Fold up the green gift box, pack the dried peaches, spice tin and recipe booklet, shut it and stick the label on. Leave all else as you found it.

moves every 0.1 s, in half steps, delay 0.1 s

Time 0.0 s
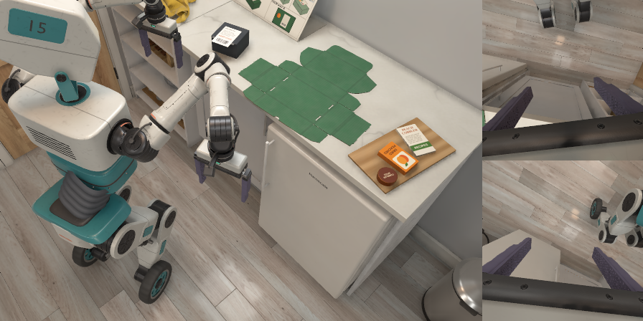C554 R489747402500600500411500546128e480697475 L431741539500600500411500546128e357687537

hold
R500496500 L500496500
R500486500e500486500 L500486500e500486500
R500472500e500470500 L500472500e500470500
R500458500e500460500 L500458500e500460500
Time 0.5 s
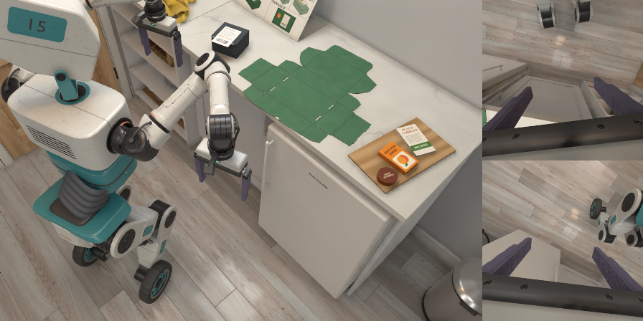C554 R489745402500600500411500546128e480696475 L431739539500600500411500546128e357686537

R500450500e499456498 L500450500e501456497
R500450500e499454498 L500452500e501456497
R500454500e499456498 L500454500e502458499
R500458500e500458500 L500458500e500458500
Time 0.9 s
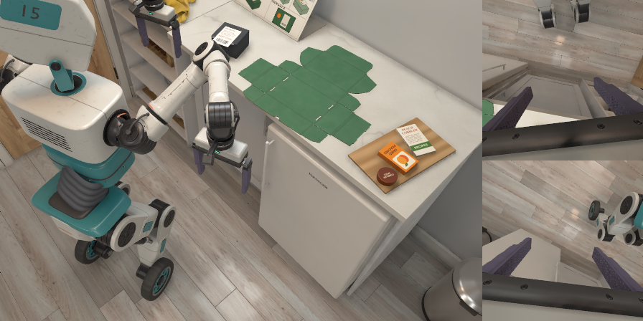C554 R489734402500600500411500546128e480687475 L431728539500600500411500546128e357677536

R500460500e500458500 L500460500e500458500
R500462500e500460500 L500460500e500460500
R500460500e500460500 L500460500e500460500
R500460500e500460500 L500460500e500460500
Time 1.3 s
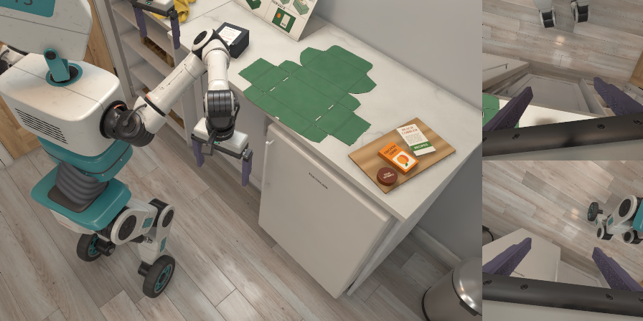C554 R489725402500600500411500546128e480678475 L431719539500600500411500546128e357668536

R500462500e500460500 L500462500e500460500
R500464500e500462500 L500462500e500460500
R500466500e503464501 L500466500e499462503
R500474500e503468501 L500476500e498466505
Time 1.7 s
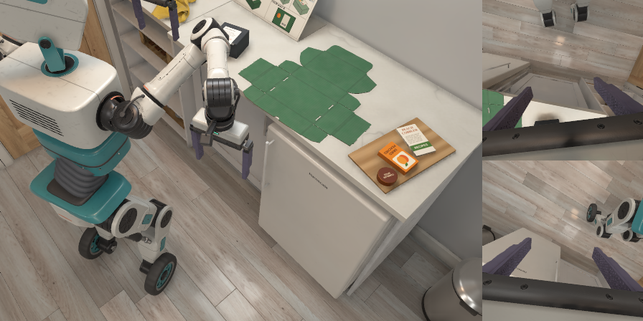C554 R489717402500600500411500546128e480669475 L431710539500600500411500546128e357659536

Re501482502 L500488500e500480504
hold
R500500500
hold
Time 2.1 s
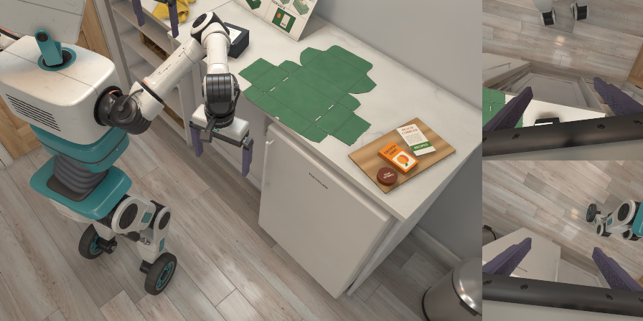C554 R489715402500600500411500546128e480665475 L431708539500600500411500546128e357654537

hold
L500500500
B500500496
B500500490
B500500482
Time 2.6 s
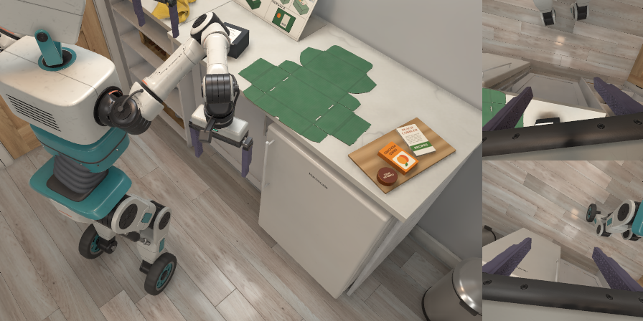C554 R488715401500600500411500546128e480665474 L431708539500600500412500547128e357654537

B500500474
R499500498 B500500466
L502500499 B500500458
B500500452
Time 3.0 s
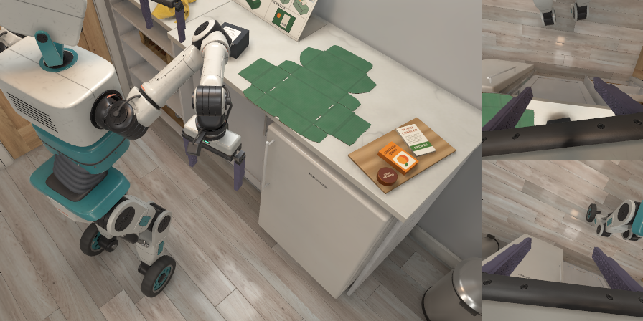C554 R484715391500600500416500554128e482665466 L439708533500600500416500554128e364654537

L501500497 B500500446
B500500440
R499500498 B500500434
B500500430
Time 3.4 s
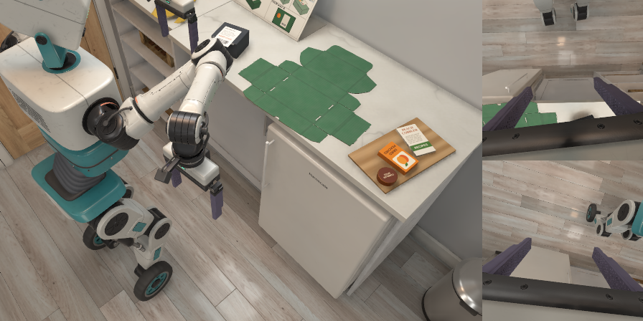C554 R472715372500600500426500568128e483664447 L452708519500600500427500568128e378654537

B500500426
B500500423
B500500421
B500500419
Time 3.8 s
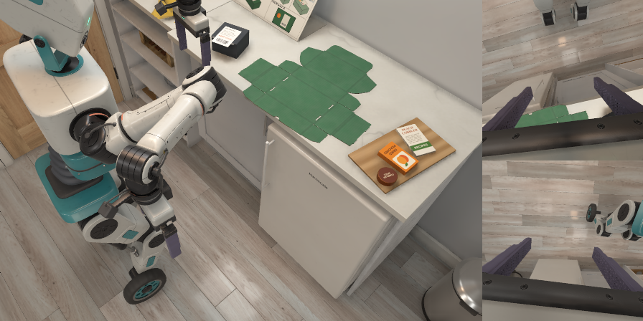C554 R451715349500600500444500583128e479664421 L466708497500600500444500583128e397654532

B500500418
B500500418
B500500418
B500500420
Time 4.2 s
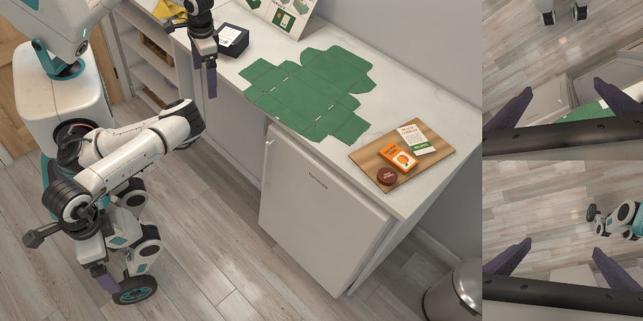C554 R423715332500600500466500594128e468664394 L475708471500600500466500594128e417654521

B500500422
B500500425
B500500429
B500500434
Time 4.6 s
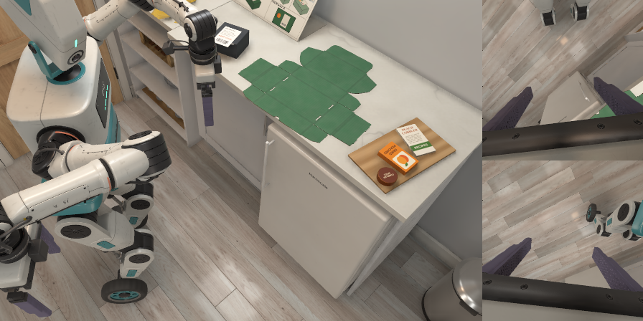C554 R394715322500600500489500599128e452664371 L477708445500600500489500599128e432654507

B500500438
B500500444
B500500450
B500500457
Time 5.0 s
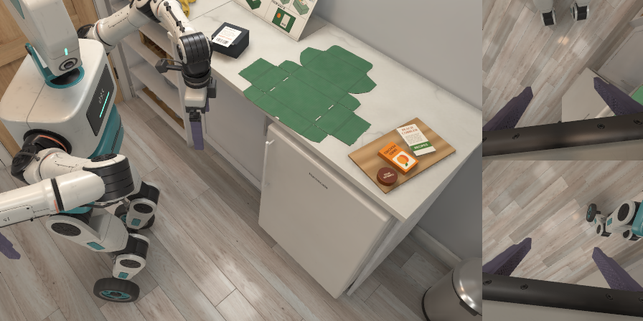C554 R370715319500600500507500600128e436664356 L474708425500600500508500600128e442654494

B500500464
R502500499 B500500472
L501500502 B500500479
B500500487
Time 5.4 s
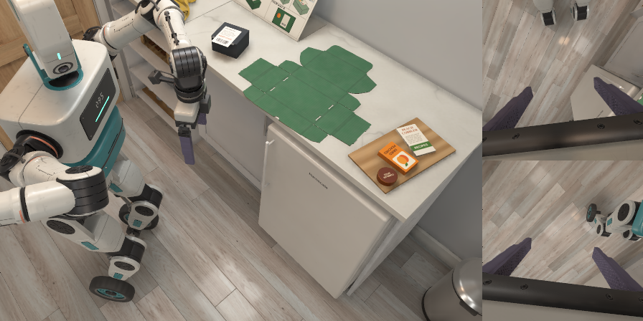C554 R357715319500600500518500598128e425664349 L471708414500600500518500598128e447654485

R503498501
B505500499
L501500502 B514500500
B524500500
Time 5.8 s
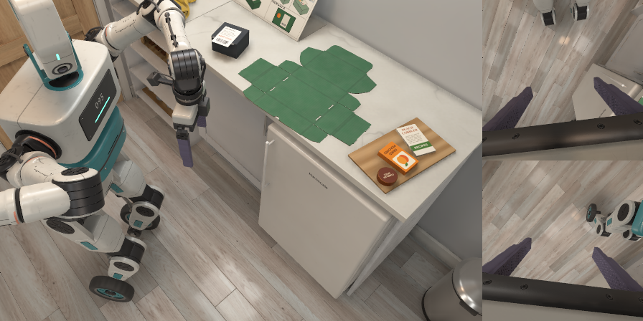C554 R356715319500600500519500598128e423665348 L471708413501600500519500598128e448654483

B533500500
B541500500
L502500499 B548500500
B555500500
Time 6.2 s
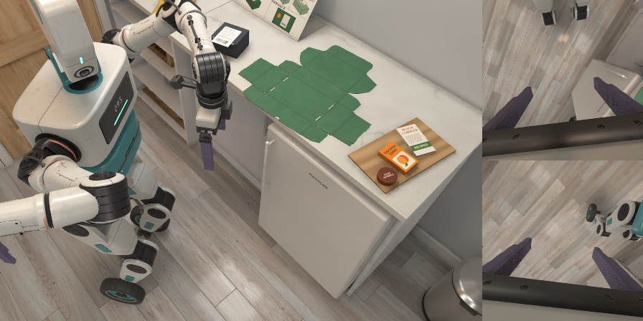C554 R372715316500600500519500598128e437664345 L487708410501600500519500598128e462654481

B560500500
B564500501
B567500501
B568500500
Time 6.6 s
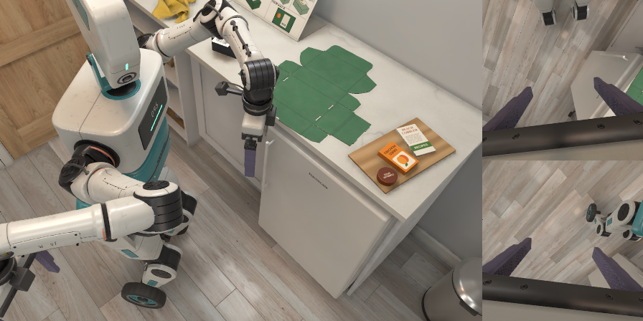C554 R399715311500600500519500598128e462665340 L513708405500600500519500598128e487654476

B567500500
L500500500 B566500500
B563500500
B559500500
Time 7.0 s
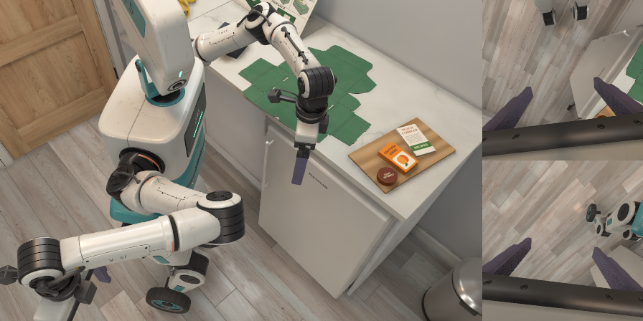C554 R428715305500600500519500598128e491665335 L542708399500600500519500598128e516654470

B553500501
B546500501
B538500500
B530500500
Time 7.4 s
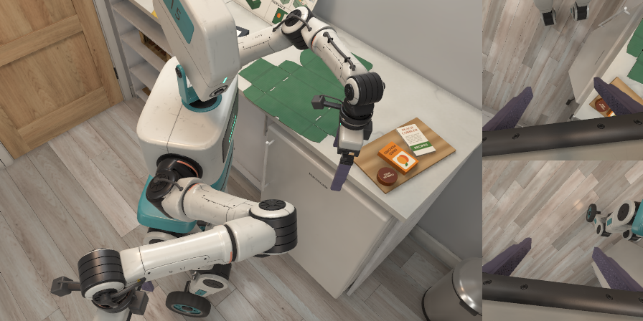C554 R450715301500600500519500598128e515665330 L565708395500600500519500598128e539654466

B521500500
B512500500
B504500502
B500500508
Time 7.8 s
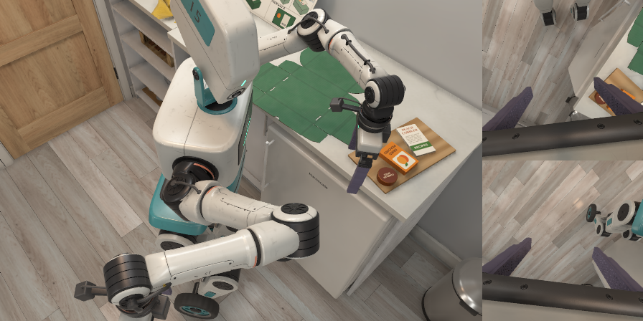C554 R458715299500600500519500598128e525665328 L573708394500600500519500598128e549654464

B499500518
B500500529
R503500501 B500500539
R503500501 L501500502 B501500547
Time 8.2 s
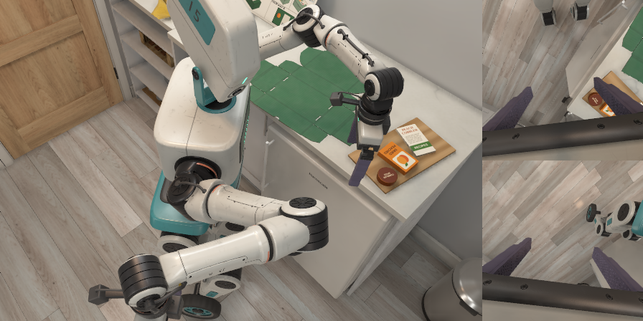C554 R466715299500600500512500599128e529665331 L574708400500600500513500599128e547654468

B501500555
R502500499 L501500502 B500500562
B500500568
B500500573
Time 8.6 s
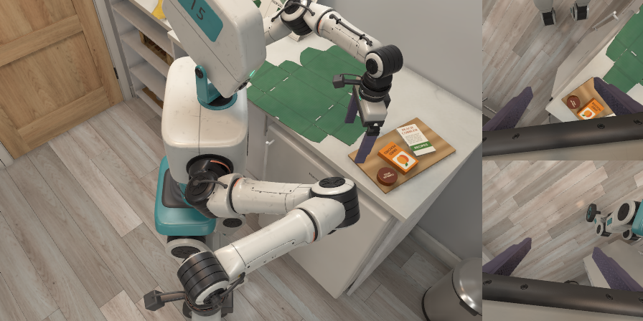C554 R489715301500600500495500600128e545665343 L578708420500600500495500600128e540654481

L501500502 B500500576
R501500502 B500500578
B500500579
B500500579
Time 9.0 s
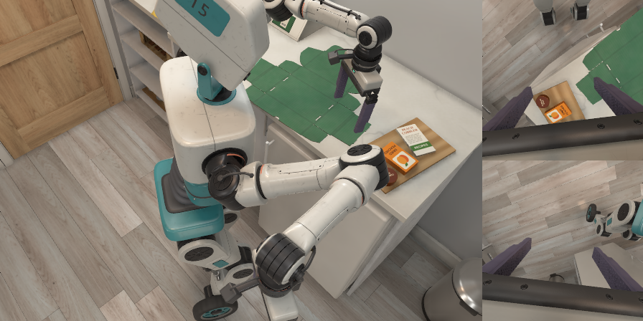C554 R519715309500600500472500596128e563665363 L577708446500600500472500596128e526654496

B500500577
B500500574
B500500569
B500500563
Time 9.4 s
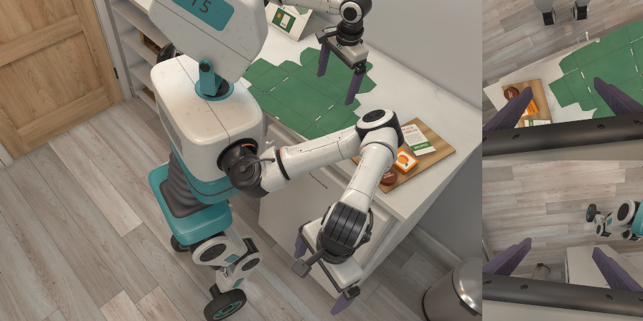C554 R545715324500600500450500587128e576665387 L571708471500600500451500587128e509654508

B500500556
R499500498 B500500549
B500500540
L501500497 B500500530
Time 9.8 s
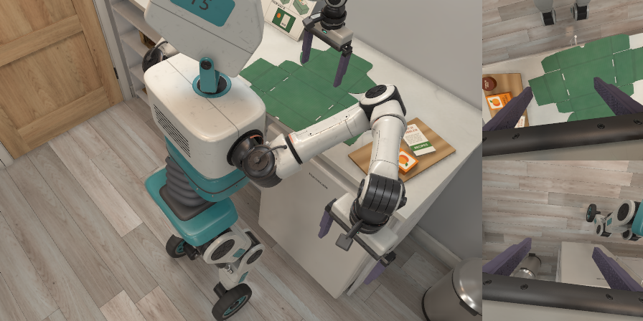C554 R562715338500600500437500577128e582665407 L562708487500600500437500578128e495654514

R499500498 B500500520
B500500511
R499500498
hold
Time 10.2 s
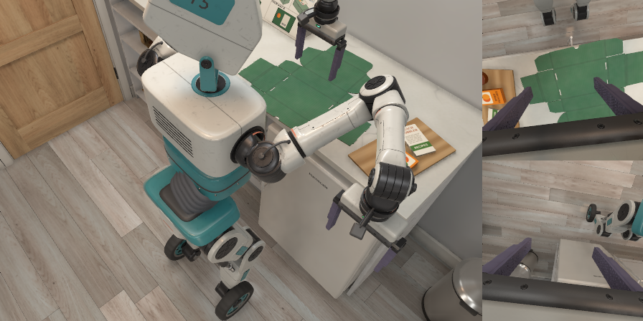C554 R566715343500600500433500574128e583665414 L559708492500600500433500574128e489654515

hold
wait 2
L501500502
L504504505501502497500
L511508513502502495500
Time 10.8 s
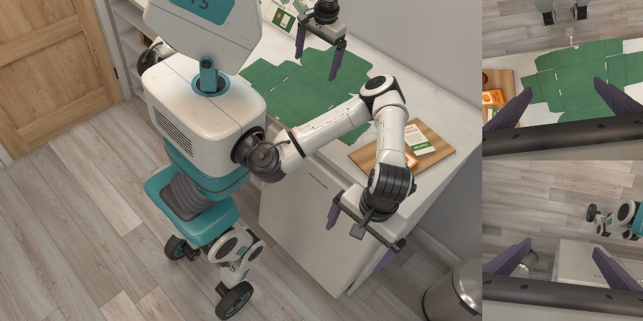C554 R566715343500600500433500574128e583665414 L560708492500600500433500574128e489654515

L520512524503504492500
L529516536506506487500
L537522544509510484500
L541524550510512481500
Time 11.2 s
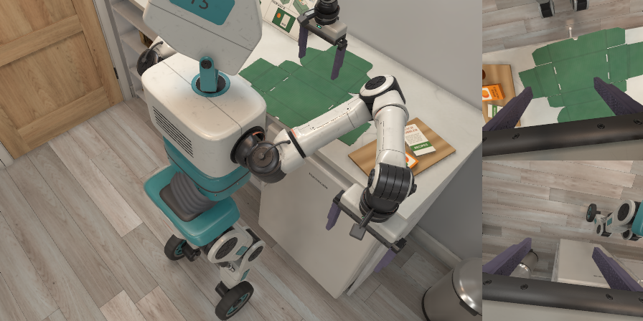C554 R566715343500600500433500574128e583665414 L564711497507600503435502576128e489656518

L549526558511514479500
L554528567516518476500
L557528574520522475500e490530540
L560528575521526472500e486534546
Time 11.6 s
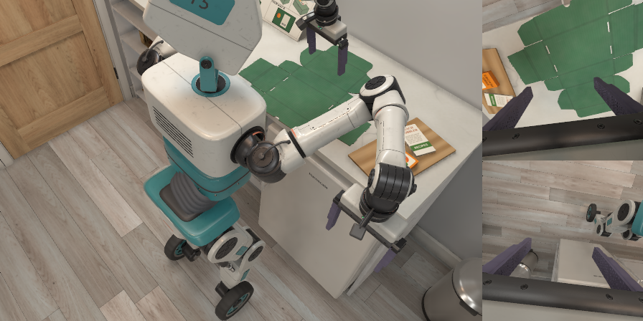C554 R566715343500600500433500574128e583665414 L574717509522597510445504583128e487659524

L561528577525530471500e482536548
L561526577529534469500
L558522572532538468500
L555520564537542468500e472540548
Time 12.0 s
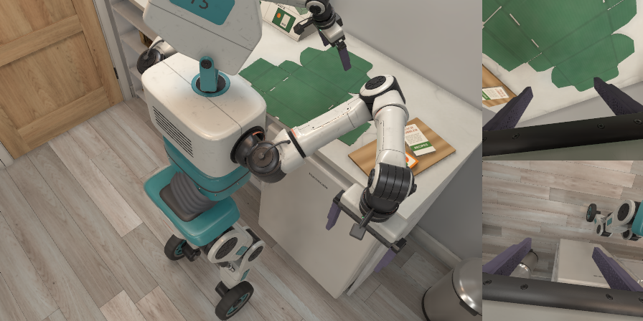C554 R566715343500600500433500574128e583665414 L587723526545587520465497594128e484667534

L550518551539548469500e470552550
L544518536541552469500e466556550
L533518519546556469500e460552546
L523518487548562468500e460554541
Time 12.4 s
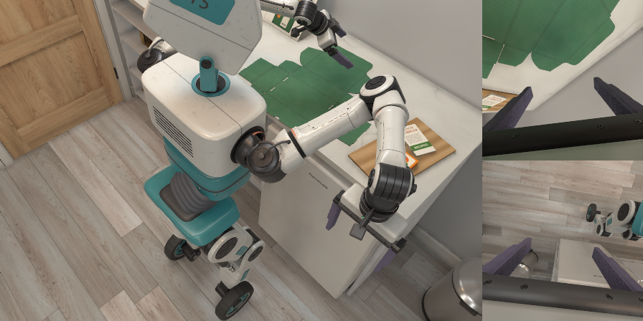C554 R566715343500600500433500574128e583665414 L598727538571567522496473596128e478678544

L524520413545574467500e475556529
L517522336542586464500e496564517
L495520287538594461500e506566509
L458514269534596456500
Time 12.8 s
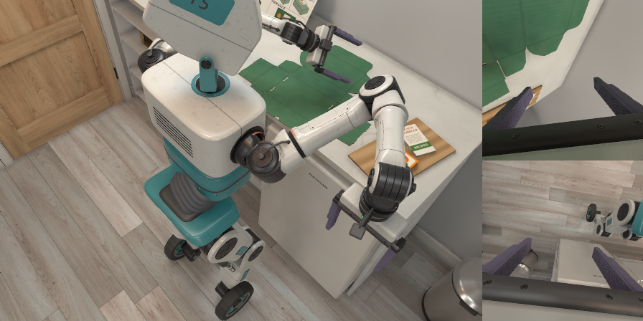C554 R566715343500600500433500574128e583665414 L603732520590543495533438571128e473690550

L430492285533594448500
L444424380539574431500
L466370485547550417500
Re500500500 L468366543552538415500e456520520
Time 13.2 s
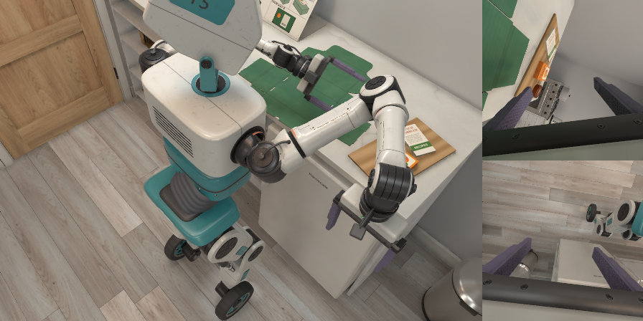C554 R566715343500600500433500574128e583665414 L593727479582517446533409523128e472702552

L456394558558532419500
L447436566563526426500e453526517
L443466572567522435500e458520514
L439498580569518445500e458520512
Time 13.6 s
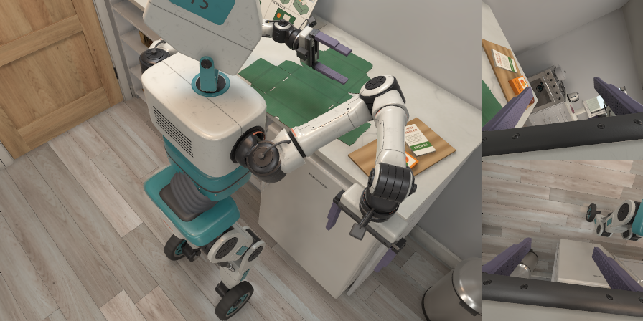C554 R566715343500600500433500574128e583664414 L583704490570499429475406476128e462706556

L440520588569516456500e457518511
L441538596568514465500e462514508
L442550603565512474500e460512507
L441556607562510484500e462504507
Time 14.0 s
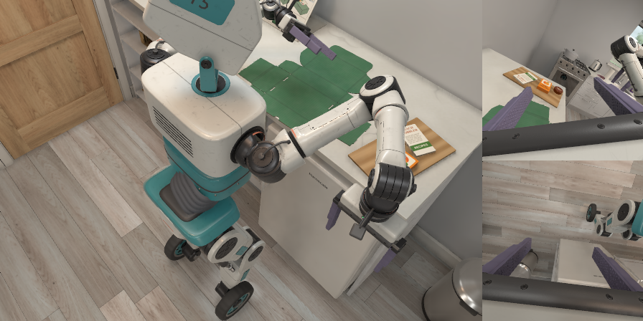C554 R566715343500600500433500574128e583665414 L569708509563516424442444440128e453709559

L442558609557508492500e467504504
L439556608552508496500e471506503
L439554602546508501500e473504502
L439548595541506505500e475504501
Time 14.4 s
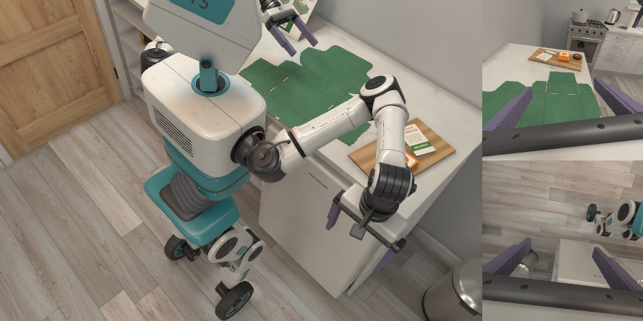C554 R566715343500600500433500574128e583665414 L556721532560543433434479428128e445711560

L441542586533504508500e477502501
L446536575527502509500e481502501
L452528564523502508500e483500500
L458522551518502508500e487498501
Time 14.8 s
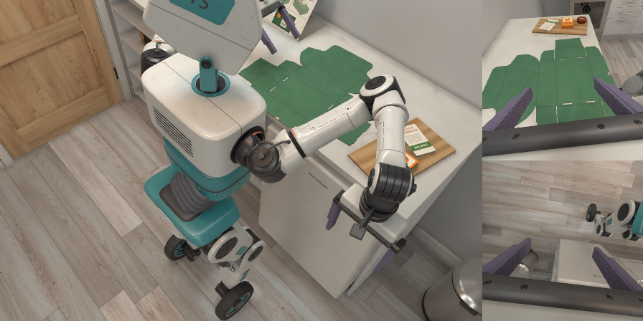C554 R566715343500600500433500574128e583665414 L542731551556562445432495427128e439712560

L467516537514502507500e491500499
L477510524509500505500e496504500
L490504513e498500501
L498502505
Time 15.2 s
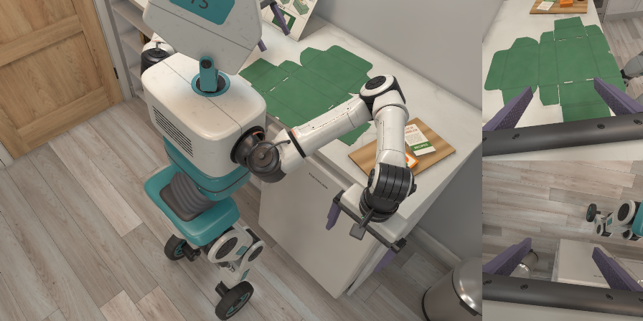C554 R566715343500600500433500574128e583665414 L535734559552570451431500427128e437712560

hold
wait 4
L501498497
hold
L502500499
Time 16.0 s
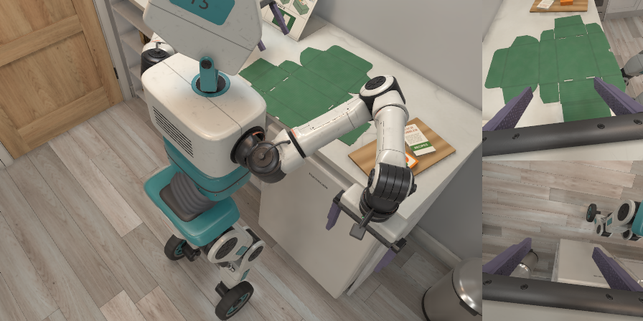C554 R566715343500600500433500574128e583665414 L535735560552571451432500427128e437712560

hold
hold
hold
R497500499498498501500
R496498495497496503500
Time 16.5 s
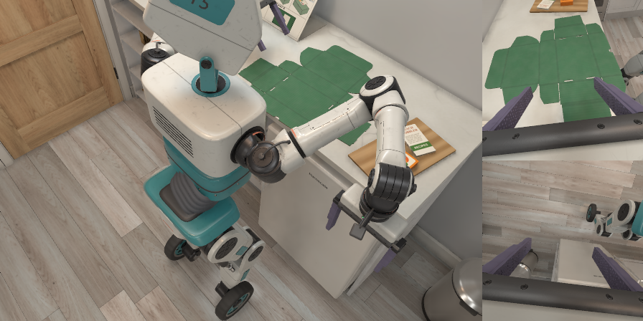C554 R566715343500600500433500574128e583665414 L535735560552570451432500427128e437712560

R493496492496494506500e510514498
R492496490495494509500e514524497
R490494487491492510500e514528499
R486492486490488513500e514530499
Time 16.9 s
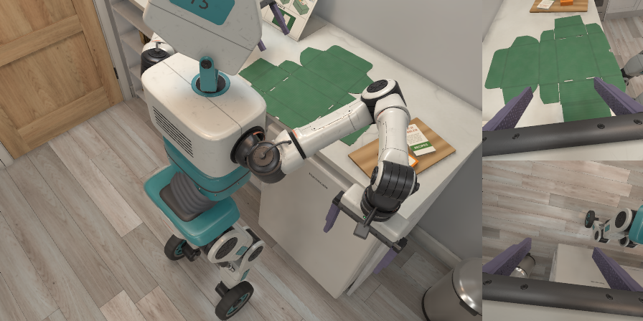C554 R565714341495600496429499571128e585667414 L535735560552571451432500427128e437712560

R483490483489486515500e516534496
R482486481490486517500e519540493
R482482481488484520500e520546490
R479480480488482524500e520552490
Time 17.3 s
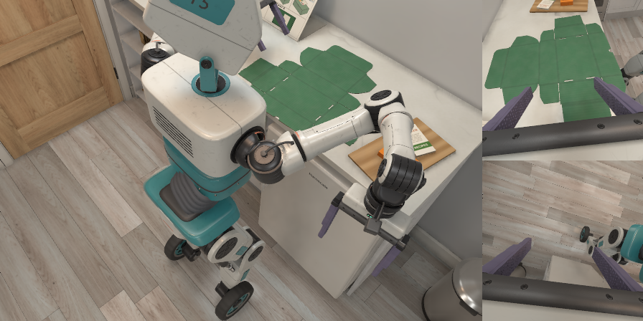C554 R561711337485598486422496563128e588675413 L535735560552570451432500427128e437712560

R477476481487480527500e517554489
R477470481486480529500e516558487
R477466481487478531500e516562485
R480460482488478535500e515568477
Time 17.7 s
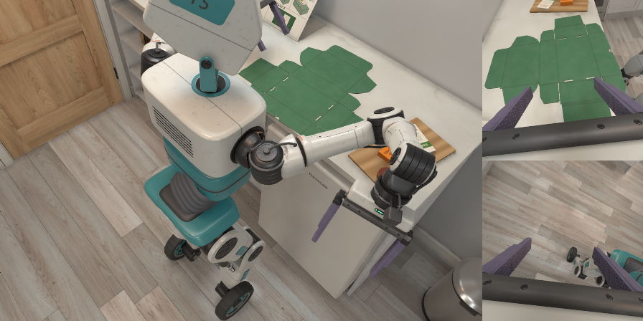C554 R556705333468591473415485551128e592687411 L535735560552570451432500427128e437712560

R481456486489478539500e511568474
R481450490489480543500e507570469 Le500500500
R483444494490480545500e504570462
R488440498491480549500e500572457
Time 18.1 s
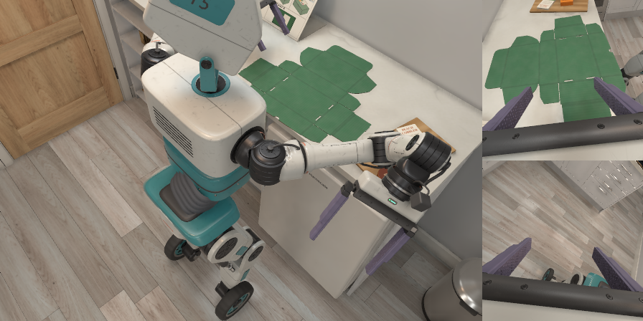C554 R552695330448575458416463539128e595701405 L535735560552570451432500427128e437712560

R493438505493482552500e495574455
R498436512493486554500e491570454
R503432518496490555500e487564451
R510432526498494559500e482562445
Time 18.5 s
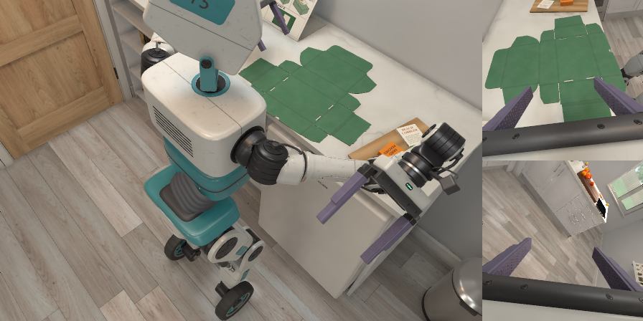C554 R551681332430547447432434532128e594717396 L535735560552570451432500427128e437712560

R518434534498496559500e478558438
R523438542500500560500e474552435
R529442551500506560500e472544434
R536448559500510560500e468538431
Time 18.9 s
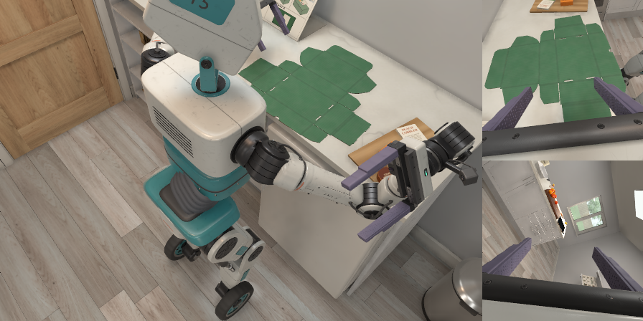C554 R555667340417511445467411532128e589730383 L535735560552570451432500427128e437712560

R543456565500514560500e466530430
R548464573498520559500e465522432
R556474587495528558500e463514433
R572488622489538558500e466504436
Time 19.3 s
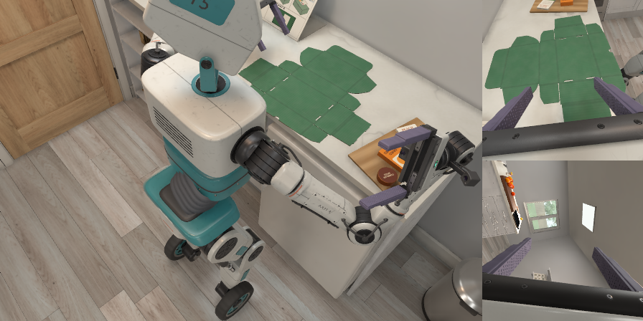C554 R565658356415471456514407535128e582737368 L535735560552570451432500427128e437712560

R579508662475542551500e479496457
R569528681461534533500e496496491
R547538679453522512500
R529540676448514499500
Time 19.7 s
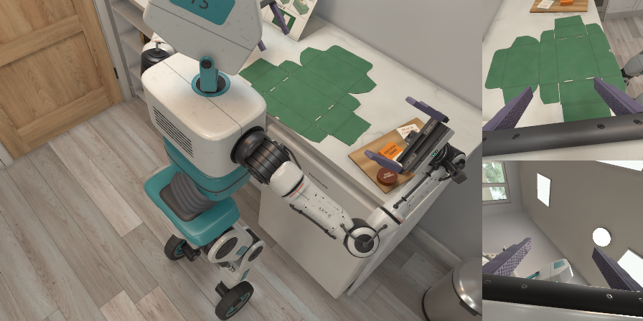C554 R580661391422439488551426544128e578737360 L535735560552571451432500427128e437712560

R515540673448508493500
R505544670446506489500e530482548
R496550669445506487500e531474546
R491556663444506483500e529472547
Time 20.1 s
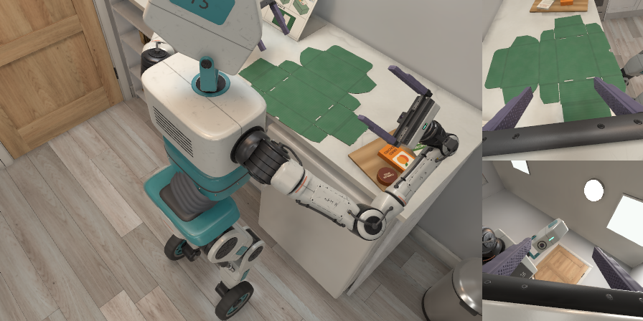C554 R583671428418444516550445567128e584736370 L535735560552571451432500427128e437712560

R488562653445506481500e527468547
R488568643446508478500e525466546
R489574629449508475500e521462543
R491578618450510472500e520460539
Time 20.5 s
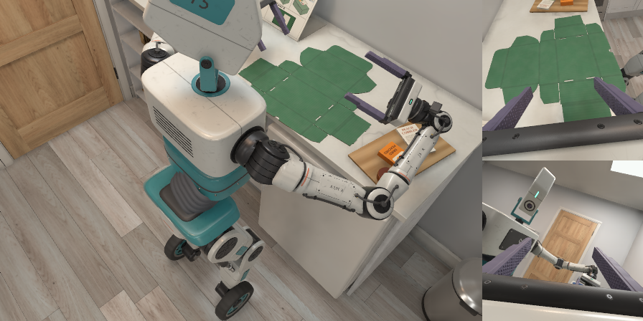C554 R580686460413467537547468582128e589730381 L535735560552571452432500427128e437712560

R496580605452512472500e518456536
R504582591454514471500e517454532
R511580577455514468500e514454531
R519576565459514467500e512452530
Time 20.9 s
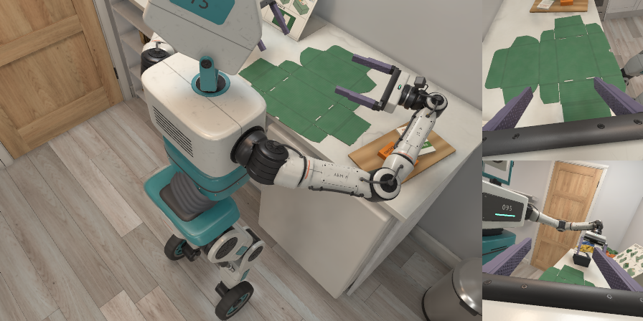C554 R580705481413501549548487587128e593721390 L535735560552571451432500427128e437712560

R525570552463514467500e508456527
R531566541467514470500e504462522
R538562530469516471500e507458517
R541554522472514472500
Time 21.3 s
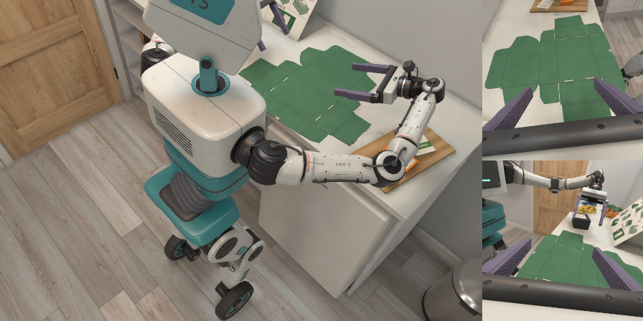C554 R586720492422534552555498583128e595712396 L535735560552571451432500427128e437712560

R543546515476514473500
R542540509479512474500e502466510
R543532505480512478500
R539524502484510481500
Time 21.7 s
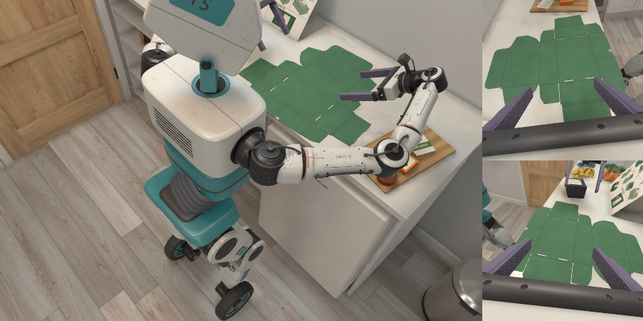C554 R595730495436557551563501578128e595705400 L535735560552571451432500427128e437712560

R532520500487508484500
R530514499490508487500
R523510497491506488500
R514508499494504491500
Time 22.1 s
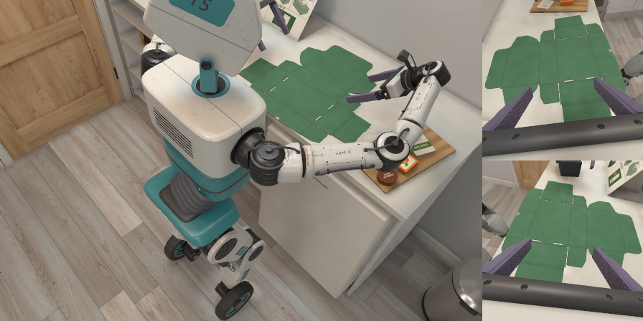C554 R602734495446568549568501574128e595701402 L535735560552570451432500427128e437712560

R506504500
hold
hold
hold
R512528502492500490460e500492511 L501528513510500509460
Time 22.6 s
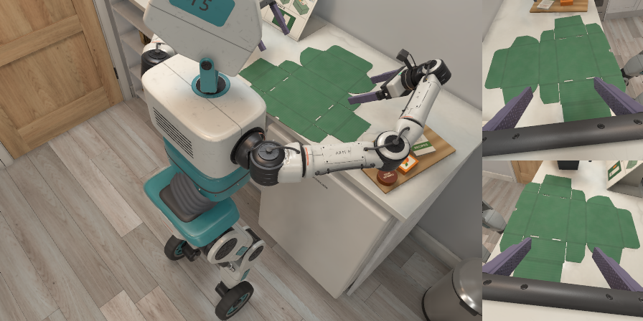C554 R604735495449571549569500573128e595700402 L535735560552570451432500427128e437712560

R523558504483500483460e495492526 L503558525517502517460
R526570505479500480460e496496534 L505568528519502520460
R527568504479502480500 L504570531519500520500
R527562504481502480460 L504562531521500520460
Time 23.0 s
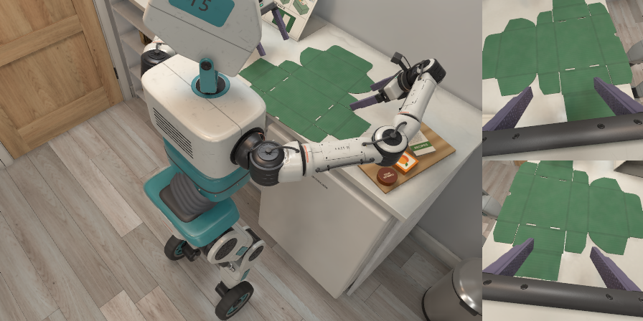C554 R607745495456580541569501573108e594699406 L535745564543580458431499428120e441712560

R525566503481500480460 L500566528521500520460
R521558505484500482460 L503558523517500515460
R513548501489500489460 L500550517511500511460
R508538499495500493472 L499538509507500506460
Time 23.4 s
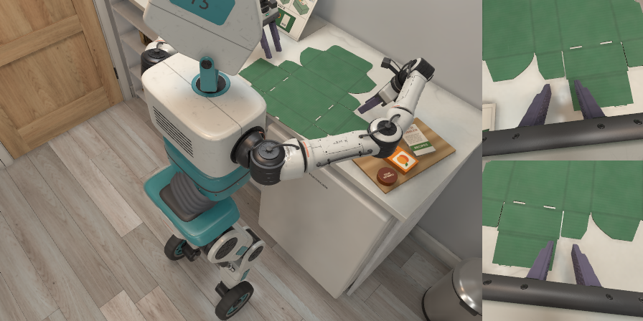C554 R613759496468590530569500573028e593700413 L536758570532590469431500428040e447712559

R503530501 L501530502
R500522500 L500522500
R499514496500502500500 L500514500
R488508485500504500500 L495508493500502500500
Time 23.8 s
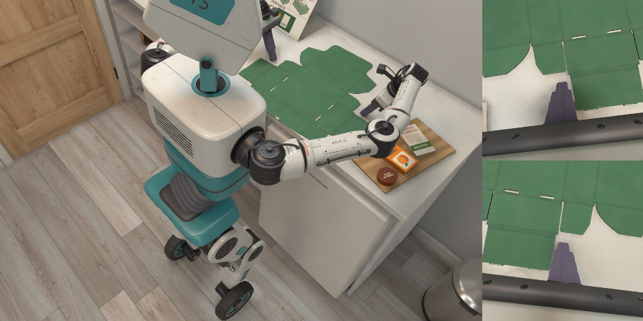C554 R613765496471591528569500573000e593703414 L536765571529591472431500428000e448714559

R474508472498506501500 L490508485501506502500
R465508460498506501500 L485508478499508503500
R462508457497506503500 L482508475498508501500
R460508458495506504500 L482508475496508501500
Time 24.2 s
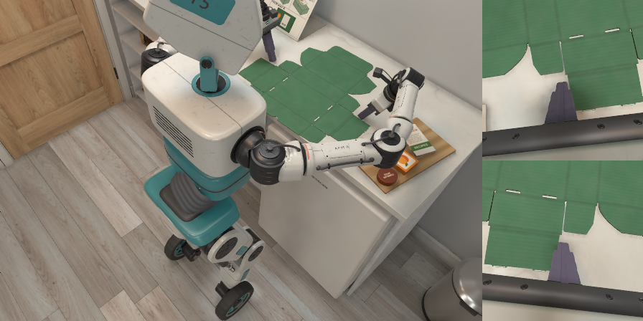C554 R610765492474591531572498569000e595702404 L535765570529592472429502430000e447714559

R462508459495504504500 L484508476497508503500
R474508472 L488508481
R485508484
hold
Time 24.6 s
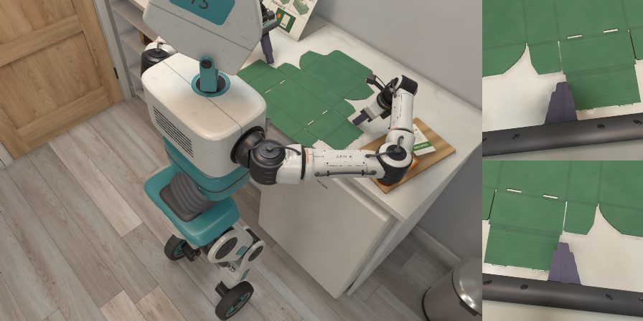C554 R605765486475591532575498566000e596702394 L532765566528592471426502433000e444715559

hold
R497490499497500503500 L500488494499500503540
R501476502498500505500 L502470488499504503540
R509472512509500512500 L500468457506524500540
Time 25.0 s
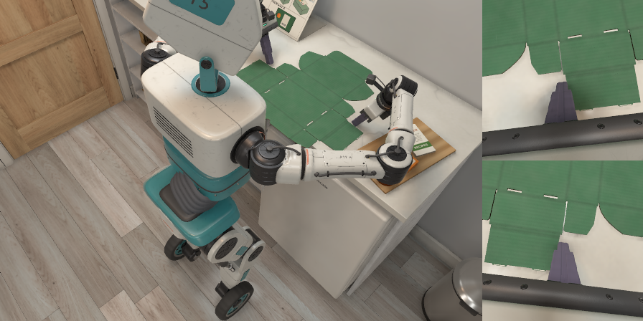C554 R604765485474592530575499567000e596702394 L532765566527592471425500433000e444715559

R511482517520500518500 L494484419514546499540
R514490520526500522500 L491494400521556498540
R514490520526500522500 L487496397521558498540
R514490520526500522500 L487496396519558499540
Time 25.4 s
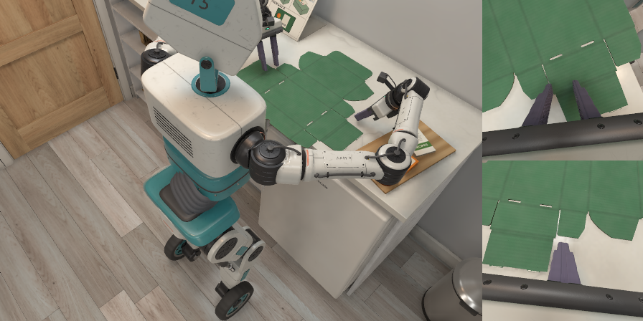C554 R606760488463583541575500567000e595705395 L531760551519594474410507457050e445713559

R515490522529500523500 L489496395520558501529
R516490519529500523500 L490498394520558501500
R518490519527502524500 L489498397519558499500
R516490519527502524500 L490496399519558499500
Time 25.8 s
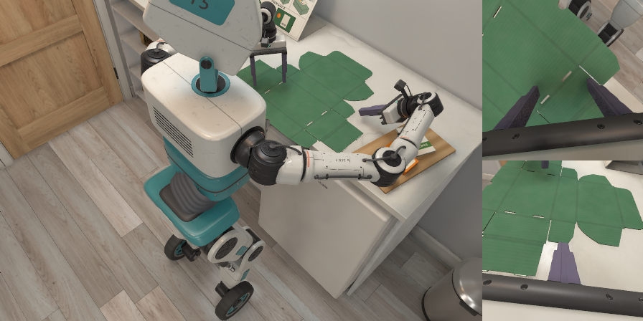C554 R610758493450566556574500567000e595712398 L529760528510598483401510502099e452712558

R514490518525500520500 L492498398520558501500
R509494512516500513500 L493498395520558501500
R503498503504500505500 L492496398519558499500e578464469
R500500500 L492496398519558499500e581450461
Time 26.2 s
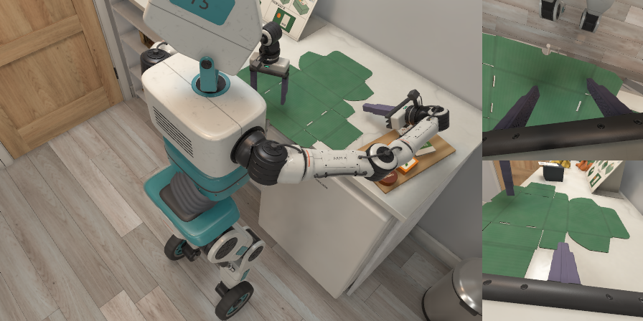C554 R613756496441547566575500567000e593717406 L527759505505600496411507546099e467710554

L492496404519552499500e582460452
L496498441511532500500
L499498481
hold
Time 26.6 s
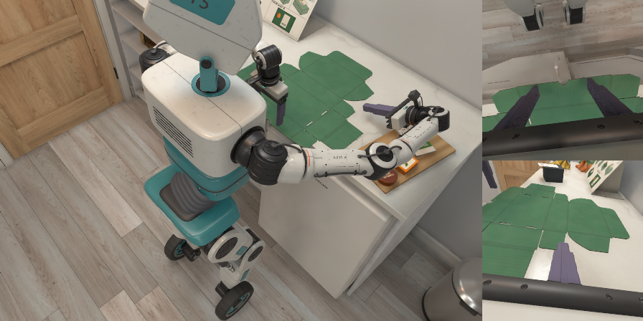C554 R613756496441547566575500567000e593717406 L526758487506600507433499574099e483702545

L500500500497500499500
hold
hold
R501504502503500501500 L500522500
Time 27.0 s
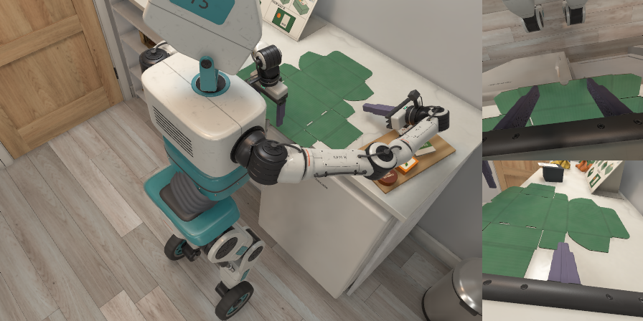C554 R613756496441547566575500567000e593717406 L526758486507600506434500575099e483702546

R501508502503500503500 L502542499
R501512504505502502500 L502544499
R501510504505504502500 L502532499
R503512501505504502500 L500526500
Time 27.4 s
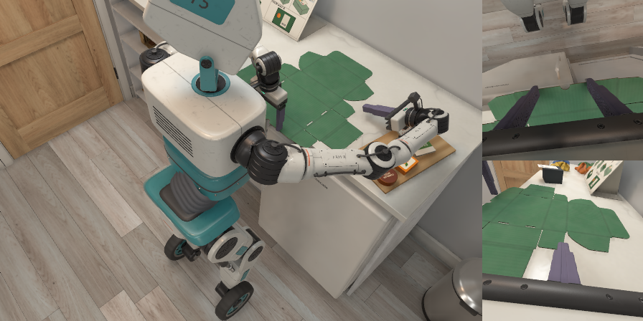C554 R613758497441545567575500566000e593718407 L526765486506600506434500575099e482706546

R500510504505502502500 L500524500
R485508521501498504500 L500520500
R468508539500496504500
R460506546501496504500 L498504501
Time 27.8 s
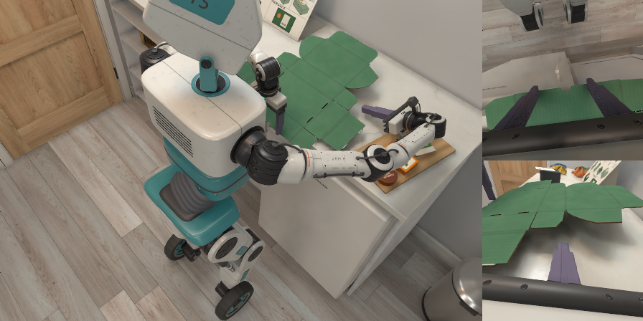C554 R612760499441541569576499565000e592720408 L527769486507600506434500575099e482708546

R460508546503498503500
R462508545506500504500
R462508545506500504500
R459510544504500505500
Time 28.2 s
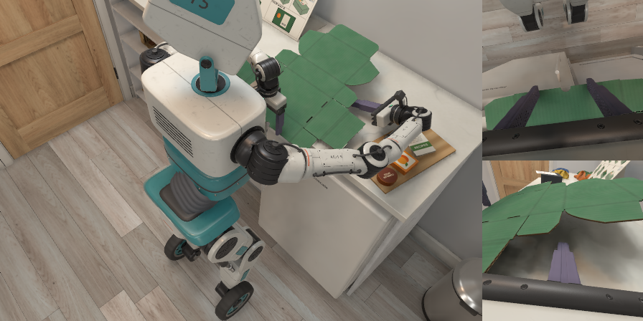C554 R603761509438538569574500567000e590723412 L526769486507600506434500575099e482708546

R463510543503500503500e494508511 L501500502
R478506526 L501486502
L505466507
R502498499501502502500 L523450519503500497500
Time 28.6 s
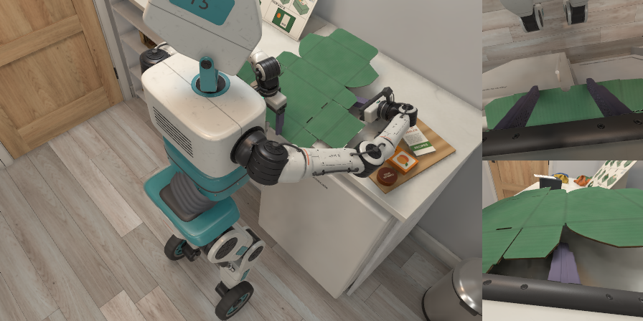C554 R595763517437535570574500567000e589725414 L526768486506600506434500575099e482708546

L540446531508500493500
R500500500500500500500 L549462537515500483500
L550482538522500474500
L549492537525500471500
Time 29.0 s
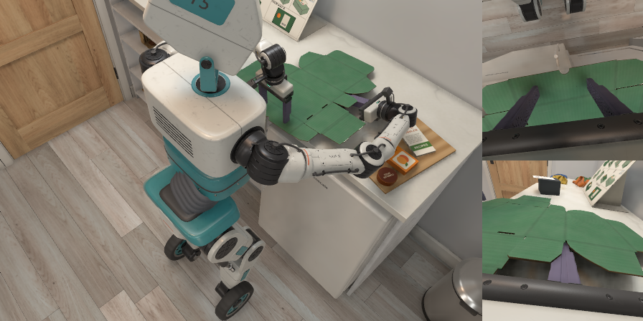C554 R596763517438534570575500566000e589726414 L534758492513598512434500575099e483701546

L550492534527500470500
L551492536527500470500
L548494535525500471500
L539504528519500477500
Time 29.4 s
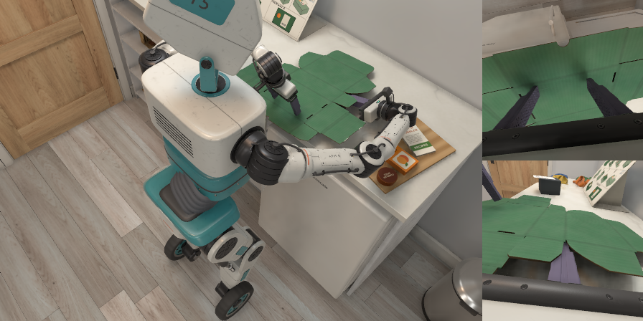C554 R595763517437534570575500567000e589725414 L545757500533589530434499575099e484698545

L530516521515500483500
L515534511509500490500
L505546502
L500548500
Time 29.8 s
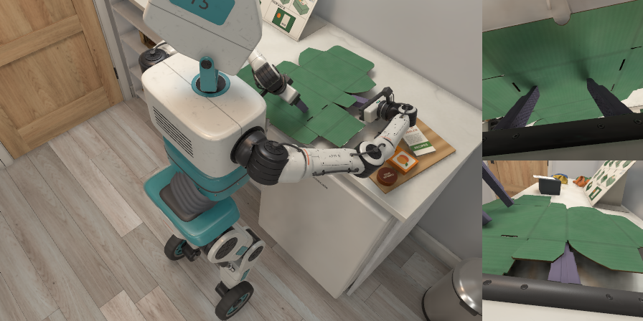C554 R596763517437535570575500567000e589725414 L551760505545580540433499575099e485699544

L497544499
L497542499
hold
hold
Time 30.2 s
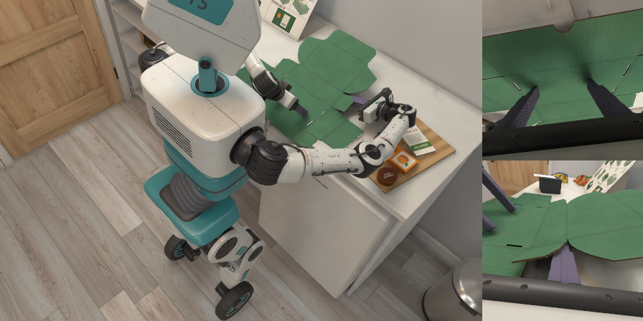C554 R595764516438535570575500567000e589726414 L551764505547578542433500575099e486702543

hold
R498476505501502502500
R490458502501504502500
R481452495503496501500
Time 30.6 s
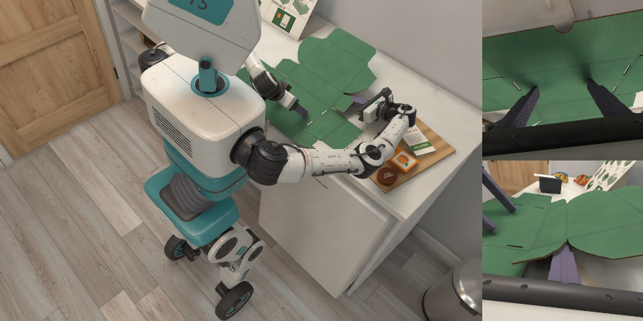C554 R595763516438535570575500566000e589725413 L551764505547578542433500575099e486702543

R473456487503488501500
R467464481501484502500
R464472475501482502500
R462484470499484503500
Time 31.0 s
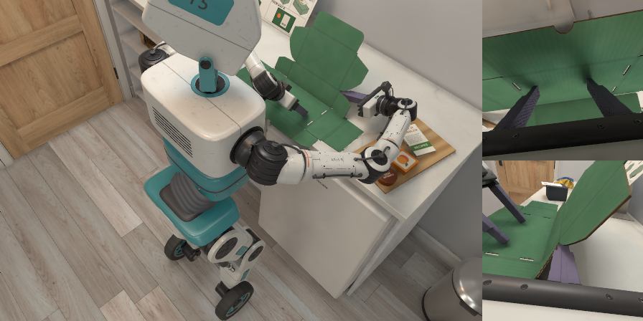C554 R590754513434535566571499571000e591723407 L552764505547578542433500574099e486702543

R464494469498488501500
R466504468493492494500
R467510470489496489500
R466518468483496483500
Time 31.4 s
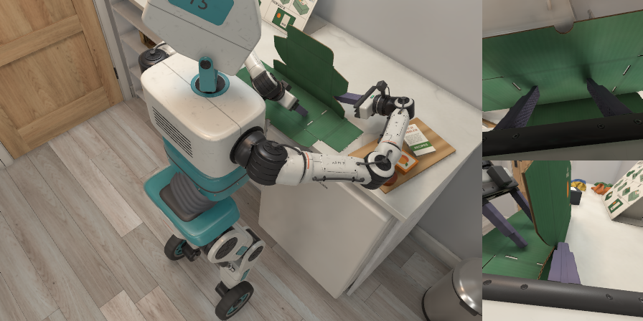C554 R582752507430538561565499576000e593721401 L552764505547578542433500574099e486702543

R470524469477496481500
R484518482485498489500
R500510496 L498536501
R519500514504496511500
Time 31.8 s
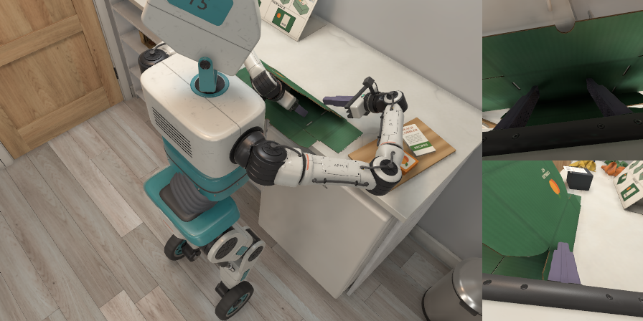C554 R577754502436552556565499576000e594717394 L551764505547578542434500575099e486702543

R540494531514498520500
R552502544514500520500
R554512543510500513500
R559518528504502505500
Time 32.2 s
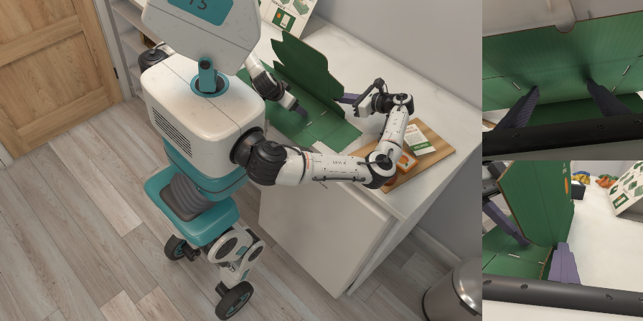C554 R583753507430541558564500577000e592721404 L551764505547578542434500575099e486702543

R566520508499506498500
R572514480494510496500
R572504459491514493500
R563490441486512486500
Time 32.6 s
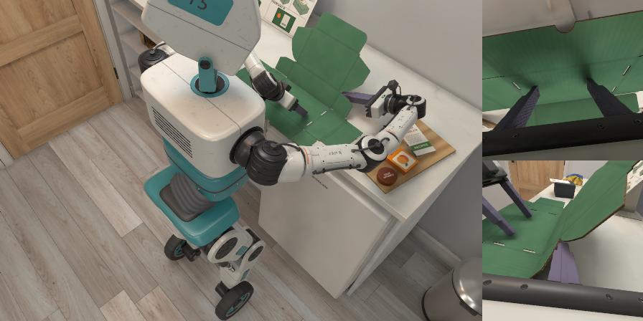C554 R596755509431539561566500575000e590720415 L551764505547578542434500575099e486702543

R551480433482510481500e523454422
R545472428479510478500
R539474431477508481500
R526486457485504489500
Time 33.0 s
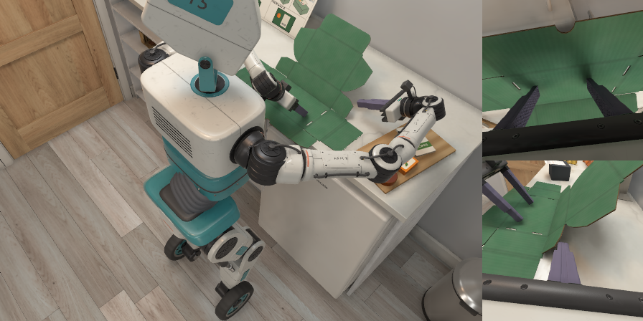C554 R607751494443555561573499569000e595711399 L551764505547578542434500575099e486702543

hold
hold
R503504503
R499502498500500500500 L498532501496500506460
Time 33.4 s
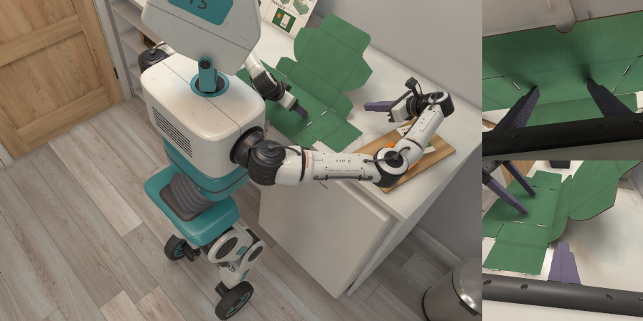C554 R610748489447562558574500567000e595708395 L551764505547578542434500575099e486702543

R478500483497500493500 L497510503496500506460
R454498465493502483500 L494486507494498507460
R439494453492502480500 L492476512483490505460
R433492451490500480500 L491476516471482503460
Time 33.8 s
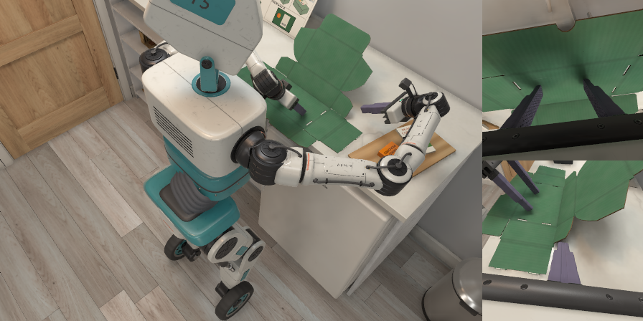C554 R606748485452567557574497567000e595707385 L551763505545580540433500574074e485701544

R436496457490500480500 L489492521463474504469
R438498462490500480500 L491504525454470503500
R436500469490500480500 L492508523451468502500
R431502478491502482500 L492506523451468502500
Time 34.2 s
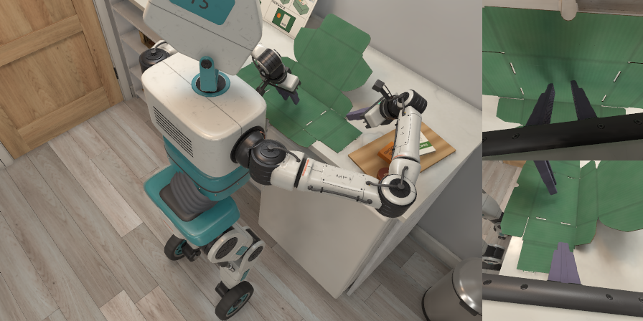C554 R592747475464577552574489566000e592703369 L549760510537589525421517559027e475703551

R430506487490502485500 L492506523452468504500
R429510494488502485500 L492506524452468504500
R428512503489502487500e507484523 L494504524451468502500
R426514510487502488500e514480540 L494502522451468502500
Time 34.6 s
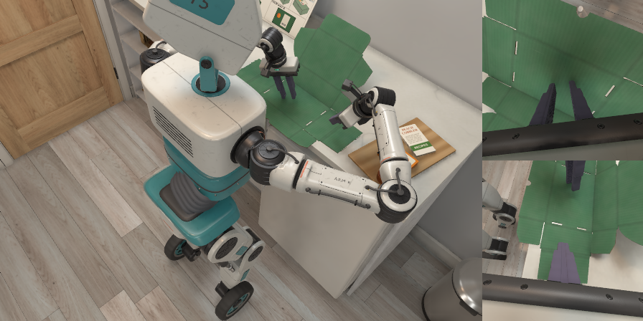C554 R577748472476585547574484566000e590700366 L547762515532595499409531528028e462709556

R426516514487502488500 L494502522451470502500
R426516514489502487500 L496502523451470502500
R426516514489502487500 L497500525451468502500
R426516514489502487500 L497500525451468502500
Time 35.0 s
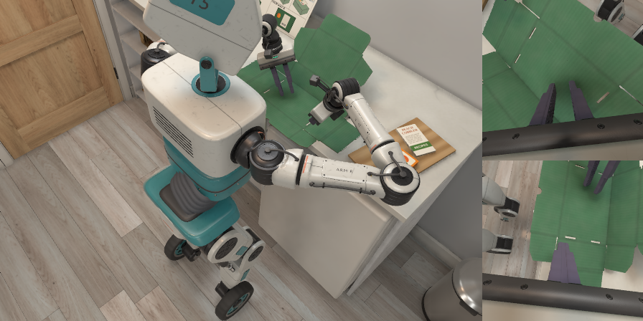C554 R560751474486591539573483566000e594696377 L546762520535590472406534493028e451715558

R427514516489504487500 L497500525451468502500
R426514514489504487500 L497498525451468502500
R426514514488504485500 L498496527451468502500
R426514514488502485500e475466626 L498496529451468502500
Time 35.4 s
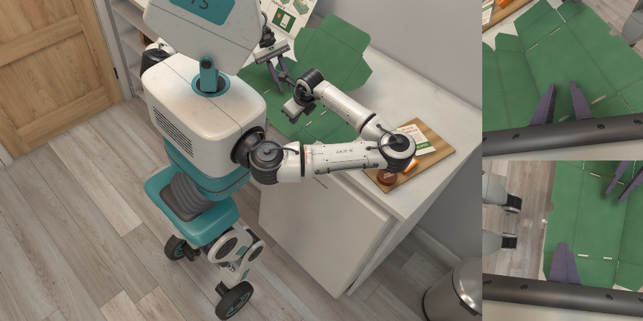C554 R544754477497595531573481566000e595692399 L545761525543575450412524460028e441721558

R426514514489502487500e462466622 L498496529452468504500
R432514514489504489500 L498496527456470502500
R458508508493502494500 L500498517472482500500
R484502502
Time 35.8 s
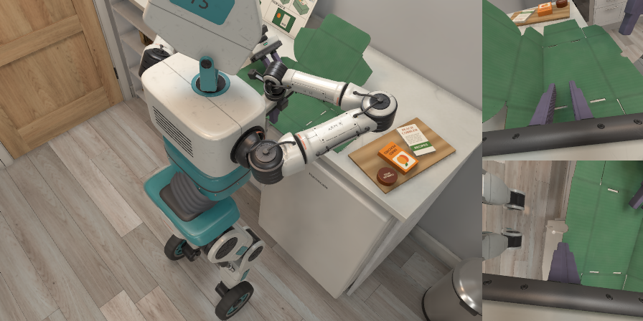C554 R528757480508597522573479566000e587685425 L544760531555556438424503435028e434727556

R499500498500500500500
hold
hold
hold
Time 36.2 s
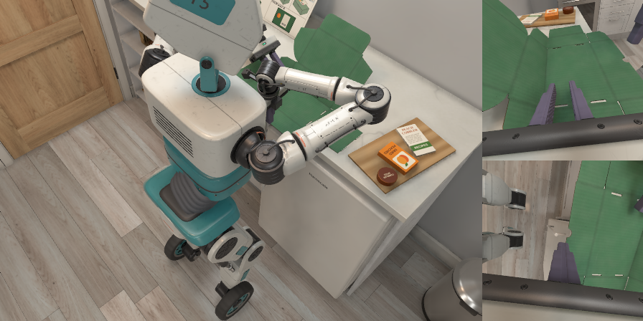C554 R526758480509597521572479566000e585684428 L545760532557553437426500433028e433728556

hold
R500526500502500499500 L499518498502500499500
R500550500503500497500 L499534498503502497500
R497558499503500497500 L499540498
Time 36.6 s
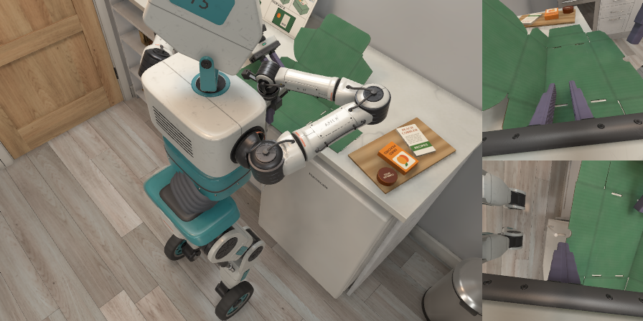C554 R526760480509597522572479566000e585685429 L544762532557553438426501433028e433728556

R498556501505500496500 L497540499
R501550504505500496500 L496542500
R506542510506500493500
R514526518507502491500
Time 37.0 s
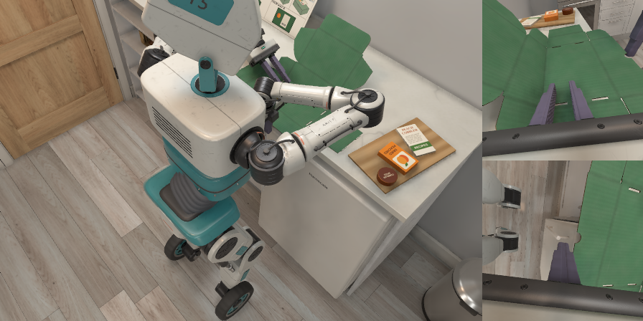C554 R526772480512596525572474565000e585692432 L545763532559550436426503433028e433730555

R519510520509502490500
R514488514508500493500
R507470508
R505462507501500497500
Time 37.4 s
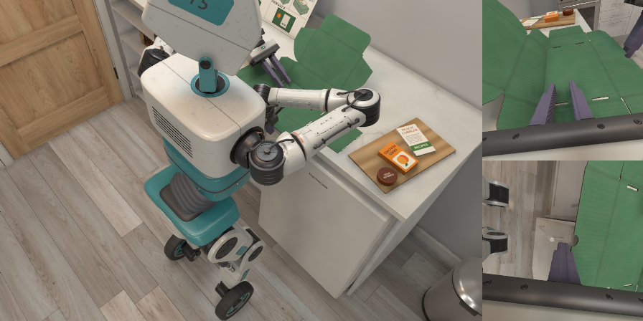C554 R529774483519593530570466563000e584693434 L545763532559549436426502433028e433730555

R507458508503500497500
R513450512503500497500e499462487
R520446518503500497500
R526446522503500497500
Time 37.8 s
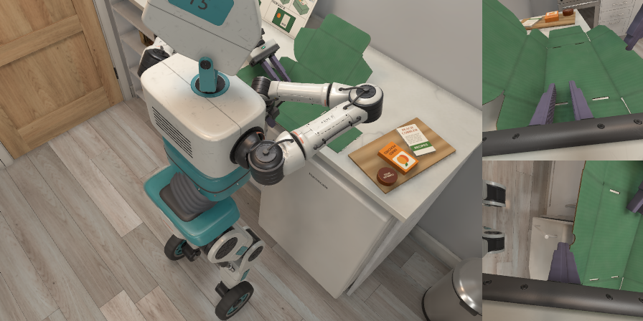C554 R530765484521592532569463562000e583687433 L545763532559549436426502433028e433731555

R530452527503500497500 L494542500507500508500
R536460531503500497500
R541470533
R544482536
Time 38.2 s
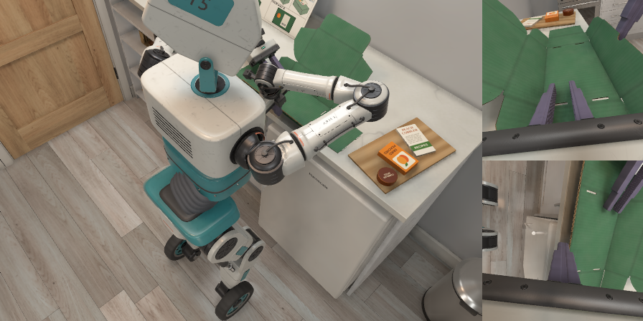C554 R536755489523591534569460561000e585682428 L545763532559549436426502433028e433731555

R546492540500500500500
R544504541494500507500
R543514539486500514500
R540524536484500519500
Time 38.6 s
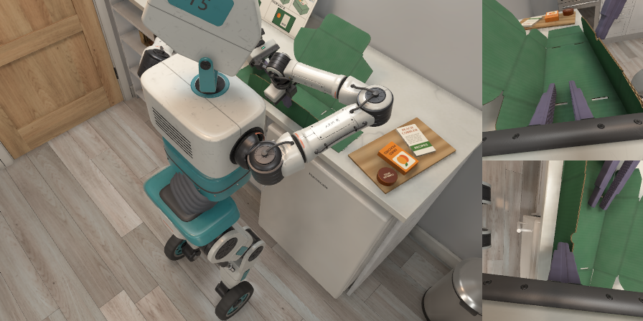C554 R544753496520593532569464562000e586683425 L545763531559549436426502433028e433731555

R536532531484500519500
R530542527484500519500
R527550524485500517500
R523546519491500510500
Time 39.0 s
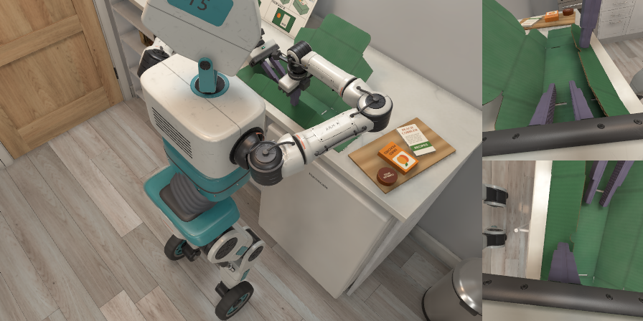C554 R550758502505598519573483566000e587689426 L545763531559550436426502433028e433730555

hold
R516536513
hold
hold
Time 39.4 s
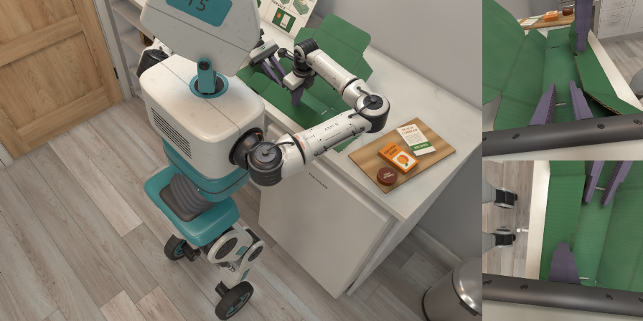C554 R551759502500599514574490567000e587691428 L545763531559550436426502433028e433731555

hold
hold
hold
hold
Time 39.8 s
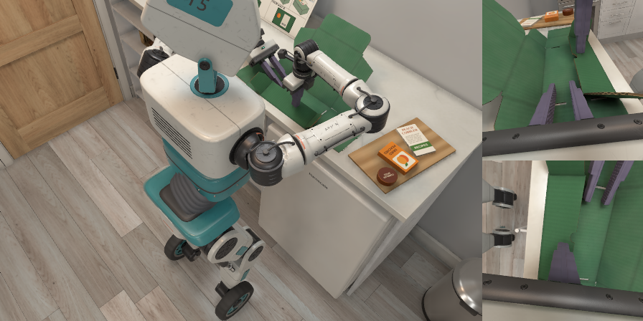C554 R552761503501599515574490566000e587692428 L545763531559550436426502433028e433731555

hold
hold
hold
hold
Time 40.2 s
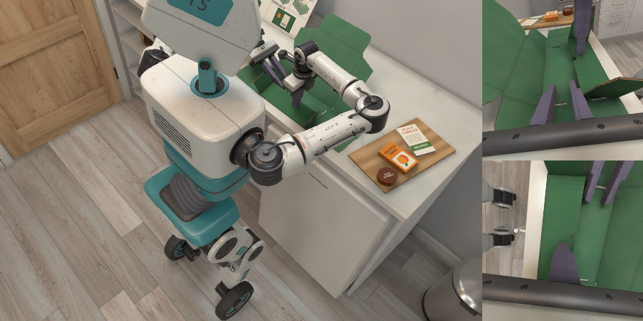C554 R552761503501599515574489566000e587692428 L545763531559550436426502433028e433731555

hold
hold
hold
hold
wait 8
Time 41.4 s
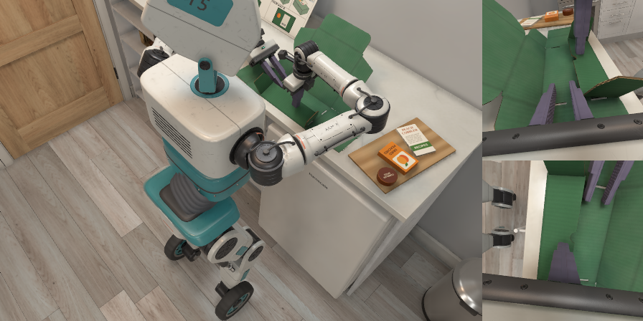C554 R552761503501599515574489566000e587692427 L545763531559550436426502433028e433731555

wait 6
R506512504501500497500
R494488496508500488500
R480464482517500478500
R463460467524500473500e498450484
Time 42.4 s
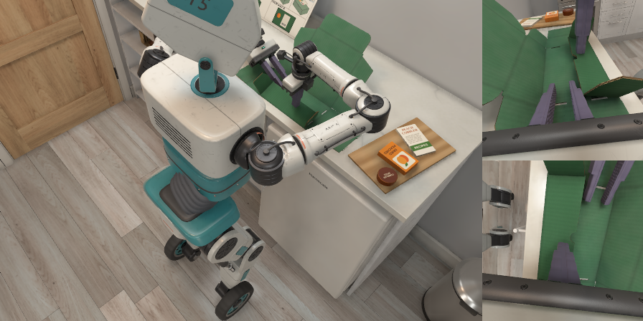C554 R551760503505598518574485566000e587690427 L545763532559549436426502433028e433731555

R453470456523500478500e495454487
R443486443514498499500
R440500429504494522500
R449508419501492540500
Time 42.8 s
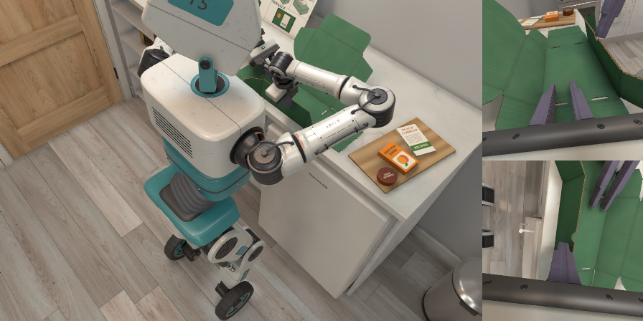C554 R541752493517593533570465562000e587682423 L545763532559549436426502433028e433730555

R461512419502492549500
R482514428510492552500
R502516439518492551500
R514516443524494549500
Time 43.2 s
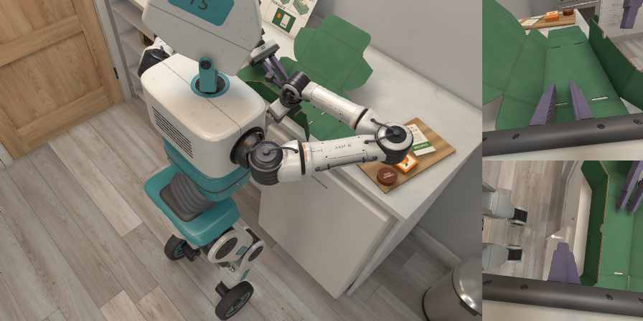C554 R533754476485591538574485565000e595694396 L545763532559549436426502433028e433730555

R518514441525496548500
R518510452522496541500
R515504477513498521500
hold
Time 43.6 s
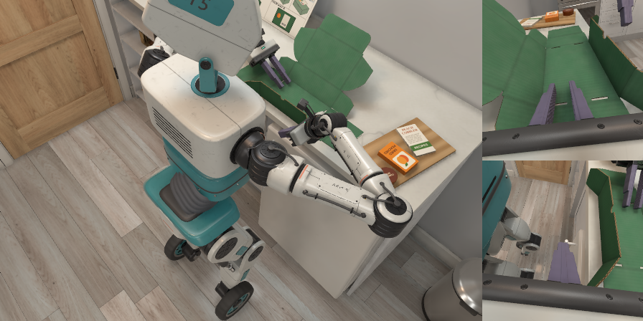C554 R536756463455573552575499567000e586705356 L545763531559549436426502433028e433730555

hold
hold
hold
hold
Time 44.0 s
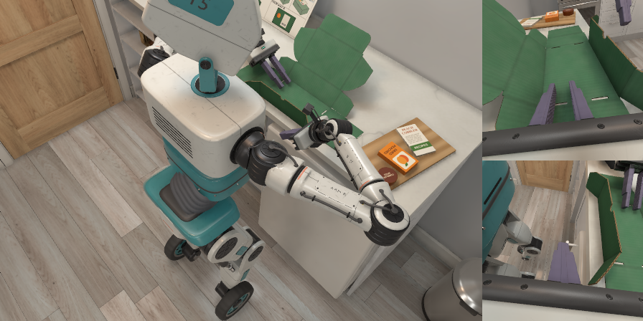C554 R537756462453571553574500567000e585705354 L545763532559549436426502433028e433730555

R504504505
hold
hold
hold
R528516485497500499540
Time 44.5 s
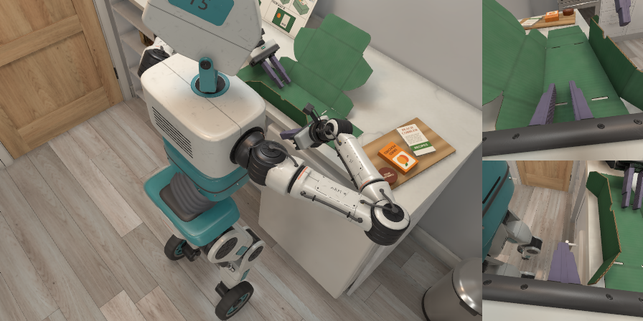C554 R537757463453571553574500567000e585705354 L545763532559549436426502433028e433730555

R553530470494500496540
R563530475495498498540
R562524493497498499539
R562516521501500502500
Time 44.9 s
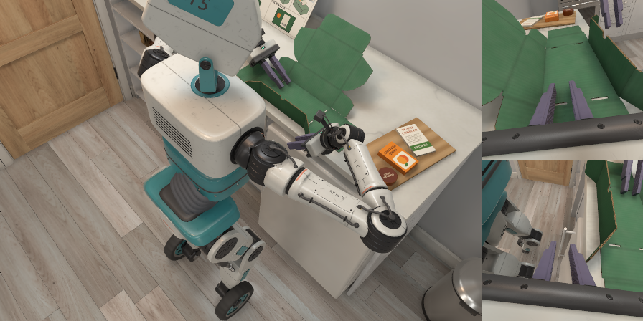C554 R548762458454573551574500567038e582705350 L545763531559549436426502433028e433730555

R560508543504500505500e523506536
R556502555507500506500e527508545
R548500561509500507500e525510548
R525496568510500509500
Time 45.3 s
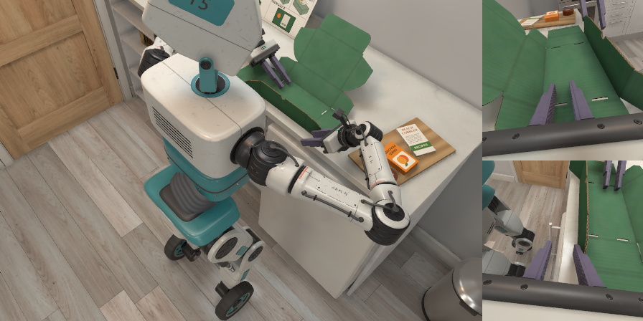C554 R560763466451569553574500567044e585706355 L545763531559550436426502433028e433730555

R506494571513500510500
R485492564516500513500
R468490560519500516500
R453490555519502516500
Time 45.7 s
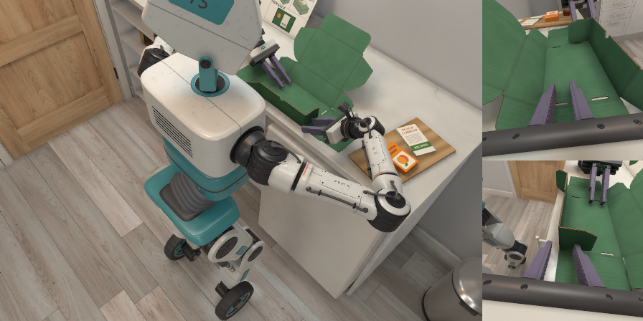C554 R560761480445558560574500568044e590710365 L545763532559550436426502433028e433730555

R450494548516502513500
R469498530510500509500
hold
hold
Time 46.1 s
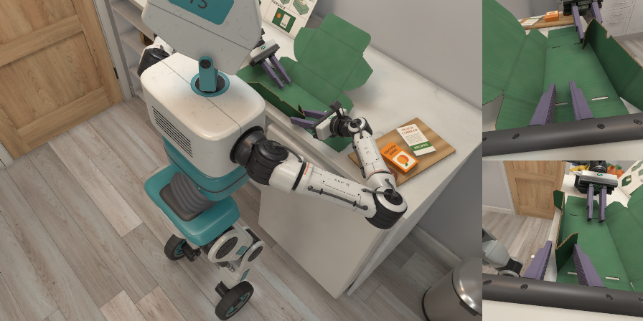C554 R551759488441547565574500567044e590715370 L545763532559549436426502433028e433730555

hold
R501502502500500500460
R501502502500500500460
R503502501498500501460
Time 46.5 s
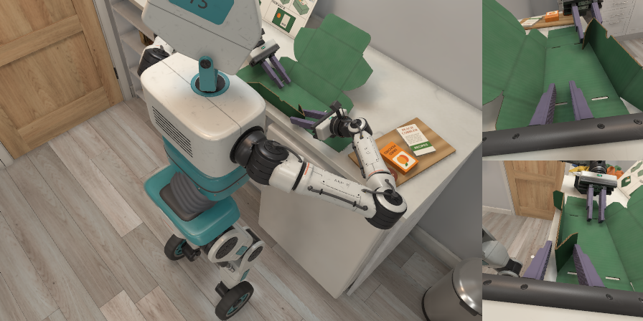C554 R551759488441547566574499567045e590716370 L545763532559549436426502433028e433730555

R503502501498500501460
R503502503500500500480
R501502502
hold
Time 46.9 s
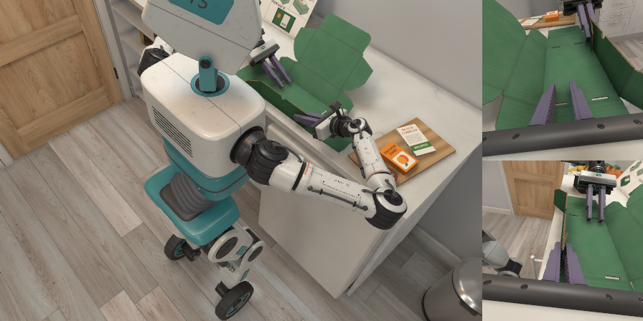C554 R551759488441547566575500567008e590715369 L545763532559549436426502433028e433730555

hold
R501502502498498501536
hold
hold
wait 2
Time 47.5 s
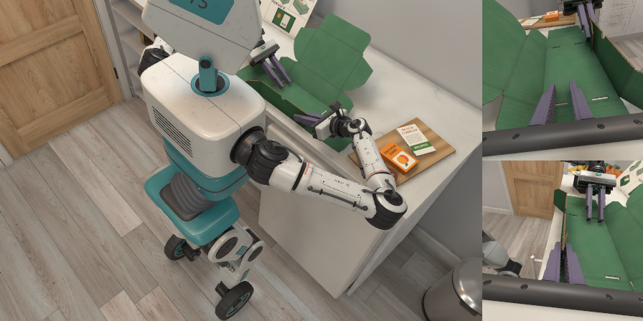C554 R551759488441547566575500567018e590715369 L545763532559549436426502433028e433730555

R501502504500498500500
hold
hold
R506502504
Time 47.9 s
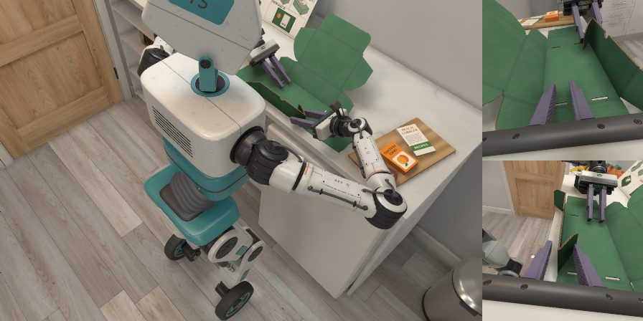C554 R551759488441547565574500567044e590716370 L545763532559549436426502433028e433730555

R514502509497500499500
R521498511497500497500
R527494504497500497500
R534490493497500497500e502484495
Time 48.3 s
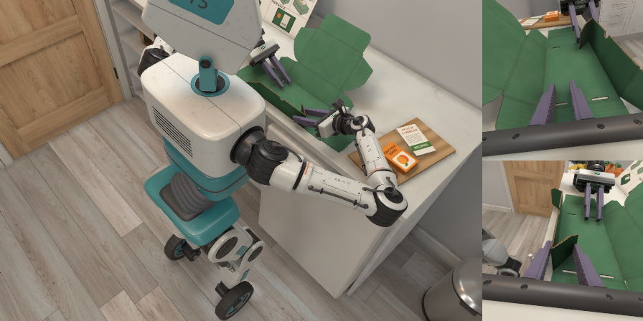C554 R554759489441549565574499567044e591715371 L545763532559549436426502433028e433730555

R542482477497500499500e497478477
R554478462497500499500
R562486450491500495500
R567498448485500489500
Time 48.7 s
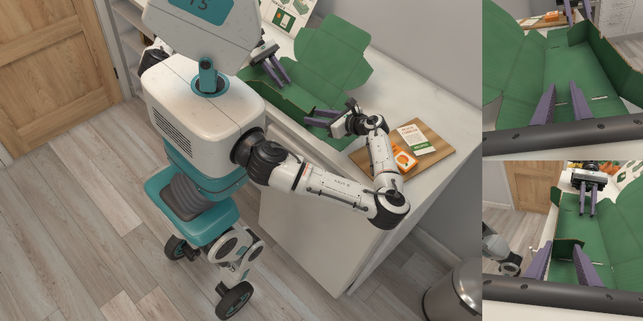C554 R564755482443552564574500567044e590711367 L545763532559549436426502433028e433730555

R571504451480500482500
R574508464477500479500
R577510493478498483500
R579512525482498488500
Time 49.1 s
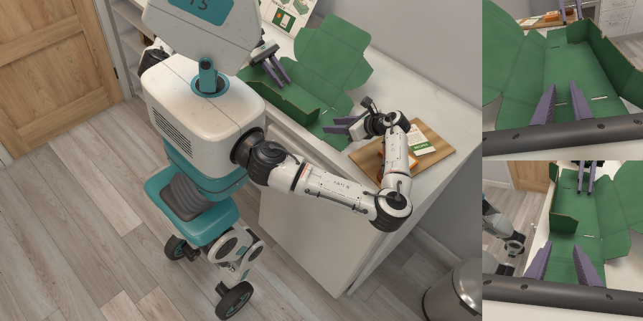C554 R580755473451567555574499567044e589707364 L545763531559550436426502433028e433730555

R580514550487500490500
R579514563490500491500e523492590
R578514568493500492500
R579514570492502490500
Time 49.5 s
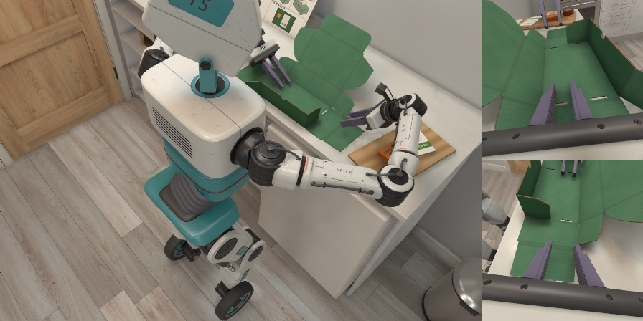C554 R597757483455575548573500568044e594706380 L545763531559549436426502433028e433731555

R579514570492502490500
R577514569492502490500
R567514566494502491500
R545516564
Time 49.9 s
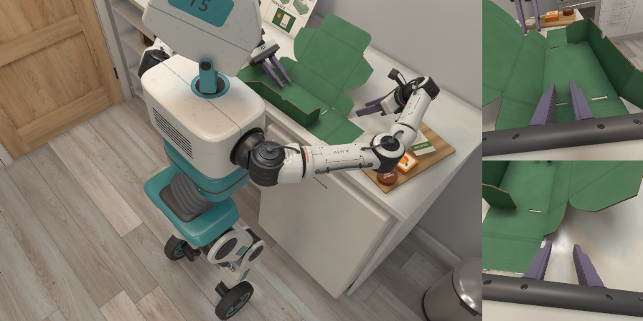C554 R613759497459580544574500567044e595705405 L545763532559549436426502433028e433731555

R496518562505500502500
R457518554511500511500
R445516524514500514500
R447510497513500516500
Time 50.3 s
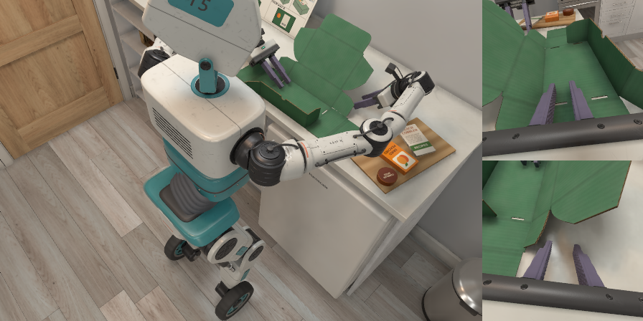C554 R609762508456576548574500568044e591708420 L545763532559549436426502433028e433731555

R453502478504502520500
R456494475495502526500
R458490482488500529500
R461490494485500532500
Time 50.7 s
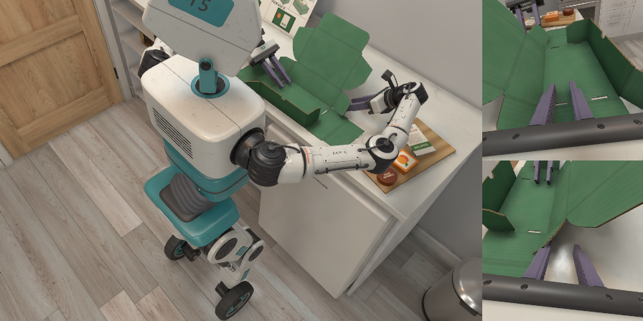C554 R599761503445568549574511567044e594712409 L545763532559549436426502433028e433731555

R459488510486502536500
R459490522491504536500
R456496537496506534500
R456502546501508530500
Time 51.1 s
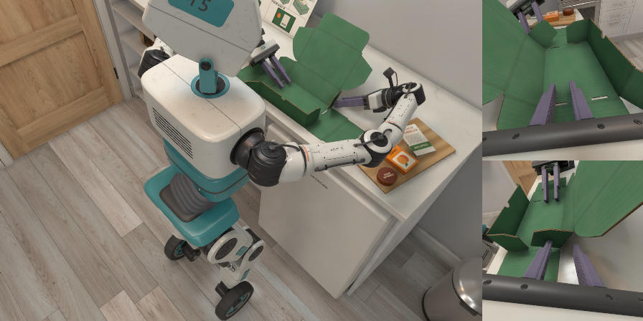C554 R590759505430556545569536563044e591714416 L545763532559549436426502433028e433731555

R453506549506510521500e494524507
R459508544508508514500
R478506526506506509500
hold
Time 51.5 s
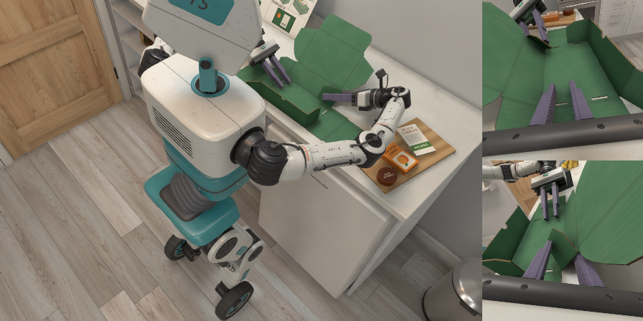C554 R581759514425543551566543561044e589719419 L545763532559549436426502433028e433730555

R503502503
hold
R503502501500500500490
R503502501500500500490
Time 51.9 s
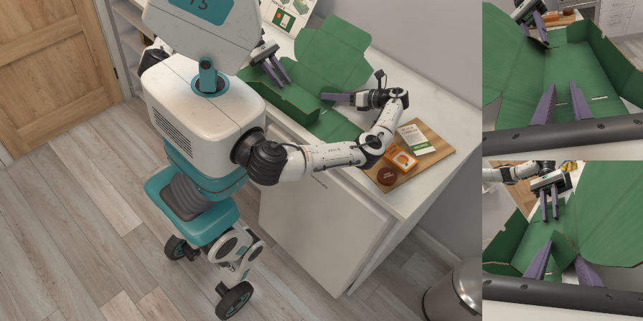C554 R580759514426542552567543561045e589720418 L545763532559549436426502433028e433730555

R503504503500500500460
R503504503500500500490
R503504503500500500460
R501504502500500500490
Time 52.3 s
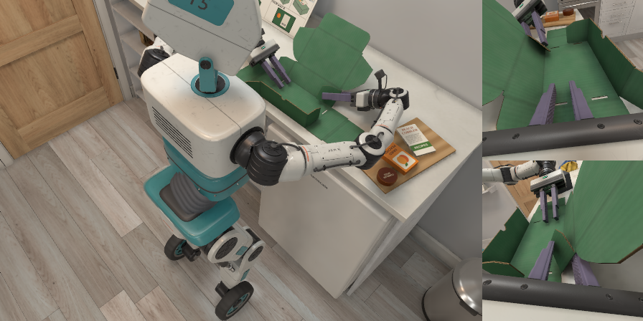C554 R580759514426542552567543561034e589720418 L545763532559549436426502433028e433730555

R501504502500500500465
hold
R501502504
hold
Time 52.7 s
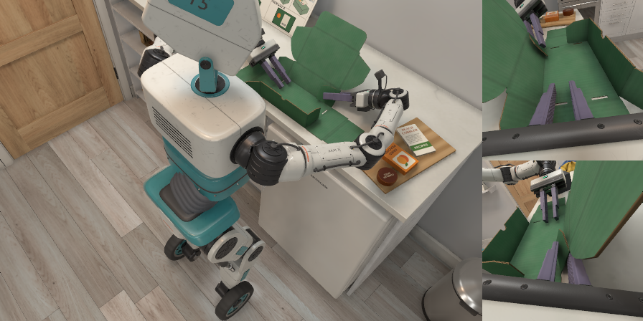C554 R580759514426542552567543561010e589720418 L545763532559549436426502433028e433730555

hold
hold
hold
hold
R501502502503502492500 L494520500507502508516
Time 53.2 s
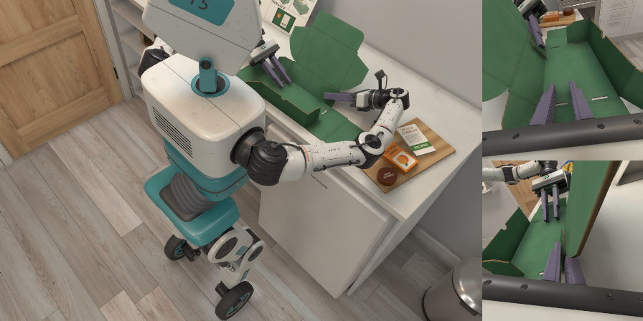C554 R580759514425542551566543562008e589720419 L545763532559549436426502433028e433730555

R499502503511502485500 L491498504
R498504501514502481500 L485480510507500506500
R497504499514502481500 L474464521505498502500
R499504496514502481500 L450466537506498504500
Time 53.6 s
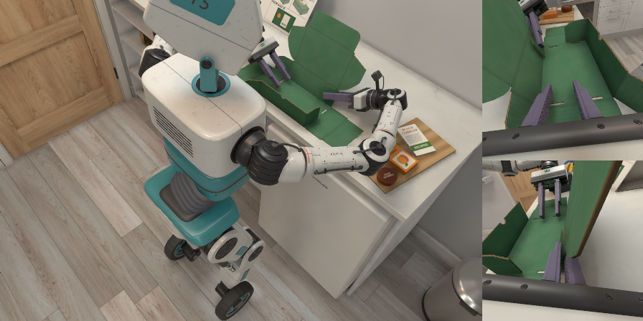C554 R580759514429544555570530565008e591721413 L542760533557553438426501433044e432728556

R499504496514500481500 L430472551507500506500
R499504496514500481500 L422476559506500509500
R499504496514500481500 L421480555506498509500
R499504496514500481500 L423486539505498507500
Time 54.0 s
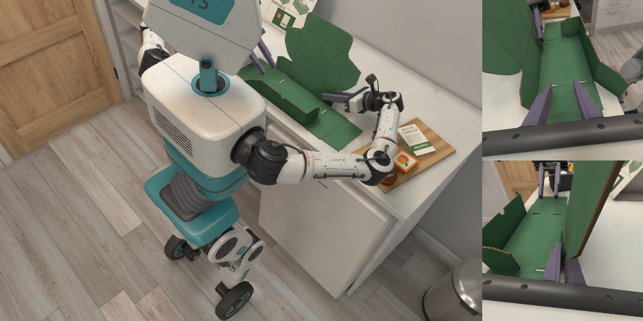C554 R579759513435546561573513567008e592721405 L527754544555559441426501432044e422722556

R499504496514498481500 L426494514505500507500
R499504498508498488500 L427504479505500507500
L428514449507500506500
L429520435507500506500
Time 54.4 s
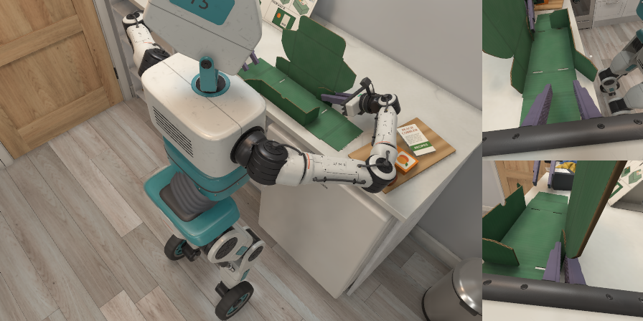C554 R578759513439547564573500569008e593722399 L511754544553564444427500431044e408716554

L430520433505502507500
L430520431505502507500
L432520432504500505500
L446520435504500505500
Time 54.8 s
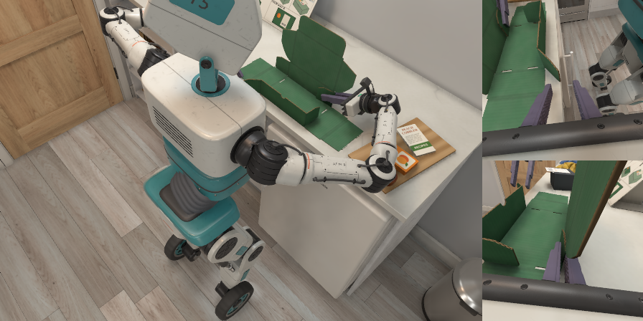C554 R578759513439547564573500569008e593722400 L496758529550569448427501431044e391705546

L468518440505502507500
L505516447505502507500
L536516456504500505500
L552512479
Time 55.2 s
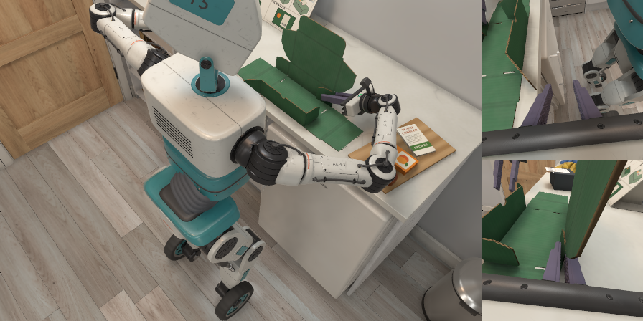C554 R578759513439547564573500569008e593722400 L492762516547573450427501432044e386699541

L554506507497502499500
L554504533494500496500
L554502545493500494500e546536523
L558502544493500494500e547534522
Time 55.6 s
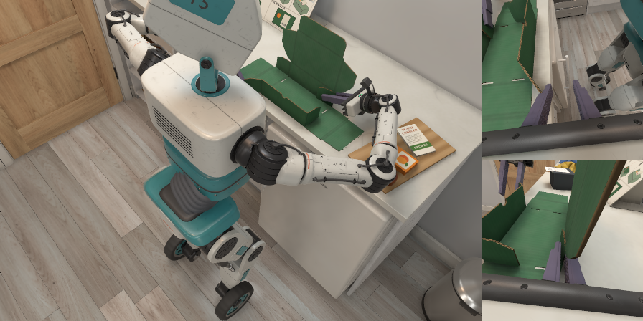C554 R579759513440547565573500568008e593722399 L503762519548571449427500432043e395710548

L563502533493500494500
L564498509490502491500
L569496490486500486500
L560492472483500485500
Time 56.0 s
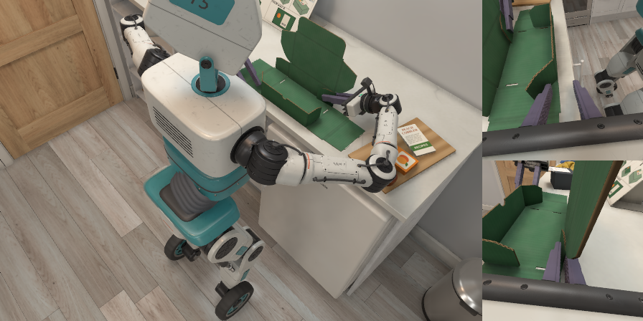C554 R579759513439547564572500569008e593722400 L516762525552565444427500432044e405717552

L550488459483500483500
L544490448483500483500
R496502501500502500500 L535494447485500484500
L522496468
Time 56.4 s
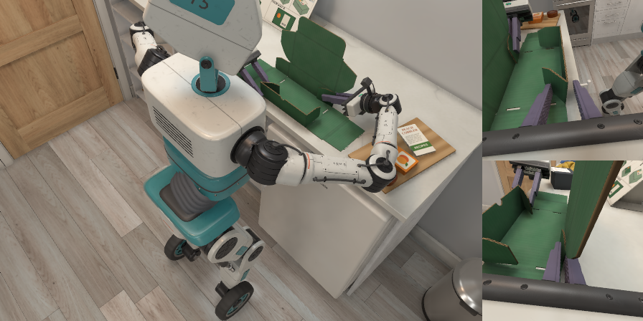C554 R579759513439547564572500569008e593722400 L527760516559550437427500432044e412724553

hold
L501500497
hold
hold
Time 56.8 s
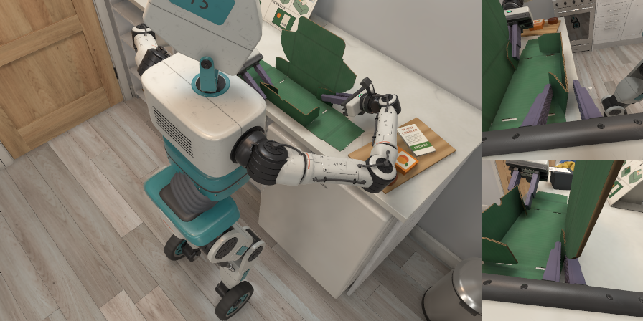C554 R579759513440547564573500569008e593722399 L529759513560548436427500432044e413727552

L500502500498500501460
L500502500498500501460
L498500501500500500460
hold
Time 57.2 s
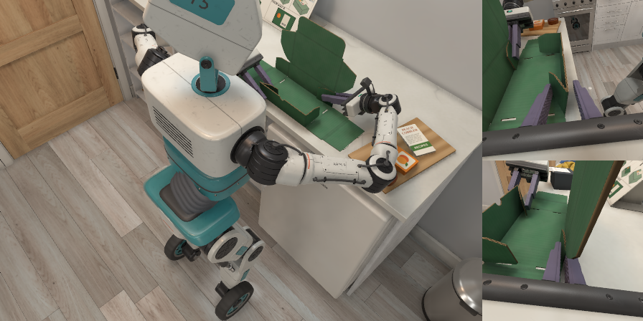C554 R579759513440547564573500569008e593722399 L529760513560547435427500432041e413727552

L500500500500500500470
hold
hold
hold
hold
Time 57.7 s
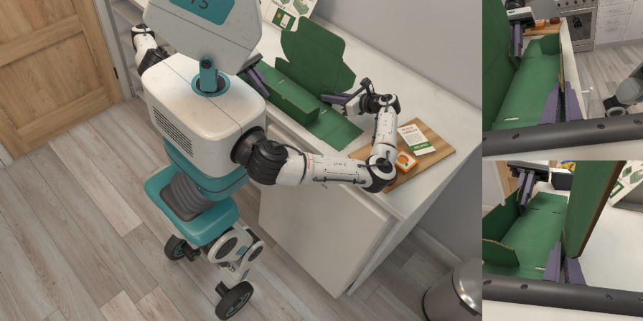C554 R578759512439547564572500569008e593722399 L529759513561547437428501431009e413726552

hold
hold
L497502497498504501535
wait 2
L499500496
L499500498500502500500
hold
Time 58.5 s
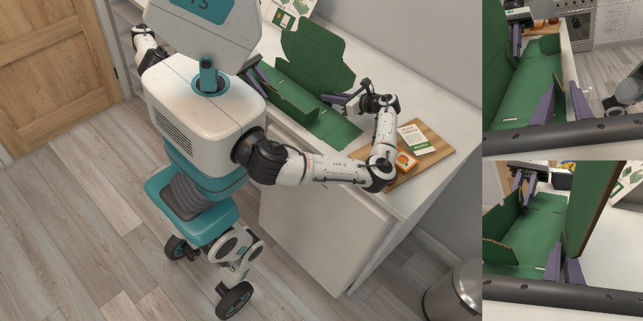C554 R578759512439547564572500569008e593722399 L529760513560547436427500431040e413727552

L501500504
L509498512501500502500
L511496522503500503500
L505492528503500503500
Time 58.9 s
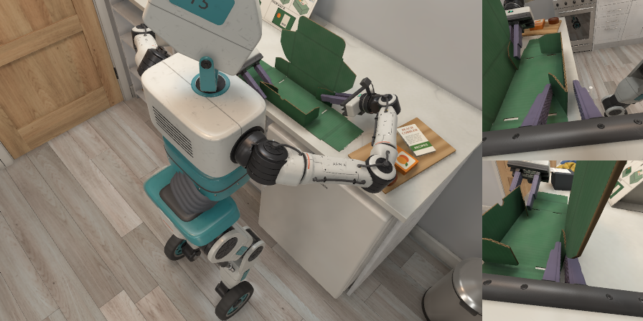C554 R578759512439547564572500569008e593722399 L529759514560548436427500432044e414727553

L492486535503500503500
L475478546
L461478559503500503500
L452488569507500508500
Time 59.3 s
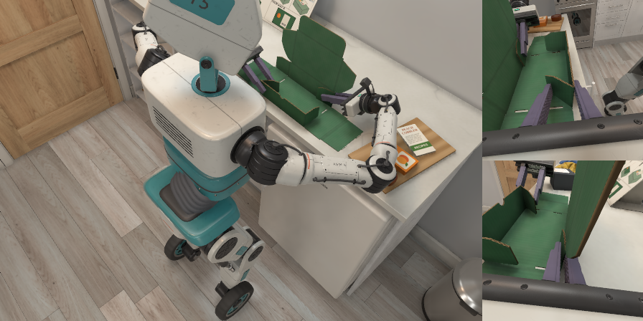C554 R579759513440547565573500568008e593722399 L528756522559551437427500432044e413724553

L452496575515500516500
L457504577523500521500
L475508579524502523500
L511510577518502519500e555494519
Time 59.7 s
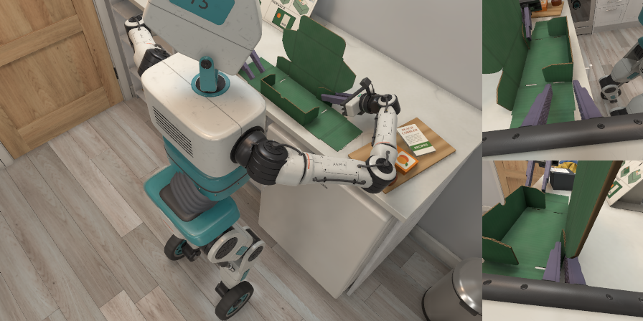C554 R579759513440547565573500568008e593722399 L517755537554563444427500431044e409718554

L545512577514500514500
L564512576513500510500
L572514573510500509500
L576514573510500509500
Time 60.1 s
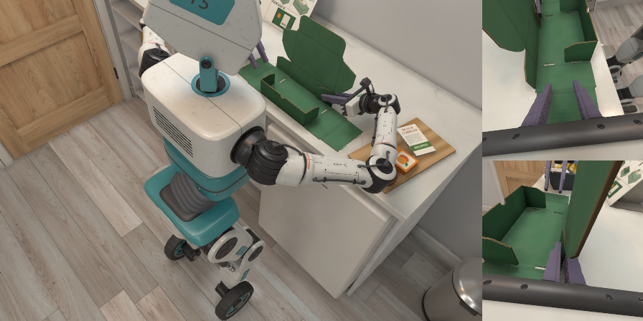C554 R579759513440547565573500568008e593722399 L524757554546574451427500432044e425718558

L576514573512498508500
L575512569512498508500
L569512554509500505500
L563514507501500497500
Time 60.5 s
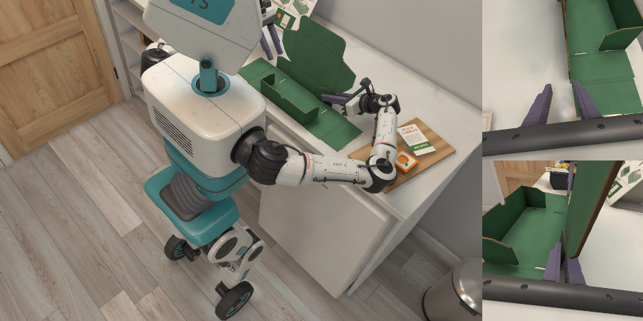C554 R579759513440547565573500568008e593722399 L539759570540580455427499432044e451716558

L552518462494498490500
L529516443488498485500
L504510440485498484500
L477504442486500486500
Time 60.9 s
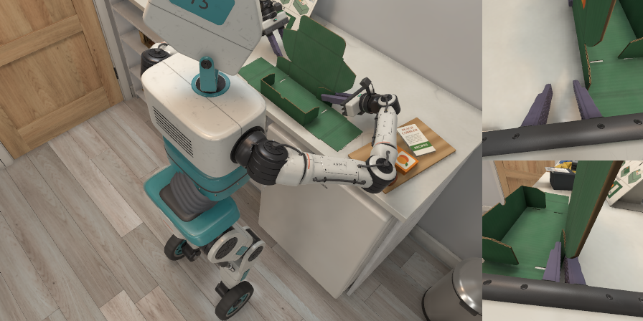C554 R579759513440547565573500568008e593722399 L550762566544576452427500432044e458718556

L462498442487500490500
L473494438486500491500
L496490435482502488500
L523486437481502486500
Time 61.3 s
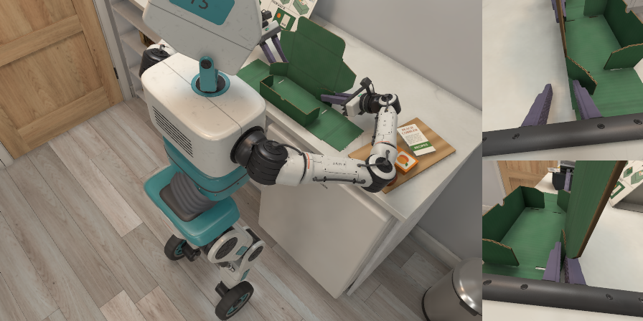C554 R578759512438547563572500570008e593722400 L544762553551567446427500431043e442725557

L538488444481500484500
L550492448481500484500
L550494459483500485500
L531496475
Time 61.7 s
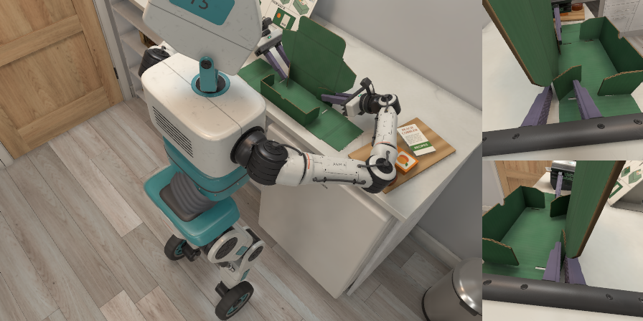C554 R579759513439547564573500568008e593722399 L551760541558552437427499432044e443731554

L510500494497500497500
hold
hold
hold
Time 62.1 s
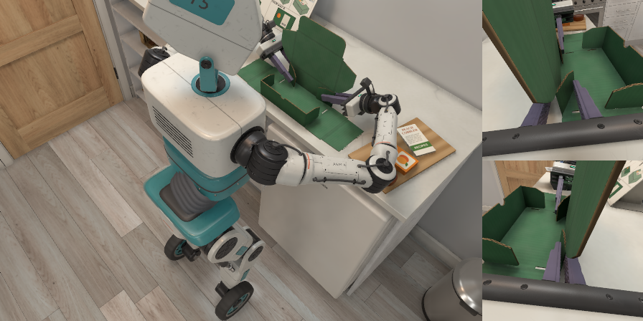C554 R579759513440547564573500568008e593722399 L555759537560547435427499432044e446734553

hold
hold
L499502503
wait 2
L501500502500500500460
L500500500500500500460
L502500499500500500460
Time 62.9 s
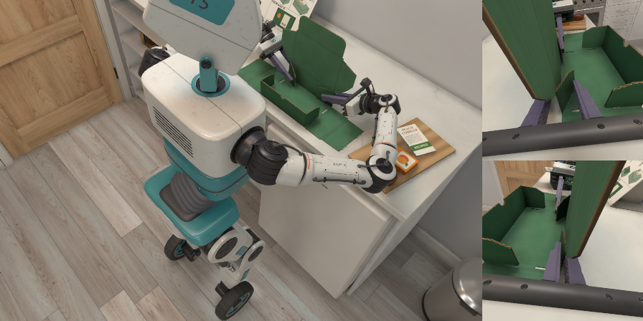C554 R579759513440547564573500568008e593722399 L555760538560547435427499432044e445734553

hold
L500500500500500500463
hold
L501500502
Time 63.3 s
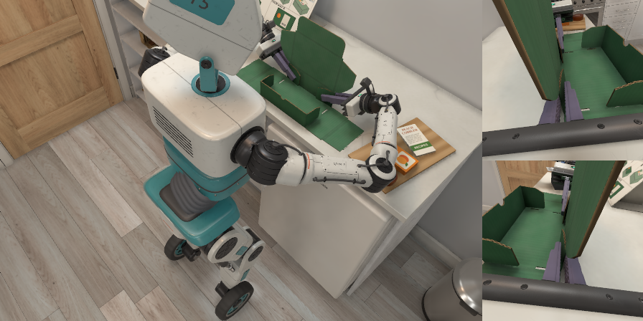C554 R578759513439547564572500569008e593722400 L555760538559547435426499432009e446734553

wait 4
R501502502500502500540
R501502502500502500540
R501502502500502500540
R501502502500502500540
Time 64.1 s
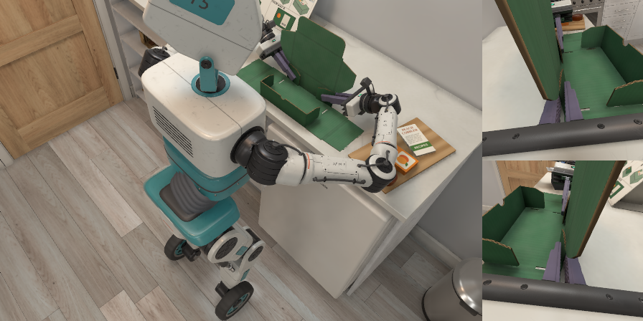C554 R578759513439547564572500569010e593722400 L555760538559547434426499433009e446733553

R501500502500502500540
R501498502500502500528
hold
R500500500
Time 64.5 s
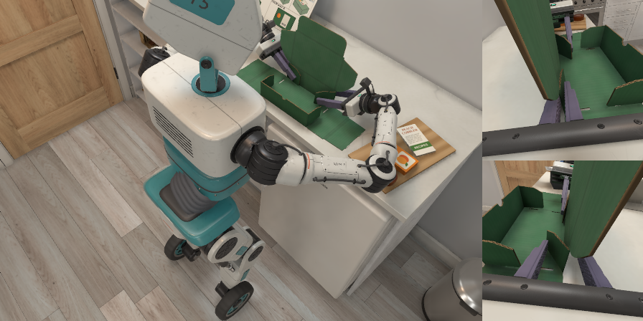C554 R579759513440547564573500568069e593722399 L555760538560547435427499432008e446734553

R499500498
R494500490499500496500
R494496479496500495500
R509486468497500497500
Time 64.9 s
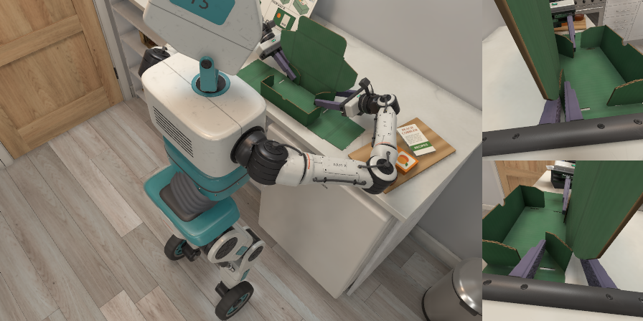C554 R578759511440549564573500568070e593722398 L555760538560547435427499432008e446734553

R524480458497500499500
R540478450
R551478439497500499500
R553476421493500492500e502468452
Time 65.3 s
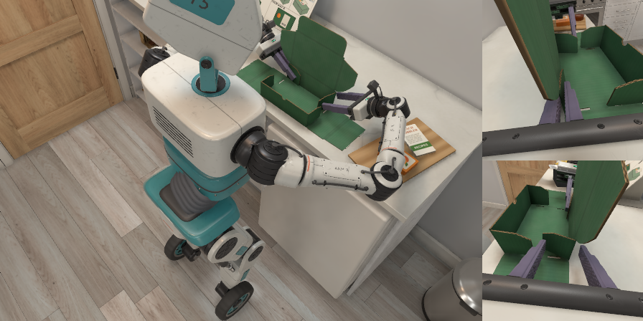C554 R584755502441550563573500568070e594719391 L555760538560547435427499432008e446734553

R549472407487498488500e502454445 L500498500502500499500
R547472402483498485500 L499486496510500492500
R547474402481500486500 L496472495517500483500
R549478401481500486500 L491462493521500477500
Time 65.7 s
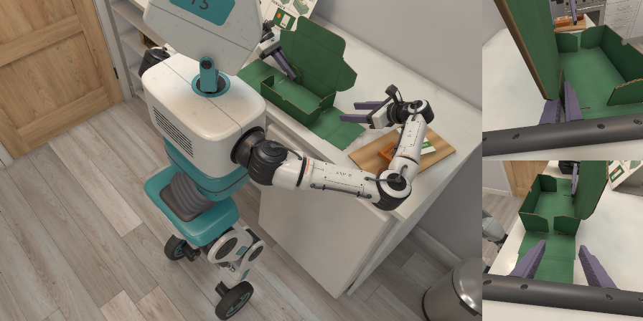C554 R596749482447562558573500568070e594711379 L555758537562547437427505432008e444734553

R549492412484498487500 L487458490522500474500
R549526438490498491500 L487458488524500473500
R545552463 L486460486522500474500e451488502
R528542483 L483462485520502475500
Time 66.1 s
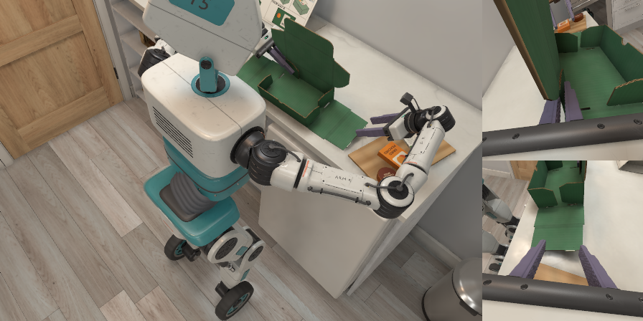C554 R606751465452571552573500568070e592707372 L552749535571545446431531435008e434733554

L483468485518502480500
L489482489510502487500
hold
hold
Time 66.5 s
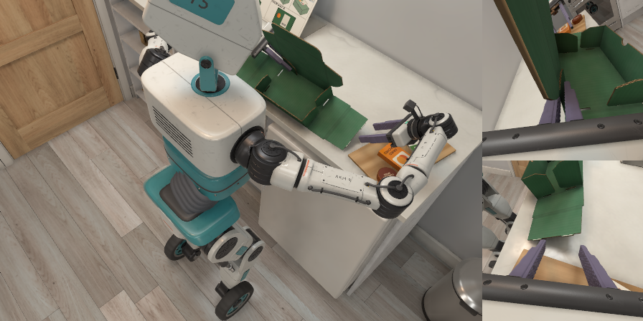C554 R608754464451571552573500568070e592708372 L550743533576542450435546440008e426731554

hold
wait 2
R499498498
hold
R497498499
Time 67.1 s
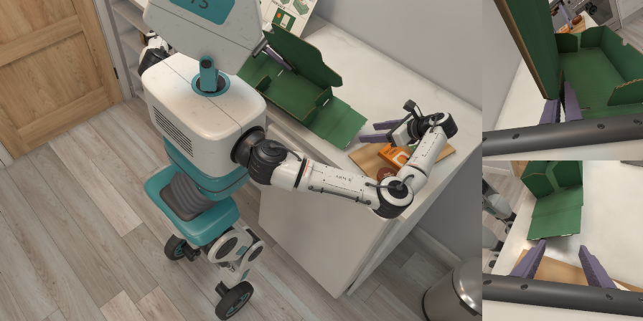C554 R609754464452571551573500568070e592708372 L550743533576542450435546440008e426731554

hold
hold
hold
R502522510500498500500
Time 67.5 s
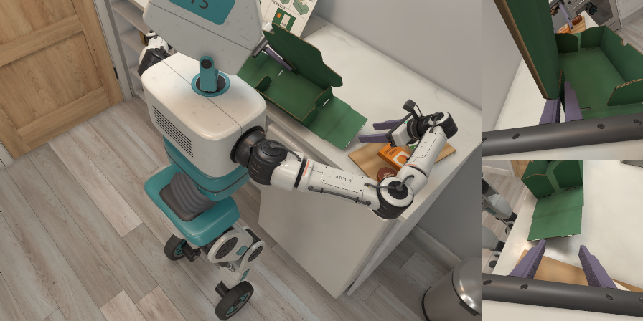C554 R608754464452571551573500568070e592708372 L550743533576542450435546440008e426731554

R504542520500496500500
R501540519500496500500
R495524515
R485508517
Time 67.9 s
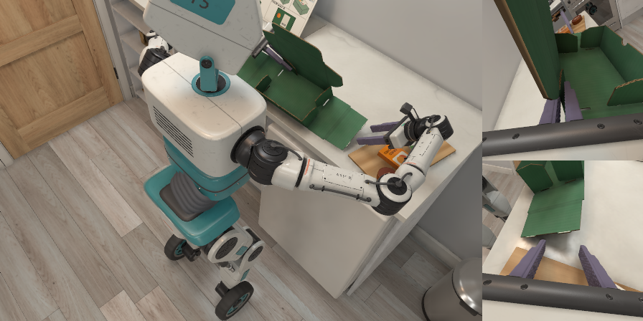C554 R608761467450571550571500570070e593710376 L550743533576542450435546440008e426731554

R478500520 L501502502
R478492520 L507512506492498507500
R480486514 L513524510487498516500
R478484511 L518532512480500521500
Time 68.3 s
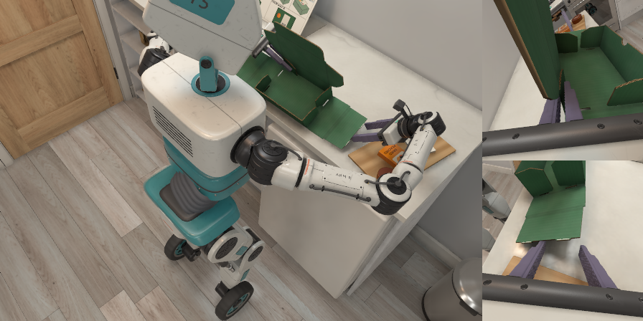C554 R604760471451571550571500570070e593711376 L550745534574544449433541438008e427731554

R476484505 L519540514477498524500
R475486503 L516542513475498525500
R473488502501496497500 L514542514477496524500
R473492502514480486500 L513538512481496523500
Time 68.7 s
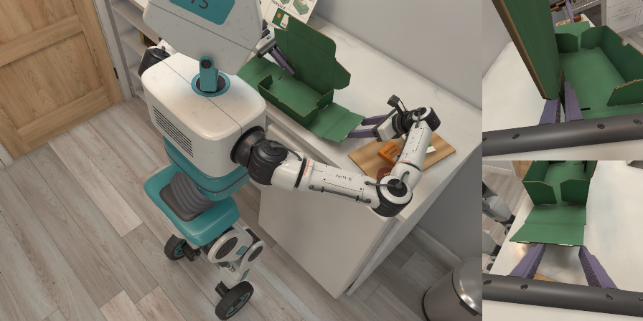C554 R599757472451571550571500570069e593710374 L553753536565546439427516434009e438732554

R475492503526464473500 L510532509484496519500
R483490505529456465500 L506524504490496513500
R488486509528454461500 L503516503496496506500
R491486510525456460500 L503510503499496503500
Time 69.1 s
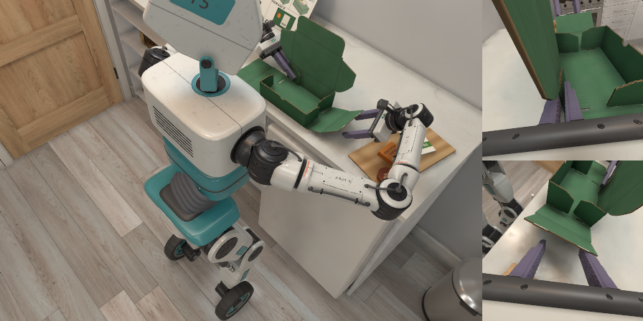C554 R595755473453572550547473584070e592710372 L555759537559546434425500433009e445733553

R491486510522456459500e503486501
R490484513519456456500e502486506 L501504504
R490480517514456454500e504486511
R484480519509456453500
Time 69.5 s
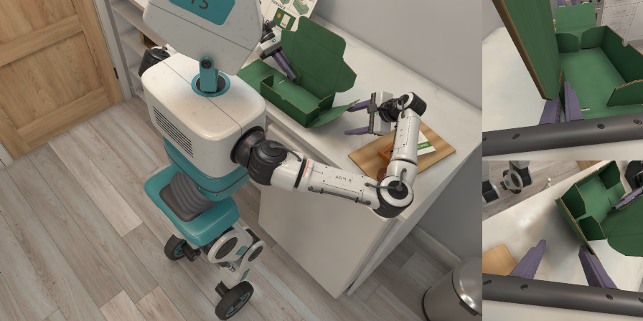C554 R593752475461579548505450586070e592708373 L555759538559546434426499433009e446733553

R483480522505456453500
R480478525502456452500
R476480527500456451500
R471480531495458450500
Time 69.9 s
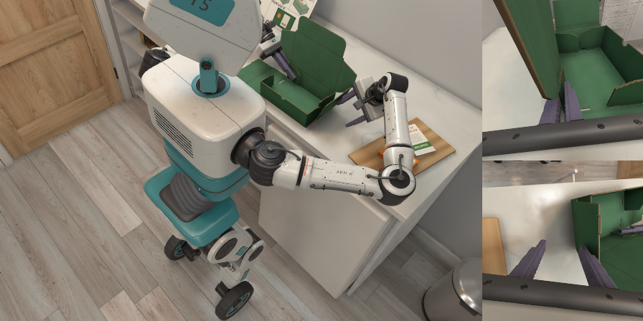C554 R589747480477588541459453578069e594704379 L555760538559547434426499433009e446734553

R470482533492460454500
R472486528488472464500
R477492522483488474500
R480496519481500480500
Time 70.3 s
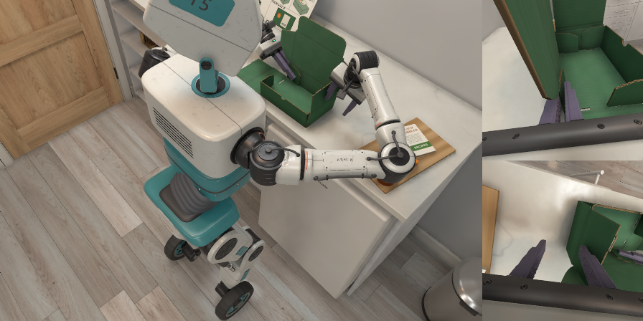C554 R583744486497595531429477567069e595698392 L555760538559546434426499433009e446734553

R481500518482504481500
R478504521483506485500
R474508526487504488500
R471512529491502493500
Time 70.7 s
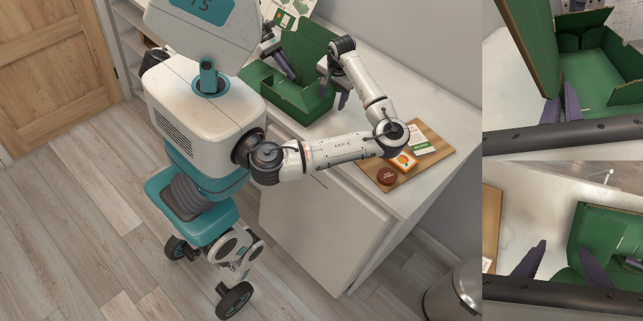C554 R579743490512598517429496571068e594693406 L555760538559546434426499433009e446734553

R471518529497502497500
R477526524
R485532517
R492534507
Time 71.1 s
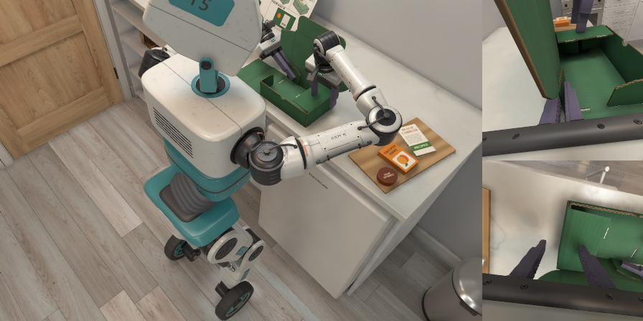C554 R573747495515598514430500571069e591692416 L555760538559546434426499433009e446734553

R500536500
R508538493
R512546487496500501500
R510558487491500506500
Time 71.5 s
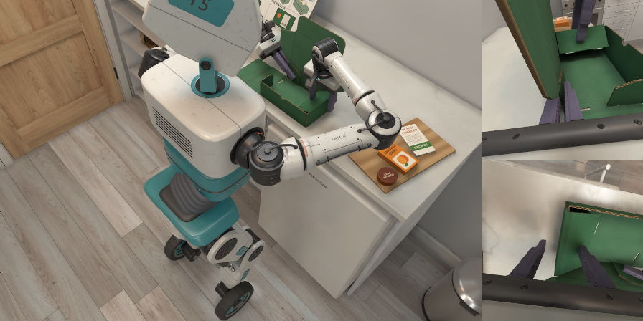C554 R573754495515598515430499571070e592695416 L555760538560546434426500433009e446734553

R506554493488500509500
R503538497
hold
hold
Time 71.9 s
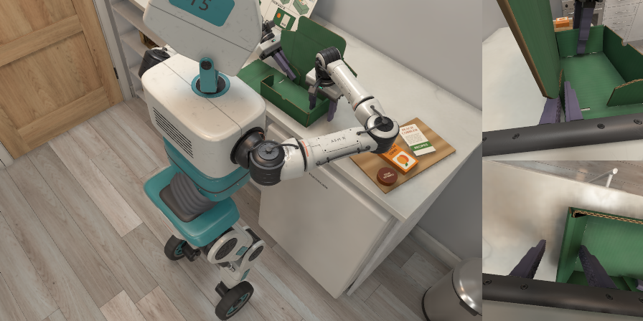C554 R574763494510599510430500571070e592700416 L555760538560546434426499432008e446734553

hold
R500500500500500500460
R500500500500500500460
R500500500498500501460
hold
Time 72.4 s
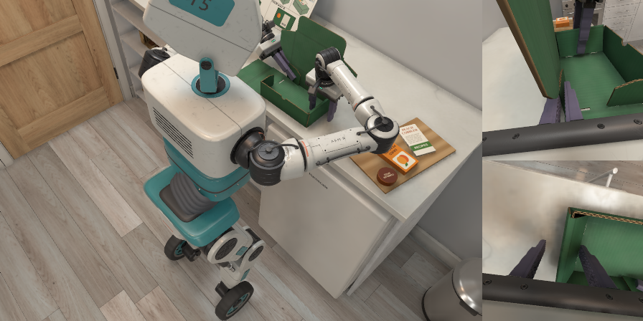C554 R574763494510599510430500571070e592700416 L555760538560546434426499432008e446734553

R502500499500500500460
R503500497500500500460
R503502492497500499469
R503502492497500499500
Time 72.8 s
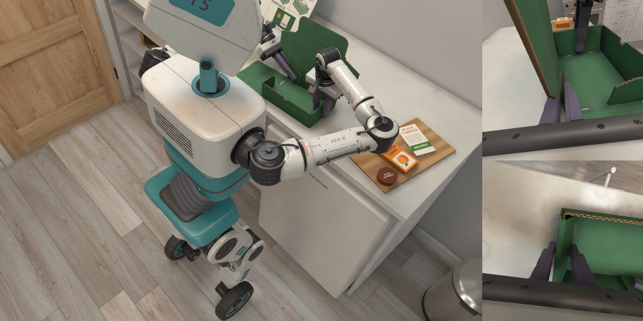C554 R574763495510599511430499571031e592700416 L556760537560546434426499432008e446734553

L497504508
hold
hold
hold
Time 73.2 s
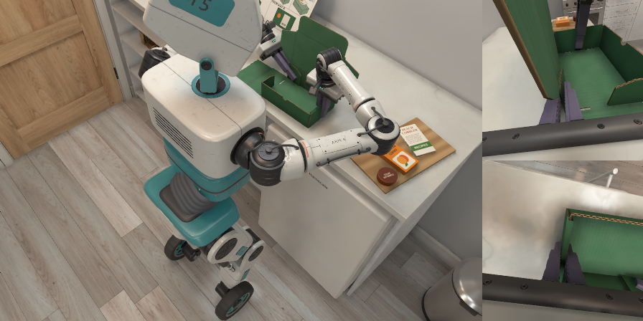C554 R575762493510599510430500571009e592700416 L555760537560546435427499432008e446734553

hold
R499504503498500501507
hold
R499506503
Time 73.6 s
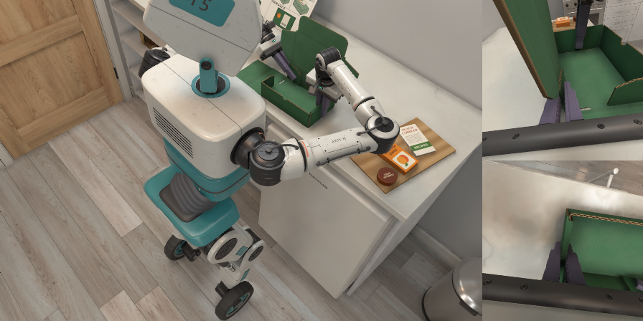C554 R574762494511599510430500571009e592700416 L555760538560546435427499432008e446734553

R498508501
R498510501501500502507
R499512503
R499514503
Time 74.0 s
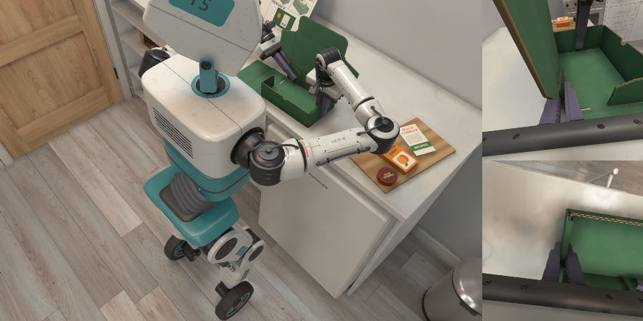C554 R574763494510599510430500571010e592700416 L555760538560546435427499432008e446734553

R498514501498500501507
R498516501
R498516501
hold
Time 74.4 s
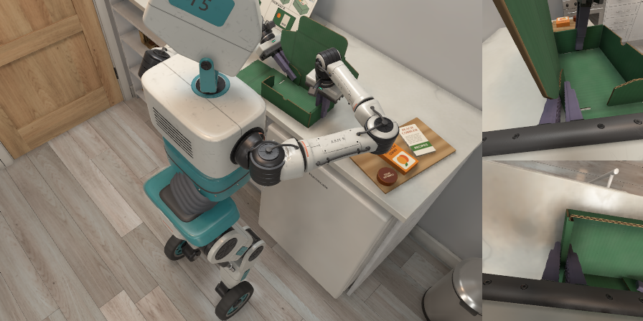C554 R574764494510599509430500571010e592701416 L555760538560546435427499432008e445734553

hold
hold
R499510503500502500490 L499504503501500502540
L499504503501500502540
R498508501500500500500 L499504503501500502540
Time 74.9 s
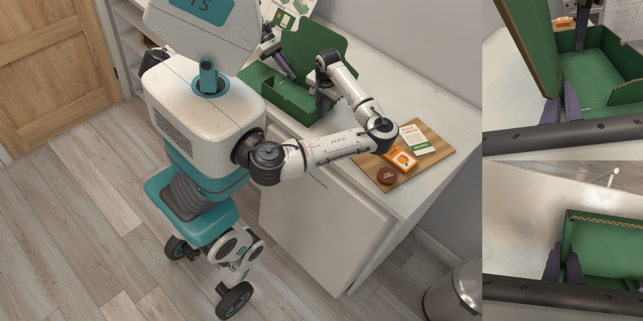C554 R574764494510599510430500571010e592701416 L555760538560546435427499432008e446734553

L499504503501500502540
L499502503501500502540
L502498499500500500537
hold
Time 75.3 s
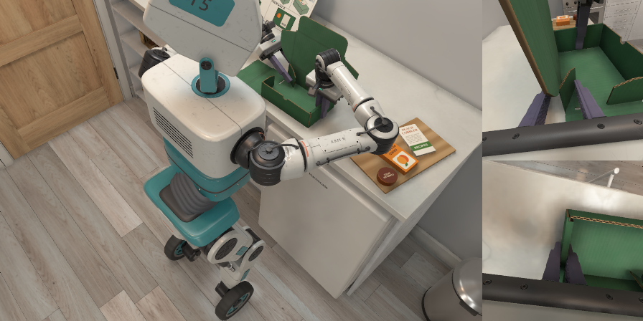C554 R574764494510599509430500571009e592701416 L555760538560547435427499432048e445734553

hold
L500500500
hold
L496500500503498501500
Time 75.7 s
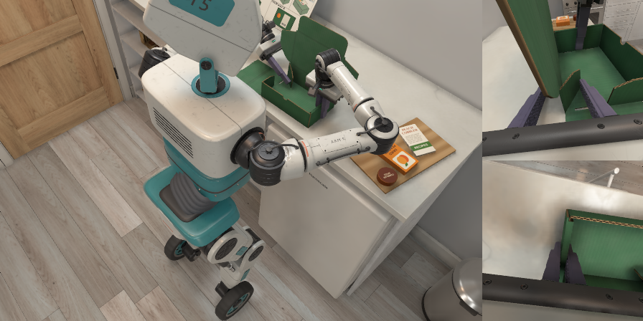C554 R574764494510599510430500571009e592701416 L555760538560547435427499432070e446734553

L490498497503498503500
L483496496503498503500
L478494500503496501500
L475488512503498501500
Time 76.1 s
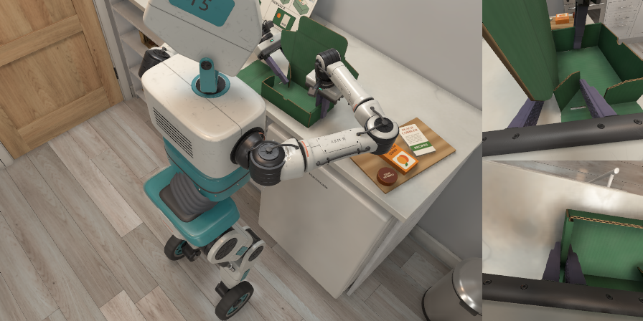C554 R574764494510599510430500571009e592701416 L552759537560549437428500431070e442733554

L470480527
R500506500503500503500 L463476536500500500500
R500500500507500506500 L457482543
R500494500507500508500 L442480538507500506500
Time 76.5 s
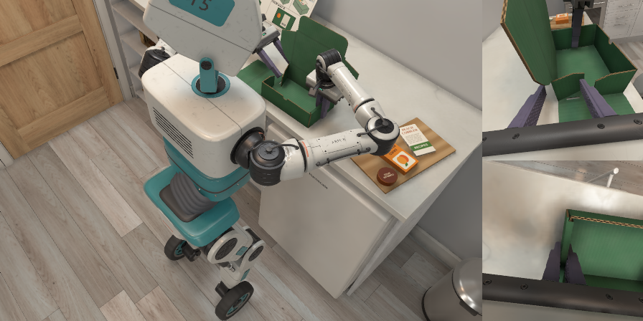C554 R574764493509599511430498571009e592701416 L545755543561550438429500430070e436731555

R502488499510500509500 L421468523517500517500
R506488493510500509500 L404464512524500523500
R515492483507500506500 L402470513524502523500e437444503
R525496475 L412492528517502517500e448456499
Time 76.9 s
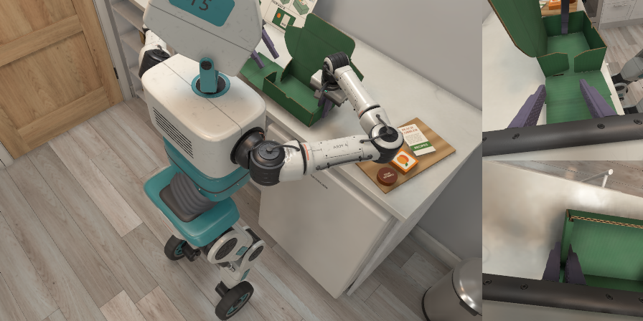C554 R575762492503598517430490571009e594702410 L527749548554565446429501430070e424723557

R529498471 L426522547508502510500
R531500469 L448532542
R531498469 L476516520
R524498473
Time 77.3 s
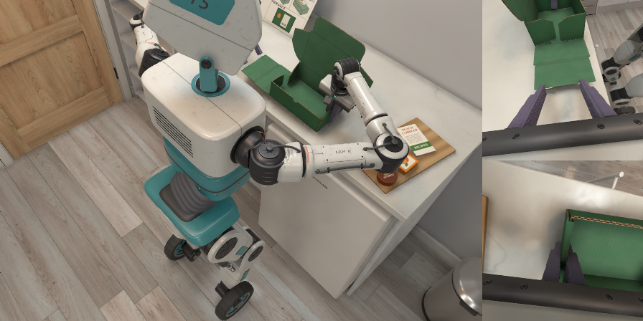C554 R582762486503598517430489571009e595702402 L513752556549571450428500430070e414717556

L502500499
hold
hold
hold
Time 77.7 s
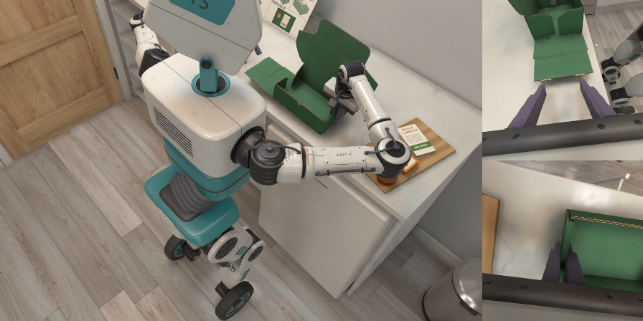C554 R584762483502598517430489571009e595702398 L513752556549571450428500430070e414717556

R502500499
hold
R500500500
L501500497
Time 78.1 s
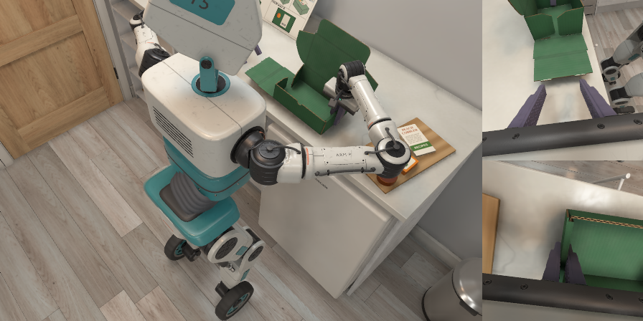C554 R584762483503598517430489571009e595702398 L513752556549571450428500430070e414717556

hold
L500500500
hold
L500502500
L503518497500498500500
L505532491
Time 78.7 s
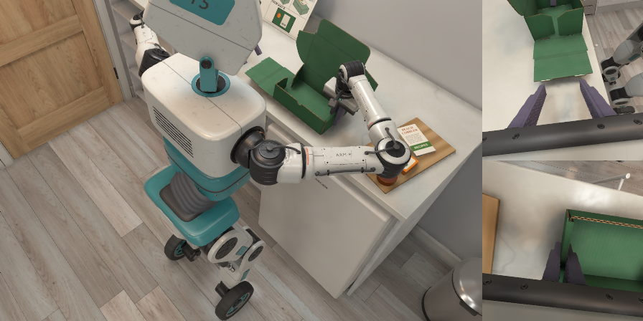C554 R584762483503598517430489571009e595702398 L513752556549571450428500430070e414717556

L505530491500498500500
L508520493
L514510486
L523502476
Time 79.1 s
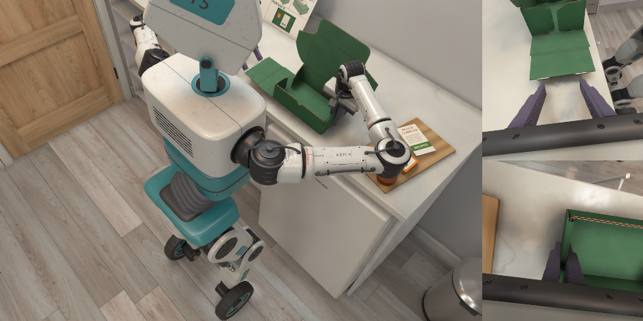C554 R584762483503598517430489571009e595702398 L515758554550571450429500429070e414719555

L529496469
L532492468501504497500
R495502504500500500500 L532492468514520486500
R497504503497500497500 L526494473528536474500
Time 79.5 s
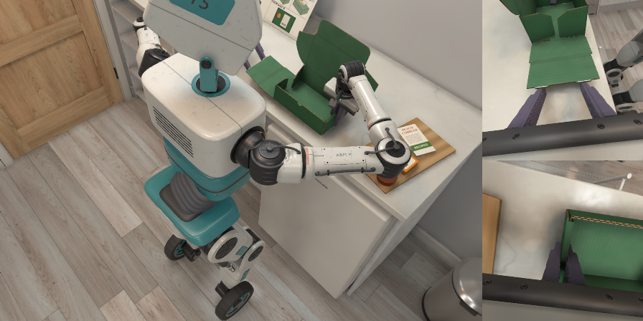C554 R585762483503599517430490571009e595702398 L520757548550571450428501430070e417720556

R498506501493500494500 L518490484536544471500
R498506505495500493500 L510488487538546470500
R500506504495500493500 L509486490538546472500
R499504503495502493500 L509486490542546475500
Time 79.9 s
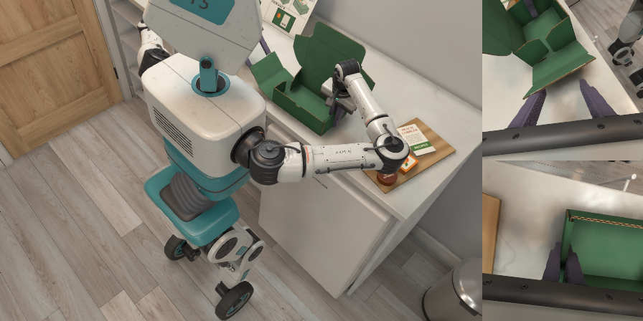C554 R584764483507599512429496571009e595702402 L525755545550573453415531458070e420721556

L512484487544546480500
L515482483548546485500
L518482480548546492500
L521484477549546494500
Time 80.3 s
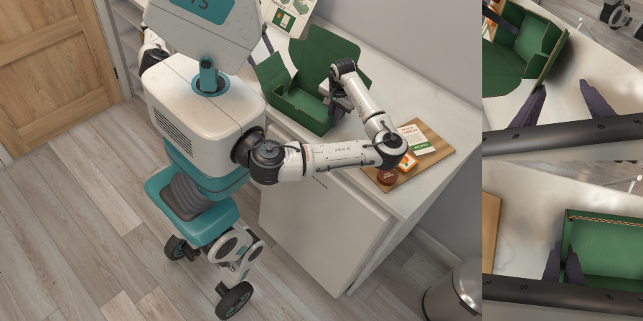C554 R584764483510599510428500570010e595701404 L527751543547580463414551501071e424720557

L521486472549546498500
L526484473549546500500
L529480471550544502500
L531482469548542507500
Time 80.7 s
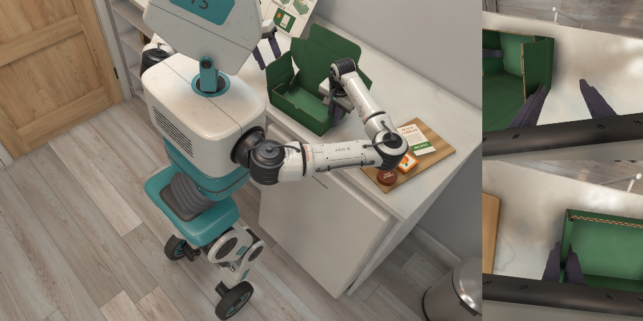C554 R584764484510599510429500571009e595701404 L532747538540590479424544547070e437716559

L526486473537528513500
L523490476527512515500
L518496480522500517500e570466485
L517500478519496516500e564456483
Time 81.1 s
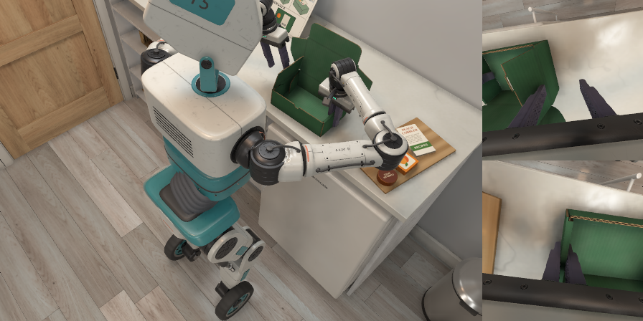C554 R584764483510599510429500571009e595701404 L538744532529596500434520572070e455710558

L520504475517496515500e560452483
Re502504499 L523506471511496513500e556456478
L526510468506496509500e549464476
Re500496504 L527518470502498506500e538484481
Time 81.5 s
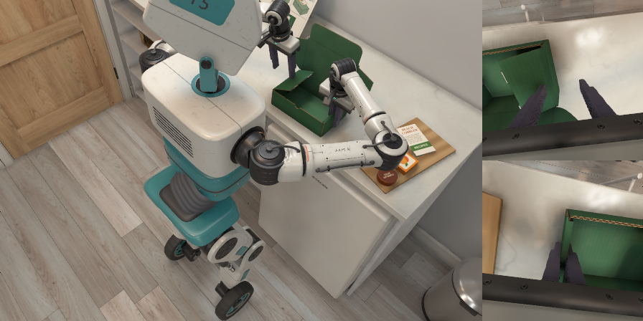C554 R584764483510599510430500571009e595701404 L542744528517598514430502571069e468700554

L521526477
L516532485
L506536493
L500536500
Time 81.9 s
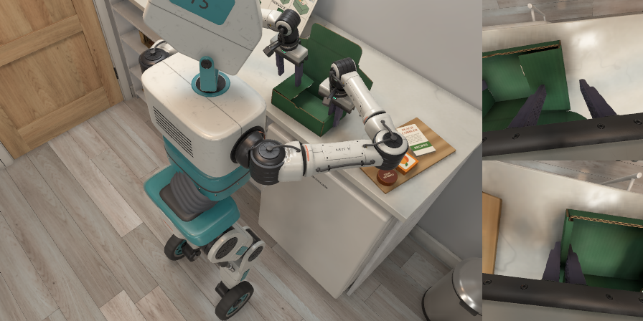C554 R584764483510599510430500571009e595701404 L547749523514598515429499571070e475699551

L492538507
L487542511
L491546510495500504500
L493554505491500510500
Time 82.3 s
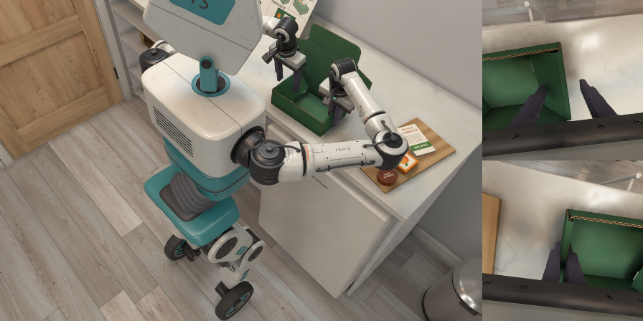C554 R584764483510599510430500571009e595701404 L546756524515598515429500571070e472703552

L495538504493498509500
hold
L500502500500500500500
hold
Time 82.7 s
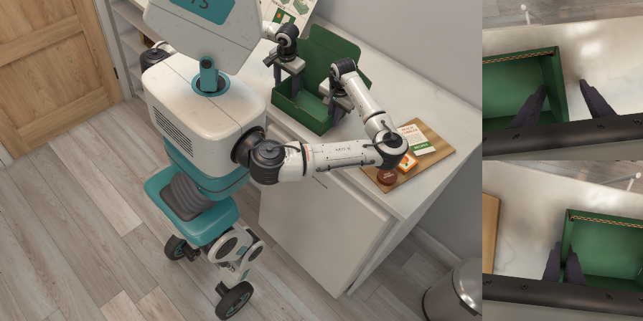C554 R584764484510599510430500571009e595701404 L545763524510599510429500571071e472706552

L498502501500500500460
L499500503500500500460
L499500503501500502460
L500500500501500502460
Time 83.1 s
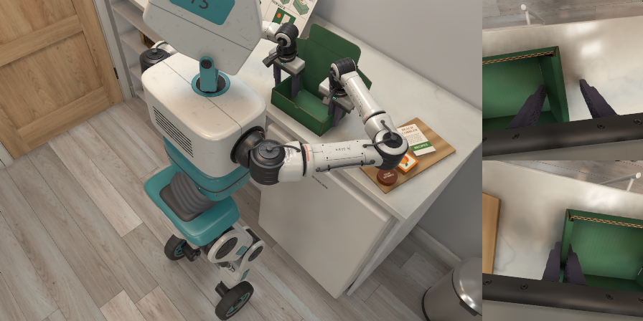C554 R584764484510599510430500571009e595701404 L545763524510599510429500571068e472707552

L498500501500500500460
L494502507503500501468
hold
hold
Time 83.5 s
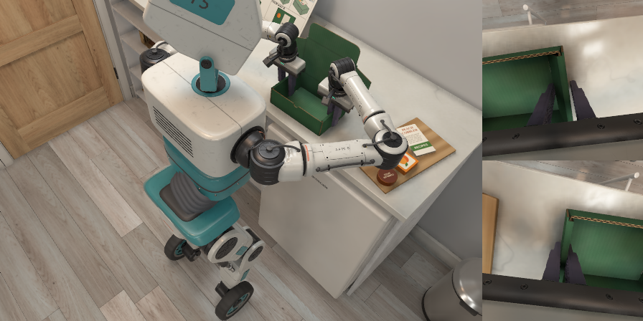C554 R583764484510599511430499571009e595701404 L546763523511599509430501571032e472707552

hold
hold
hold
hold
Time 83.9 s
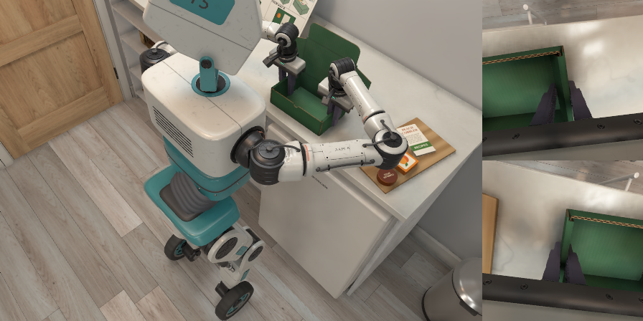C554 R583764484510599510430499571009e595701404 L546763523511599509430501571022e472707552

R502500499500502500500
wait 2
L500502500500500500497
hold
L500504500
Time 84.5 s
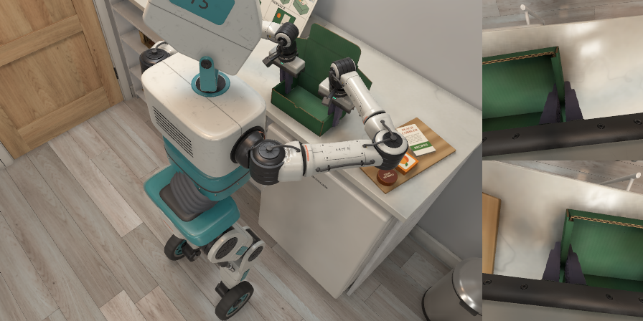C554 R584764484510599510430500571009e595701404 L545763524510599510429500571009e472706552

L500506500500500500507
L500508500
L500510500
L500512500501500502507
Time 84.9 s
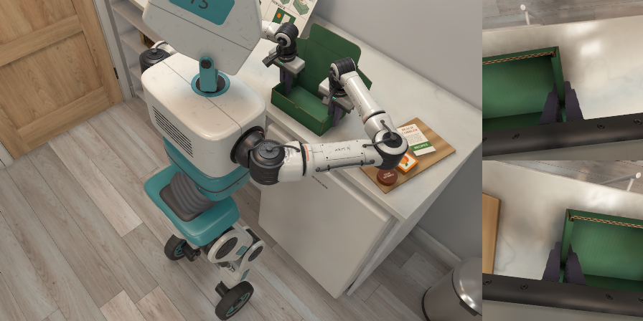C554 R584764484510599510430500571009e595701404 L545763524510599510430500571009e472706552

L500514500
L500516500500500500507
L500516500
hold
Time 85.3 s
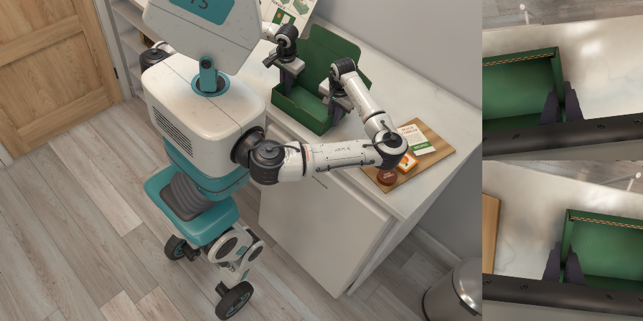C554 R584764484510599510430500571009e595701404 L545764524510599510430500571009e472707552

hold
hold
L500500500
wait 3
R501502502500500500531 L500500500500500500531
hold
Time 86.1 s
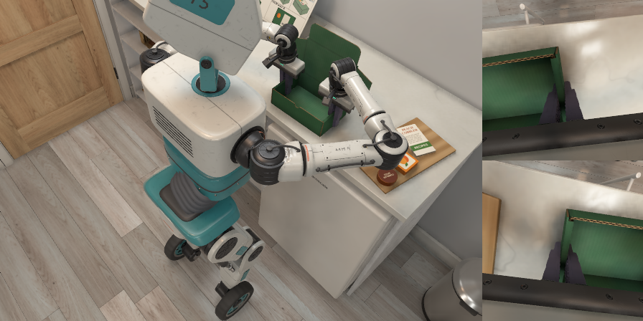C554 R584764484510599510430500571009e595701404 L545764524510599510430500571009e472707552

R500502500
hold
hold
R500500500
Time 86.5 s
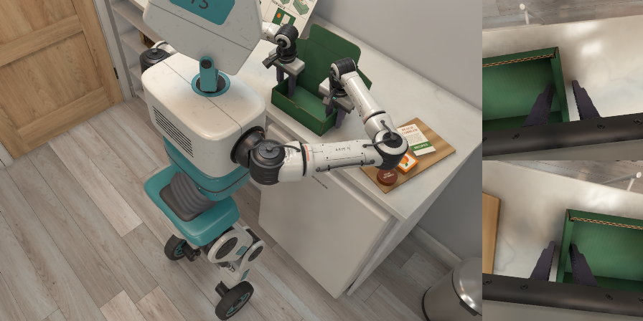C554 R584764484510599510430500571040e595701404 L545764524510599510430500571040e472707552

R500484500 L500488500
R501450502 L500456500
R501420502 L500428500
R500410500 L500414500
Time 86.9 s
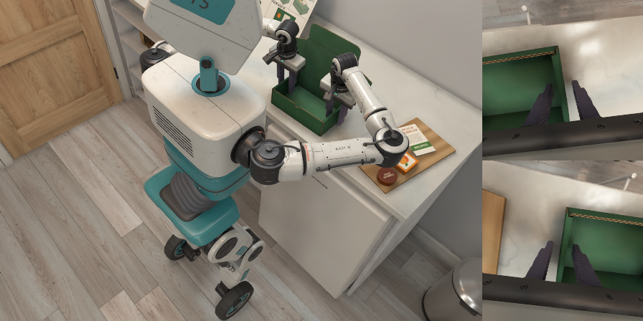C554 R584757484510599510430500571040e595699404 L545758524510599510430500571040e472705552

R498418501498508501500 L494420500496494501500e503444497
R490442502499526503500 L483444500490476502500e486450503
R481466501500546504500 L471468503483458500500
R477484501500562506500 L463480504477448501500
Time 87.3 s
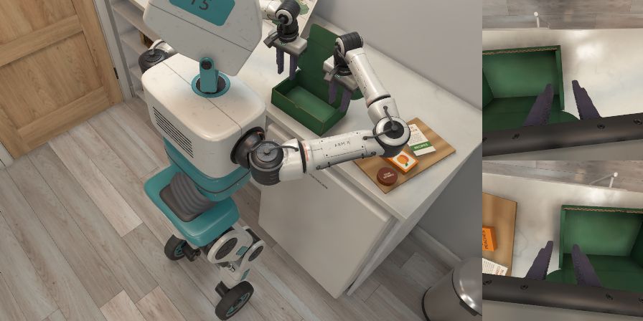C554 R583742484510599508440499580040e594692407 L542744524509599506421503562040e472694552

R475492501500570506500e495482519 L460486503475442501500
R472496500498572507500 L460490503475440501500
R470494501500572506500 L462488502475442501500
R470496501501572508500 L460488503475442501500
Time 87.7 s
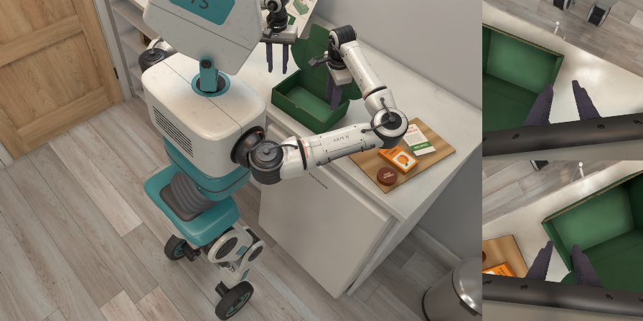C554 R577740484508600503489498599040e593688411 L534740525510599492403511521040e462695556

R470496501501572508500 L463488504475442501500
R470496501501574508500 L463488504475442501500
R470496501500574506500 L463486504475440501500
R470496501498572507500 L463486504477440501500
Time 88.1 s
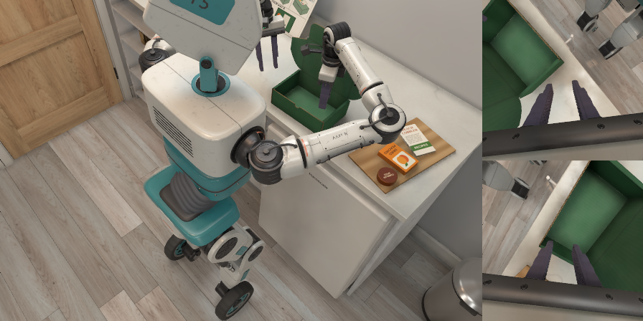C554 R570739484504600501543498590040e592687414 L526737526516596479404511475040e449698560

R475496501500560506500 L464486506477442501500
R487498501501534504500 L466486507475442501500
L472488505478452500500
R500500500 L484494502487474501500
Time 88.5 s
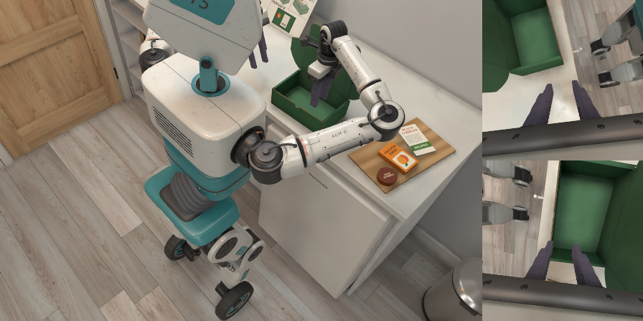C554 R566738484500600500572500570040e591686415 L518734527528592471424502435040e432699560

hold
hold
hold
B500500503
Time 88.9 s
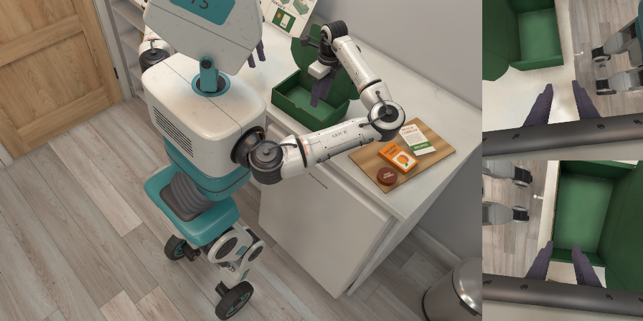C554 R566738484500600500571500570040e591686415 L517734527529591470429500430040e428700560

B500500514
B500500531
R499500503 B500500547
R497500503 L496500501 B500500558
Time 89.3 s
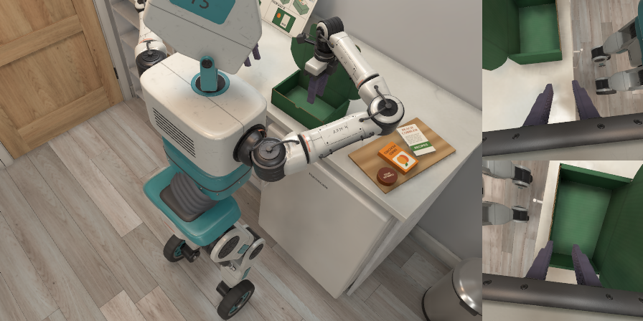C554 R563738490500600500567500574040e592686420 L511734530531591472433500426040e422700558

B500500563
L498500501 B500500563
B500500556
B500500543
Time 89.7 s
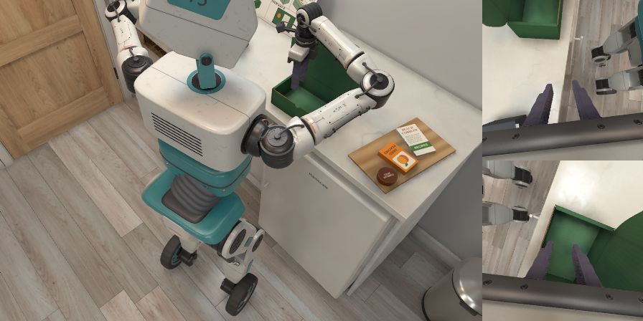C554 R549738507500600500552500586040e591686444 L490734536536591478448500414040e399700547

L502500499 B500500526
L504500499
R504500499
hold
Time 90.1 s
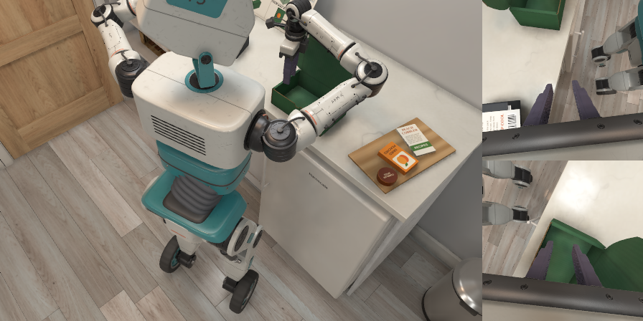C554 R544738513500600500546500589040e589686455 L484734537537591481454500411040e389700541

hold
L500500500
hold
hold
R534502467500504500540
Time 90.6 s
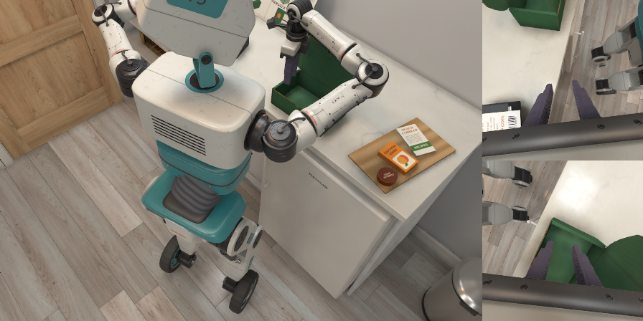C554 R545738512500600500546500589040e590686454 L484734537537591481454500411040e389700541

R569502436500508500540
R586502423500510500540
R584502424500510500540
R582502425498512501540
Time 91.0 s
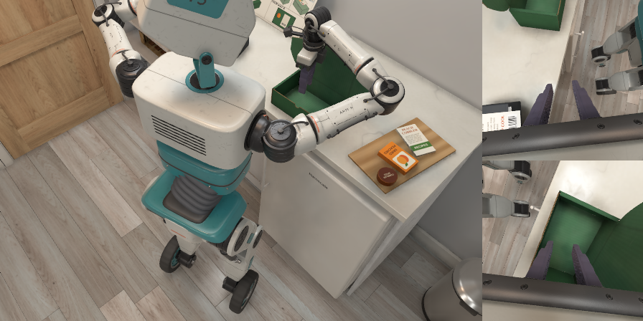C554 R559739499500600501551499586045e597689440 L484734537537591480454500411040e389700541

R581502423498512501530
R581502423498510501500
R584502424497510499500
R585504426497510499500e501508405
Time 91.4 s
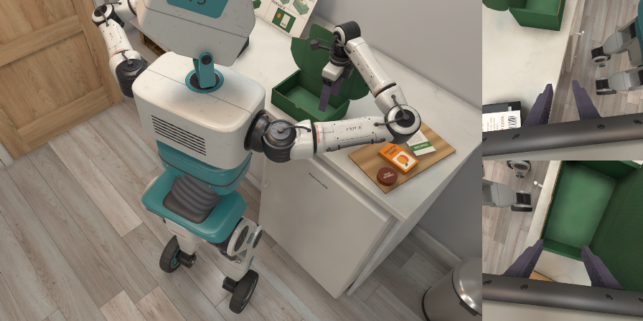C554 R577739483499600501558500582084e604693418 L484734537537591480454500411040e389700541

R583502426499510498500
R583502428499510498500
R587502431497510499500
R590502434498512501500
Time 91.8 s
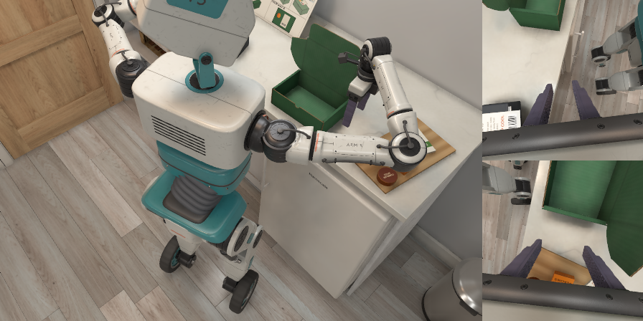C554 R596740467500600501564500577086e603695398 L484734537537591480454500411040e389700541

R593502437500512500500
R594502439499510498500
R595502441499510498500
R596502443499510498500
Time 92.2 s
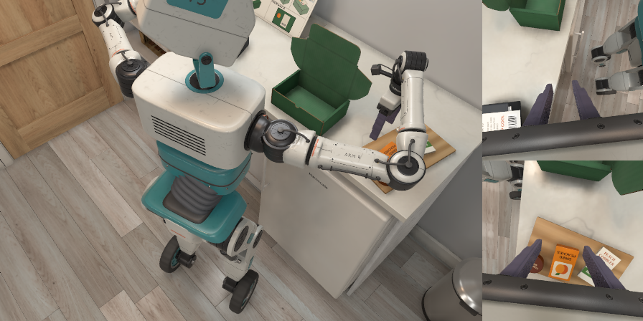C554 R616740454499600501570500571086e600698386 L484734537537591481454500411040e389700541

R588502446499510498500
R556500467
R520500490
hold
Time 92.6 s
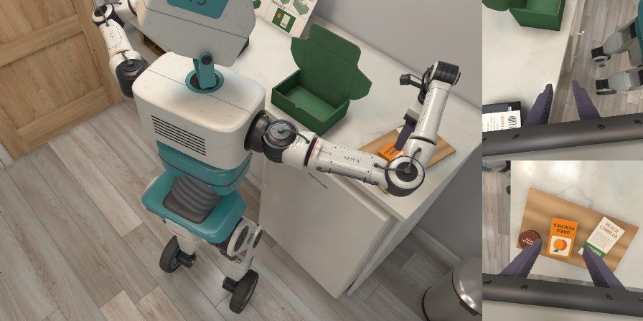C554 R632740444499600501574500567086e599699382 L484734537537591481454500411040e389700541

hold
hold
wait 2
R501500502
hold
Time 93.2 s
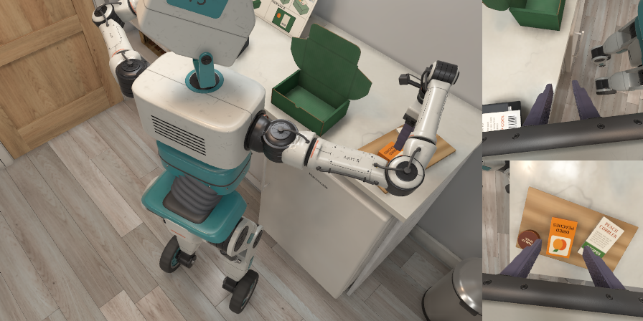C554 R631740445500600500574500568086e599699382 L484734537537591481454500411040e389700541

hold
hold
R500538496500504500496
R503576492500508500500
R503584490500508500500
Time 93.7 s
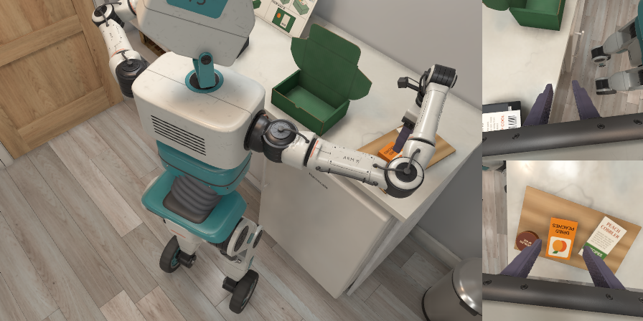C554 R632746444500600500575500566086e598700381 L484734537537591480454500411040e389700541

R502574493500506500500
R501562497
R502550499
R499530498
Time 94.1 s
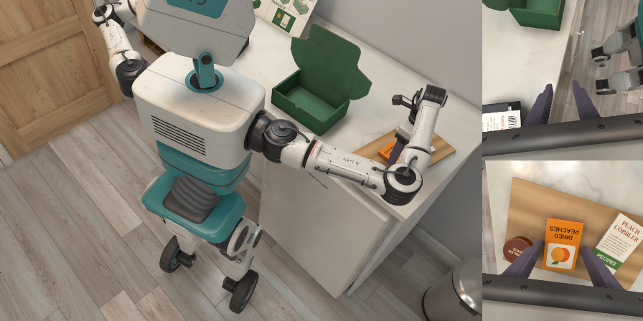C554 R632761443500600500577500563082e597701377 L484734537537591481454500411040e389700541

hold
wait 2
R501500502500500500460
R500500500500500500460
R500500500500500500460
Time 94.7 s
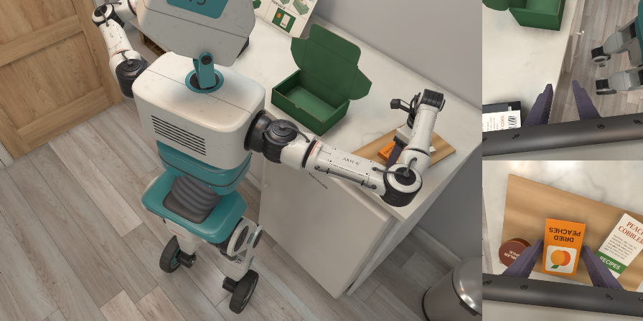C554 R632764443500600500577500563082e596701377 L484734537537591481454500411040e389700541

hold
hold
R500500500500500500460
R500500500500500500490
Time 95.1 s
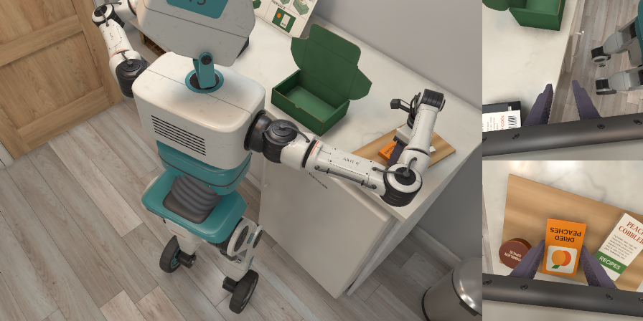C554 R632764443500600500577500563068e597701377 L484734537537591481454500411040e389700541

R500500500500500500490
R500500500500500500490
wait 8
R502466499
R500432500
R498412501
R493410505
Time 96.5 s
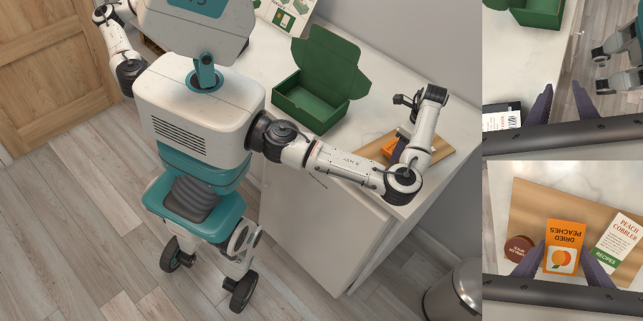C554 R632757443500600500577500563068e597701377 L484734537537591481454500411040e389700541

R474428517
R452452530500498500500
R430476545498496501500
R416490555498496501500e508490527
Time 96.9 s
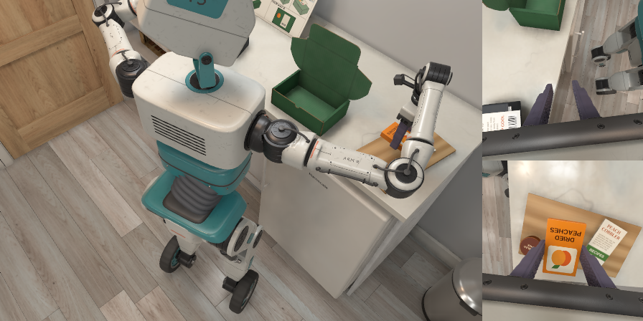C554 R627741446500600500577499564068e598700381 L484734537537591481454500411040e389700541

R410498559e508486531
R410500561503496501500
R411500563
R414500566501496502500
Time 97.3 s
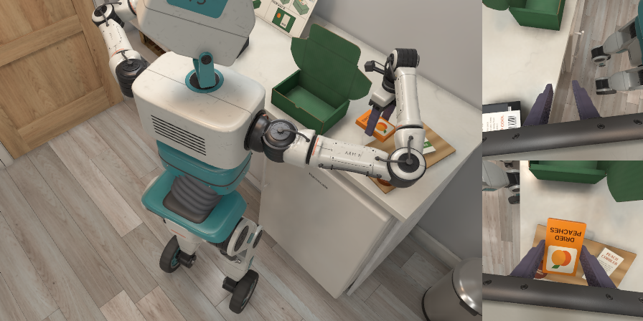C554 R608740459501600500575499566068e601697388 L484734537537591480454500411040e389700541

R418500571
R422500576501498502500
R425500577501496502500e506480586
R426502579501496502500
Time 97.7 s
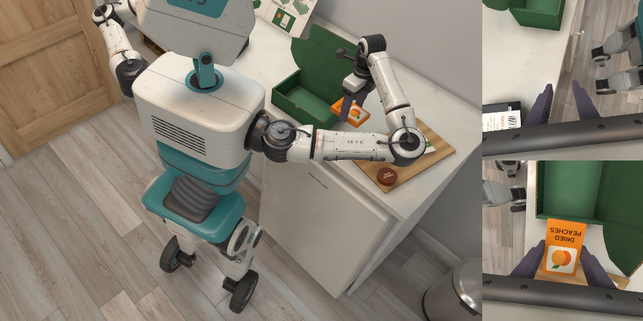C554 R589740474501600500574500567068e604695404 L484734537537591481454500411040e389700541

R427500583
R430504579503496501500
R442516566
R458534547
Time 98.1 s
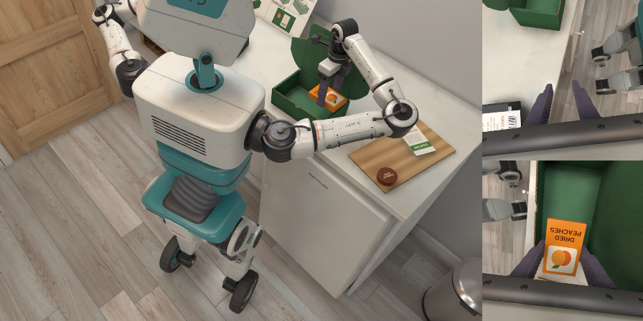C554 R573740491500600499572500569068e602691425 L484734537537591481454500411040e389700541

R477558524
R494576507
R500582500500498500500
R500576500
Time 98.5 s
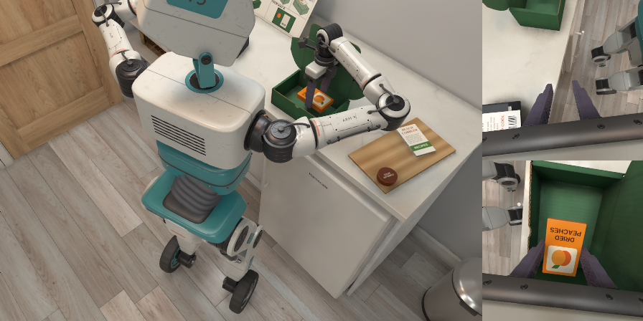C554 R567752497500600500572500570068e601696431 L484734537537591481454500411040e389700541

R500556500500500500500
R502534499
R501516497
hold
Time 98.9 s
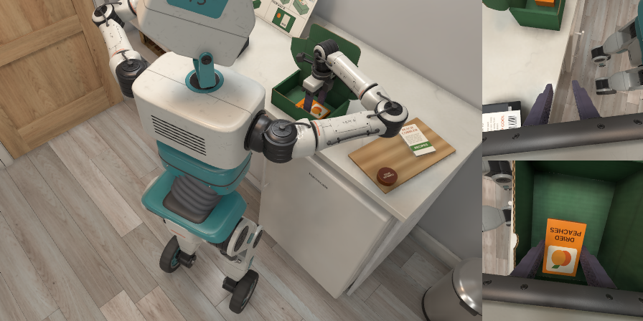C554 R567765498500600500571500570068e602701431 L484734537537591481454500411040e389700541

hold
hold
R500500500500500500513
hold
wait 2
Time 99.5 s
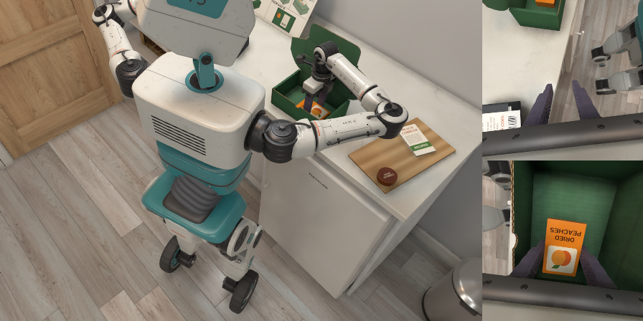C554 R567766497500600500571500570071e602702430 L484734537537591481454500411040e389700541

hold
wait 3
R501482502
R501450502e498472505
R500422500
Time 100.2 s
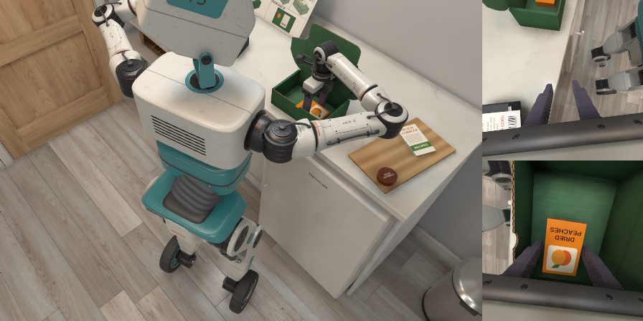C554 R568764497500600500571500570081e602701431 L484734537537591481454500411040e389700541

R500404500
R506412489
R520432469501502502500
R538458444503504503500
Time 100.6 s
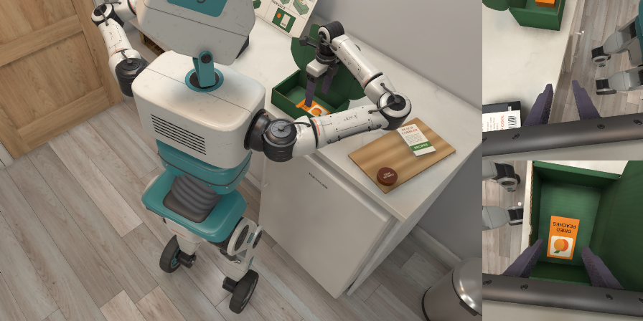C554 R568746497500600500571500570081e601693431 L484734537537591480454500411040e389700541

R552482424506506504500
R560498412504508505500
R561502409504508505500
R562500411504506505500
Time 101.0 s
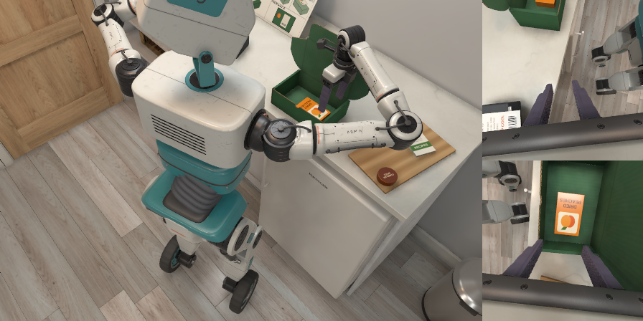C554 R579740481497600504574499567081e604694410 L484734537537591480454500411040e389700541

R561500409504506505500
R561500409503508503500
R562500411503508503500
R562500411504508505500e461518412
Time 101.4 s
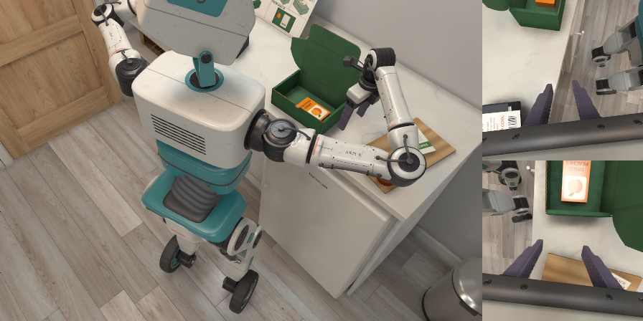C554 R592740462494599509578499563081e600698385 L484734537537591480454500411040e389700541

R562500411504508505500e460518421
R562500411503506503500e458516431
R563498409503506503500e458514442
R563500409506508504500e459514452
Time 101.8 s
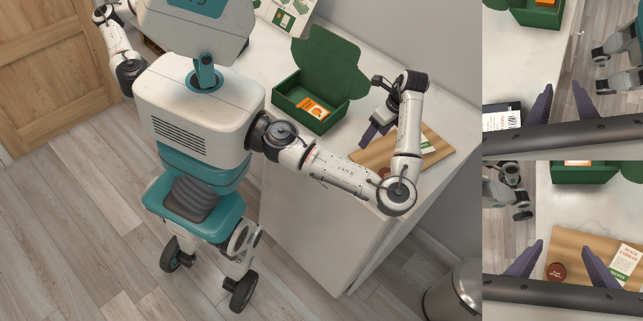C554 R606740442491599513581500559081e591701367 L484734537537591481454500411040e389700541

R562500411506508504500e468510463
R546500432503506503500e477502475
R522500468
R506500493
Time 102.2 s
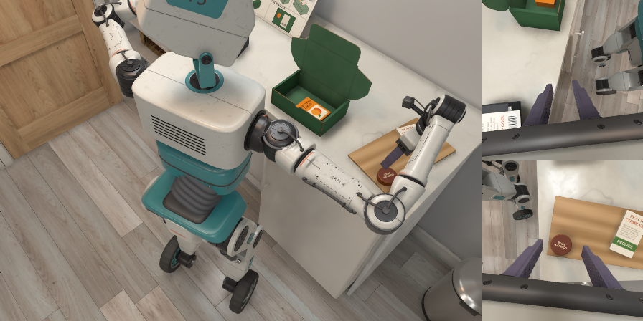C554 R619740424488598518584500554081e583704358 L484734537537591481454500411040e389700541

hold
hold
hold
R497538503499500498497
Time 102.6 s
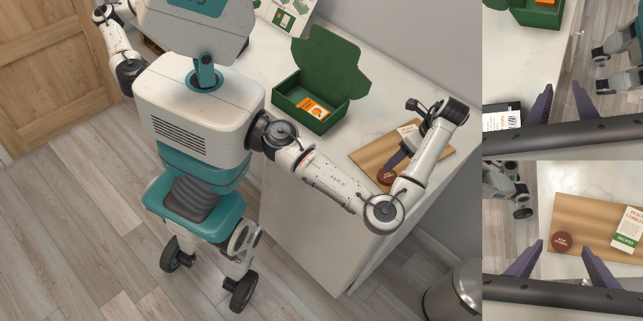C554 R619740423489598518584500554081e583703358 L484734537537591481454500411040e389700541

R496576506
R496584506500500500500
R497574503
R499562503e491508493
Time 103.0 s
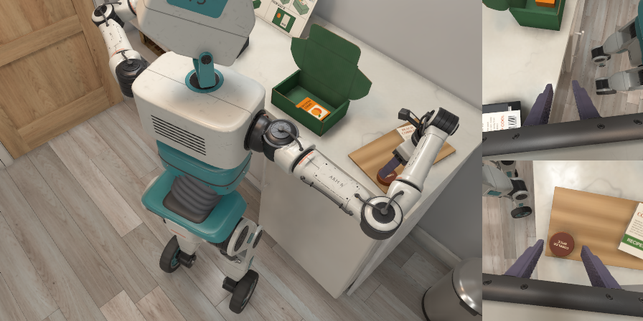C554 R619753424489598517584500554078e581703355 L484734537537591481454500411040e389700541

R500550500e493508494
R500528500
hold
hold
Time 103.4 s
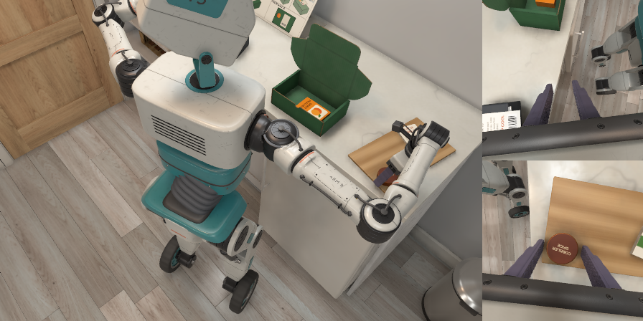C554 R618763424489598517584500554078e579704354 L484734537537591481454500411040e389700541

hold
R500500500500500500460
R500500500500500500460
R500500500500500500460
R500500500500500500460
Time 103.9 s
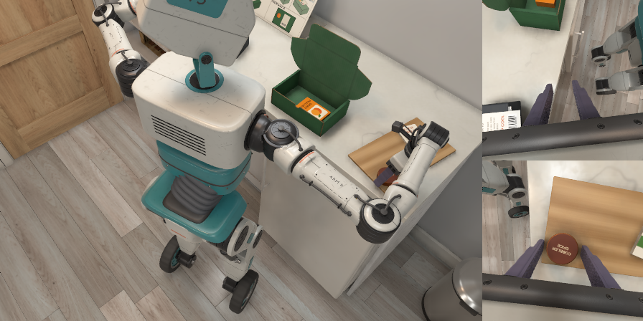C554 R618763424489598518584500554066e579704354 L484734537537591481454500411040e389700541

R500500500500500500490
R500500500500500500490
R500500500500500500490
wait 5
R500466500
R500430500
R500410500
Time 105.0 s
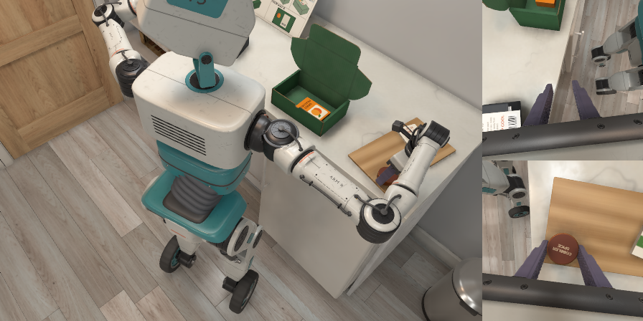C554 R619761424489598518584500554060e579704354 L484734537537591481454500411040e389700541

R497410503
R482430524
R463456549
R448480570
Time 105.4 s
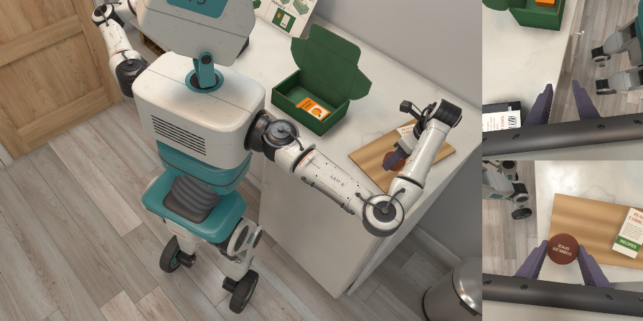C554 R617743426489598518584499554060e583703357 L484734537537591481454500411040e389700541

R438494583501502502500
R435500586
R434500589501502502500
R434500589
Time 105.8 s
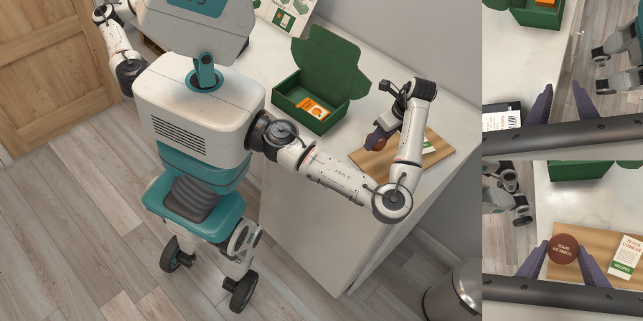C554 R604740443489598517585500553060e589701365 L484734537537591481454500411040e389700541

R434500589502502499500
R434500589
R434500589
R434500589501502502500e530486587
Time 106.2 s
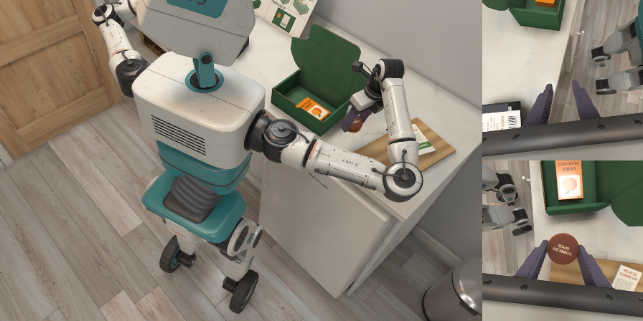C554 R589740462490598517585499552060e598699380 L484734537537591481454500411040e389700541

R434500589e525480591
R436500588
R436500588503502501500
R436500588
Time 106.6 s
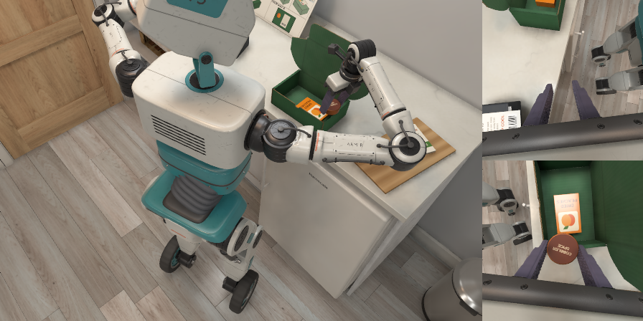C554 R575740482490598517586500551060e604696402 L484734537537591481454500411040e389700541

R434500589
R434500589502502499500
R435502586e480484601
R443512574e477486582
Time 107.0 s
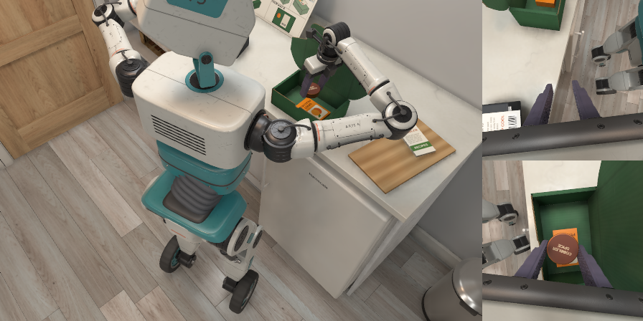C554 R560740501490598517587500550060e603694426 L484734537537591481454500411040e389700541

R456526558e481504561
R477552535e491520532
R494574511
R500582500
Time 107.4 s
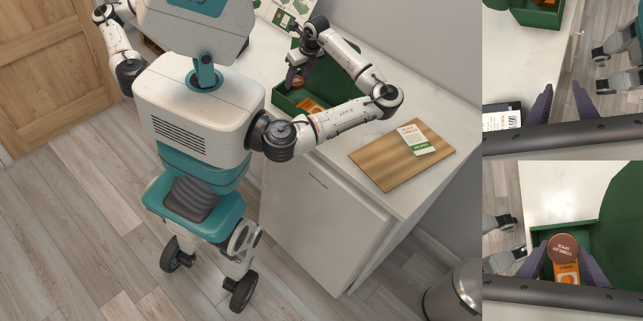C554 R550747514490598518587500550060e598694440 L484734537537591481454500411040e389700541

R502578499
R502560499
R501536497
R499516498
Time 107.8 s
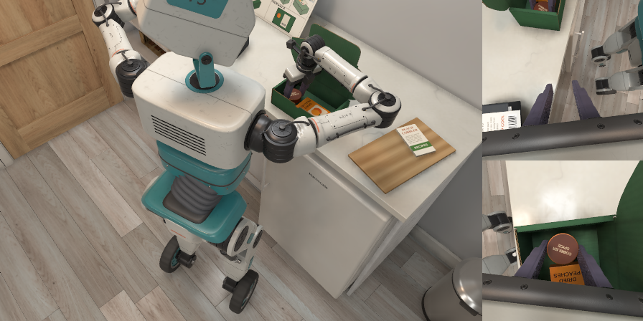C554 R550763514490598518587500550060e599701439 L484734537537591481454500411040e389700541

hold
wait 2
R500500500500500500513
hold
hold
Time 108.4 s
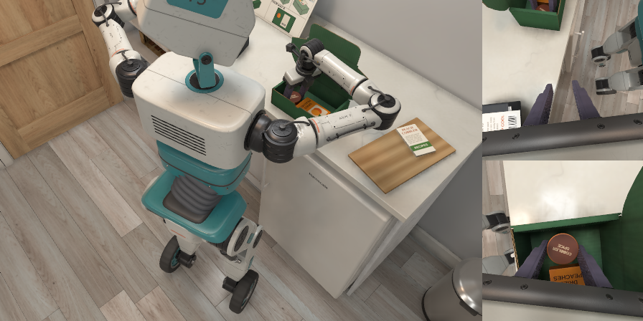C554 R550765514490598518587500550060e599702439 L484734537537591481454500411040e389700541

hold
hold
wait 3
R500482500
R500454500
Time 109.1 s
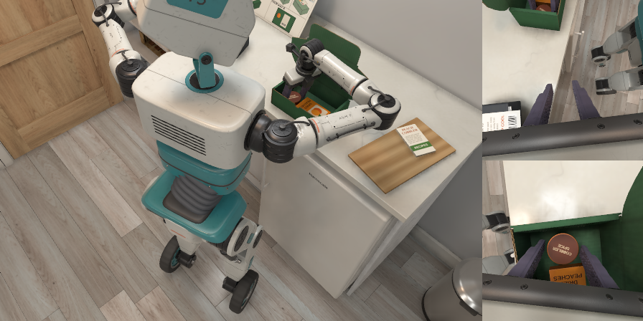C554 R550765514490598518587500550073e599702439 L484734537537591481454500411040e389700541

R501428502
R500410500
R507414491498502501500
R521430477
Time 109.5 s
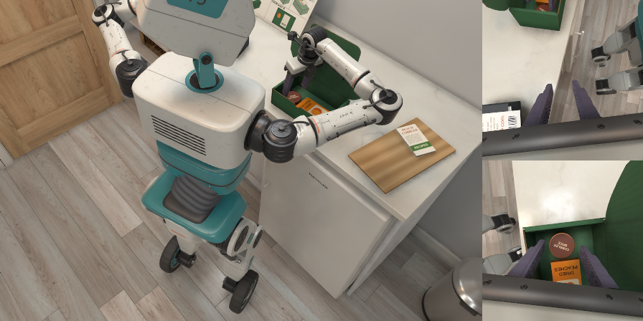C554 R550751514490598519587499550073e599696440 L484734537537591481454500411040e389700541

R541456458497502499500
R559480438495504498500e518490432
R570496427493506498500
R572500422495506498500
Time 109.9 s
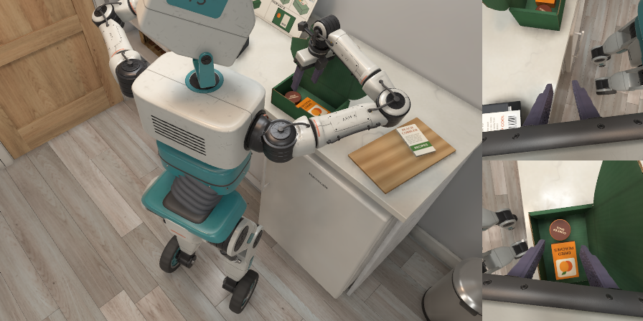C554 R559740505491598517588500547073e601692430 L484734537537591480454500411040e389700541

R574500421495504498500
R574500421493504498500
R572500422492504497500
R573500424494506496500
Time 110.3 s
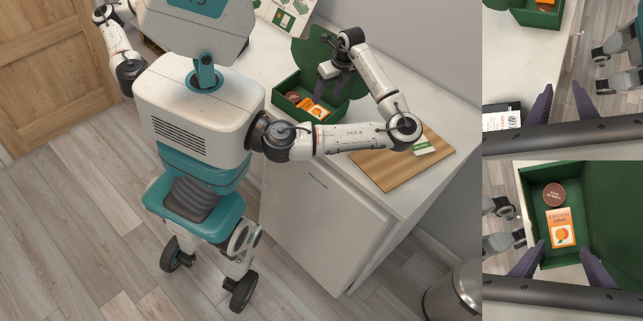C554 R575740488493599514590501544073e604695411 L484734537537591480454500411040e389700541

R575500427495506498500
R578500430493506498500
R583500443492506497500
R586500457494504496500
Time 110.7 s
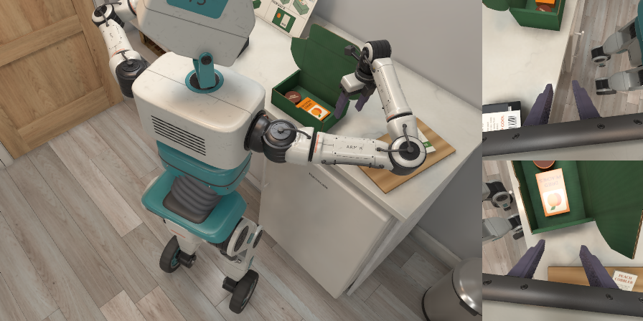C554 R592740472495599510592501540073e602697394 L484734537537591480454500411040e389700541

R594500471495504498500
R601502484495506498500e501494508
R605502493494506496500e504488522
R604500497494504496500e507494529
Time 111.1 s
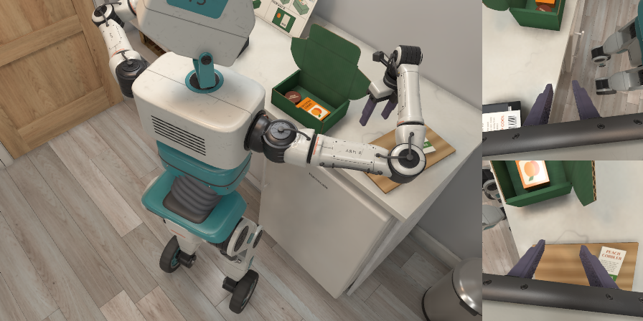C554 R612740465496600507593501537073e602698391 L484734537537591481454500411040e389700541

R605500499494504496500e507492540
R607502499494506496500e508490546
R608500500495506493500
R608502500495506493500
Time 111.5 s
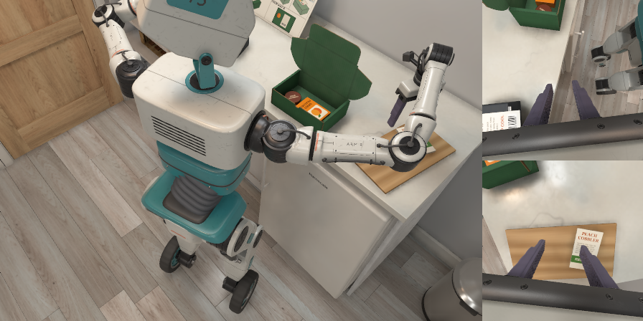C554 R635740464497600502594502533073e603696400 L484734537537591481454500411040e389700541

R584502501
R540500503
R510498503
hold
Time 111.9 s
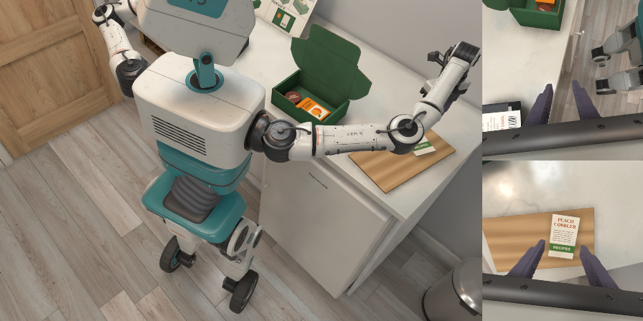C554 R652741464499600500595501531073e604694410 L484734537537591481454500411040e389700541

hold
R502530499499500498519
R503558497
R504570494
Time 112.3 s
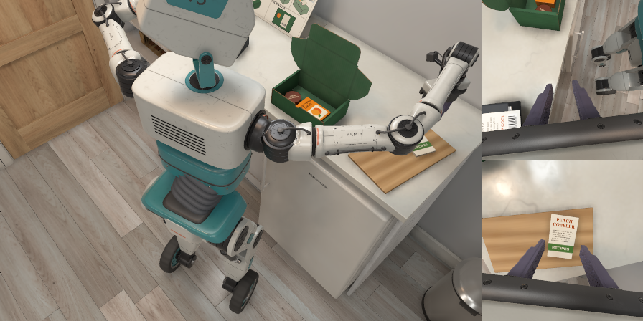C554 R652743464500600500595500531073e604695409 L484734537537591481454500411040e389700541

R502566495500498500500
R501556497
R502544499
R500538500
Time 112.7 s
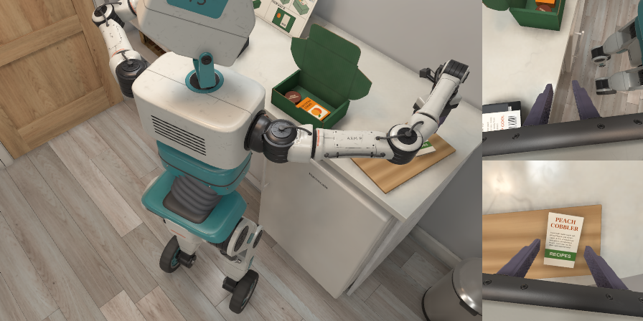C554 R652757463500600500595500532092e604699407 L484734537537591481454500411040e389700541

R500534500
R500522500
hold
hold
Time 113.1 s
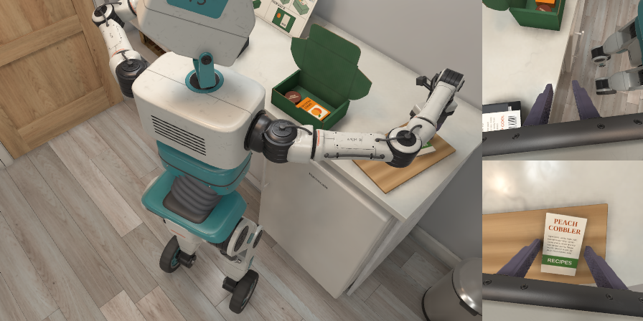C554 R653764463500600500595500532092e604701406 L484734537537591481454500411040e389700541

hold
R500500500500500500460
R500500500500500500460
R500500500500500500460
R500500500500500500460
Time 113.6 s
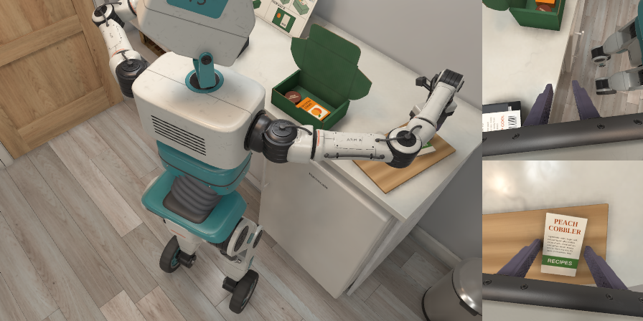C554 R653764463500600500595500532082e604701406 L484734537537591481454500411040e389700541

R500500500500500500490
R500500500500500500490
R500500500500500500490
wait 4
R500466500
R500430500
R496408501
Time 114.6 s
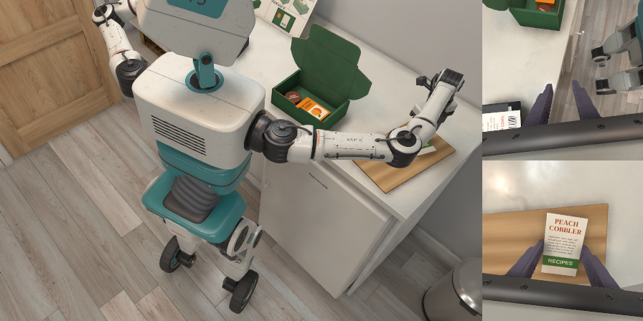C554 R653761463500600500595500532076e604701406 L484734537537591481454500411040e389700541

R490408502
R466428501500496500500
R436454502500492500500
R411478503499490503500
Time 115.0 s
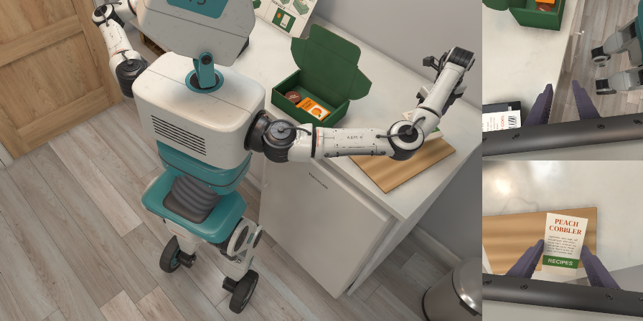C554 R649743464501600500594499533076e604696406 L484734537537591480454500411040e389700541

R395494505499488503500
R386500506499486503500
R384500507501486502500e494500468
R386500506501486504500e495498476
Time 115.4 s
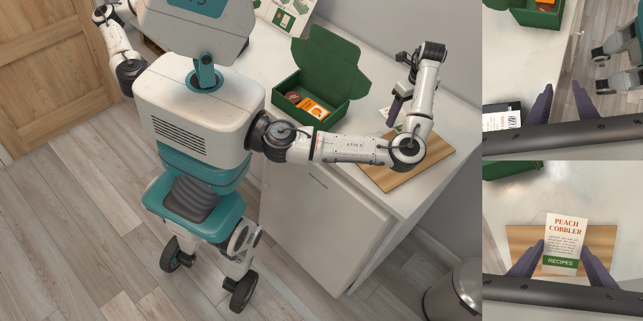C554 R628740464502600500591499541076e603697397 L484734537537591480454500411040e389700541

R387500508500486504500e497498488
R391502519500486504500
R398502532499486503500
R405502548499486503500
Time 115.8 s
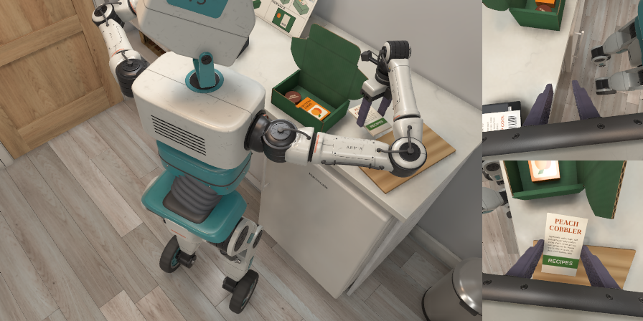C554 R604740466501600500586499550076e603696395 L484734537537591480454500411040e389700541

R411500563499486503500
R417502574501486502500
R422502580501486502500e499480591
R425502583501488502500
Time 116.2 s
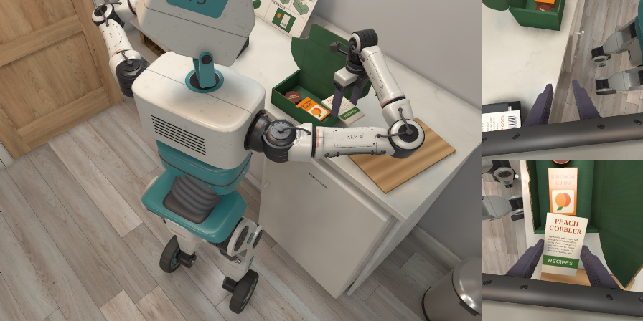C554 R585740479501600500581500559076e604695410 L484734537537591481454500411040e389700541

R425500583501488502500
R425504583503486501500
R431508577502486499500
R452530553502492499500
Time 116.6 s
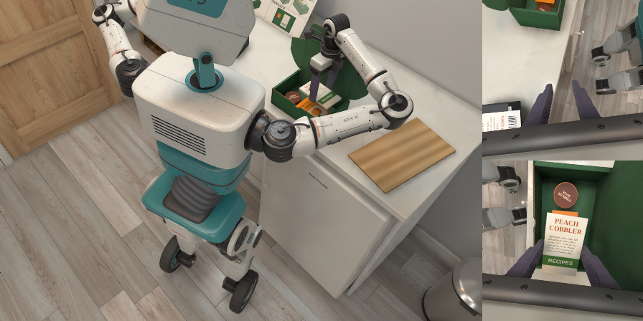C554 R568740497500600499574500567076e601691432 L484734537537591481454500411040e389700541

R474556527503496501500
R493576509
R499580503
R500560500
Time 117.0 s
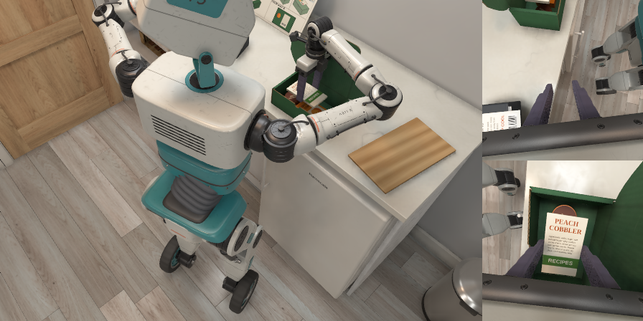C554 R561751505500600500571500570076e598695441 L484734537537591481454500411040e389700541

R499536498
R499516498
R502504499
hold
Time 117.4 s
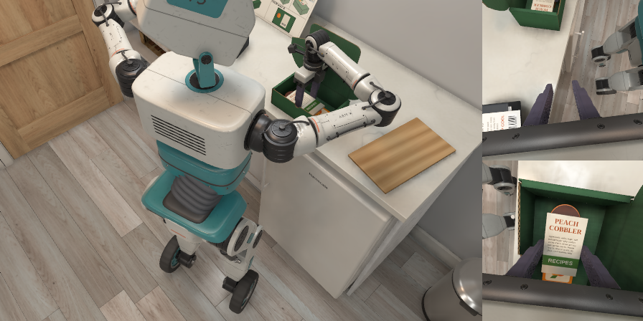C554 R561761504500600500571500570076e599700440 L484734537537591481454500411040e389700541

hold
R500500500500500500511
hold
hold
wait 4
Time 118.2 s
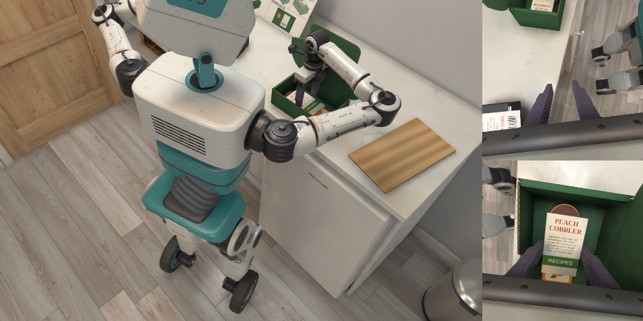C554 R561761505500600500571500570079e599700440 L484734537537591481454500411040e389700541

hold
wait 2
R500496500
R500476500
R500450500
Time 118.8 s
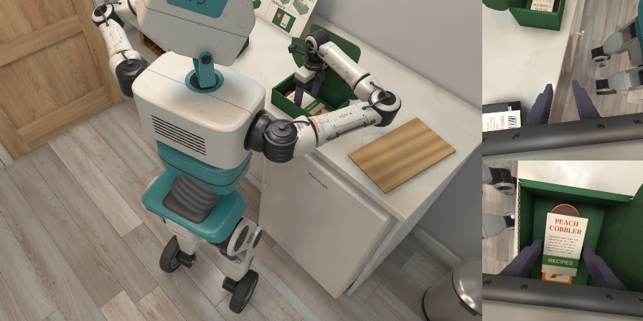C554 R561760504500600500571500570087e599700440 L484734537537591481454500411040e389700541

R500432500
R499424498e495462504
R498430484e498462494
R495442465
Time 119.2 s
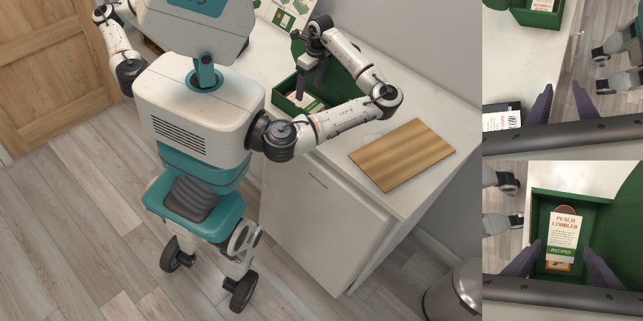C554 R561745504500600501571500570087e598694440 L484734537537591480454500411040e389700541

R492460443
R492474432
R495488455
hold
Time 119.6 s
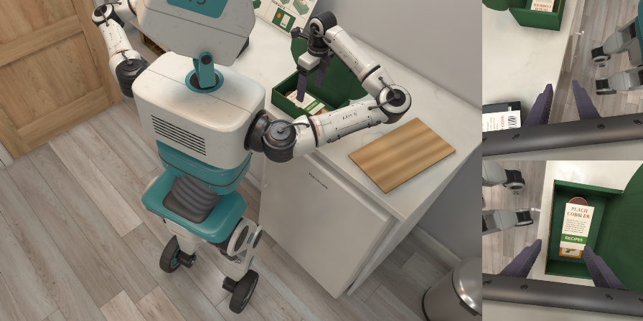C554 R559737492500600501571499570087e600689433 L484734537537591480454500411040e389700541

hold
hold
R499500498 B500500499
B500500490
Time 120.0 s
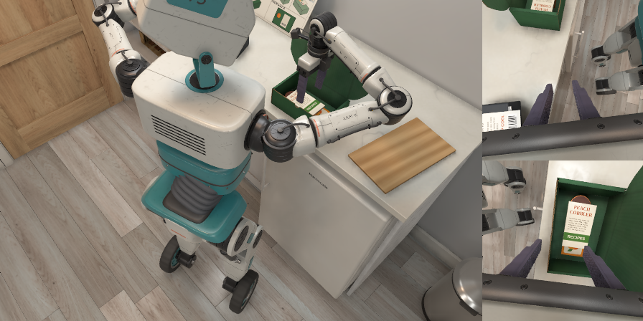C554 R559737492500600500571500570087e601689432 L484734537537591480454500411040e389700541

B500500473
R502500499 L502500499 B500500456
R504500499 L504500499 B500500445
B500500440
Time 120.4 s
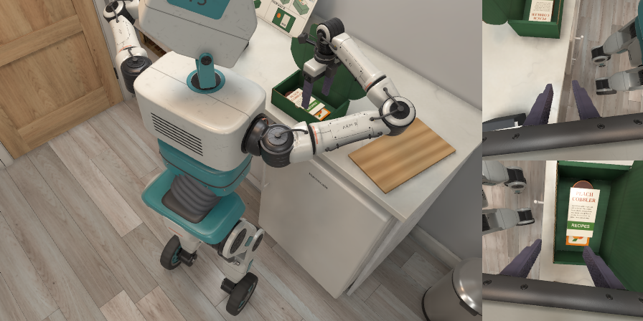C554 R565737482500600500578500563087e600689422 L494734535535591477446500416040e398700547

B500500442
B500500452
B500500467
B500500485
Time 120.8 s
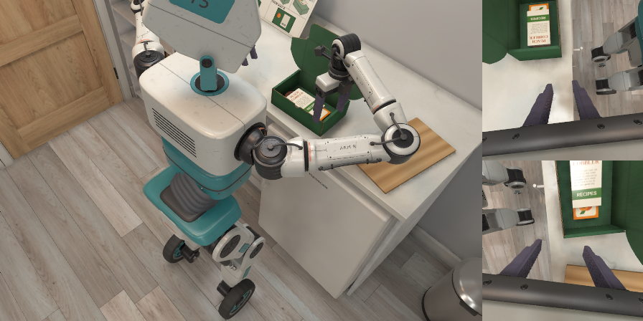C554 R572737466500600501587500550087e597689399 L511734529531591472433500426040e419700557

R499500503 L496500501
hold
hold
hold
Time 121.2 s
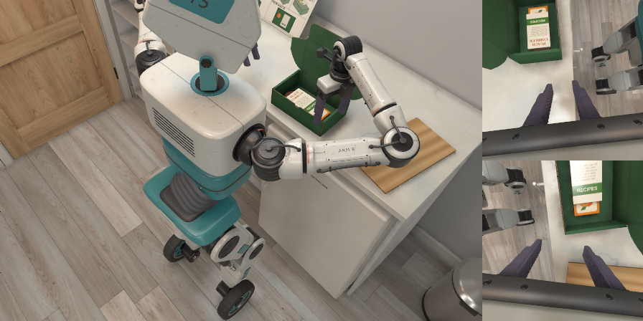C554 R572737465500600500587500549087e596689396 L512734529531591471432500427040e422700558

R527494509519494516460 L531478518489500489520
R554488517540488529460 L559454535478502477500
R569486518548486535460 L572446540472502472500
R569484518548486535500 L570446541474502472500
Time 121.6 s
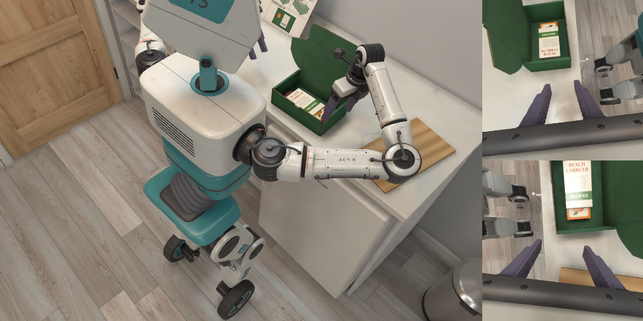C554 R580735467485597518584503554077e596694387 L520727534540583461431499427058e423701558

R568480518548486535464 L569446544474500472500
R569478516547486533500 L571446543474500472500
R568478514547486533500 L569448539474500472500
R569478516546486534500 L568456531474500474500
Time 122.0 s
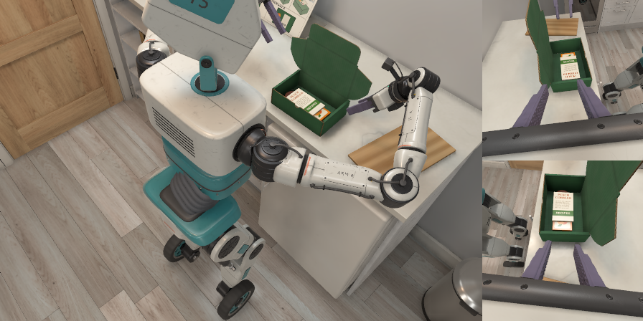C554 R595731471457578547577504564047e594702375 L535715543555563446430499429060e432704559

R565480524542488531500 L566482510484500481500
R564484533535490523500 L565510485492500490500
R563490546520494513500 L562528467
R560496560 L557538458
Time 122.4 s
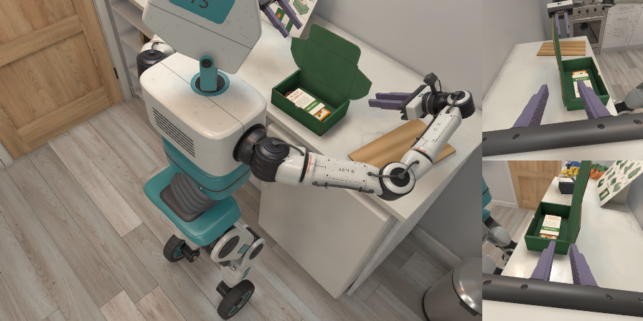C554 R610727477439551561570500571030e596707384 L550713544561550439429499429060e443707558

R545498570500504496500 L550542457
R529500574499508492500 L543538457e519512495
R495500573499504496500 L541534456
R457500571496496501500 L540532459
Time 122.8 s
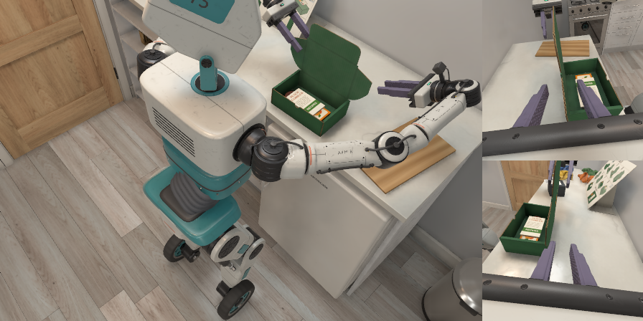C554 R618726492440550563572498569030e597704406 L561722534561550439430500429060e450711557

R458502547 L528524474
R483500517 L512506491
R500498500500500500500
hold
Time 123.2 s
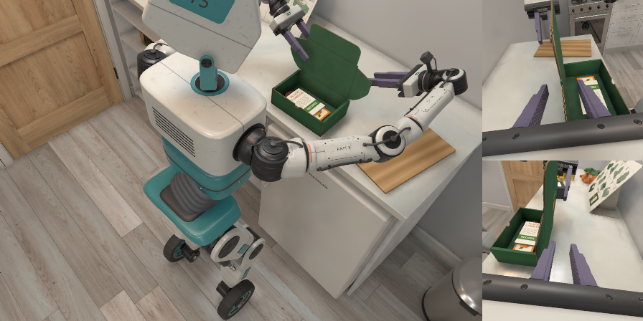C554 R611726500439550561570500571030e596705411 L565726529561550439430499429060e453713556

hold
hold
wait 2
L498500501
hold
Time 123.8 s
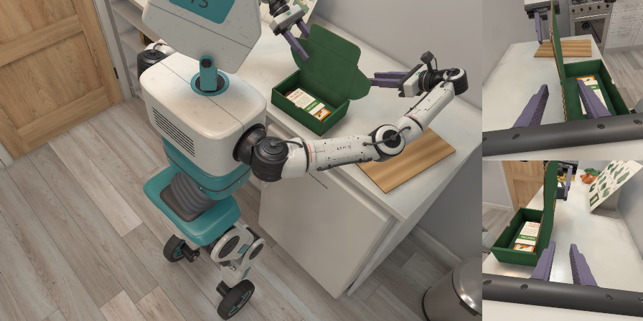C554 R611726500438550561570500571030e596704412 L565725530561550439430500429060e453713556

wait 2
L500500500500500500460
L500500500500500500460
L500500500500500500460
hold
L500500500500500500460
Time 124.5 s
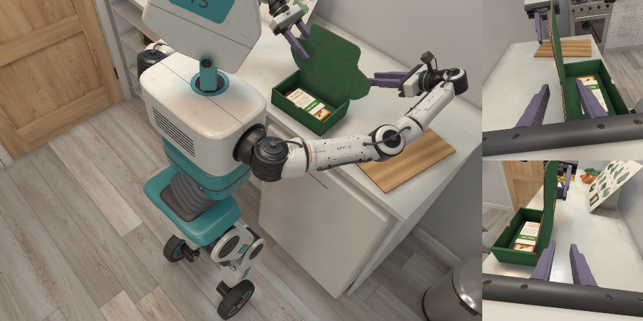C554 R611726500438550561570500571030e596704412 L565725530561550439430500429044e453713556

L500500500500500500467
hold
hold
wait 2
R483500483
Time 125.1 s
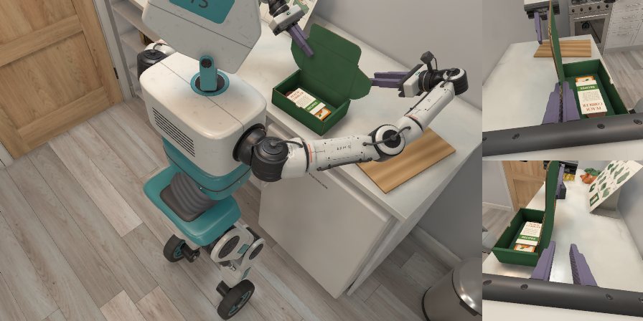C554 R611726500438550561570500571030e596704412 L565725530561550439430499429002e453713556

R463500467e510518421
R454500466e506512416
R449500479
R444500501
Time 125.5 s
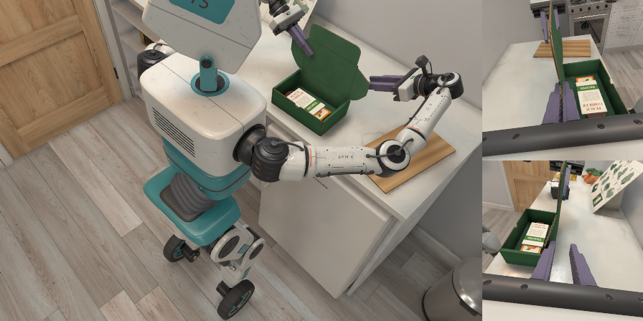C554 R606726494439550561571500571030e597707399 L565725529561550438429500430002e453713556

R443500520
R448498538
R455496544
R455496544
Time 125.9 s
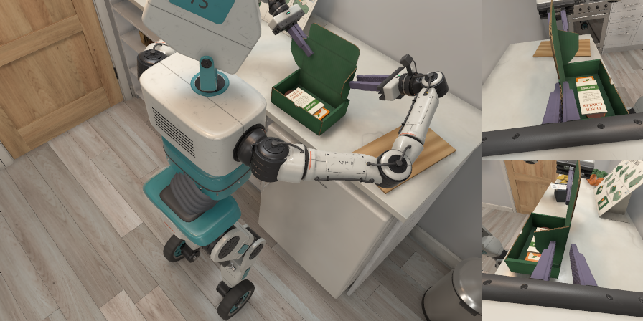C554 R595726497439551561570500571030e597708394 L565725530561550439429499429003e453713556

R457498538
R473498524
R491500510
R499500503
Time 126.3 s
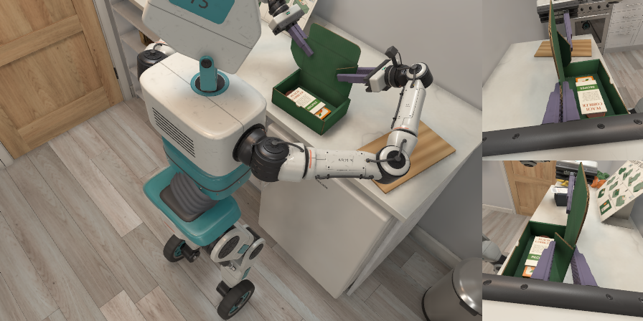C554 R586726504438551560570500571030e597709397 L565725530562550439430500429002e453713556

hold
hold
R507500506500500500470
R511500511
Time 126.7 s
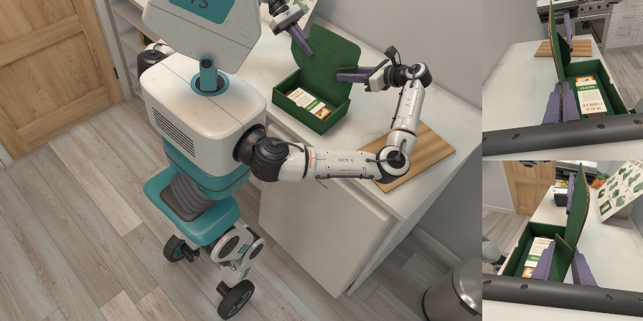C554 R586726504438550560570500571030e597709397 L565725530562550439430500429002e453713556

hold
hold
hold
hold
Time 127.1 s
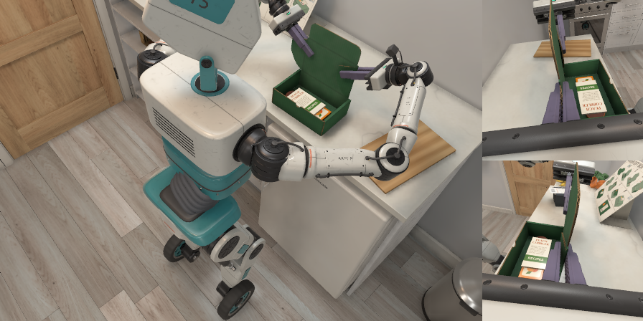C554 R588726506438550560570500572009e597709400 L565725530561550439429500429002e453713556

hold
L501500502500498500540
L501500502500498500540
L501500502500500500540
L501500502500500500540
L499500498500500500540
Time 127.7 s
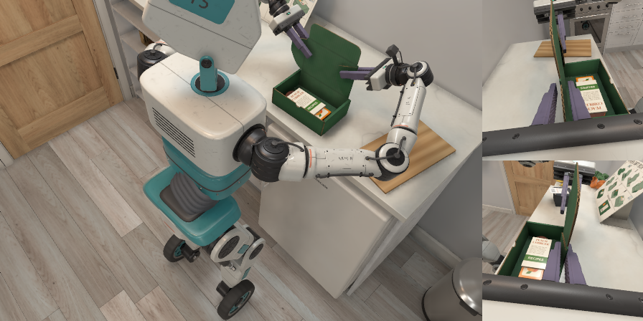C554 R588726506438550560570500572009e597709400 L565725530561550439429500429034e453713556

L499500498500498500540
L500500500500498500529
hold
L500500500
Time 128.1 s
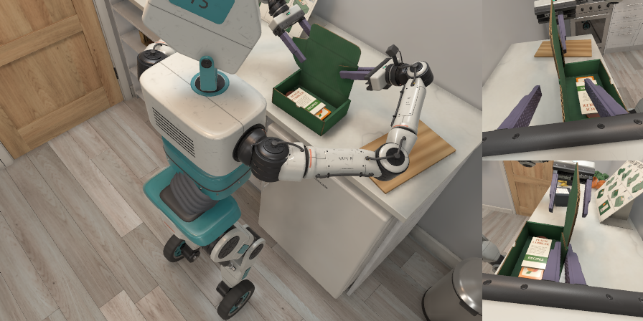C554 R588726506438550560570500572009e597709400 L565725530562550440430500428090e453713556

hold
L485502510
L459502527
L440502539
L434502541500502500500
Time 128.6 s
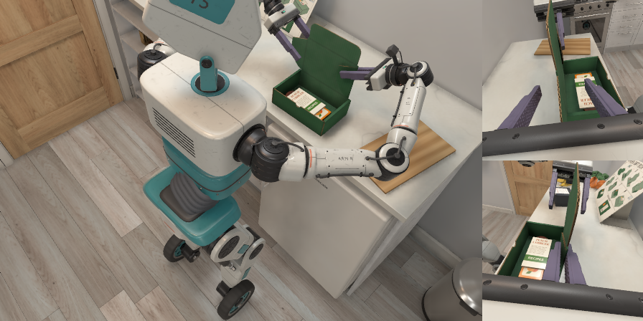C554 R588726506438550560570500572009e597709400 L559726534562550440430500428090e449713557

L439502524
L442502495
L447502465
L457500446
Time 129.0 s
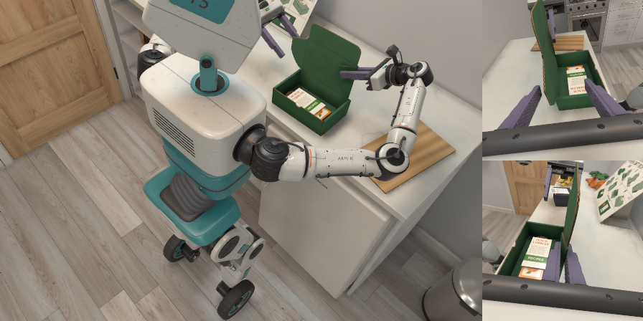C554 R588726506438550560570500572009e597709400 L546726536562550440430500429090e437714558

L472500436
R503500503 L495500427
L521500427e518496502
L544500437
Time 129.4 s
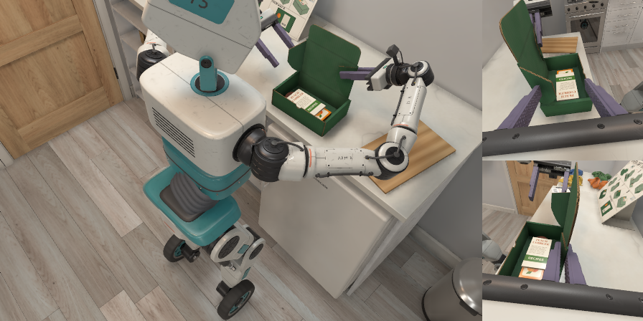C554 R587726505437550559568500573009e597709400 L542726522562551440431500428090e428715558

L561500459
L571500478
L560500494
R499500503502502499500 L530500499
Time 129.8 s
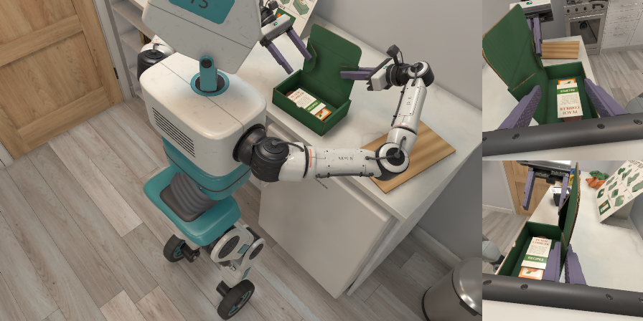C554 R588726506438550560570500571009e597709400 L555726515561551439430500429090e440715558

hold
L501500502
hold
hold
L480500497
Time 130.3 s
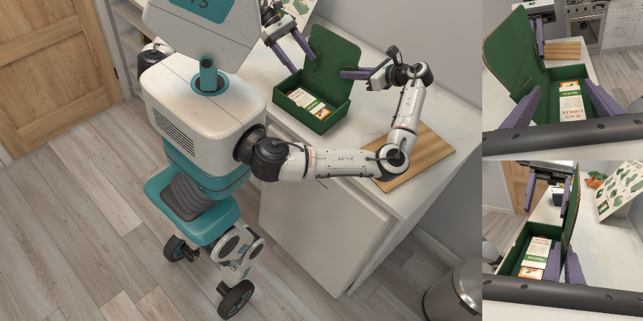C554 R588726506439550561570500571009e597709399 L557726515561551439430500429090e444715557

L442500489
R498500501 L417492496
L414480517
L421470533
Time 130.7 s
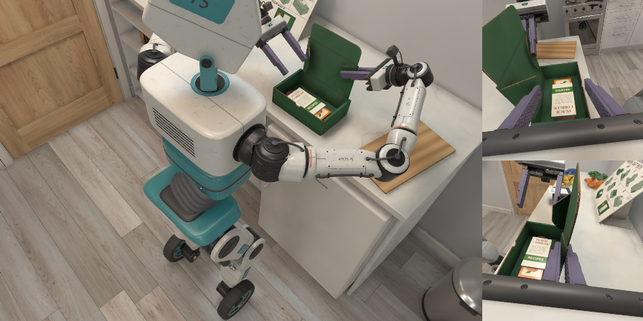C554 R588726506439550561570500571009e597709399 L546726514562550440430500429090e433715558

L425458545
L445462539498502501500
L473480519
hold
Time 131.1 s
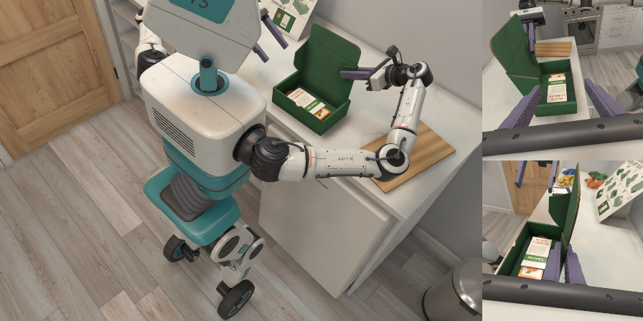C554 R588726506439550561570500571009e597709399 L531718522562550440430500429090e420712557

hold
hold
R493502492509500490500 L506492510504500505460
R486504486518500480500 L513484521509502507500
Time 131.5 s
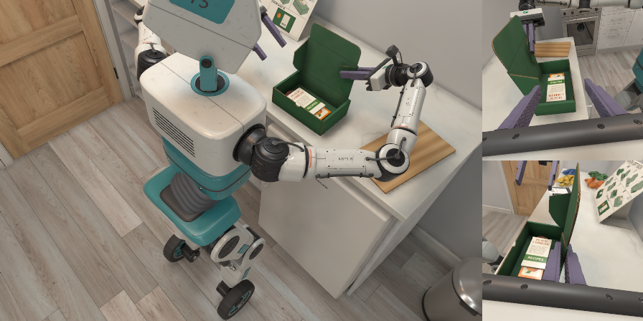C554 R588726506438550561570500571009e597709399 L530717523561550439430500429090e419712557

R482506481523500476500 L516480524510502509500
R482508481523500476500 L516482524511500511500
R483510483523498476500 L516484524511500511500
R483512483523498476500 L516484524510502509500
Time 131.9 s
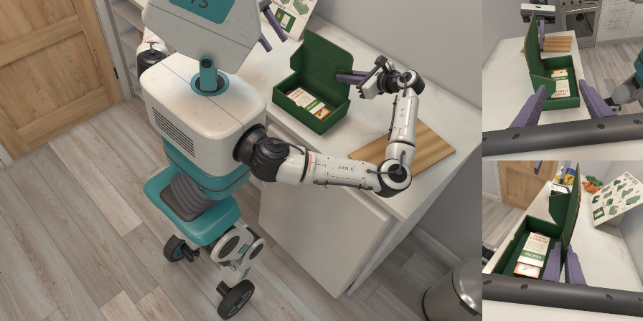C554 R584726502447549569569477569009e596711387 L533714528557558442429500430057e428707559

R483514483521500477500 L515482526510502509500
R484516482521500477500 L514482525510500509500
R485516484521498477500 L516482524510500509500
R485518484521498477500 L519484516513502510500e537462496
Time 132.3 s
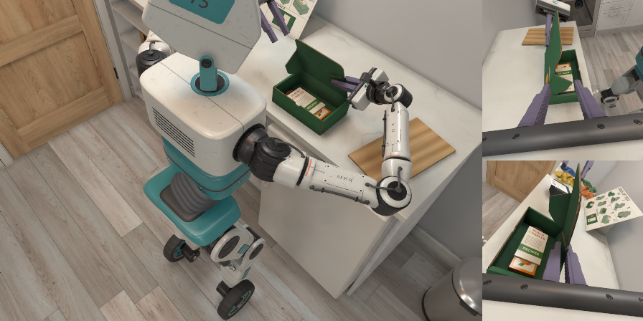C554 R580728499456545578562453563009e593713375 L536710533552566446428500430050e436702559

R485520484521498477500 L533490480517500515500
R486520486519500477500 L550498442523500521500
R492516490512500487500 L559502421527500524500
L558502419527500524500
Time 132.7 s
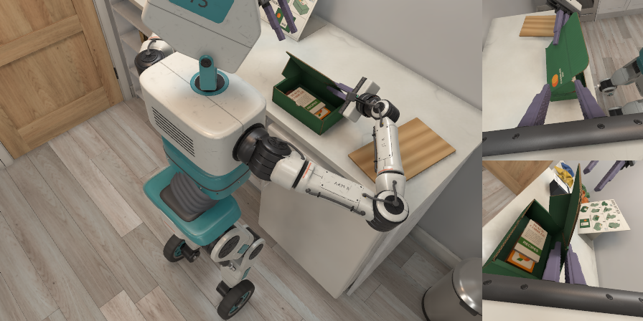C554 R577731496463538585552433553009e590714365 L544708529543578454427500431050e449692557

L557500421526498522500
L552502426523498521500
R502504499 L533514436517500515500
L511524451512500508500
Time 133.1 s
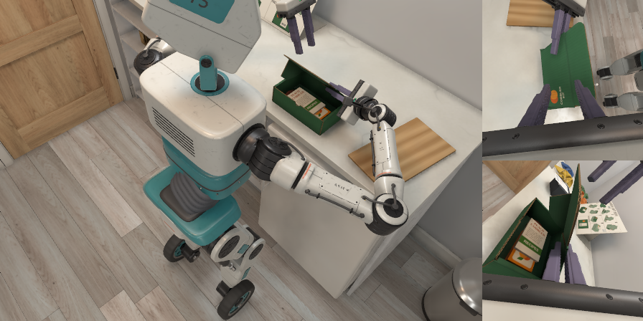C554 R577732496464537586551431551009e589714364 L556708512528591471428500431050e471680546

L498518473506500504500
hold
L500502500
hold
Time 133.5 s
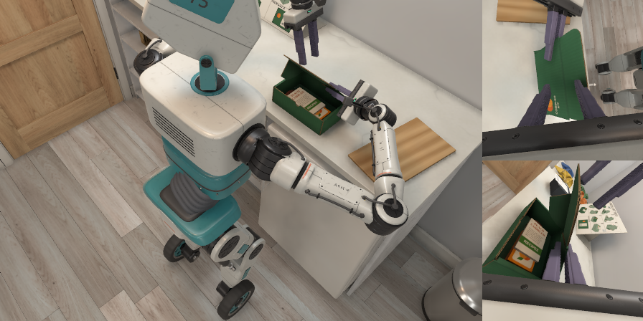C554 R577732495464537585551431552009e589714364 L557711505523594476428500431050e476678543

hold
hold
L488520492500502500500
L479540485500504500500
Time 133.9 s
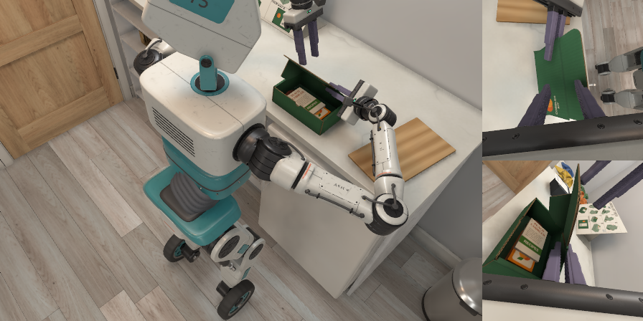C554 R576732495464537585550431552009e589714364 L557712505524594475428500431050e476678543

L477552485500504500500
L483560490
L494562500
L504560511
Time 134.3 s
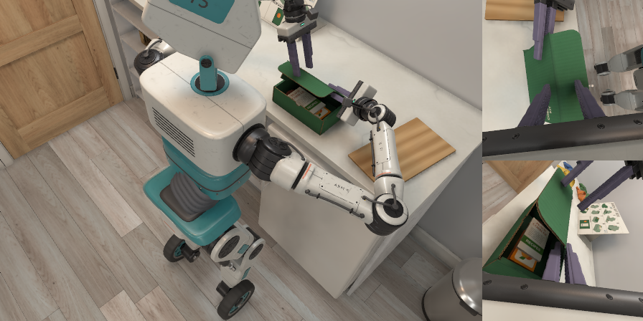C554 R576733495464538585549430552009e589714364 L553722501524594474427500432050e473684547

L518554523
L524550529
L520540522
hold
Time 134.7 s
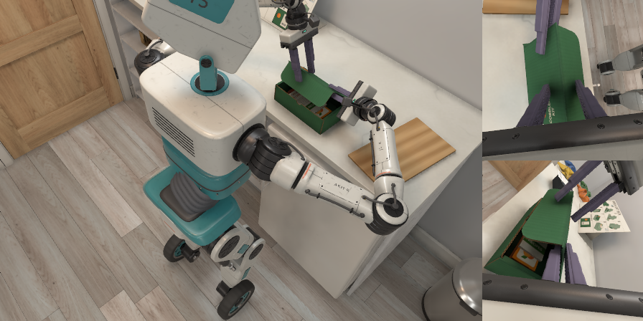C554 R577734495465539585549431553009e589714364 L557730505525594474426501432053e473688548

hold
hold
R497498499507500497500 L499528503510504492500
R494504496512500491500 L501542502520506481500
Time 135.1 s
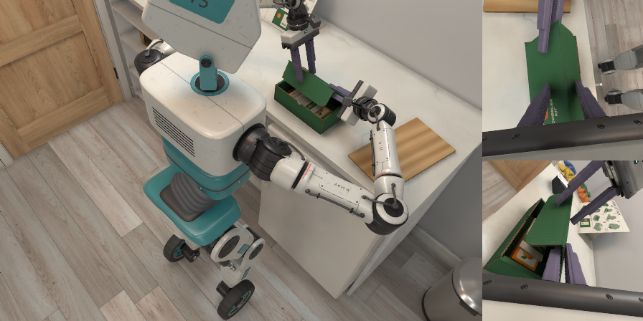C554 R577733495465539585549430552009e589714364 L558730506525594475426502433051e474689547

R493508494513500490500 L496544501520504481500
R493508494513500490500 L493538498514502486500
R493510494513498489500 L492536497513500489500
R491510495513498489500 L493536498513500489500e482506509
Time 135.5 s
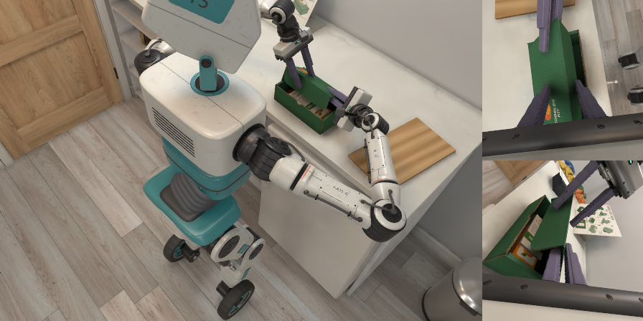C554 R575736494469534589541420544009e587715360 L557735505540591488427523436052e468691551

R493512494513498489500 L493538498511500489500e487504505
R493512494513498489500 L494538500512498491500
R494512496511498489500 L496538501512498491500
R494512496512500491500 L496536501510500492500
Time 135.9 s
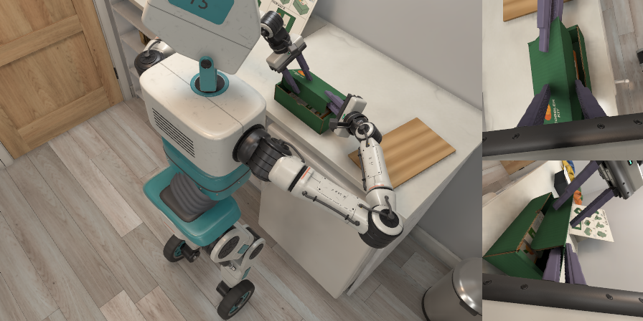C554 R574739493472528592531412536009e585716357 L556739504550587497430538439052e464691552

R495506498507500495500 L497530503506500498500
R497502499
hold
hold
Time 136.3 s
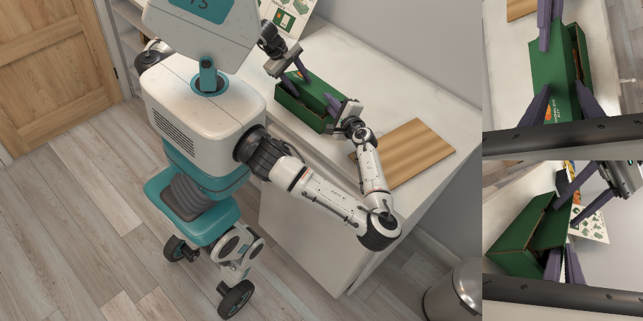C554 R574740493474526593526409532009e584717355 L556741504554584501432544441052e463692553

L501500502500500500500
hold
hold
hold
L500500500500500500500
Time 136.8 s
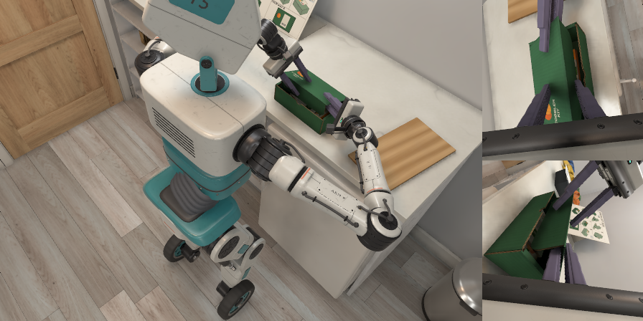C554 R574740493473525593527409532009e584717355 L556741504555584501432544441051e463691553

hold
hold
hold
hold
R497502499501498502515 L500500500500500500504
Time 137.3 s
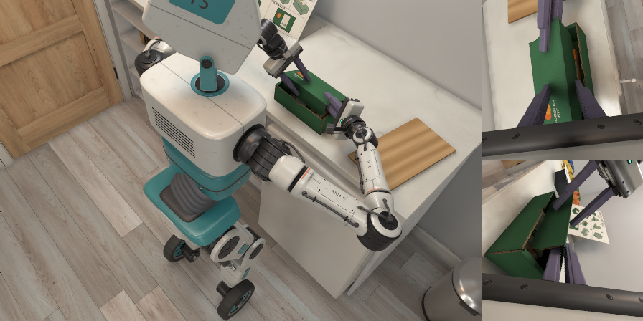C554 R574740493473525593527409532009e584717355 L556740504555584501432544441051e463691553

hold
hold
R497502499498500501500
hold
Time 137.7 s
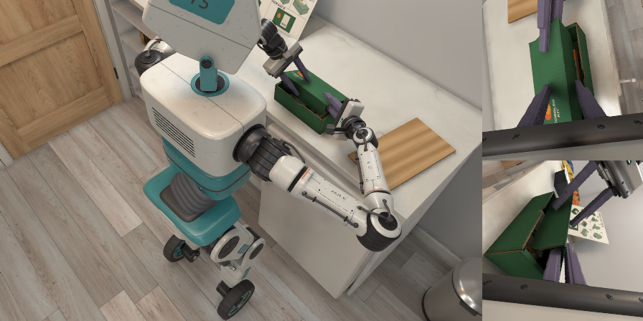C554 R574740493473525593528409532014e584717355 L556740504554584501432544441056e463691553

hold
hold
hold
R506496487
R513488463
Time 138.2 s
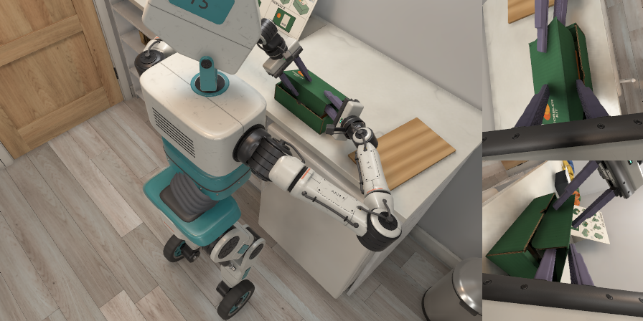C554 R573740492473525593528410533024e584717355 L556740504555584501432544441056e463691553

R517484444
R515482440
R516482442 L495510498495500509500
R516482442 L484522491485500523500
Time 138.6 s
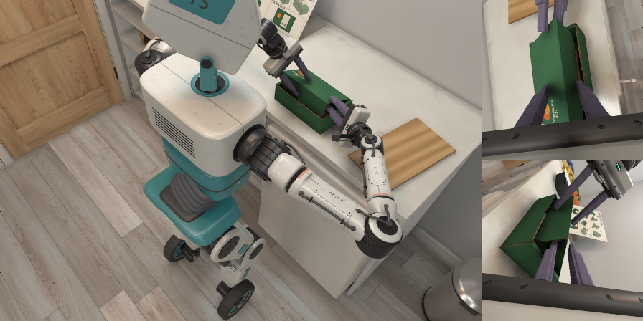C554 R576737482473525593528410533024e579708347 L556740504555584501432545441057e463691553

R516486459493500505500 L480524487479500530500
R513492490481504512500 L484518487477500529500
R511500511474508515500 L489512489478500526500
R510502515474508515500 L493512492480500525500
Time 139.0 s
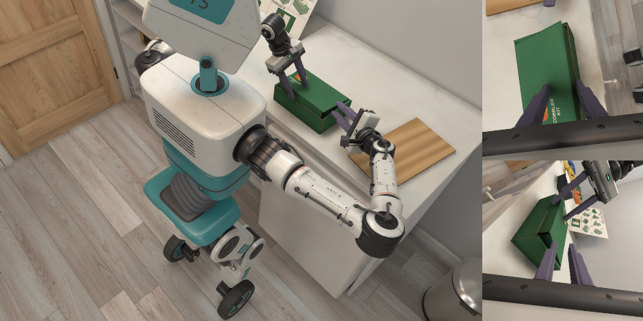C554 R580734474473531591531413538024e576696343 L553744502539591489426524437056e465693552

R512500515474510515500 L493514494479500523500
R516502513470512516500 L495522493477500524500
R517502515470512516500 L497524497482500520500
R517502517470514516500 L499516498492500512500
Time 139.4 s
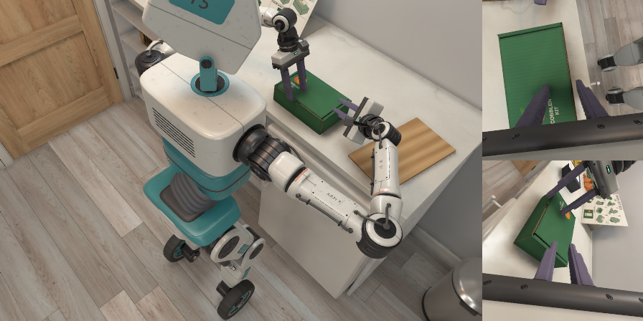C554 R582734477475546585543427553024e580709347 L551747501522594474424500435056e470696550

R515502516470512516500 L497516499498500505500
R514502514468512517500
R512502515468512517500
R512500515470510516500
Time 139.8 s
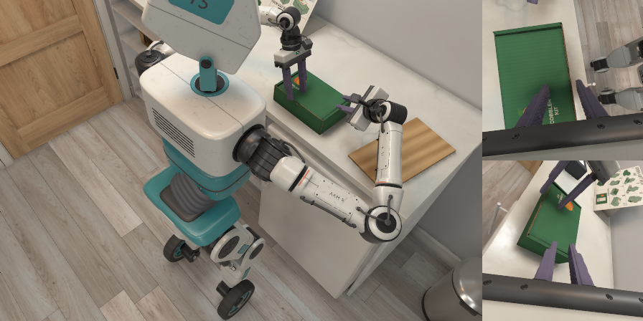C554 R585735480475562574556447563024e587720362 L551747501519594471424495435056e471697550

R511500513470510516500
R511500513470510516500
R511500513470510516500
R511500513471512514500
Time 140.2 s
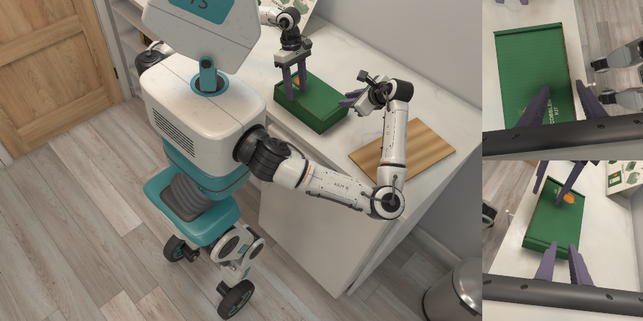C554 R588734483472575560567470568024e593720378 L551747501519594471424495435056e471697550

R511498513471512514500
R510498513470510516500
R507498512475508514500
R505498507487504505500
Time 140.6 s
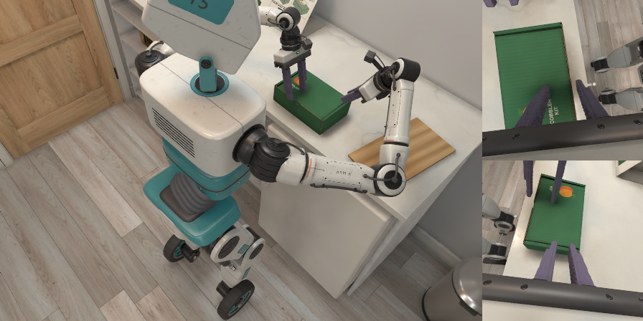C554 R590734486467583545574494567024e596716393 L551747501519594471424495435056e471697550

R503500501496502501500
hold
hold
hold
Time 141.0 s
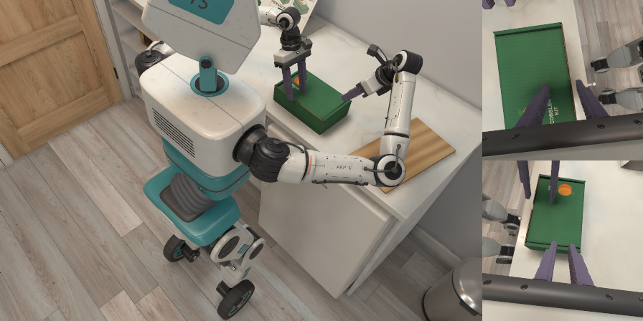C554 R590734486465585540576500565024e596715397 L551747501519594471424495435056e471697550

hold
hold
R503502503
hold
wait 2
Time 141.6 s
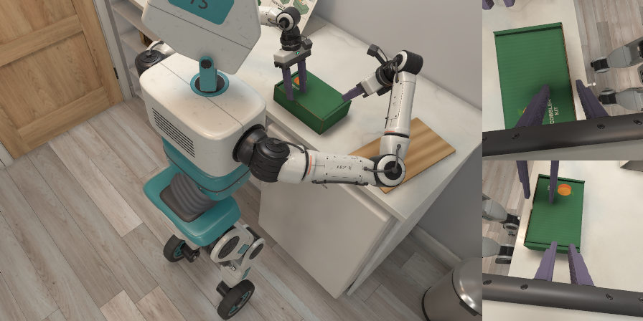C554 R590734487465585540576500565024e596715397 L551747501519594471424495435056e471697550

L497498497498500505468
L496478495
L497462497
L494460502501498497500
L483484528507500486500
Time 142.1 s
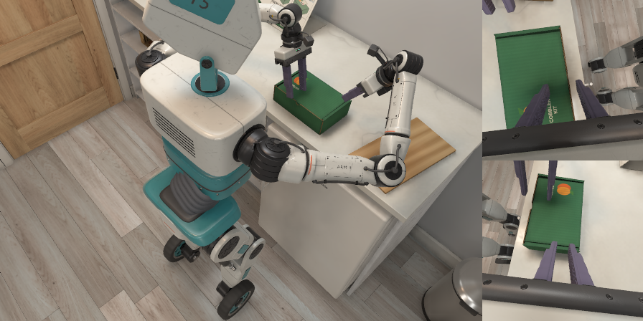C554 R590734487465585540576500565024e596715397 L551743500517594470425493435055e471695549

L471508557515500477500
R498500501 L463516570515502473500
L461514571517502472500
L463508570517502472500
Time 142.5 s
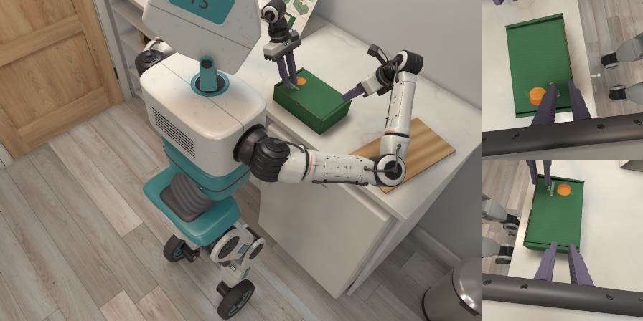C554 R590734487465585540576500565024e596715397 L545742510531593478425510435024e457696555

L463504569517502472500e393512517
L460500567517502472500
L457496566517502472500
L457492564517502472500
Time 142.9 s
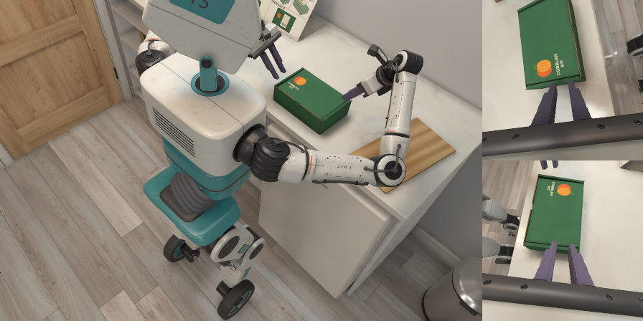C554 R590734487465584541576500565024e596715397 L536743525550586489429534439024e433699559

L457488564518502474500
L454484563518502474500
L451480560517502472500
L448478559517500472500
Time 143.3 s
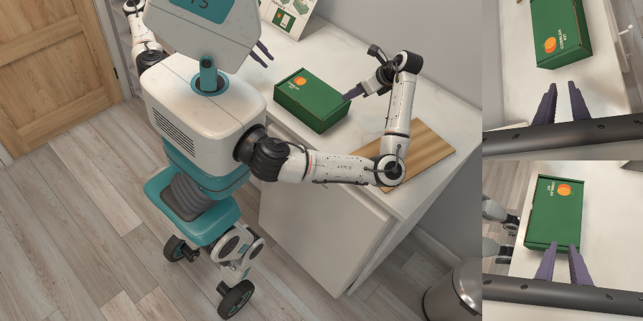C554 R590734487465584540576500565024e596715397 L526740539567574499437556446024e408703555

L447474557517500472500
L445472552517502472500
L443472546517502472500
L439474537517502472500
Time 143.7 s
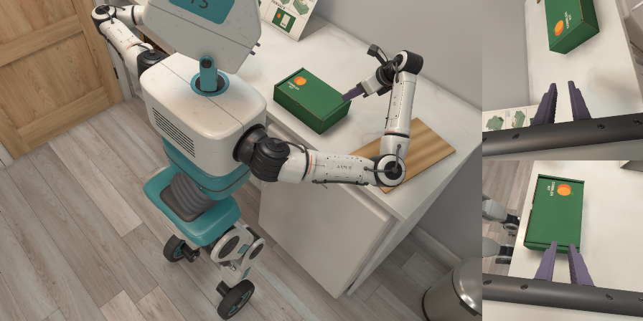C554 R590734487465584540576500565024e596715397 L514735551582557507451575456024e385701541

L439480531516500474500e430486420
L431498532514490481500e440494418
L423516535515480488500e447496415
L420528525513478490500e455498413
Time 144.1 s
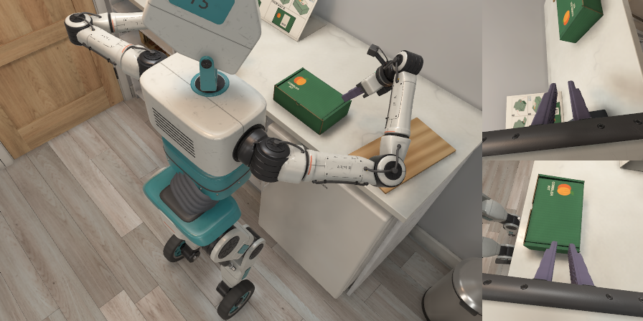C554 R590734487465584540576500565024e596715397 L500731559590540516467587464024e369698523

L419532517512478491500e456514405
Re500500500 L415532514512476493500e462542393
L419530508510478494500e472568386
L451520502507488495500e488552425
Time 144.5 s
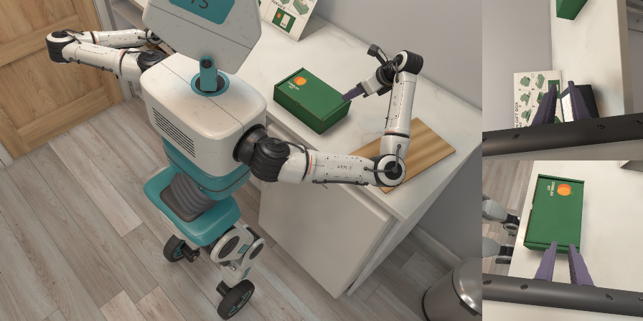C554 R590734487465584540576500565024e596715397 L482738563588531535480593469024e359702501

L485508500e496518474
Le500498500
hold
L501504504498500501503
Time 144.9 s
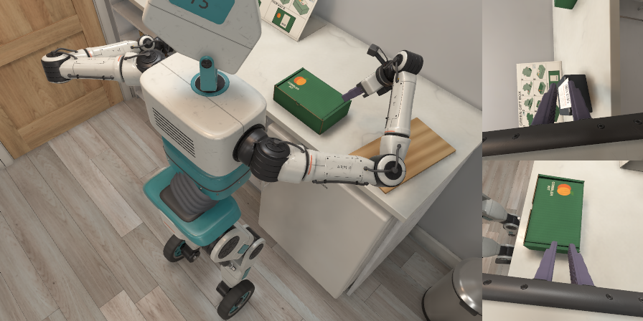C554 R590734487465585540576500565024e596715397 L476740564587528541483594471024e358709491

L509522522
L516538541
L520534546
L518520540
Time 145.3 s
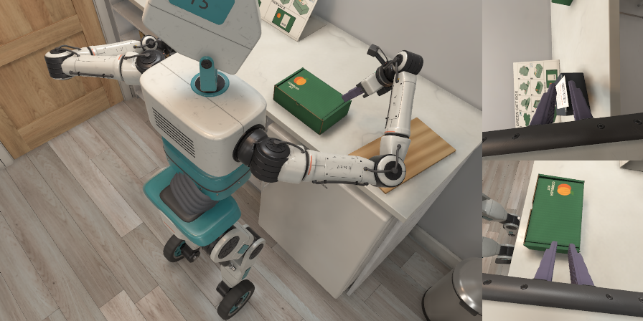C554 R590734487465585540576500565024e596715397 L478745568587529541483594470027e359711498

L518510536
L517506532500500500500
L511502522
hold
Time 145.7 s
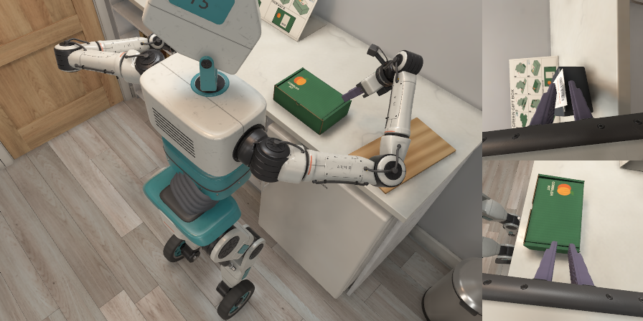C554 R590734487465585540576500565024e596715397 L482747576587528540483594470027e362712508

hold
hold
L500500500500500500473
hold
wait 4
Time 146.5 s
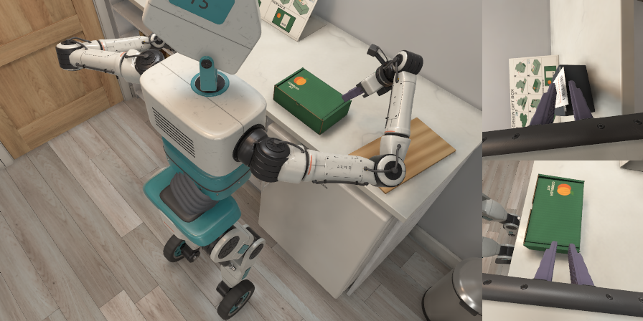C554 R590734487465585540576500565024e596715397 L482747577587528540483594470027e363712509

hold
hold
hold
hold
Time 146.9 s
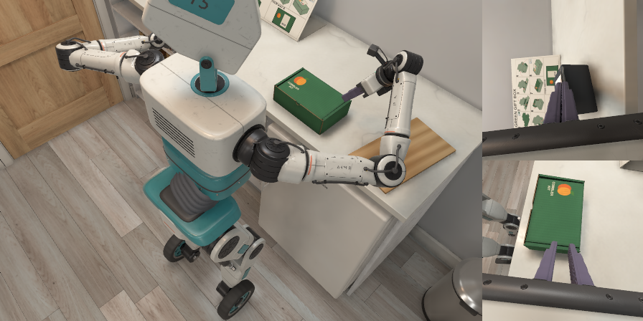C554 R590734486465585541576500565024e596715397 L482746578587527541484594471000e363712509

hold
hold
R501500502499500498476 L497488497
L495462493
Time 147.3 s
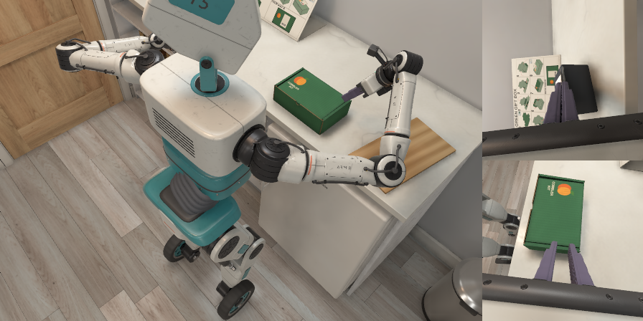C554 R590734487465585540576500565024e596715397 L482746578587527541484595472000e363713509

R497498499500500500500 L494436490
R499498498 L497426488
Re500500500 L518432486497506503500e504452509
L544442480492510507500e517454536
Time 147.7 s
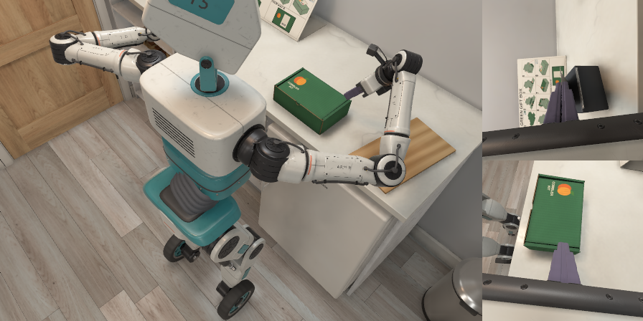C554 R590734487466585540576500565000e596715397 L481734576587529541483594470000e361703507

L572456476487514510500
L591468470484518513500
L600472469482520514500
L599474467482522514500
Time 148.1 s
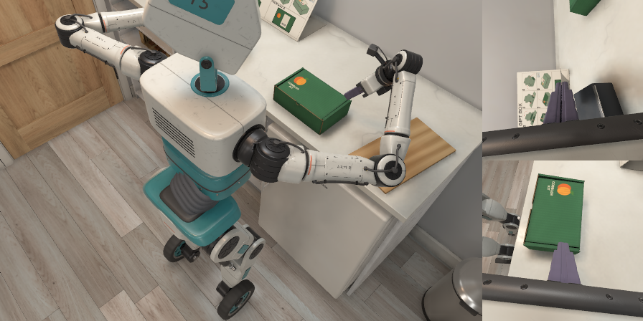C554 R590734487466585540576500565000e596715397 L496725571588539528472589464000e368695521

L596474464482522514500
L594476461482520514500
L589482454484518513500
L584486445487514511500e600508562
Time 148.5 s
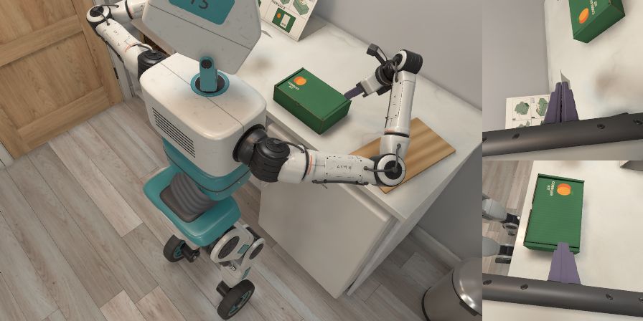C554 R590734487466585540576500565000e596715397 L517719563586551507456579457000e387702543

L576492438490508508500e587498545
L571496429496502506500
L568502422497500503500
L566504418497500503500
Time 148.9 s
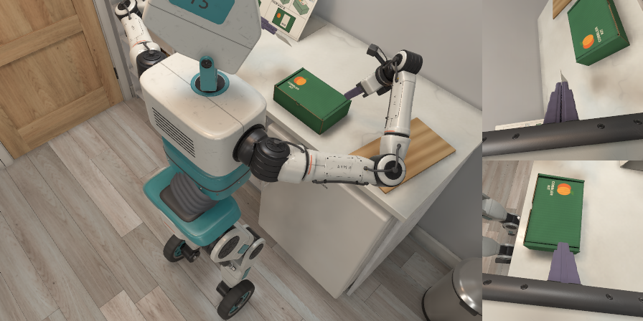C554 R590734487466585540576500565000e596715397 L534717550582558497448572455000e408703554

L563506415495500504500
L561504416495500504500
L563506415497500503500
L563506415497500503500e599486500
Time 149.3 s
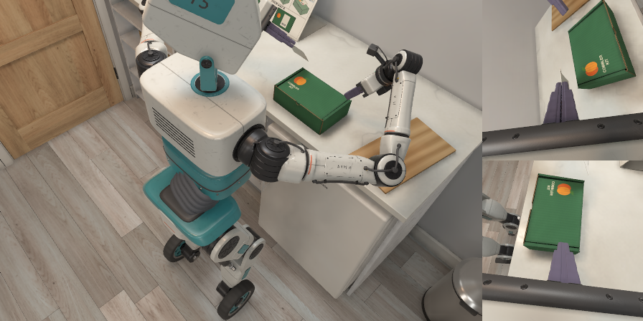C554 R590734487466585540576500565000e596715397 L549718532580560496445569453000e428702559

L563506415495500504500e598484493
R501504502 L563504415495500504500e605482482
R504520516 L563506415497500503500
R505532528500498500500 L557506421497500503500
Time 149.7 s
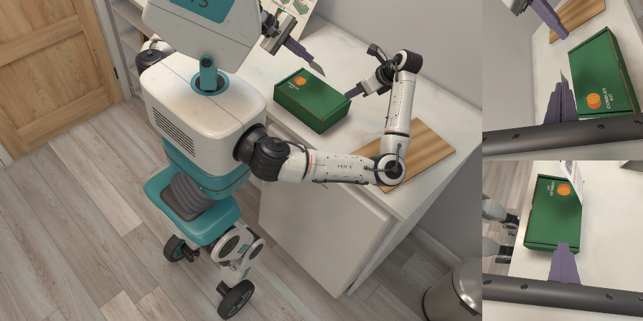C554 R590734487466585540576500565000e596715397 L563719513578562494443566450000e450699557

R504522522 L535502452
R501508508 L511500485
hold
L498500501
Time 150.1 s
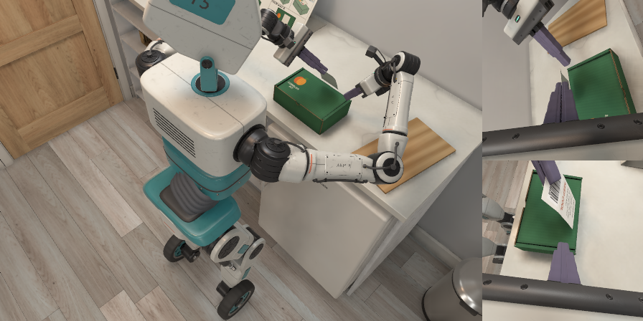C554 R591738491465585540575500566000e596716400 L571720502577564493442564450000e464697553

L500506500
L497528497502500499500
L491554493503498497500
L484562487504498494500
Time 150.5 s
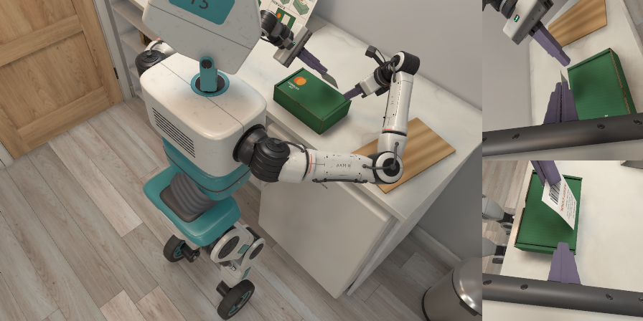C554 R591738491465585540575500566000e596716400 L571723502577563493442565450000e463699553

L477556481506500493500
L477550481508500493500
R496502506 L479548485508500493500
R474504532 L481546486506500493500
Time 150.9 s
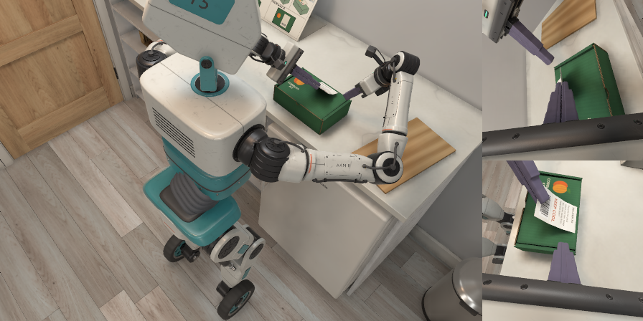C554 R591738491465585540575500566000e596716400 L567735498580560497446570452000e461707554

R450508558 L486540486506500493500
R440508571500498500500 L491524493
R444510570 L497508497
R458520551 L499500498500500500500
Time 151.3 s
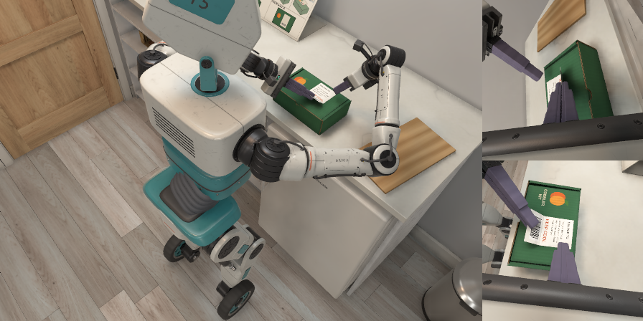C554 R582740501465585540575500566000e595717409 L564743496583556499450574455000e460714554

R476532531
R488534513
R497528503 L500500500
R499516498
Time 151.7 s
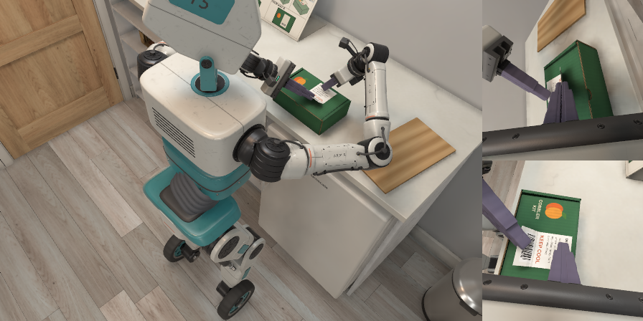C554 R576746509465585540575500566000e593720415 L564743496583556499450574455000e460714554

hold
hold
hold
L500498500500500500514
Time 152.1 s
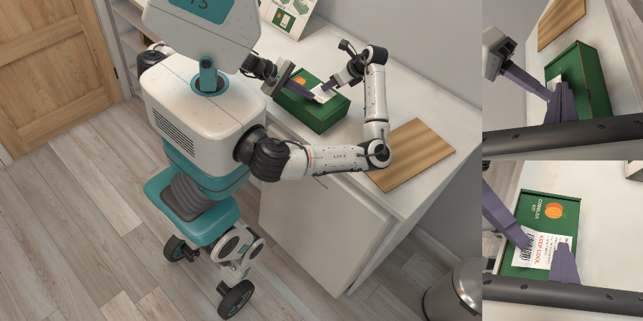C554 R576746509465584541575499566000e593720414 L563743496583556499450574455000e460714554

hold
L500496500
L497494499
L487488488
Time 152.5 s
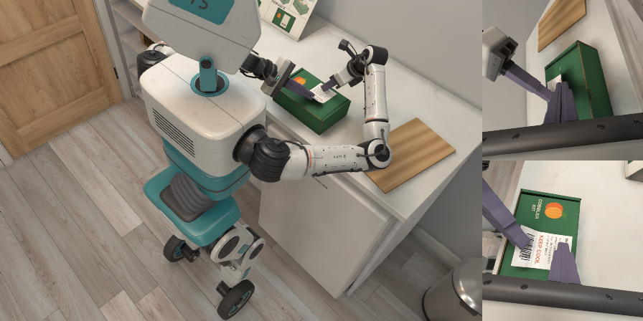C554 R576746509465584541575499566000e593720414 L563743496583555499450574455008e460714554

L473484481
L460478490499500503500e483476511
R499510498 L448472510496500506500
R495496493 L437466531494500507500
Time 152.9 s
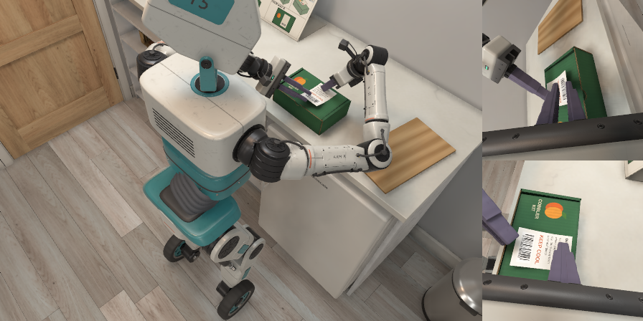C554 R576746509465584541575499566000e593720414 L558739493583556499450574455014e459711555

R486482486 L430462545492500507500
R471480475 L426460551491500510500
R463498465 L426462551492500512500
R473522476 L435476554488500520500
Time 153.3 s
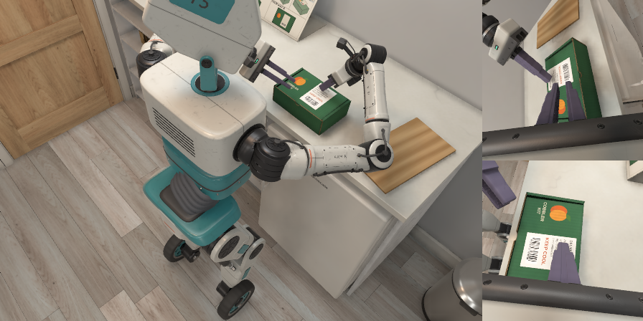C554 R572743506465585540575500566000e593720412 L543731501580560496446568451014e439704559

R490530491 L448492559483498528500
R499506498 L459506564478496537500
R496482495 L466516565476496544500
R483478485 L467518564475496546500
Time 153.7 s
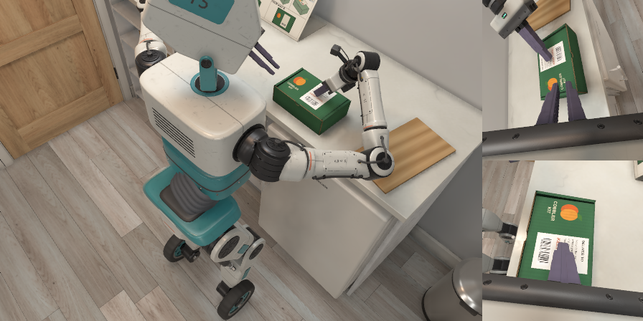C554 R569746503465585540575499566000e593722408 L530729514566574489435550443014e423700558

R470488473 L467518563475496546500
R467502472 L466518561475496546500
R475512480 L467516558476496544500e533490502
R487522488 L480510536487498527500e520490501
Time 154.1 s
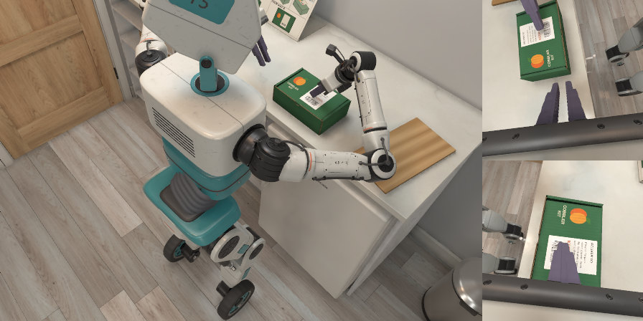C554 R564744498465585540575499566000e594722405 L523732527538589474425513435014e427699559

R496526495 L494504511497498510500
R499518498 L500500500
hold
hold
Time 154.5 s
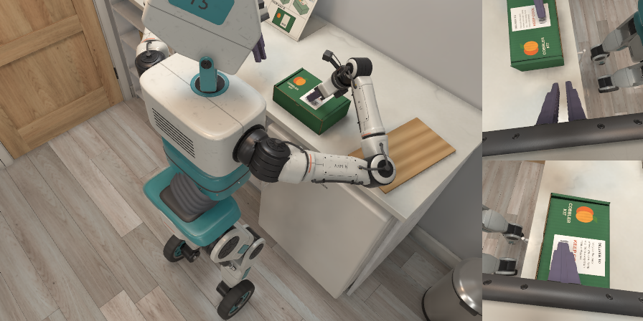C554 R562747497465584541575499566000e594724403 L520733532528591468425500434014e430697559

hold
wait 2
L503502503
hold
hold
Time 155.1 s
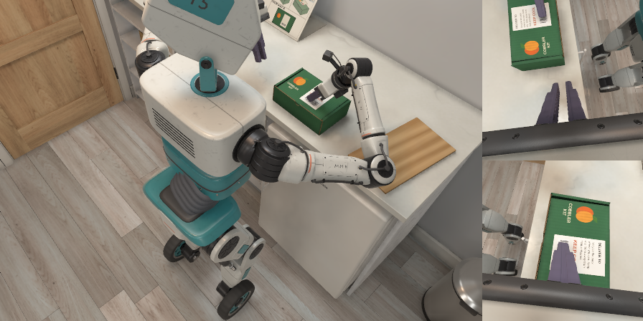C554 R562747497465584541575499566000e594724403 L520734532528591469425500433014e430697559

hold
R499486498497500499540 L500500500500500500540
R502458495496500500540 L500500500500500500540
R511446485497500499540 L500498500500500500540
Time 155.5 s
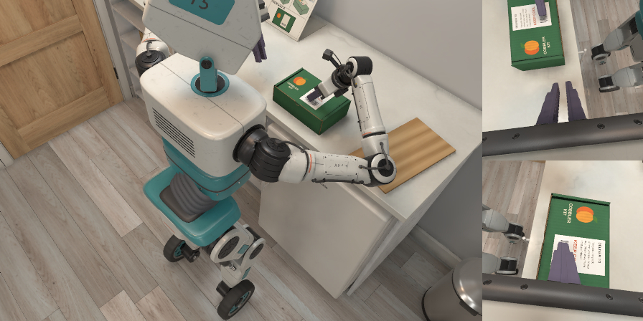C554 R562745497465585540575500566000e594723403 L520734532528591469425500433014e430697559

R521456466497500499540 L500498500500500500540
R536474443497500497540 L502500499500500500540
R546488426496500495527 L502500499500500500530
R547494419494500496500
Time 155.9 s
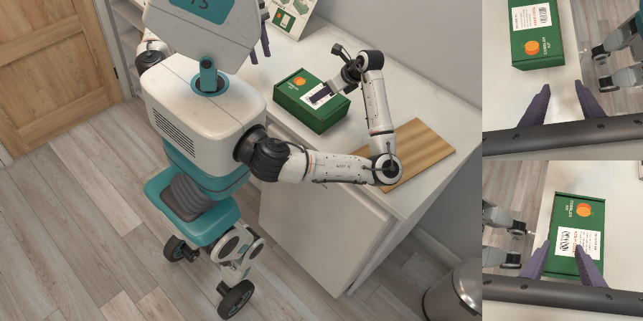C554 R568736487467586538575500566060e595718400 L520734532528591469425500433056e431697559

R547494419494498496500
R549494418494498496500
R549494418494500496500
R547494419494500496500
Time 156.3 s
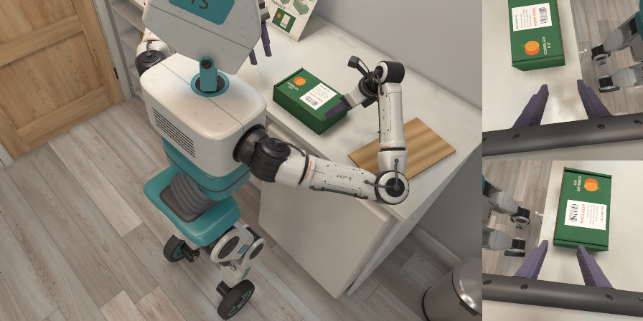C554 R579735469470589535575499566061e595715384 L520734532528591469425500433060e431697559

R545494424492500497500
R529496454495500498500
hold
R500500500 L498502501
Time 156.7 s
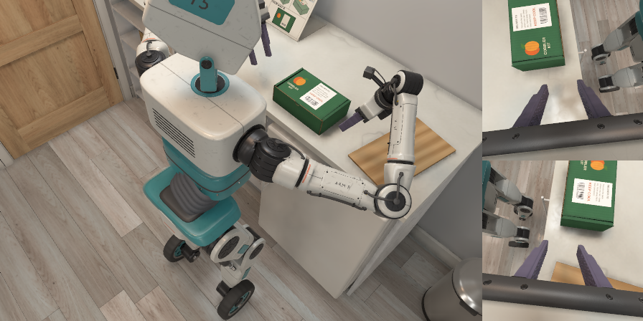C554 R587734457471590532575500566061e593712373 L520734532528591469425500433060e431697559

hold
L500500500
hold
hold
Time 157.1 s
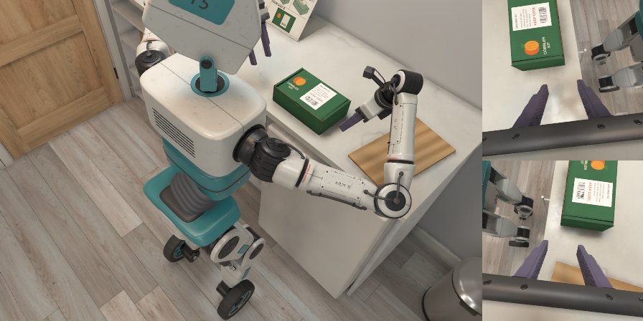C554 R587734457472590532575500566061e593712373 L520734532528591469425500433060e430697559

hold
hold
hold
hold
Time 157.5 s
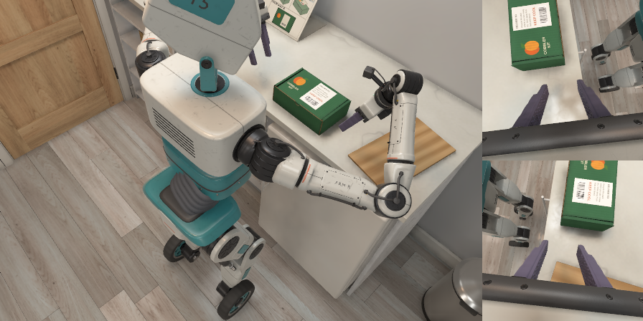C554 R587734457472590532575500566061e593712373 L520734532528591469425500433060e431697559

hold
hold
hold
hold
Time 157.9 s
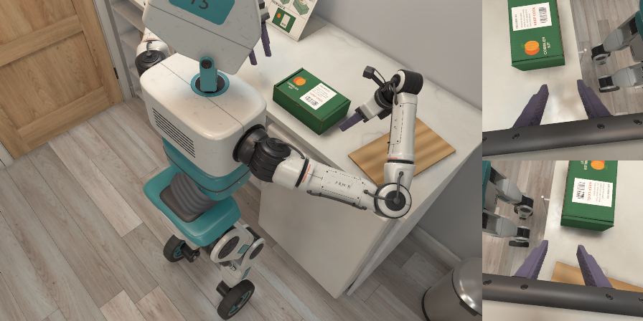C554 R587734457472590532575500566061e593712373 L520734532528591469425500433060e431697559

done
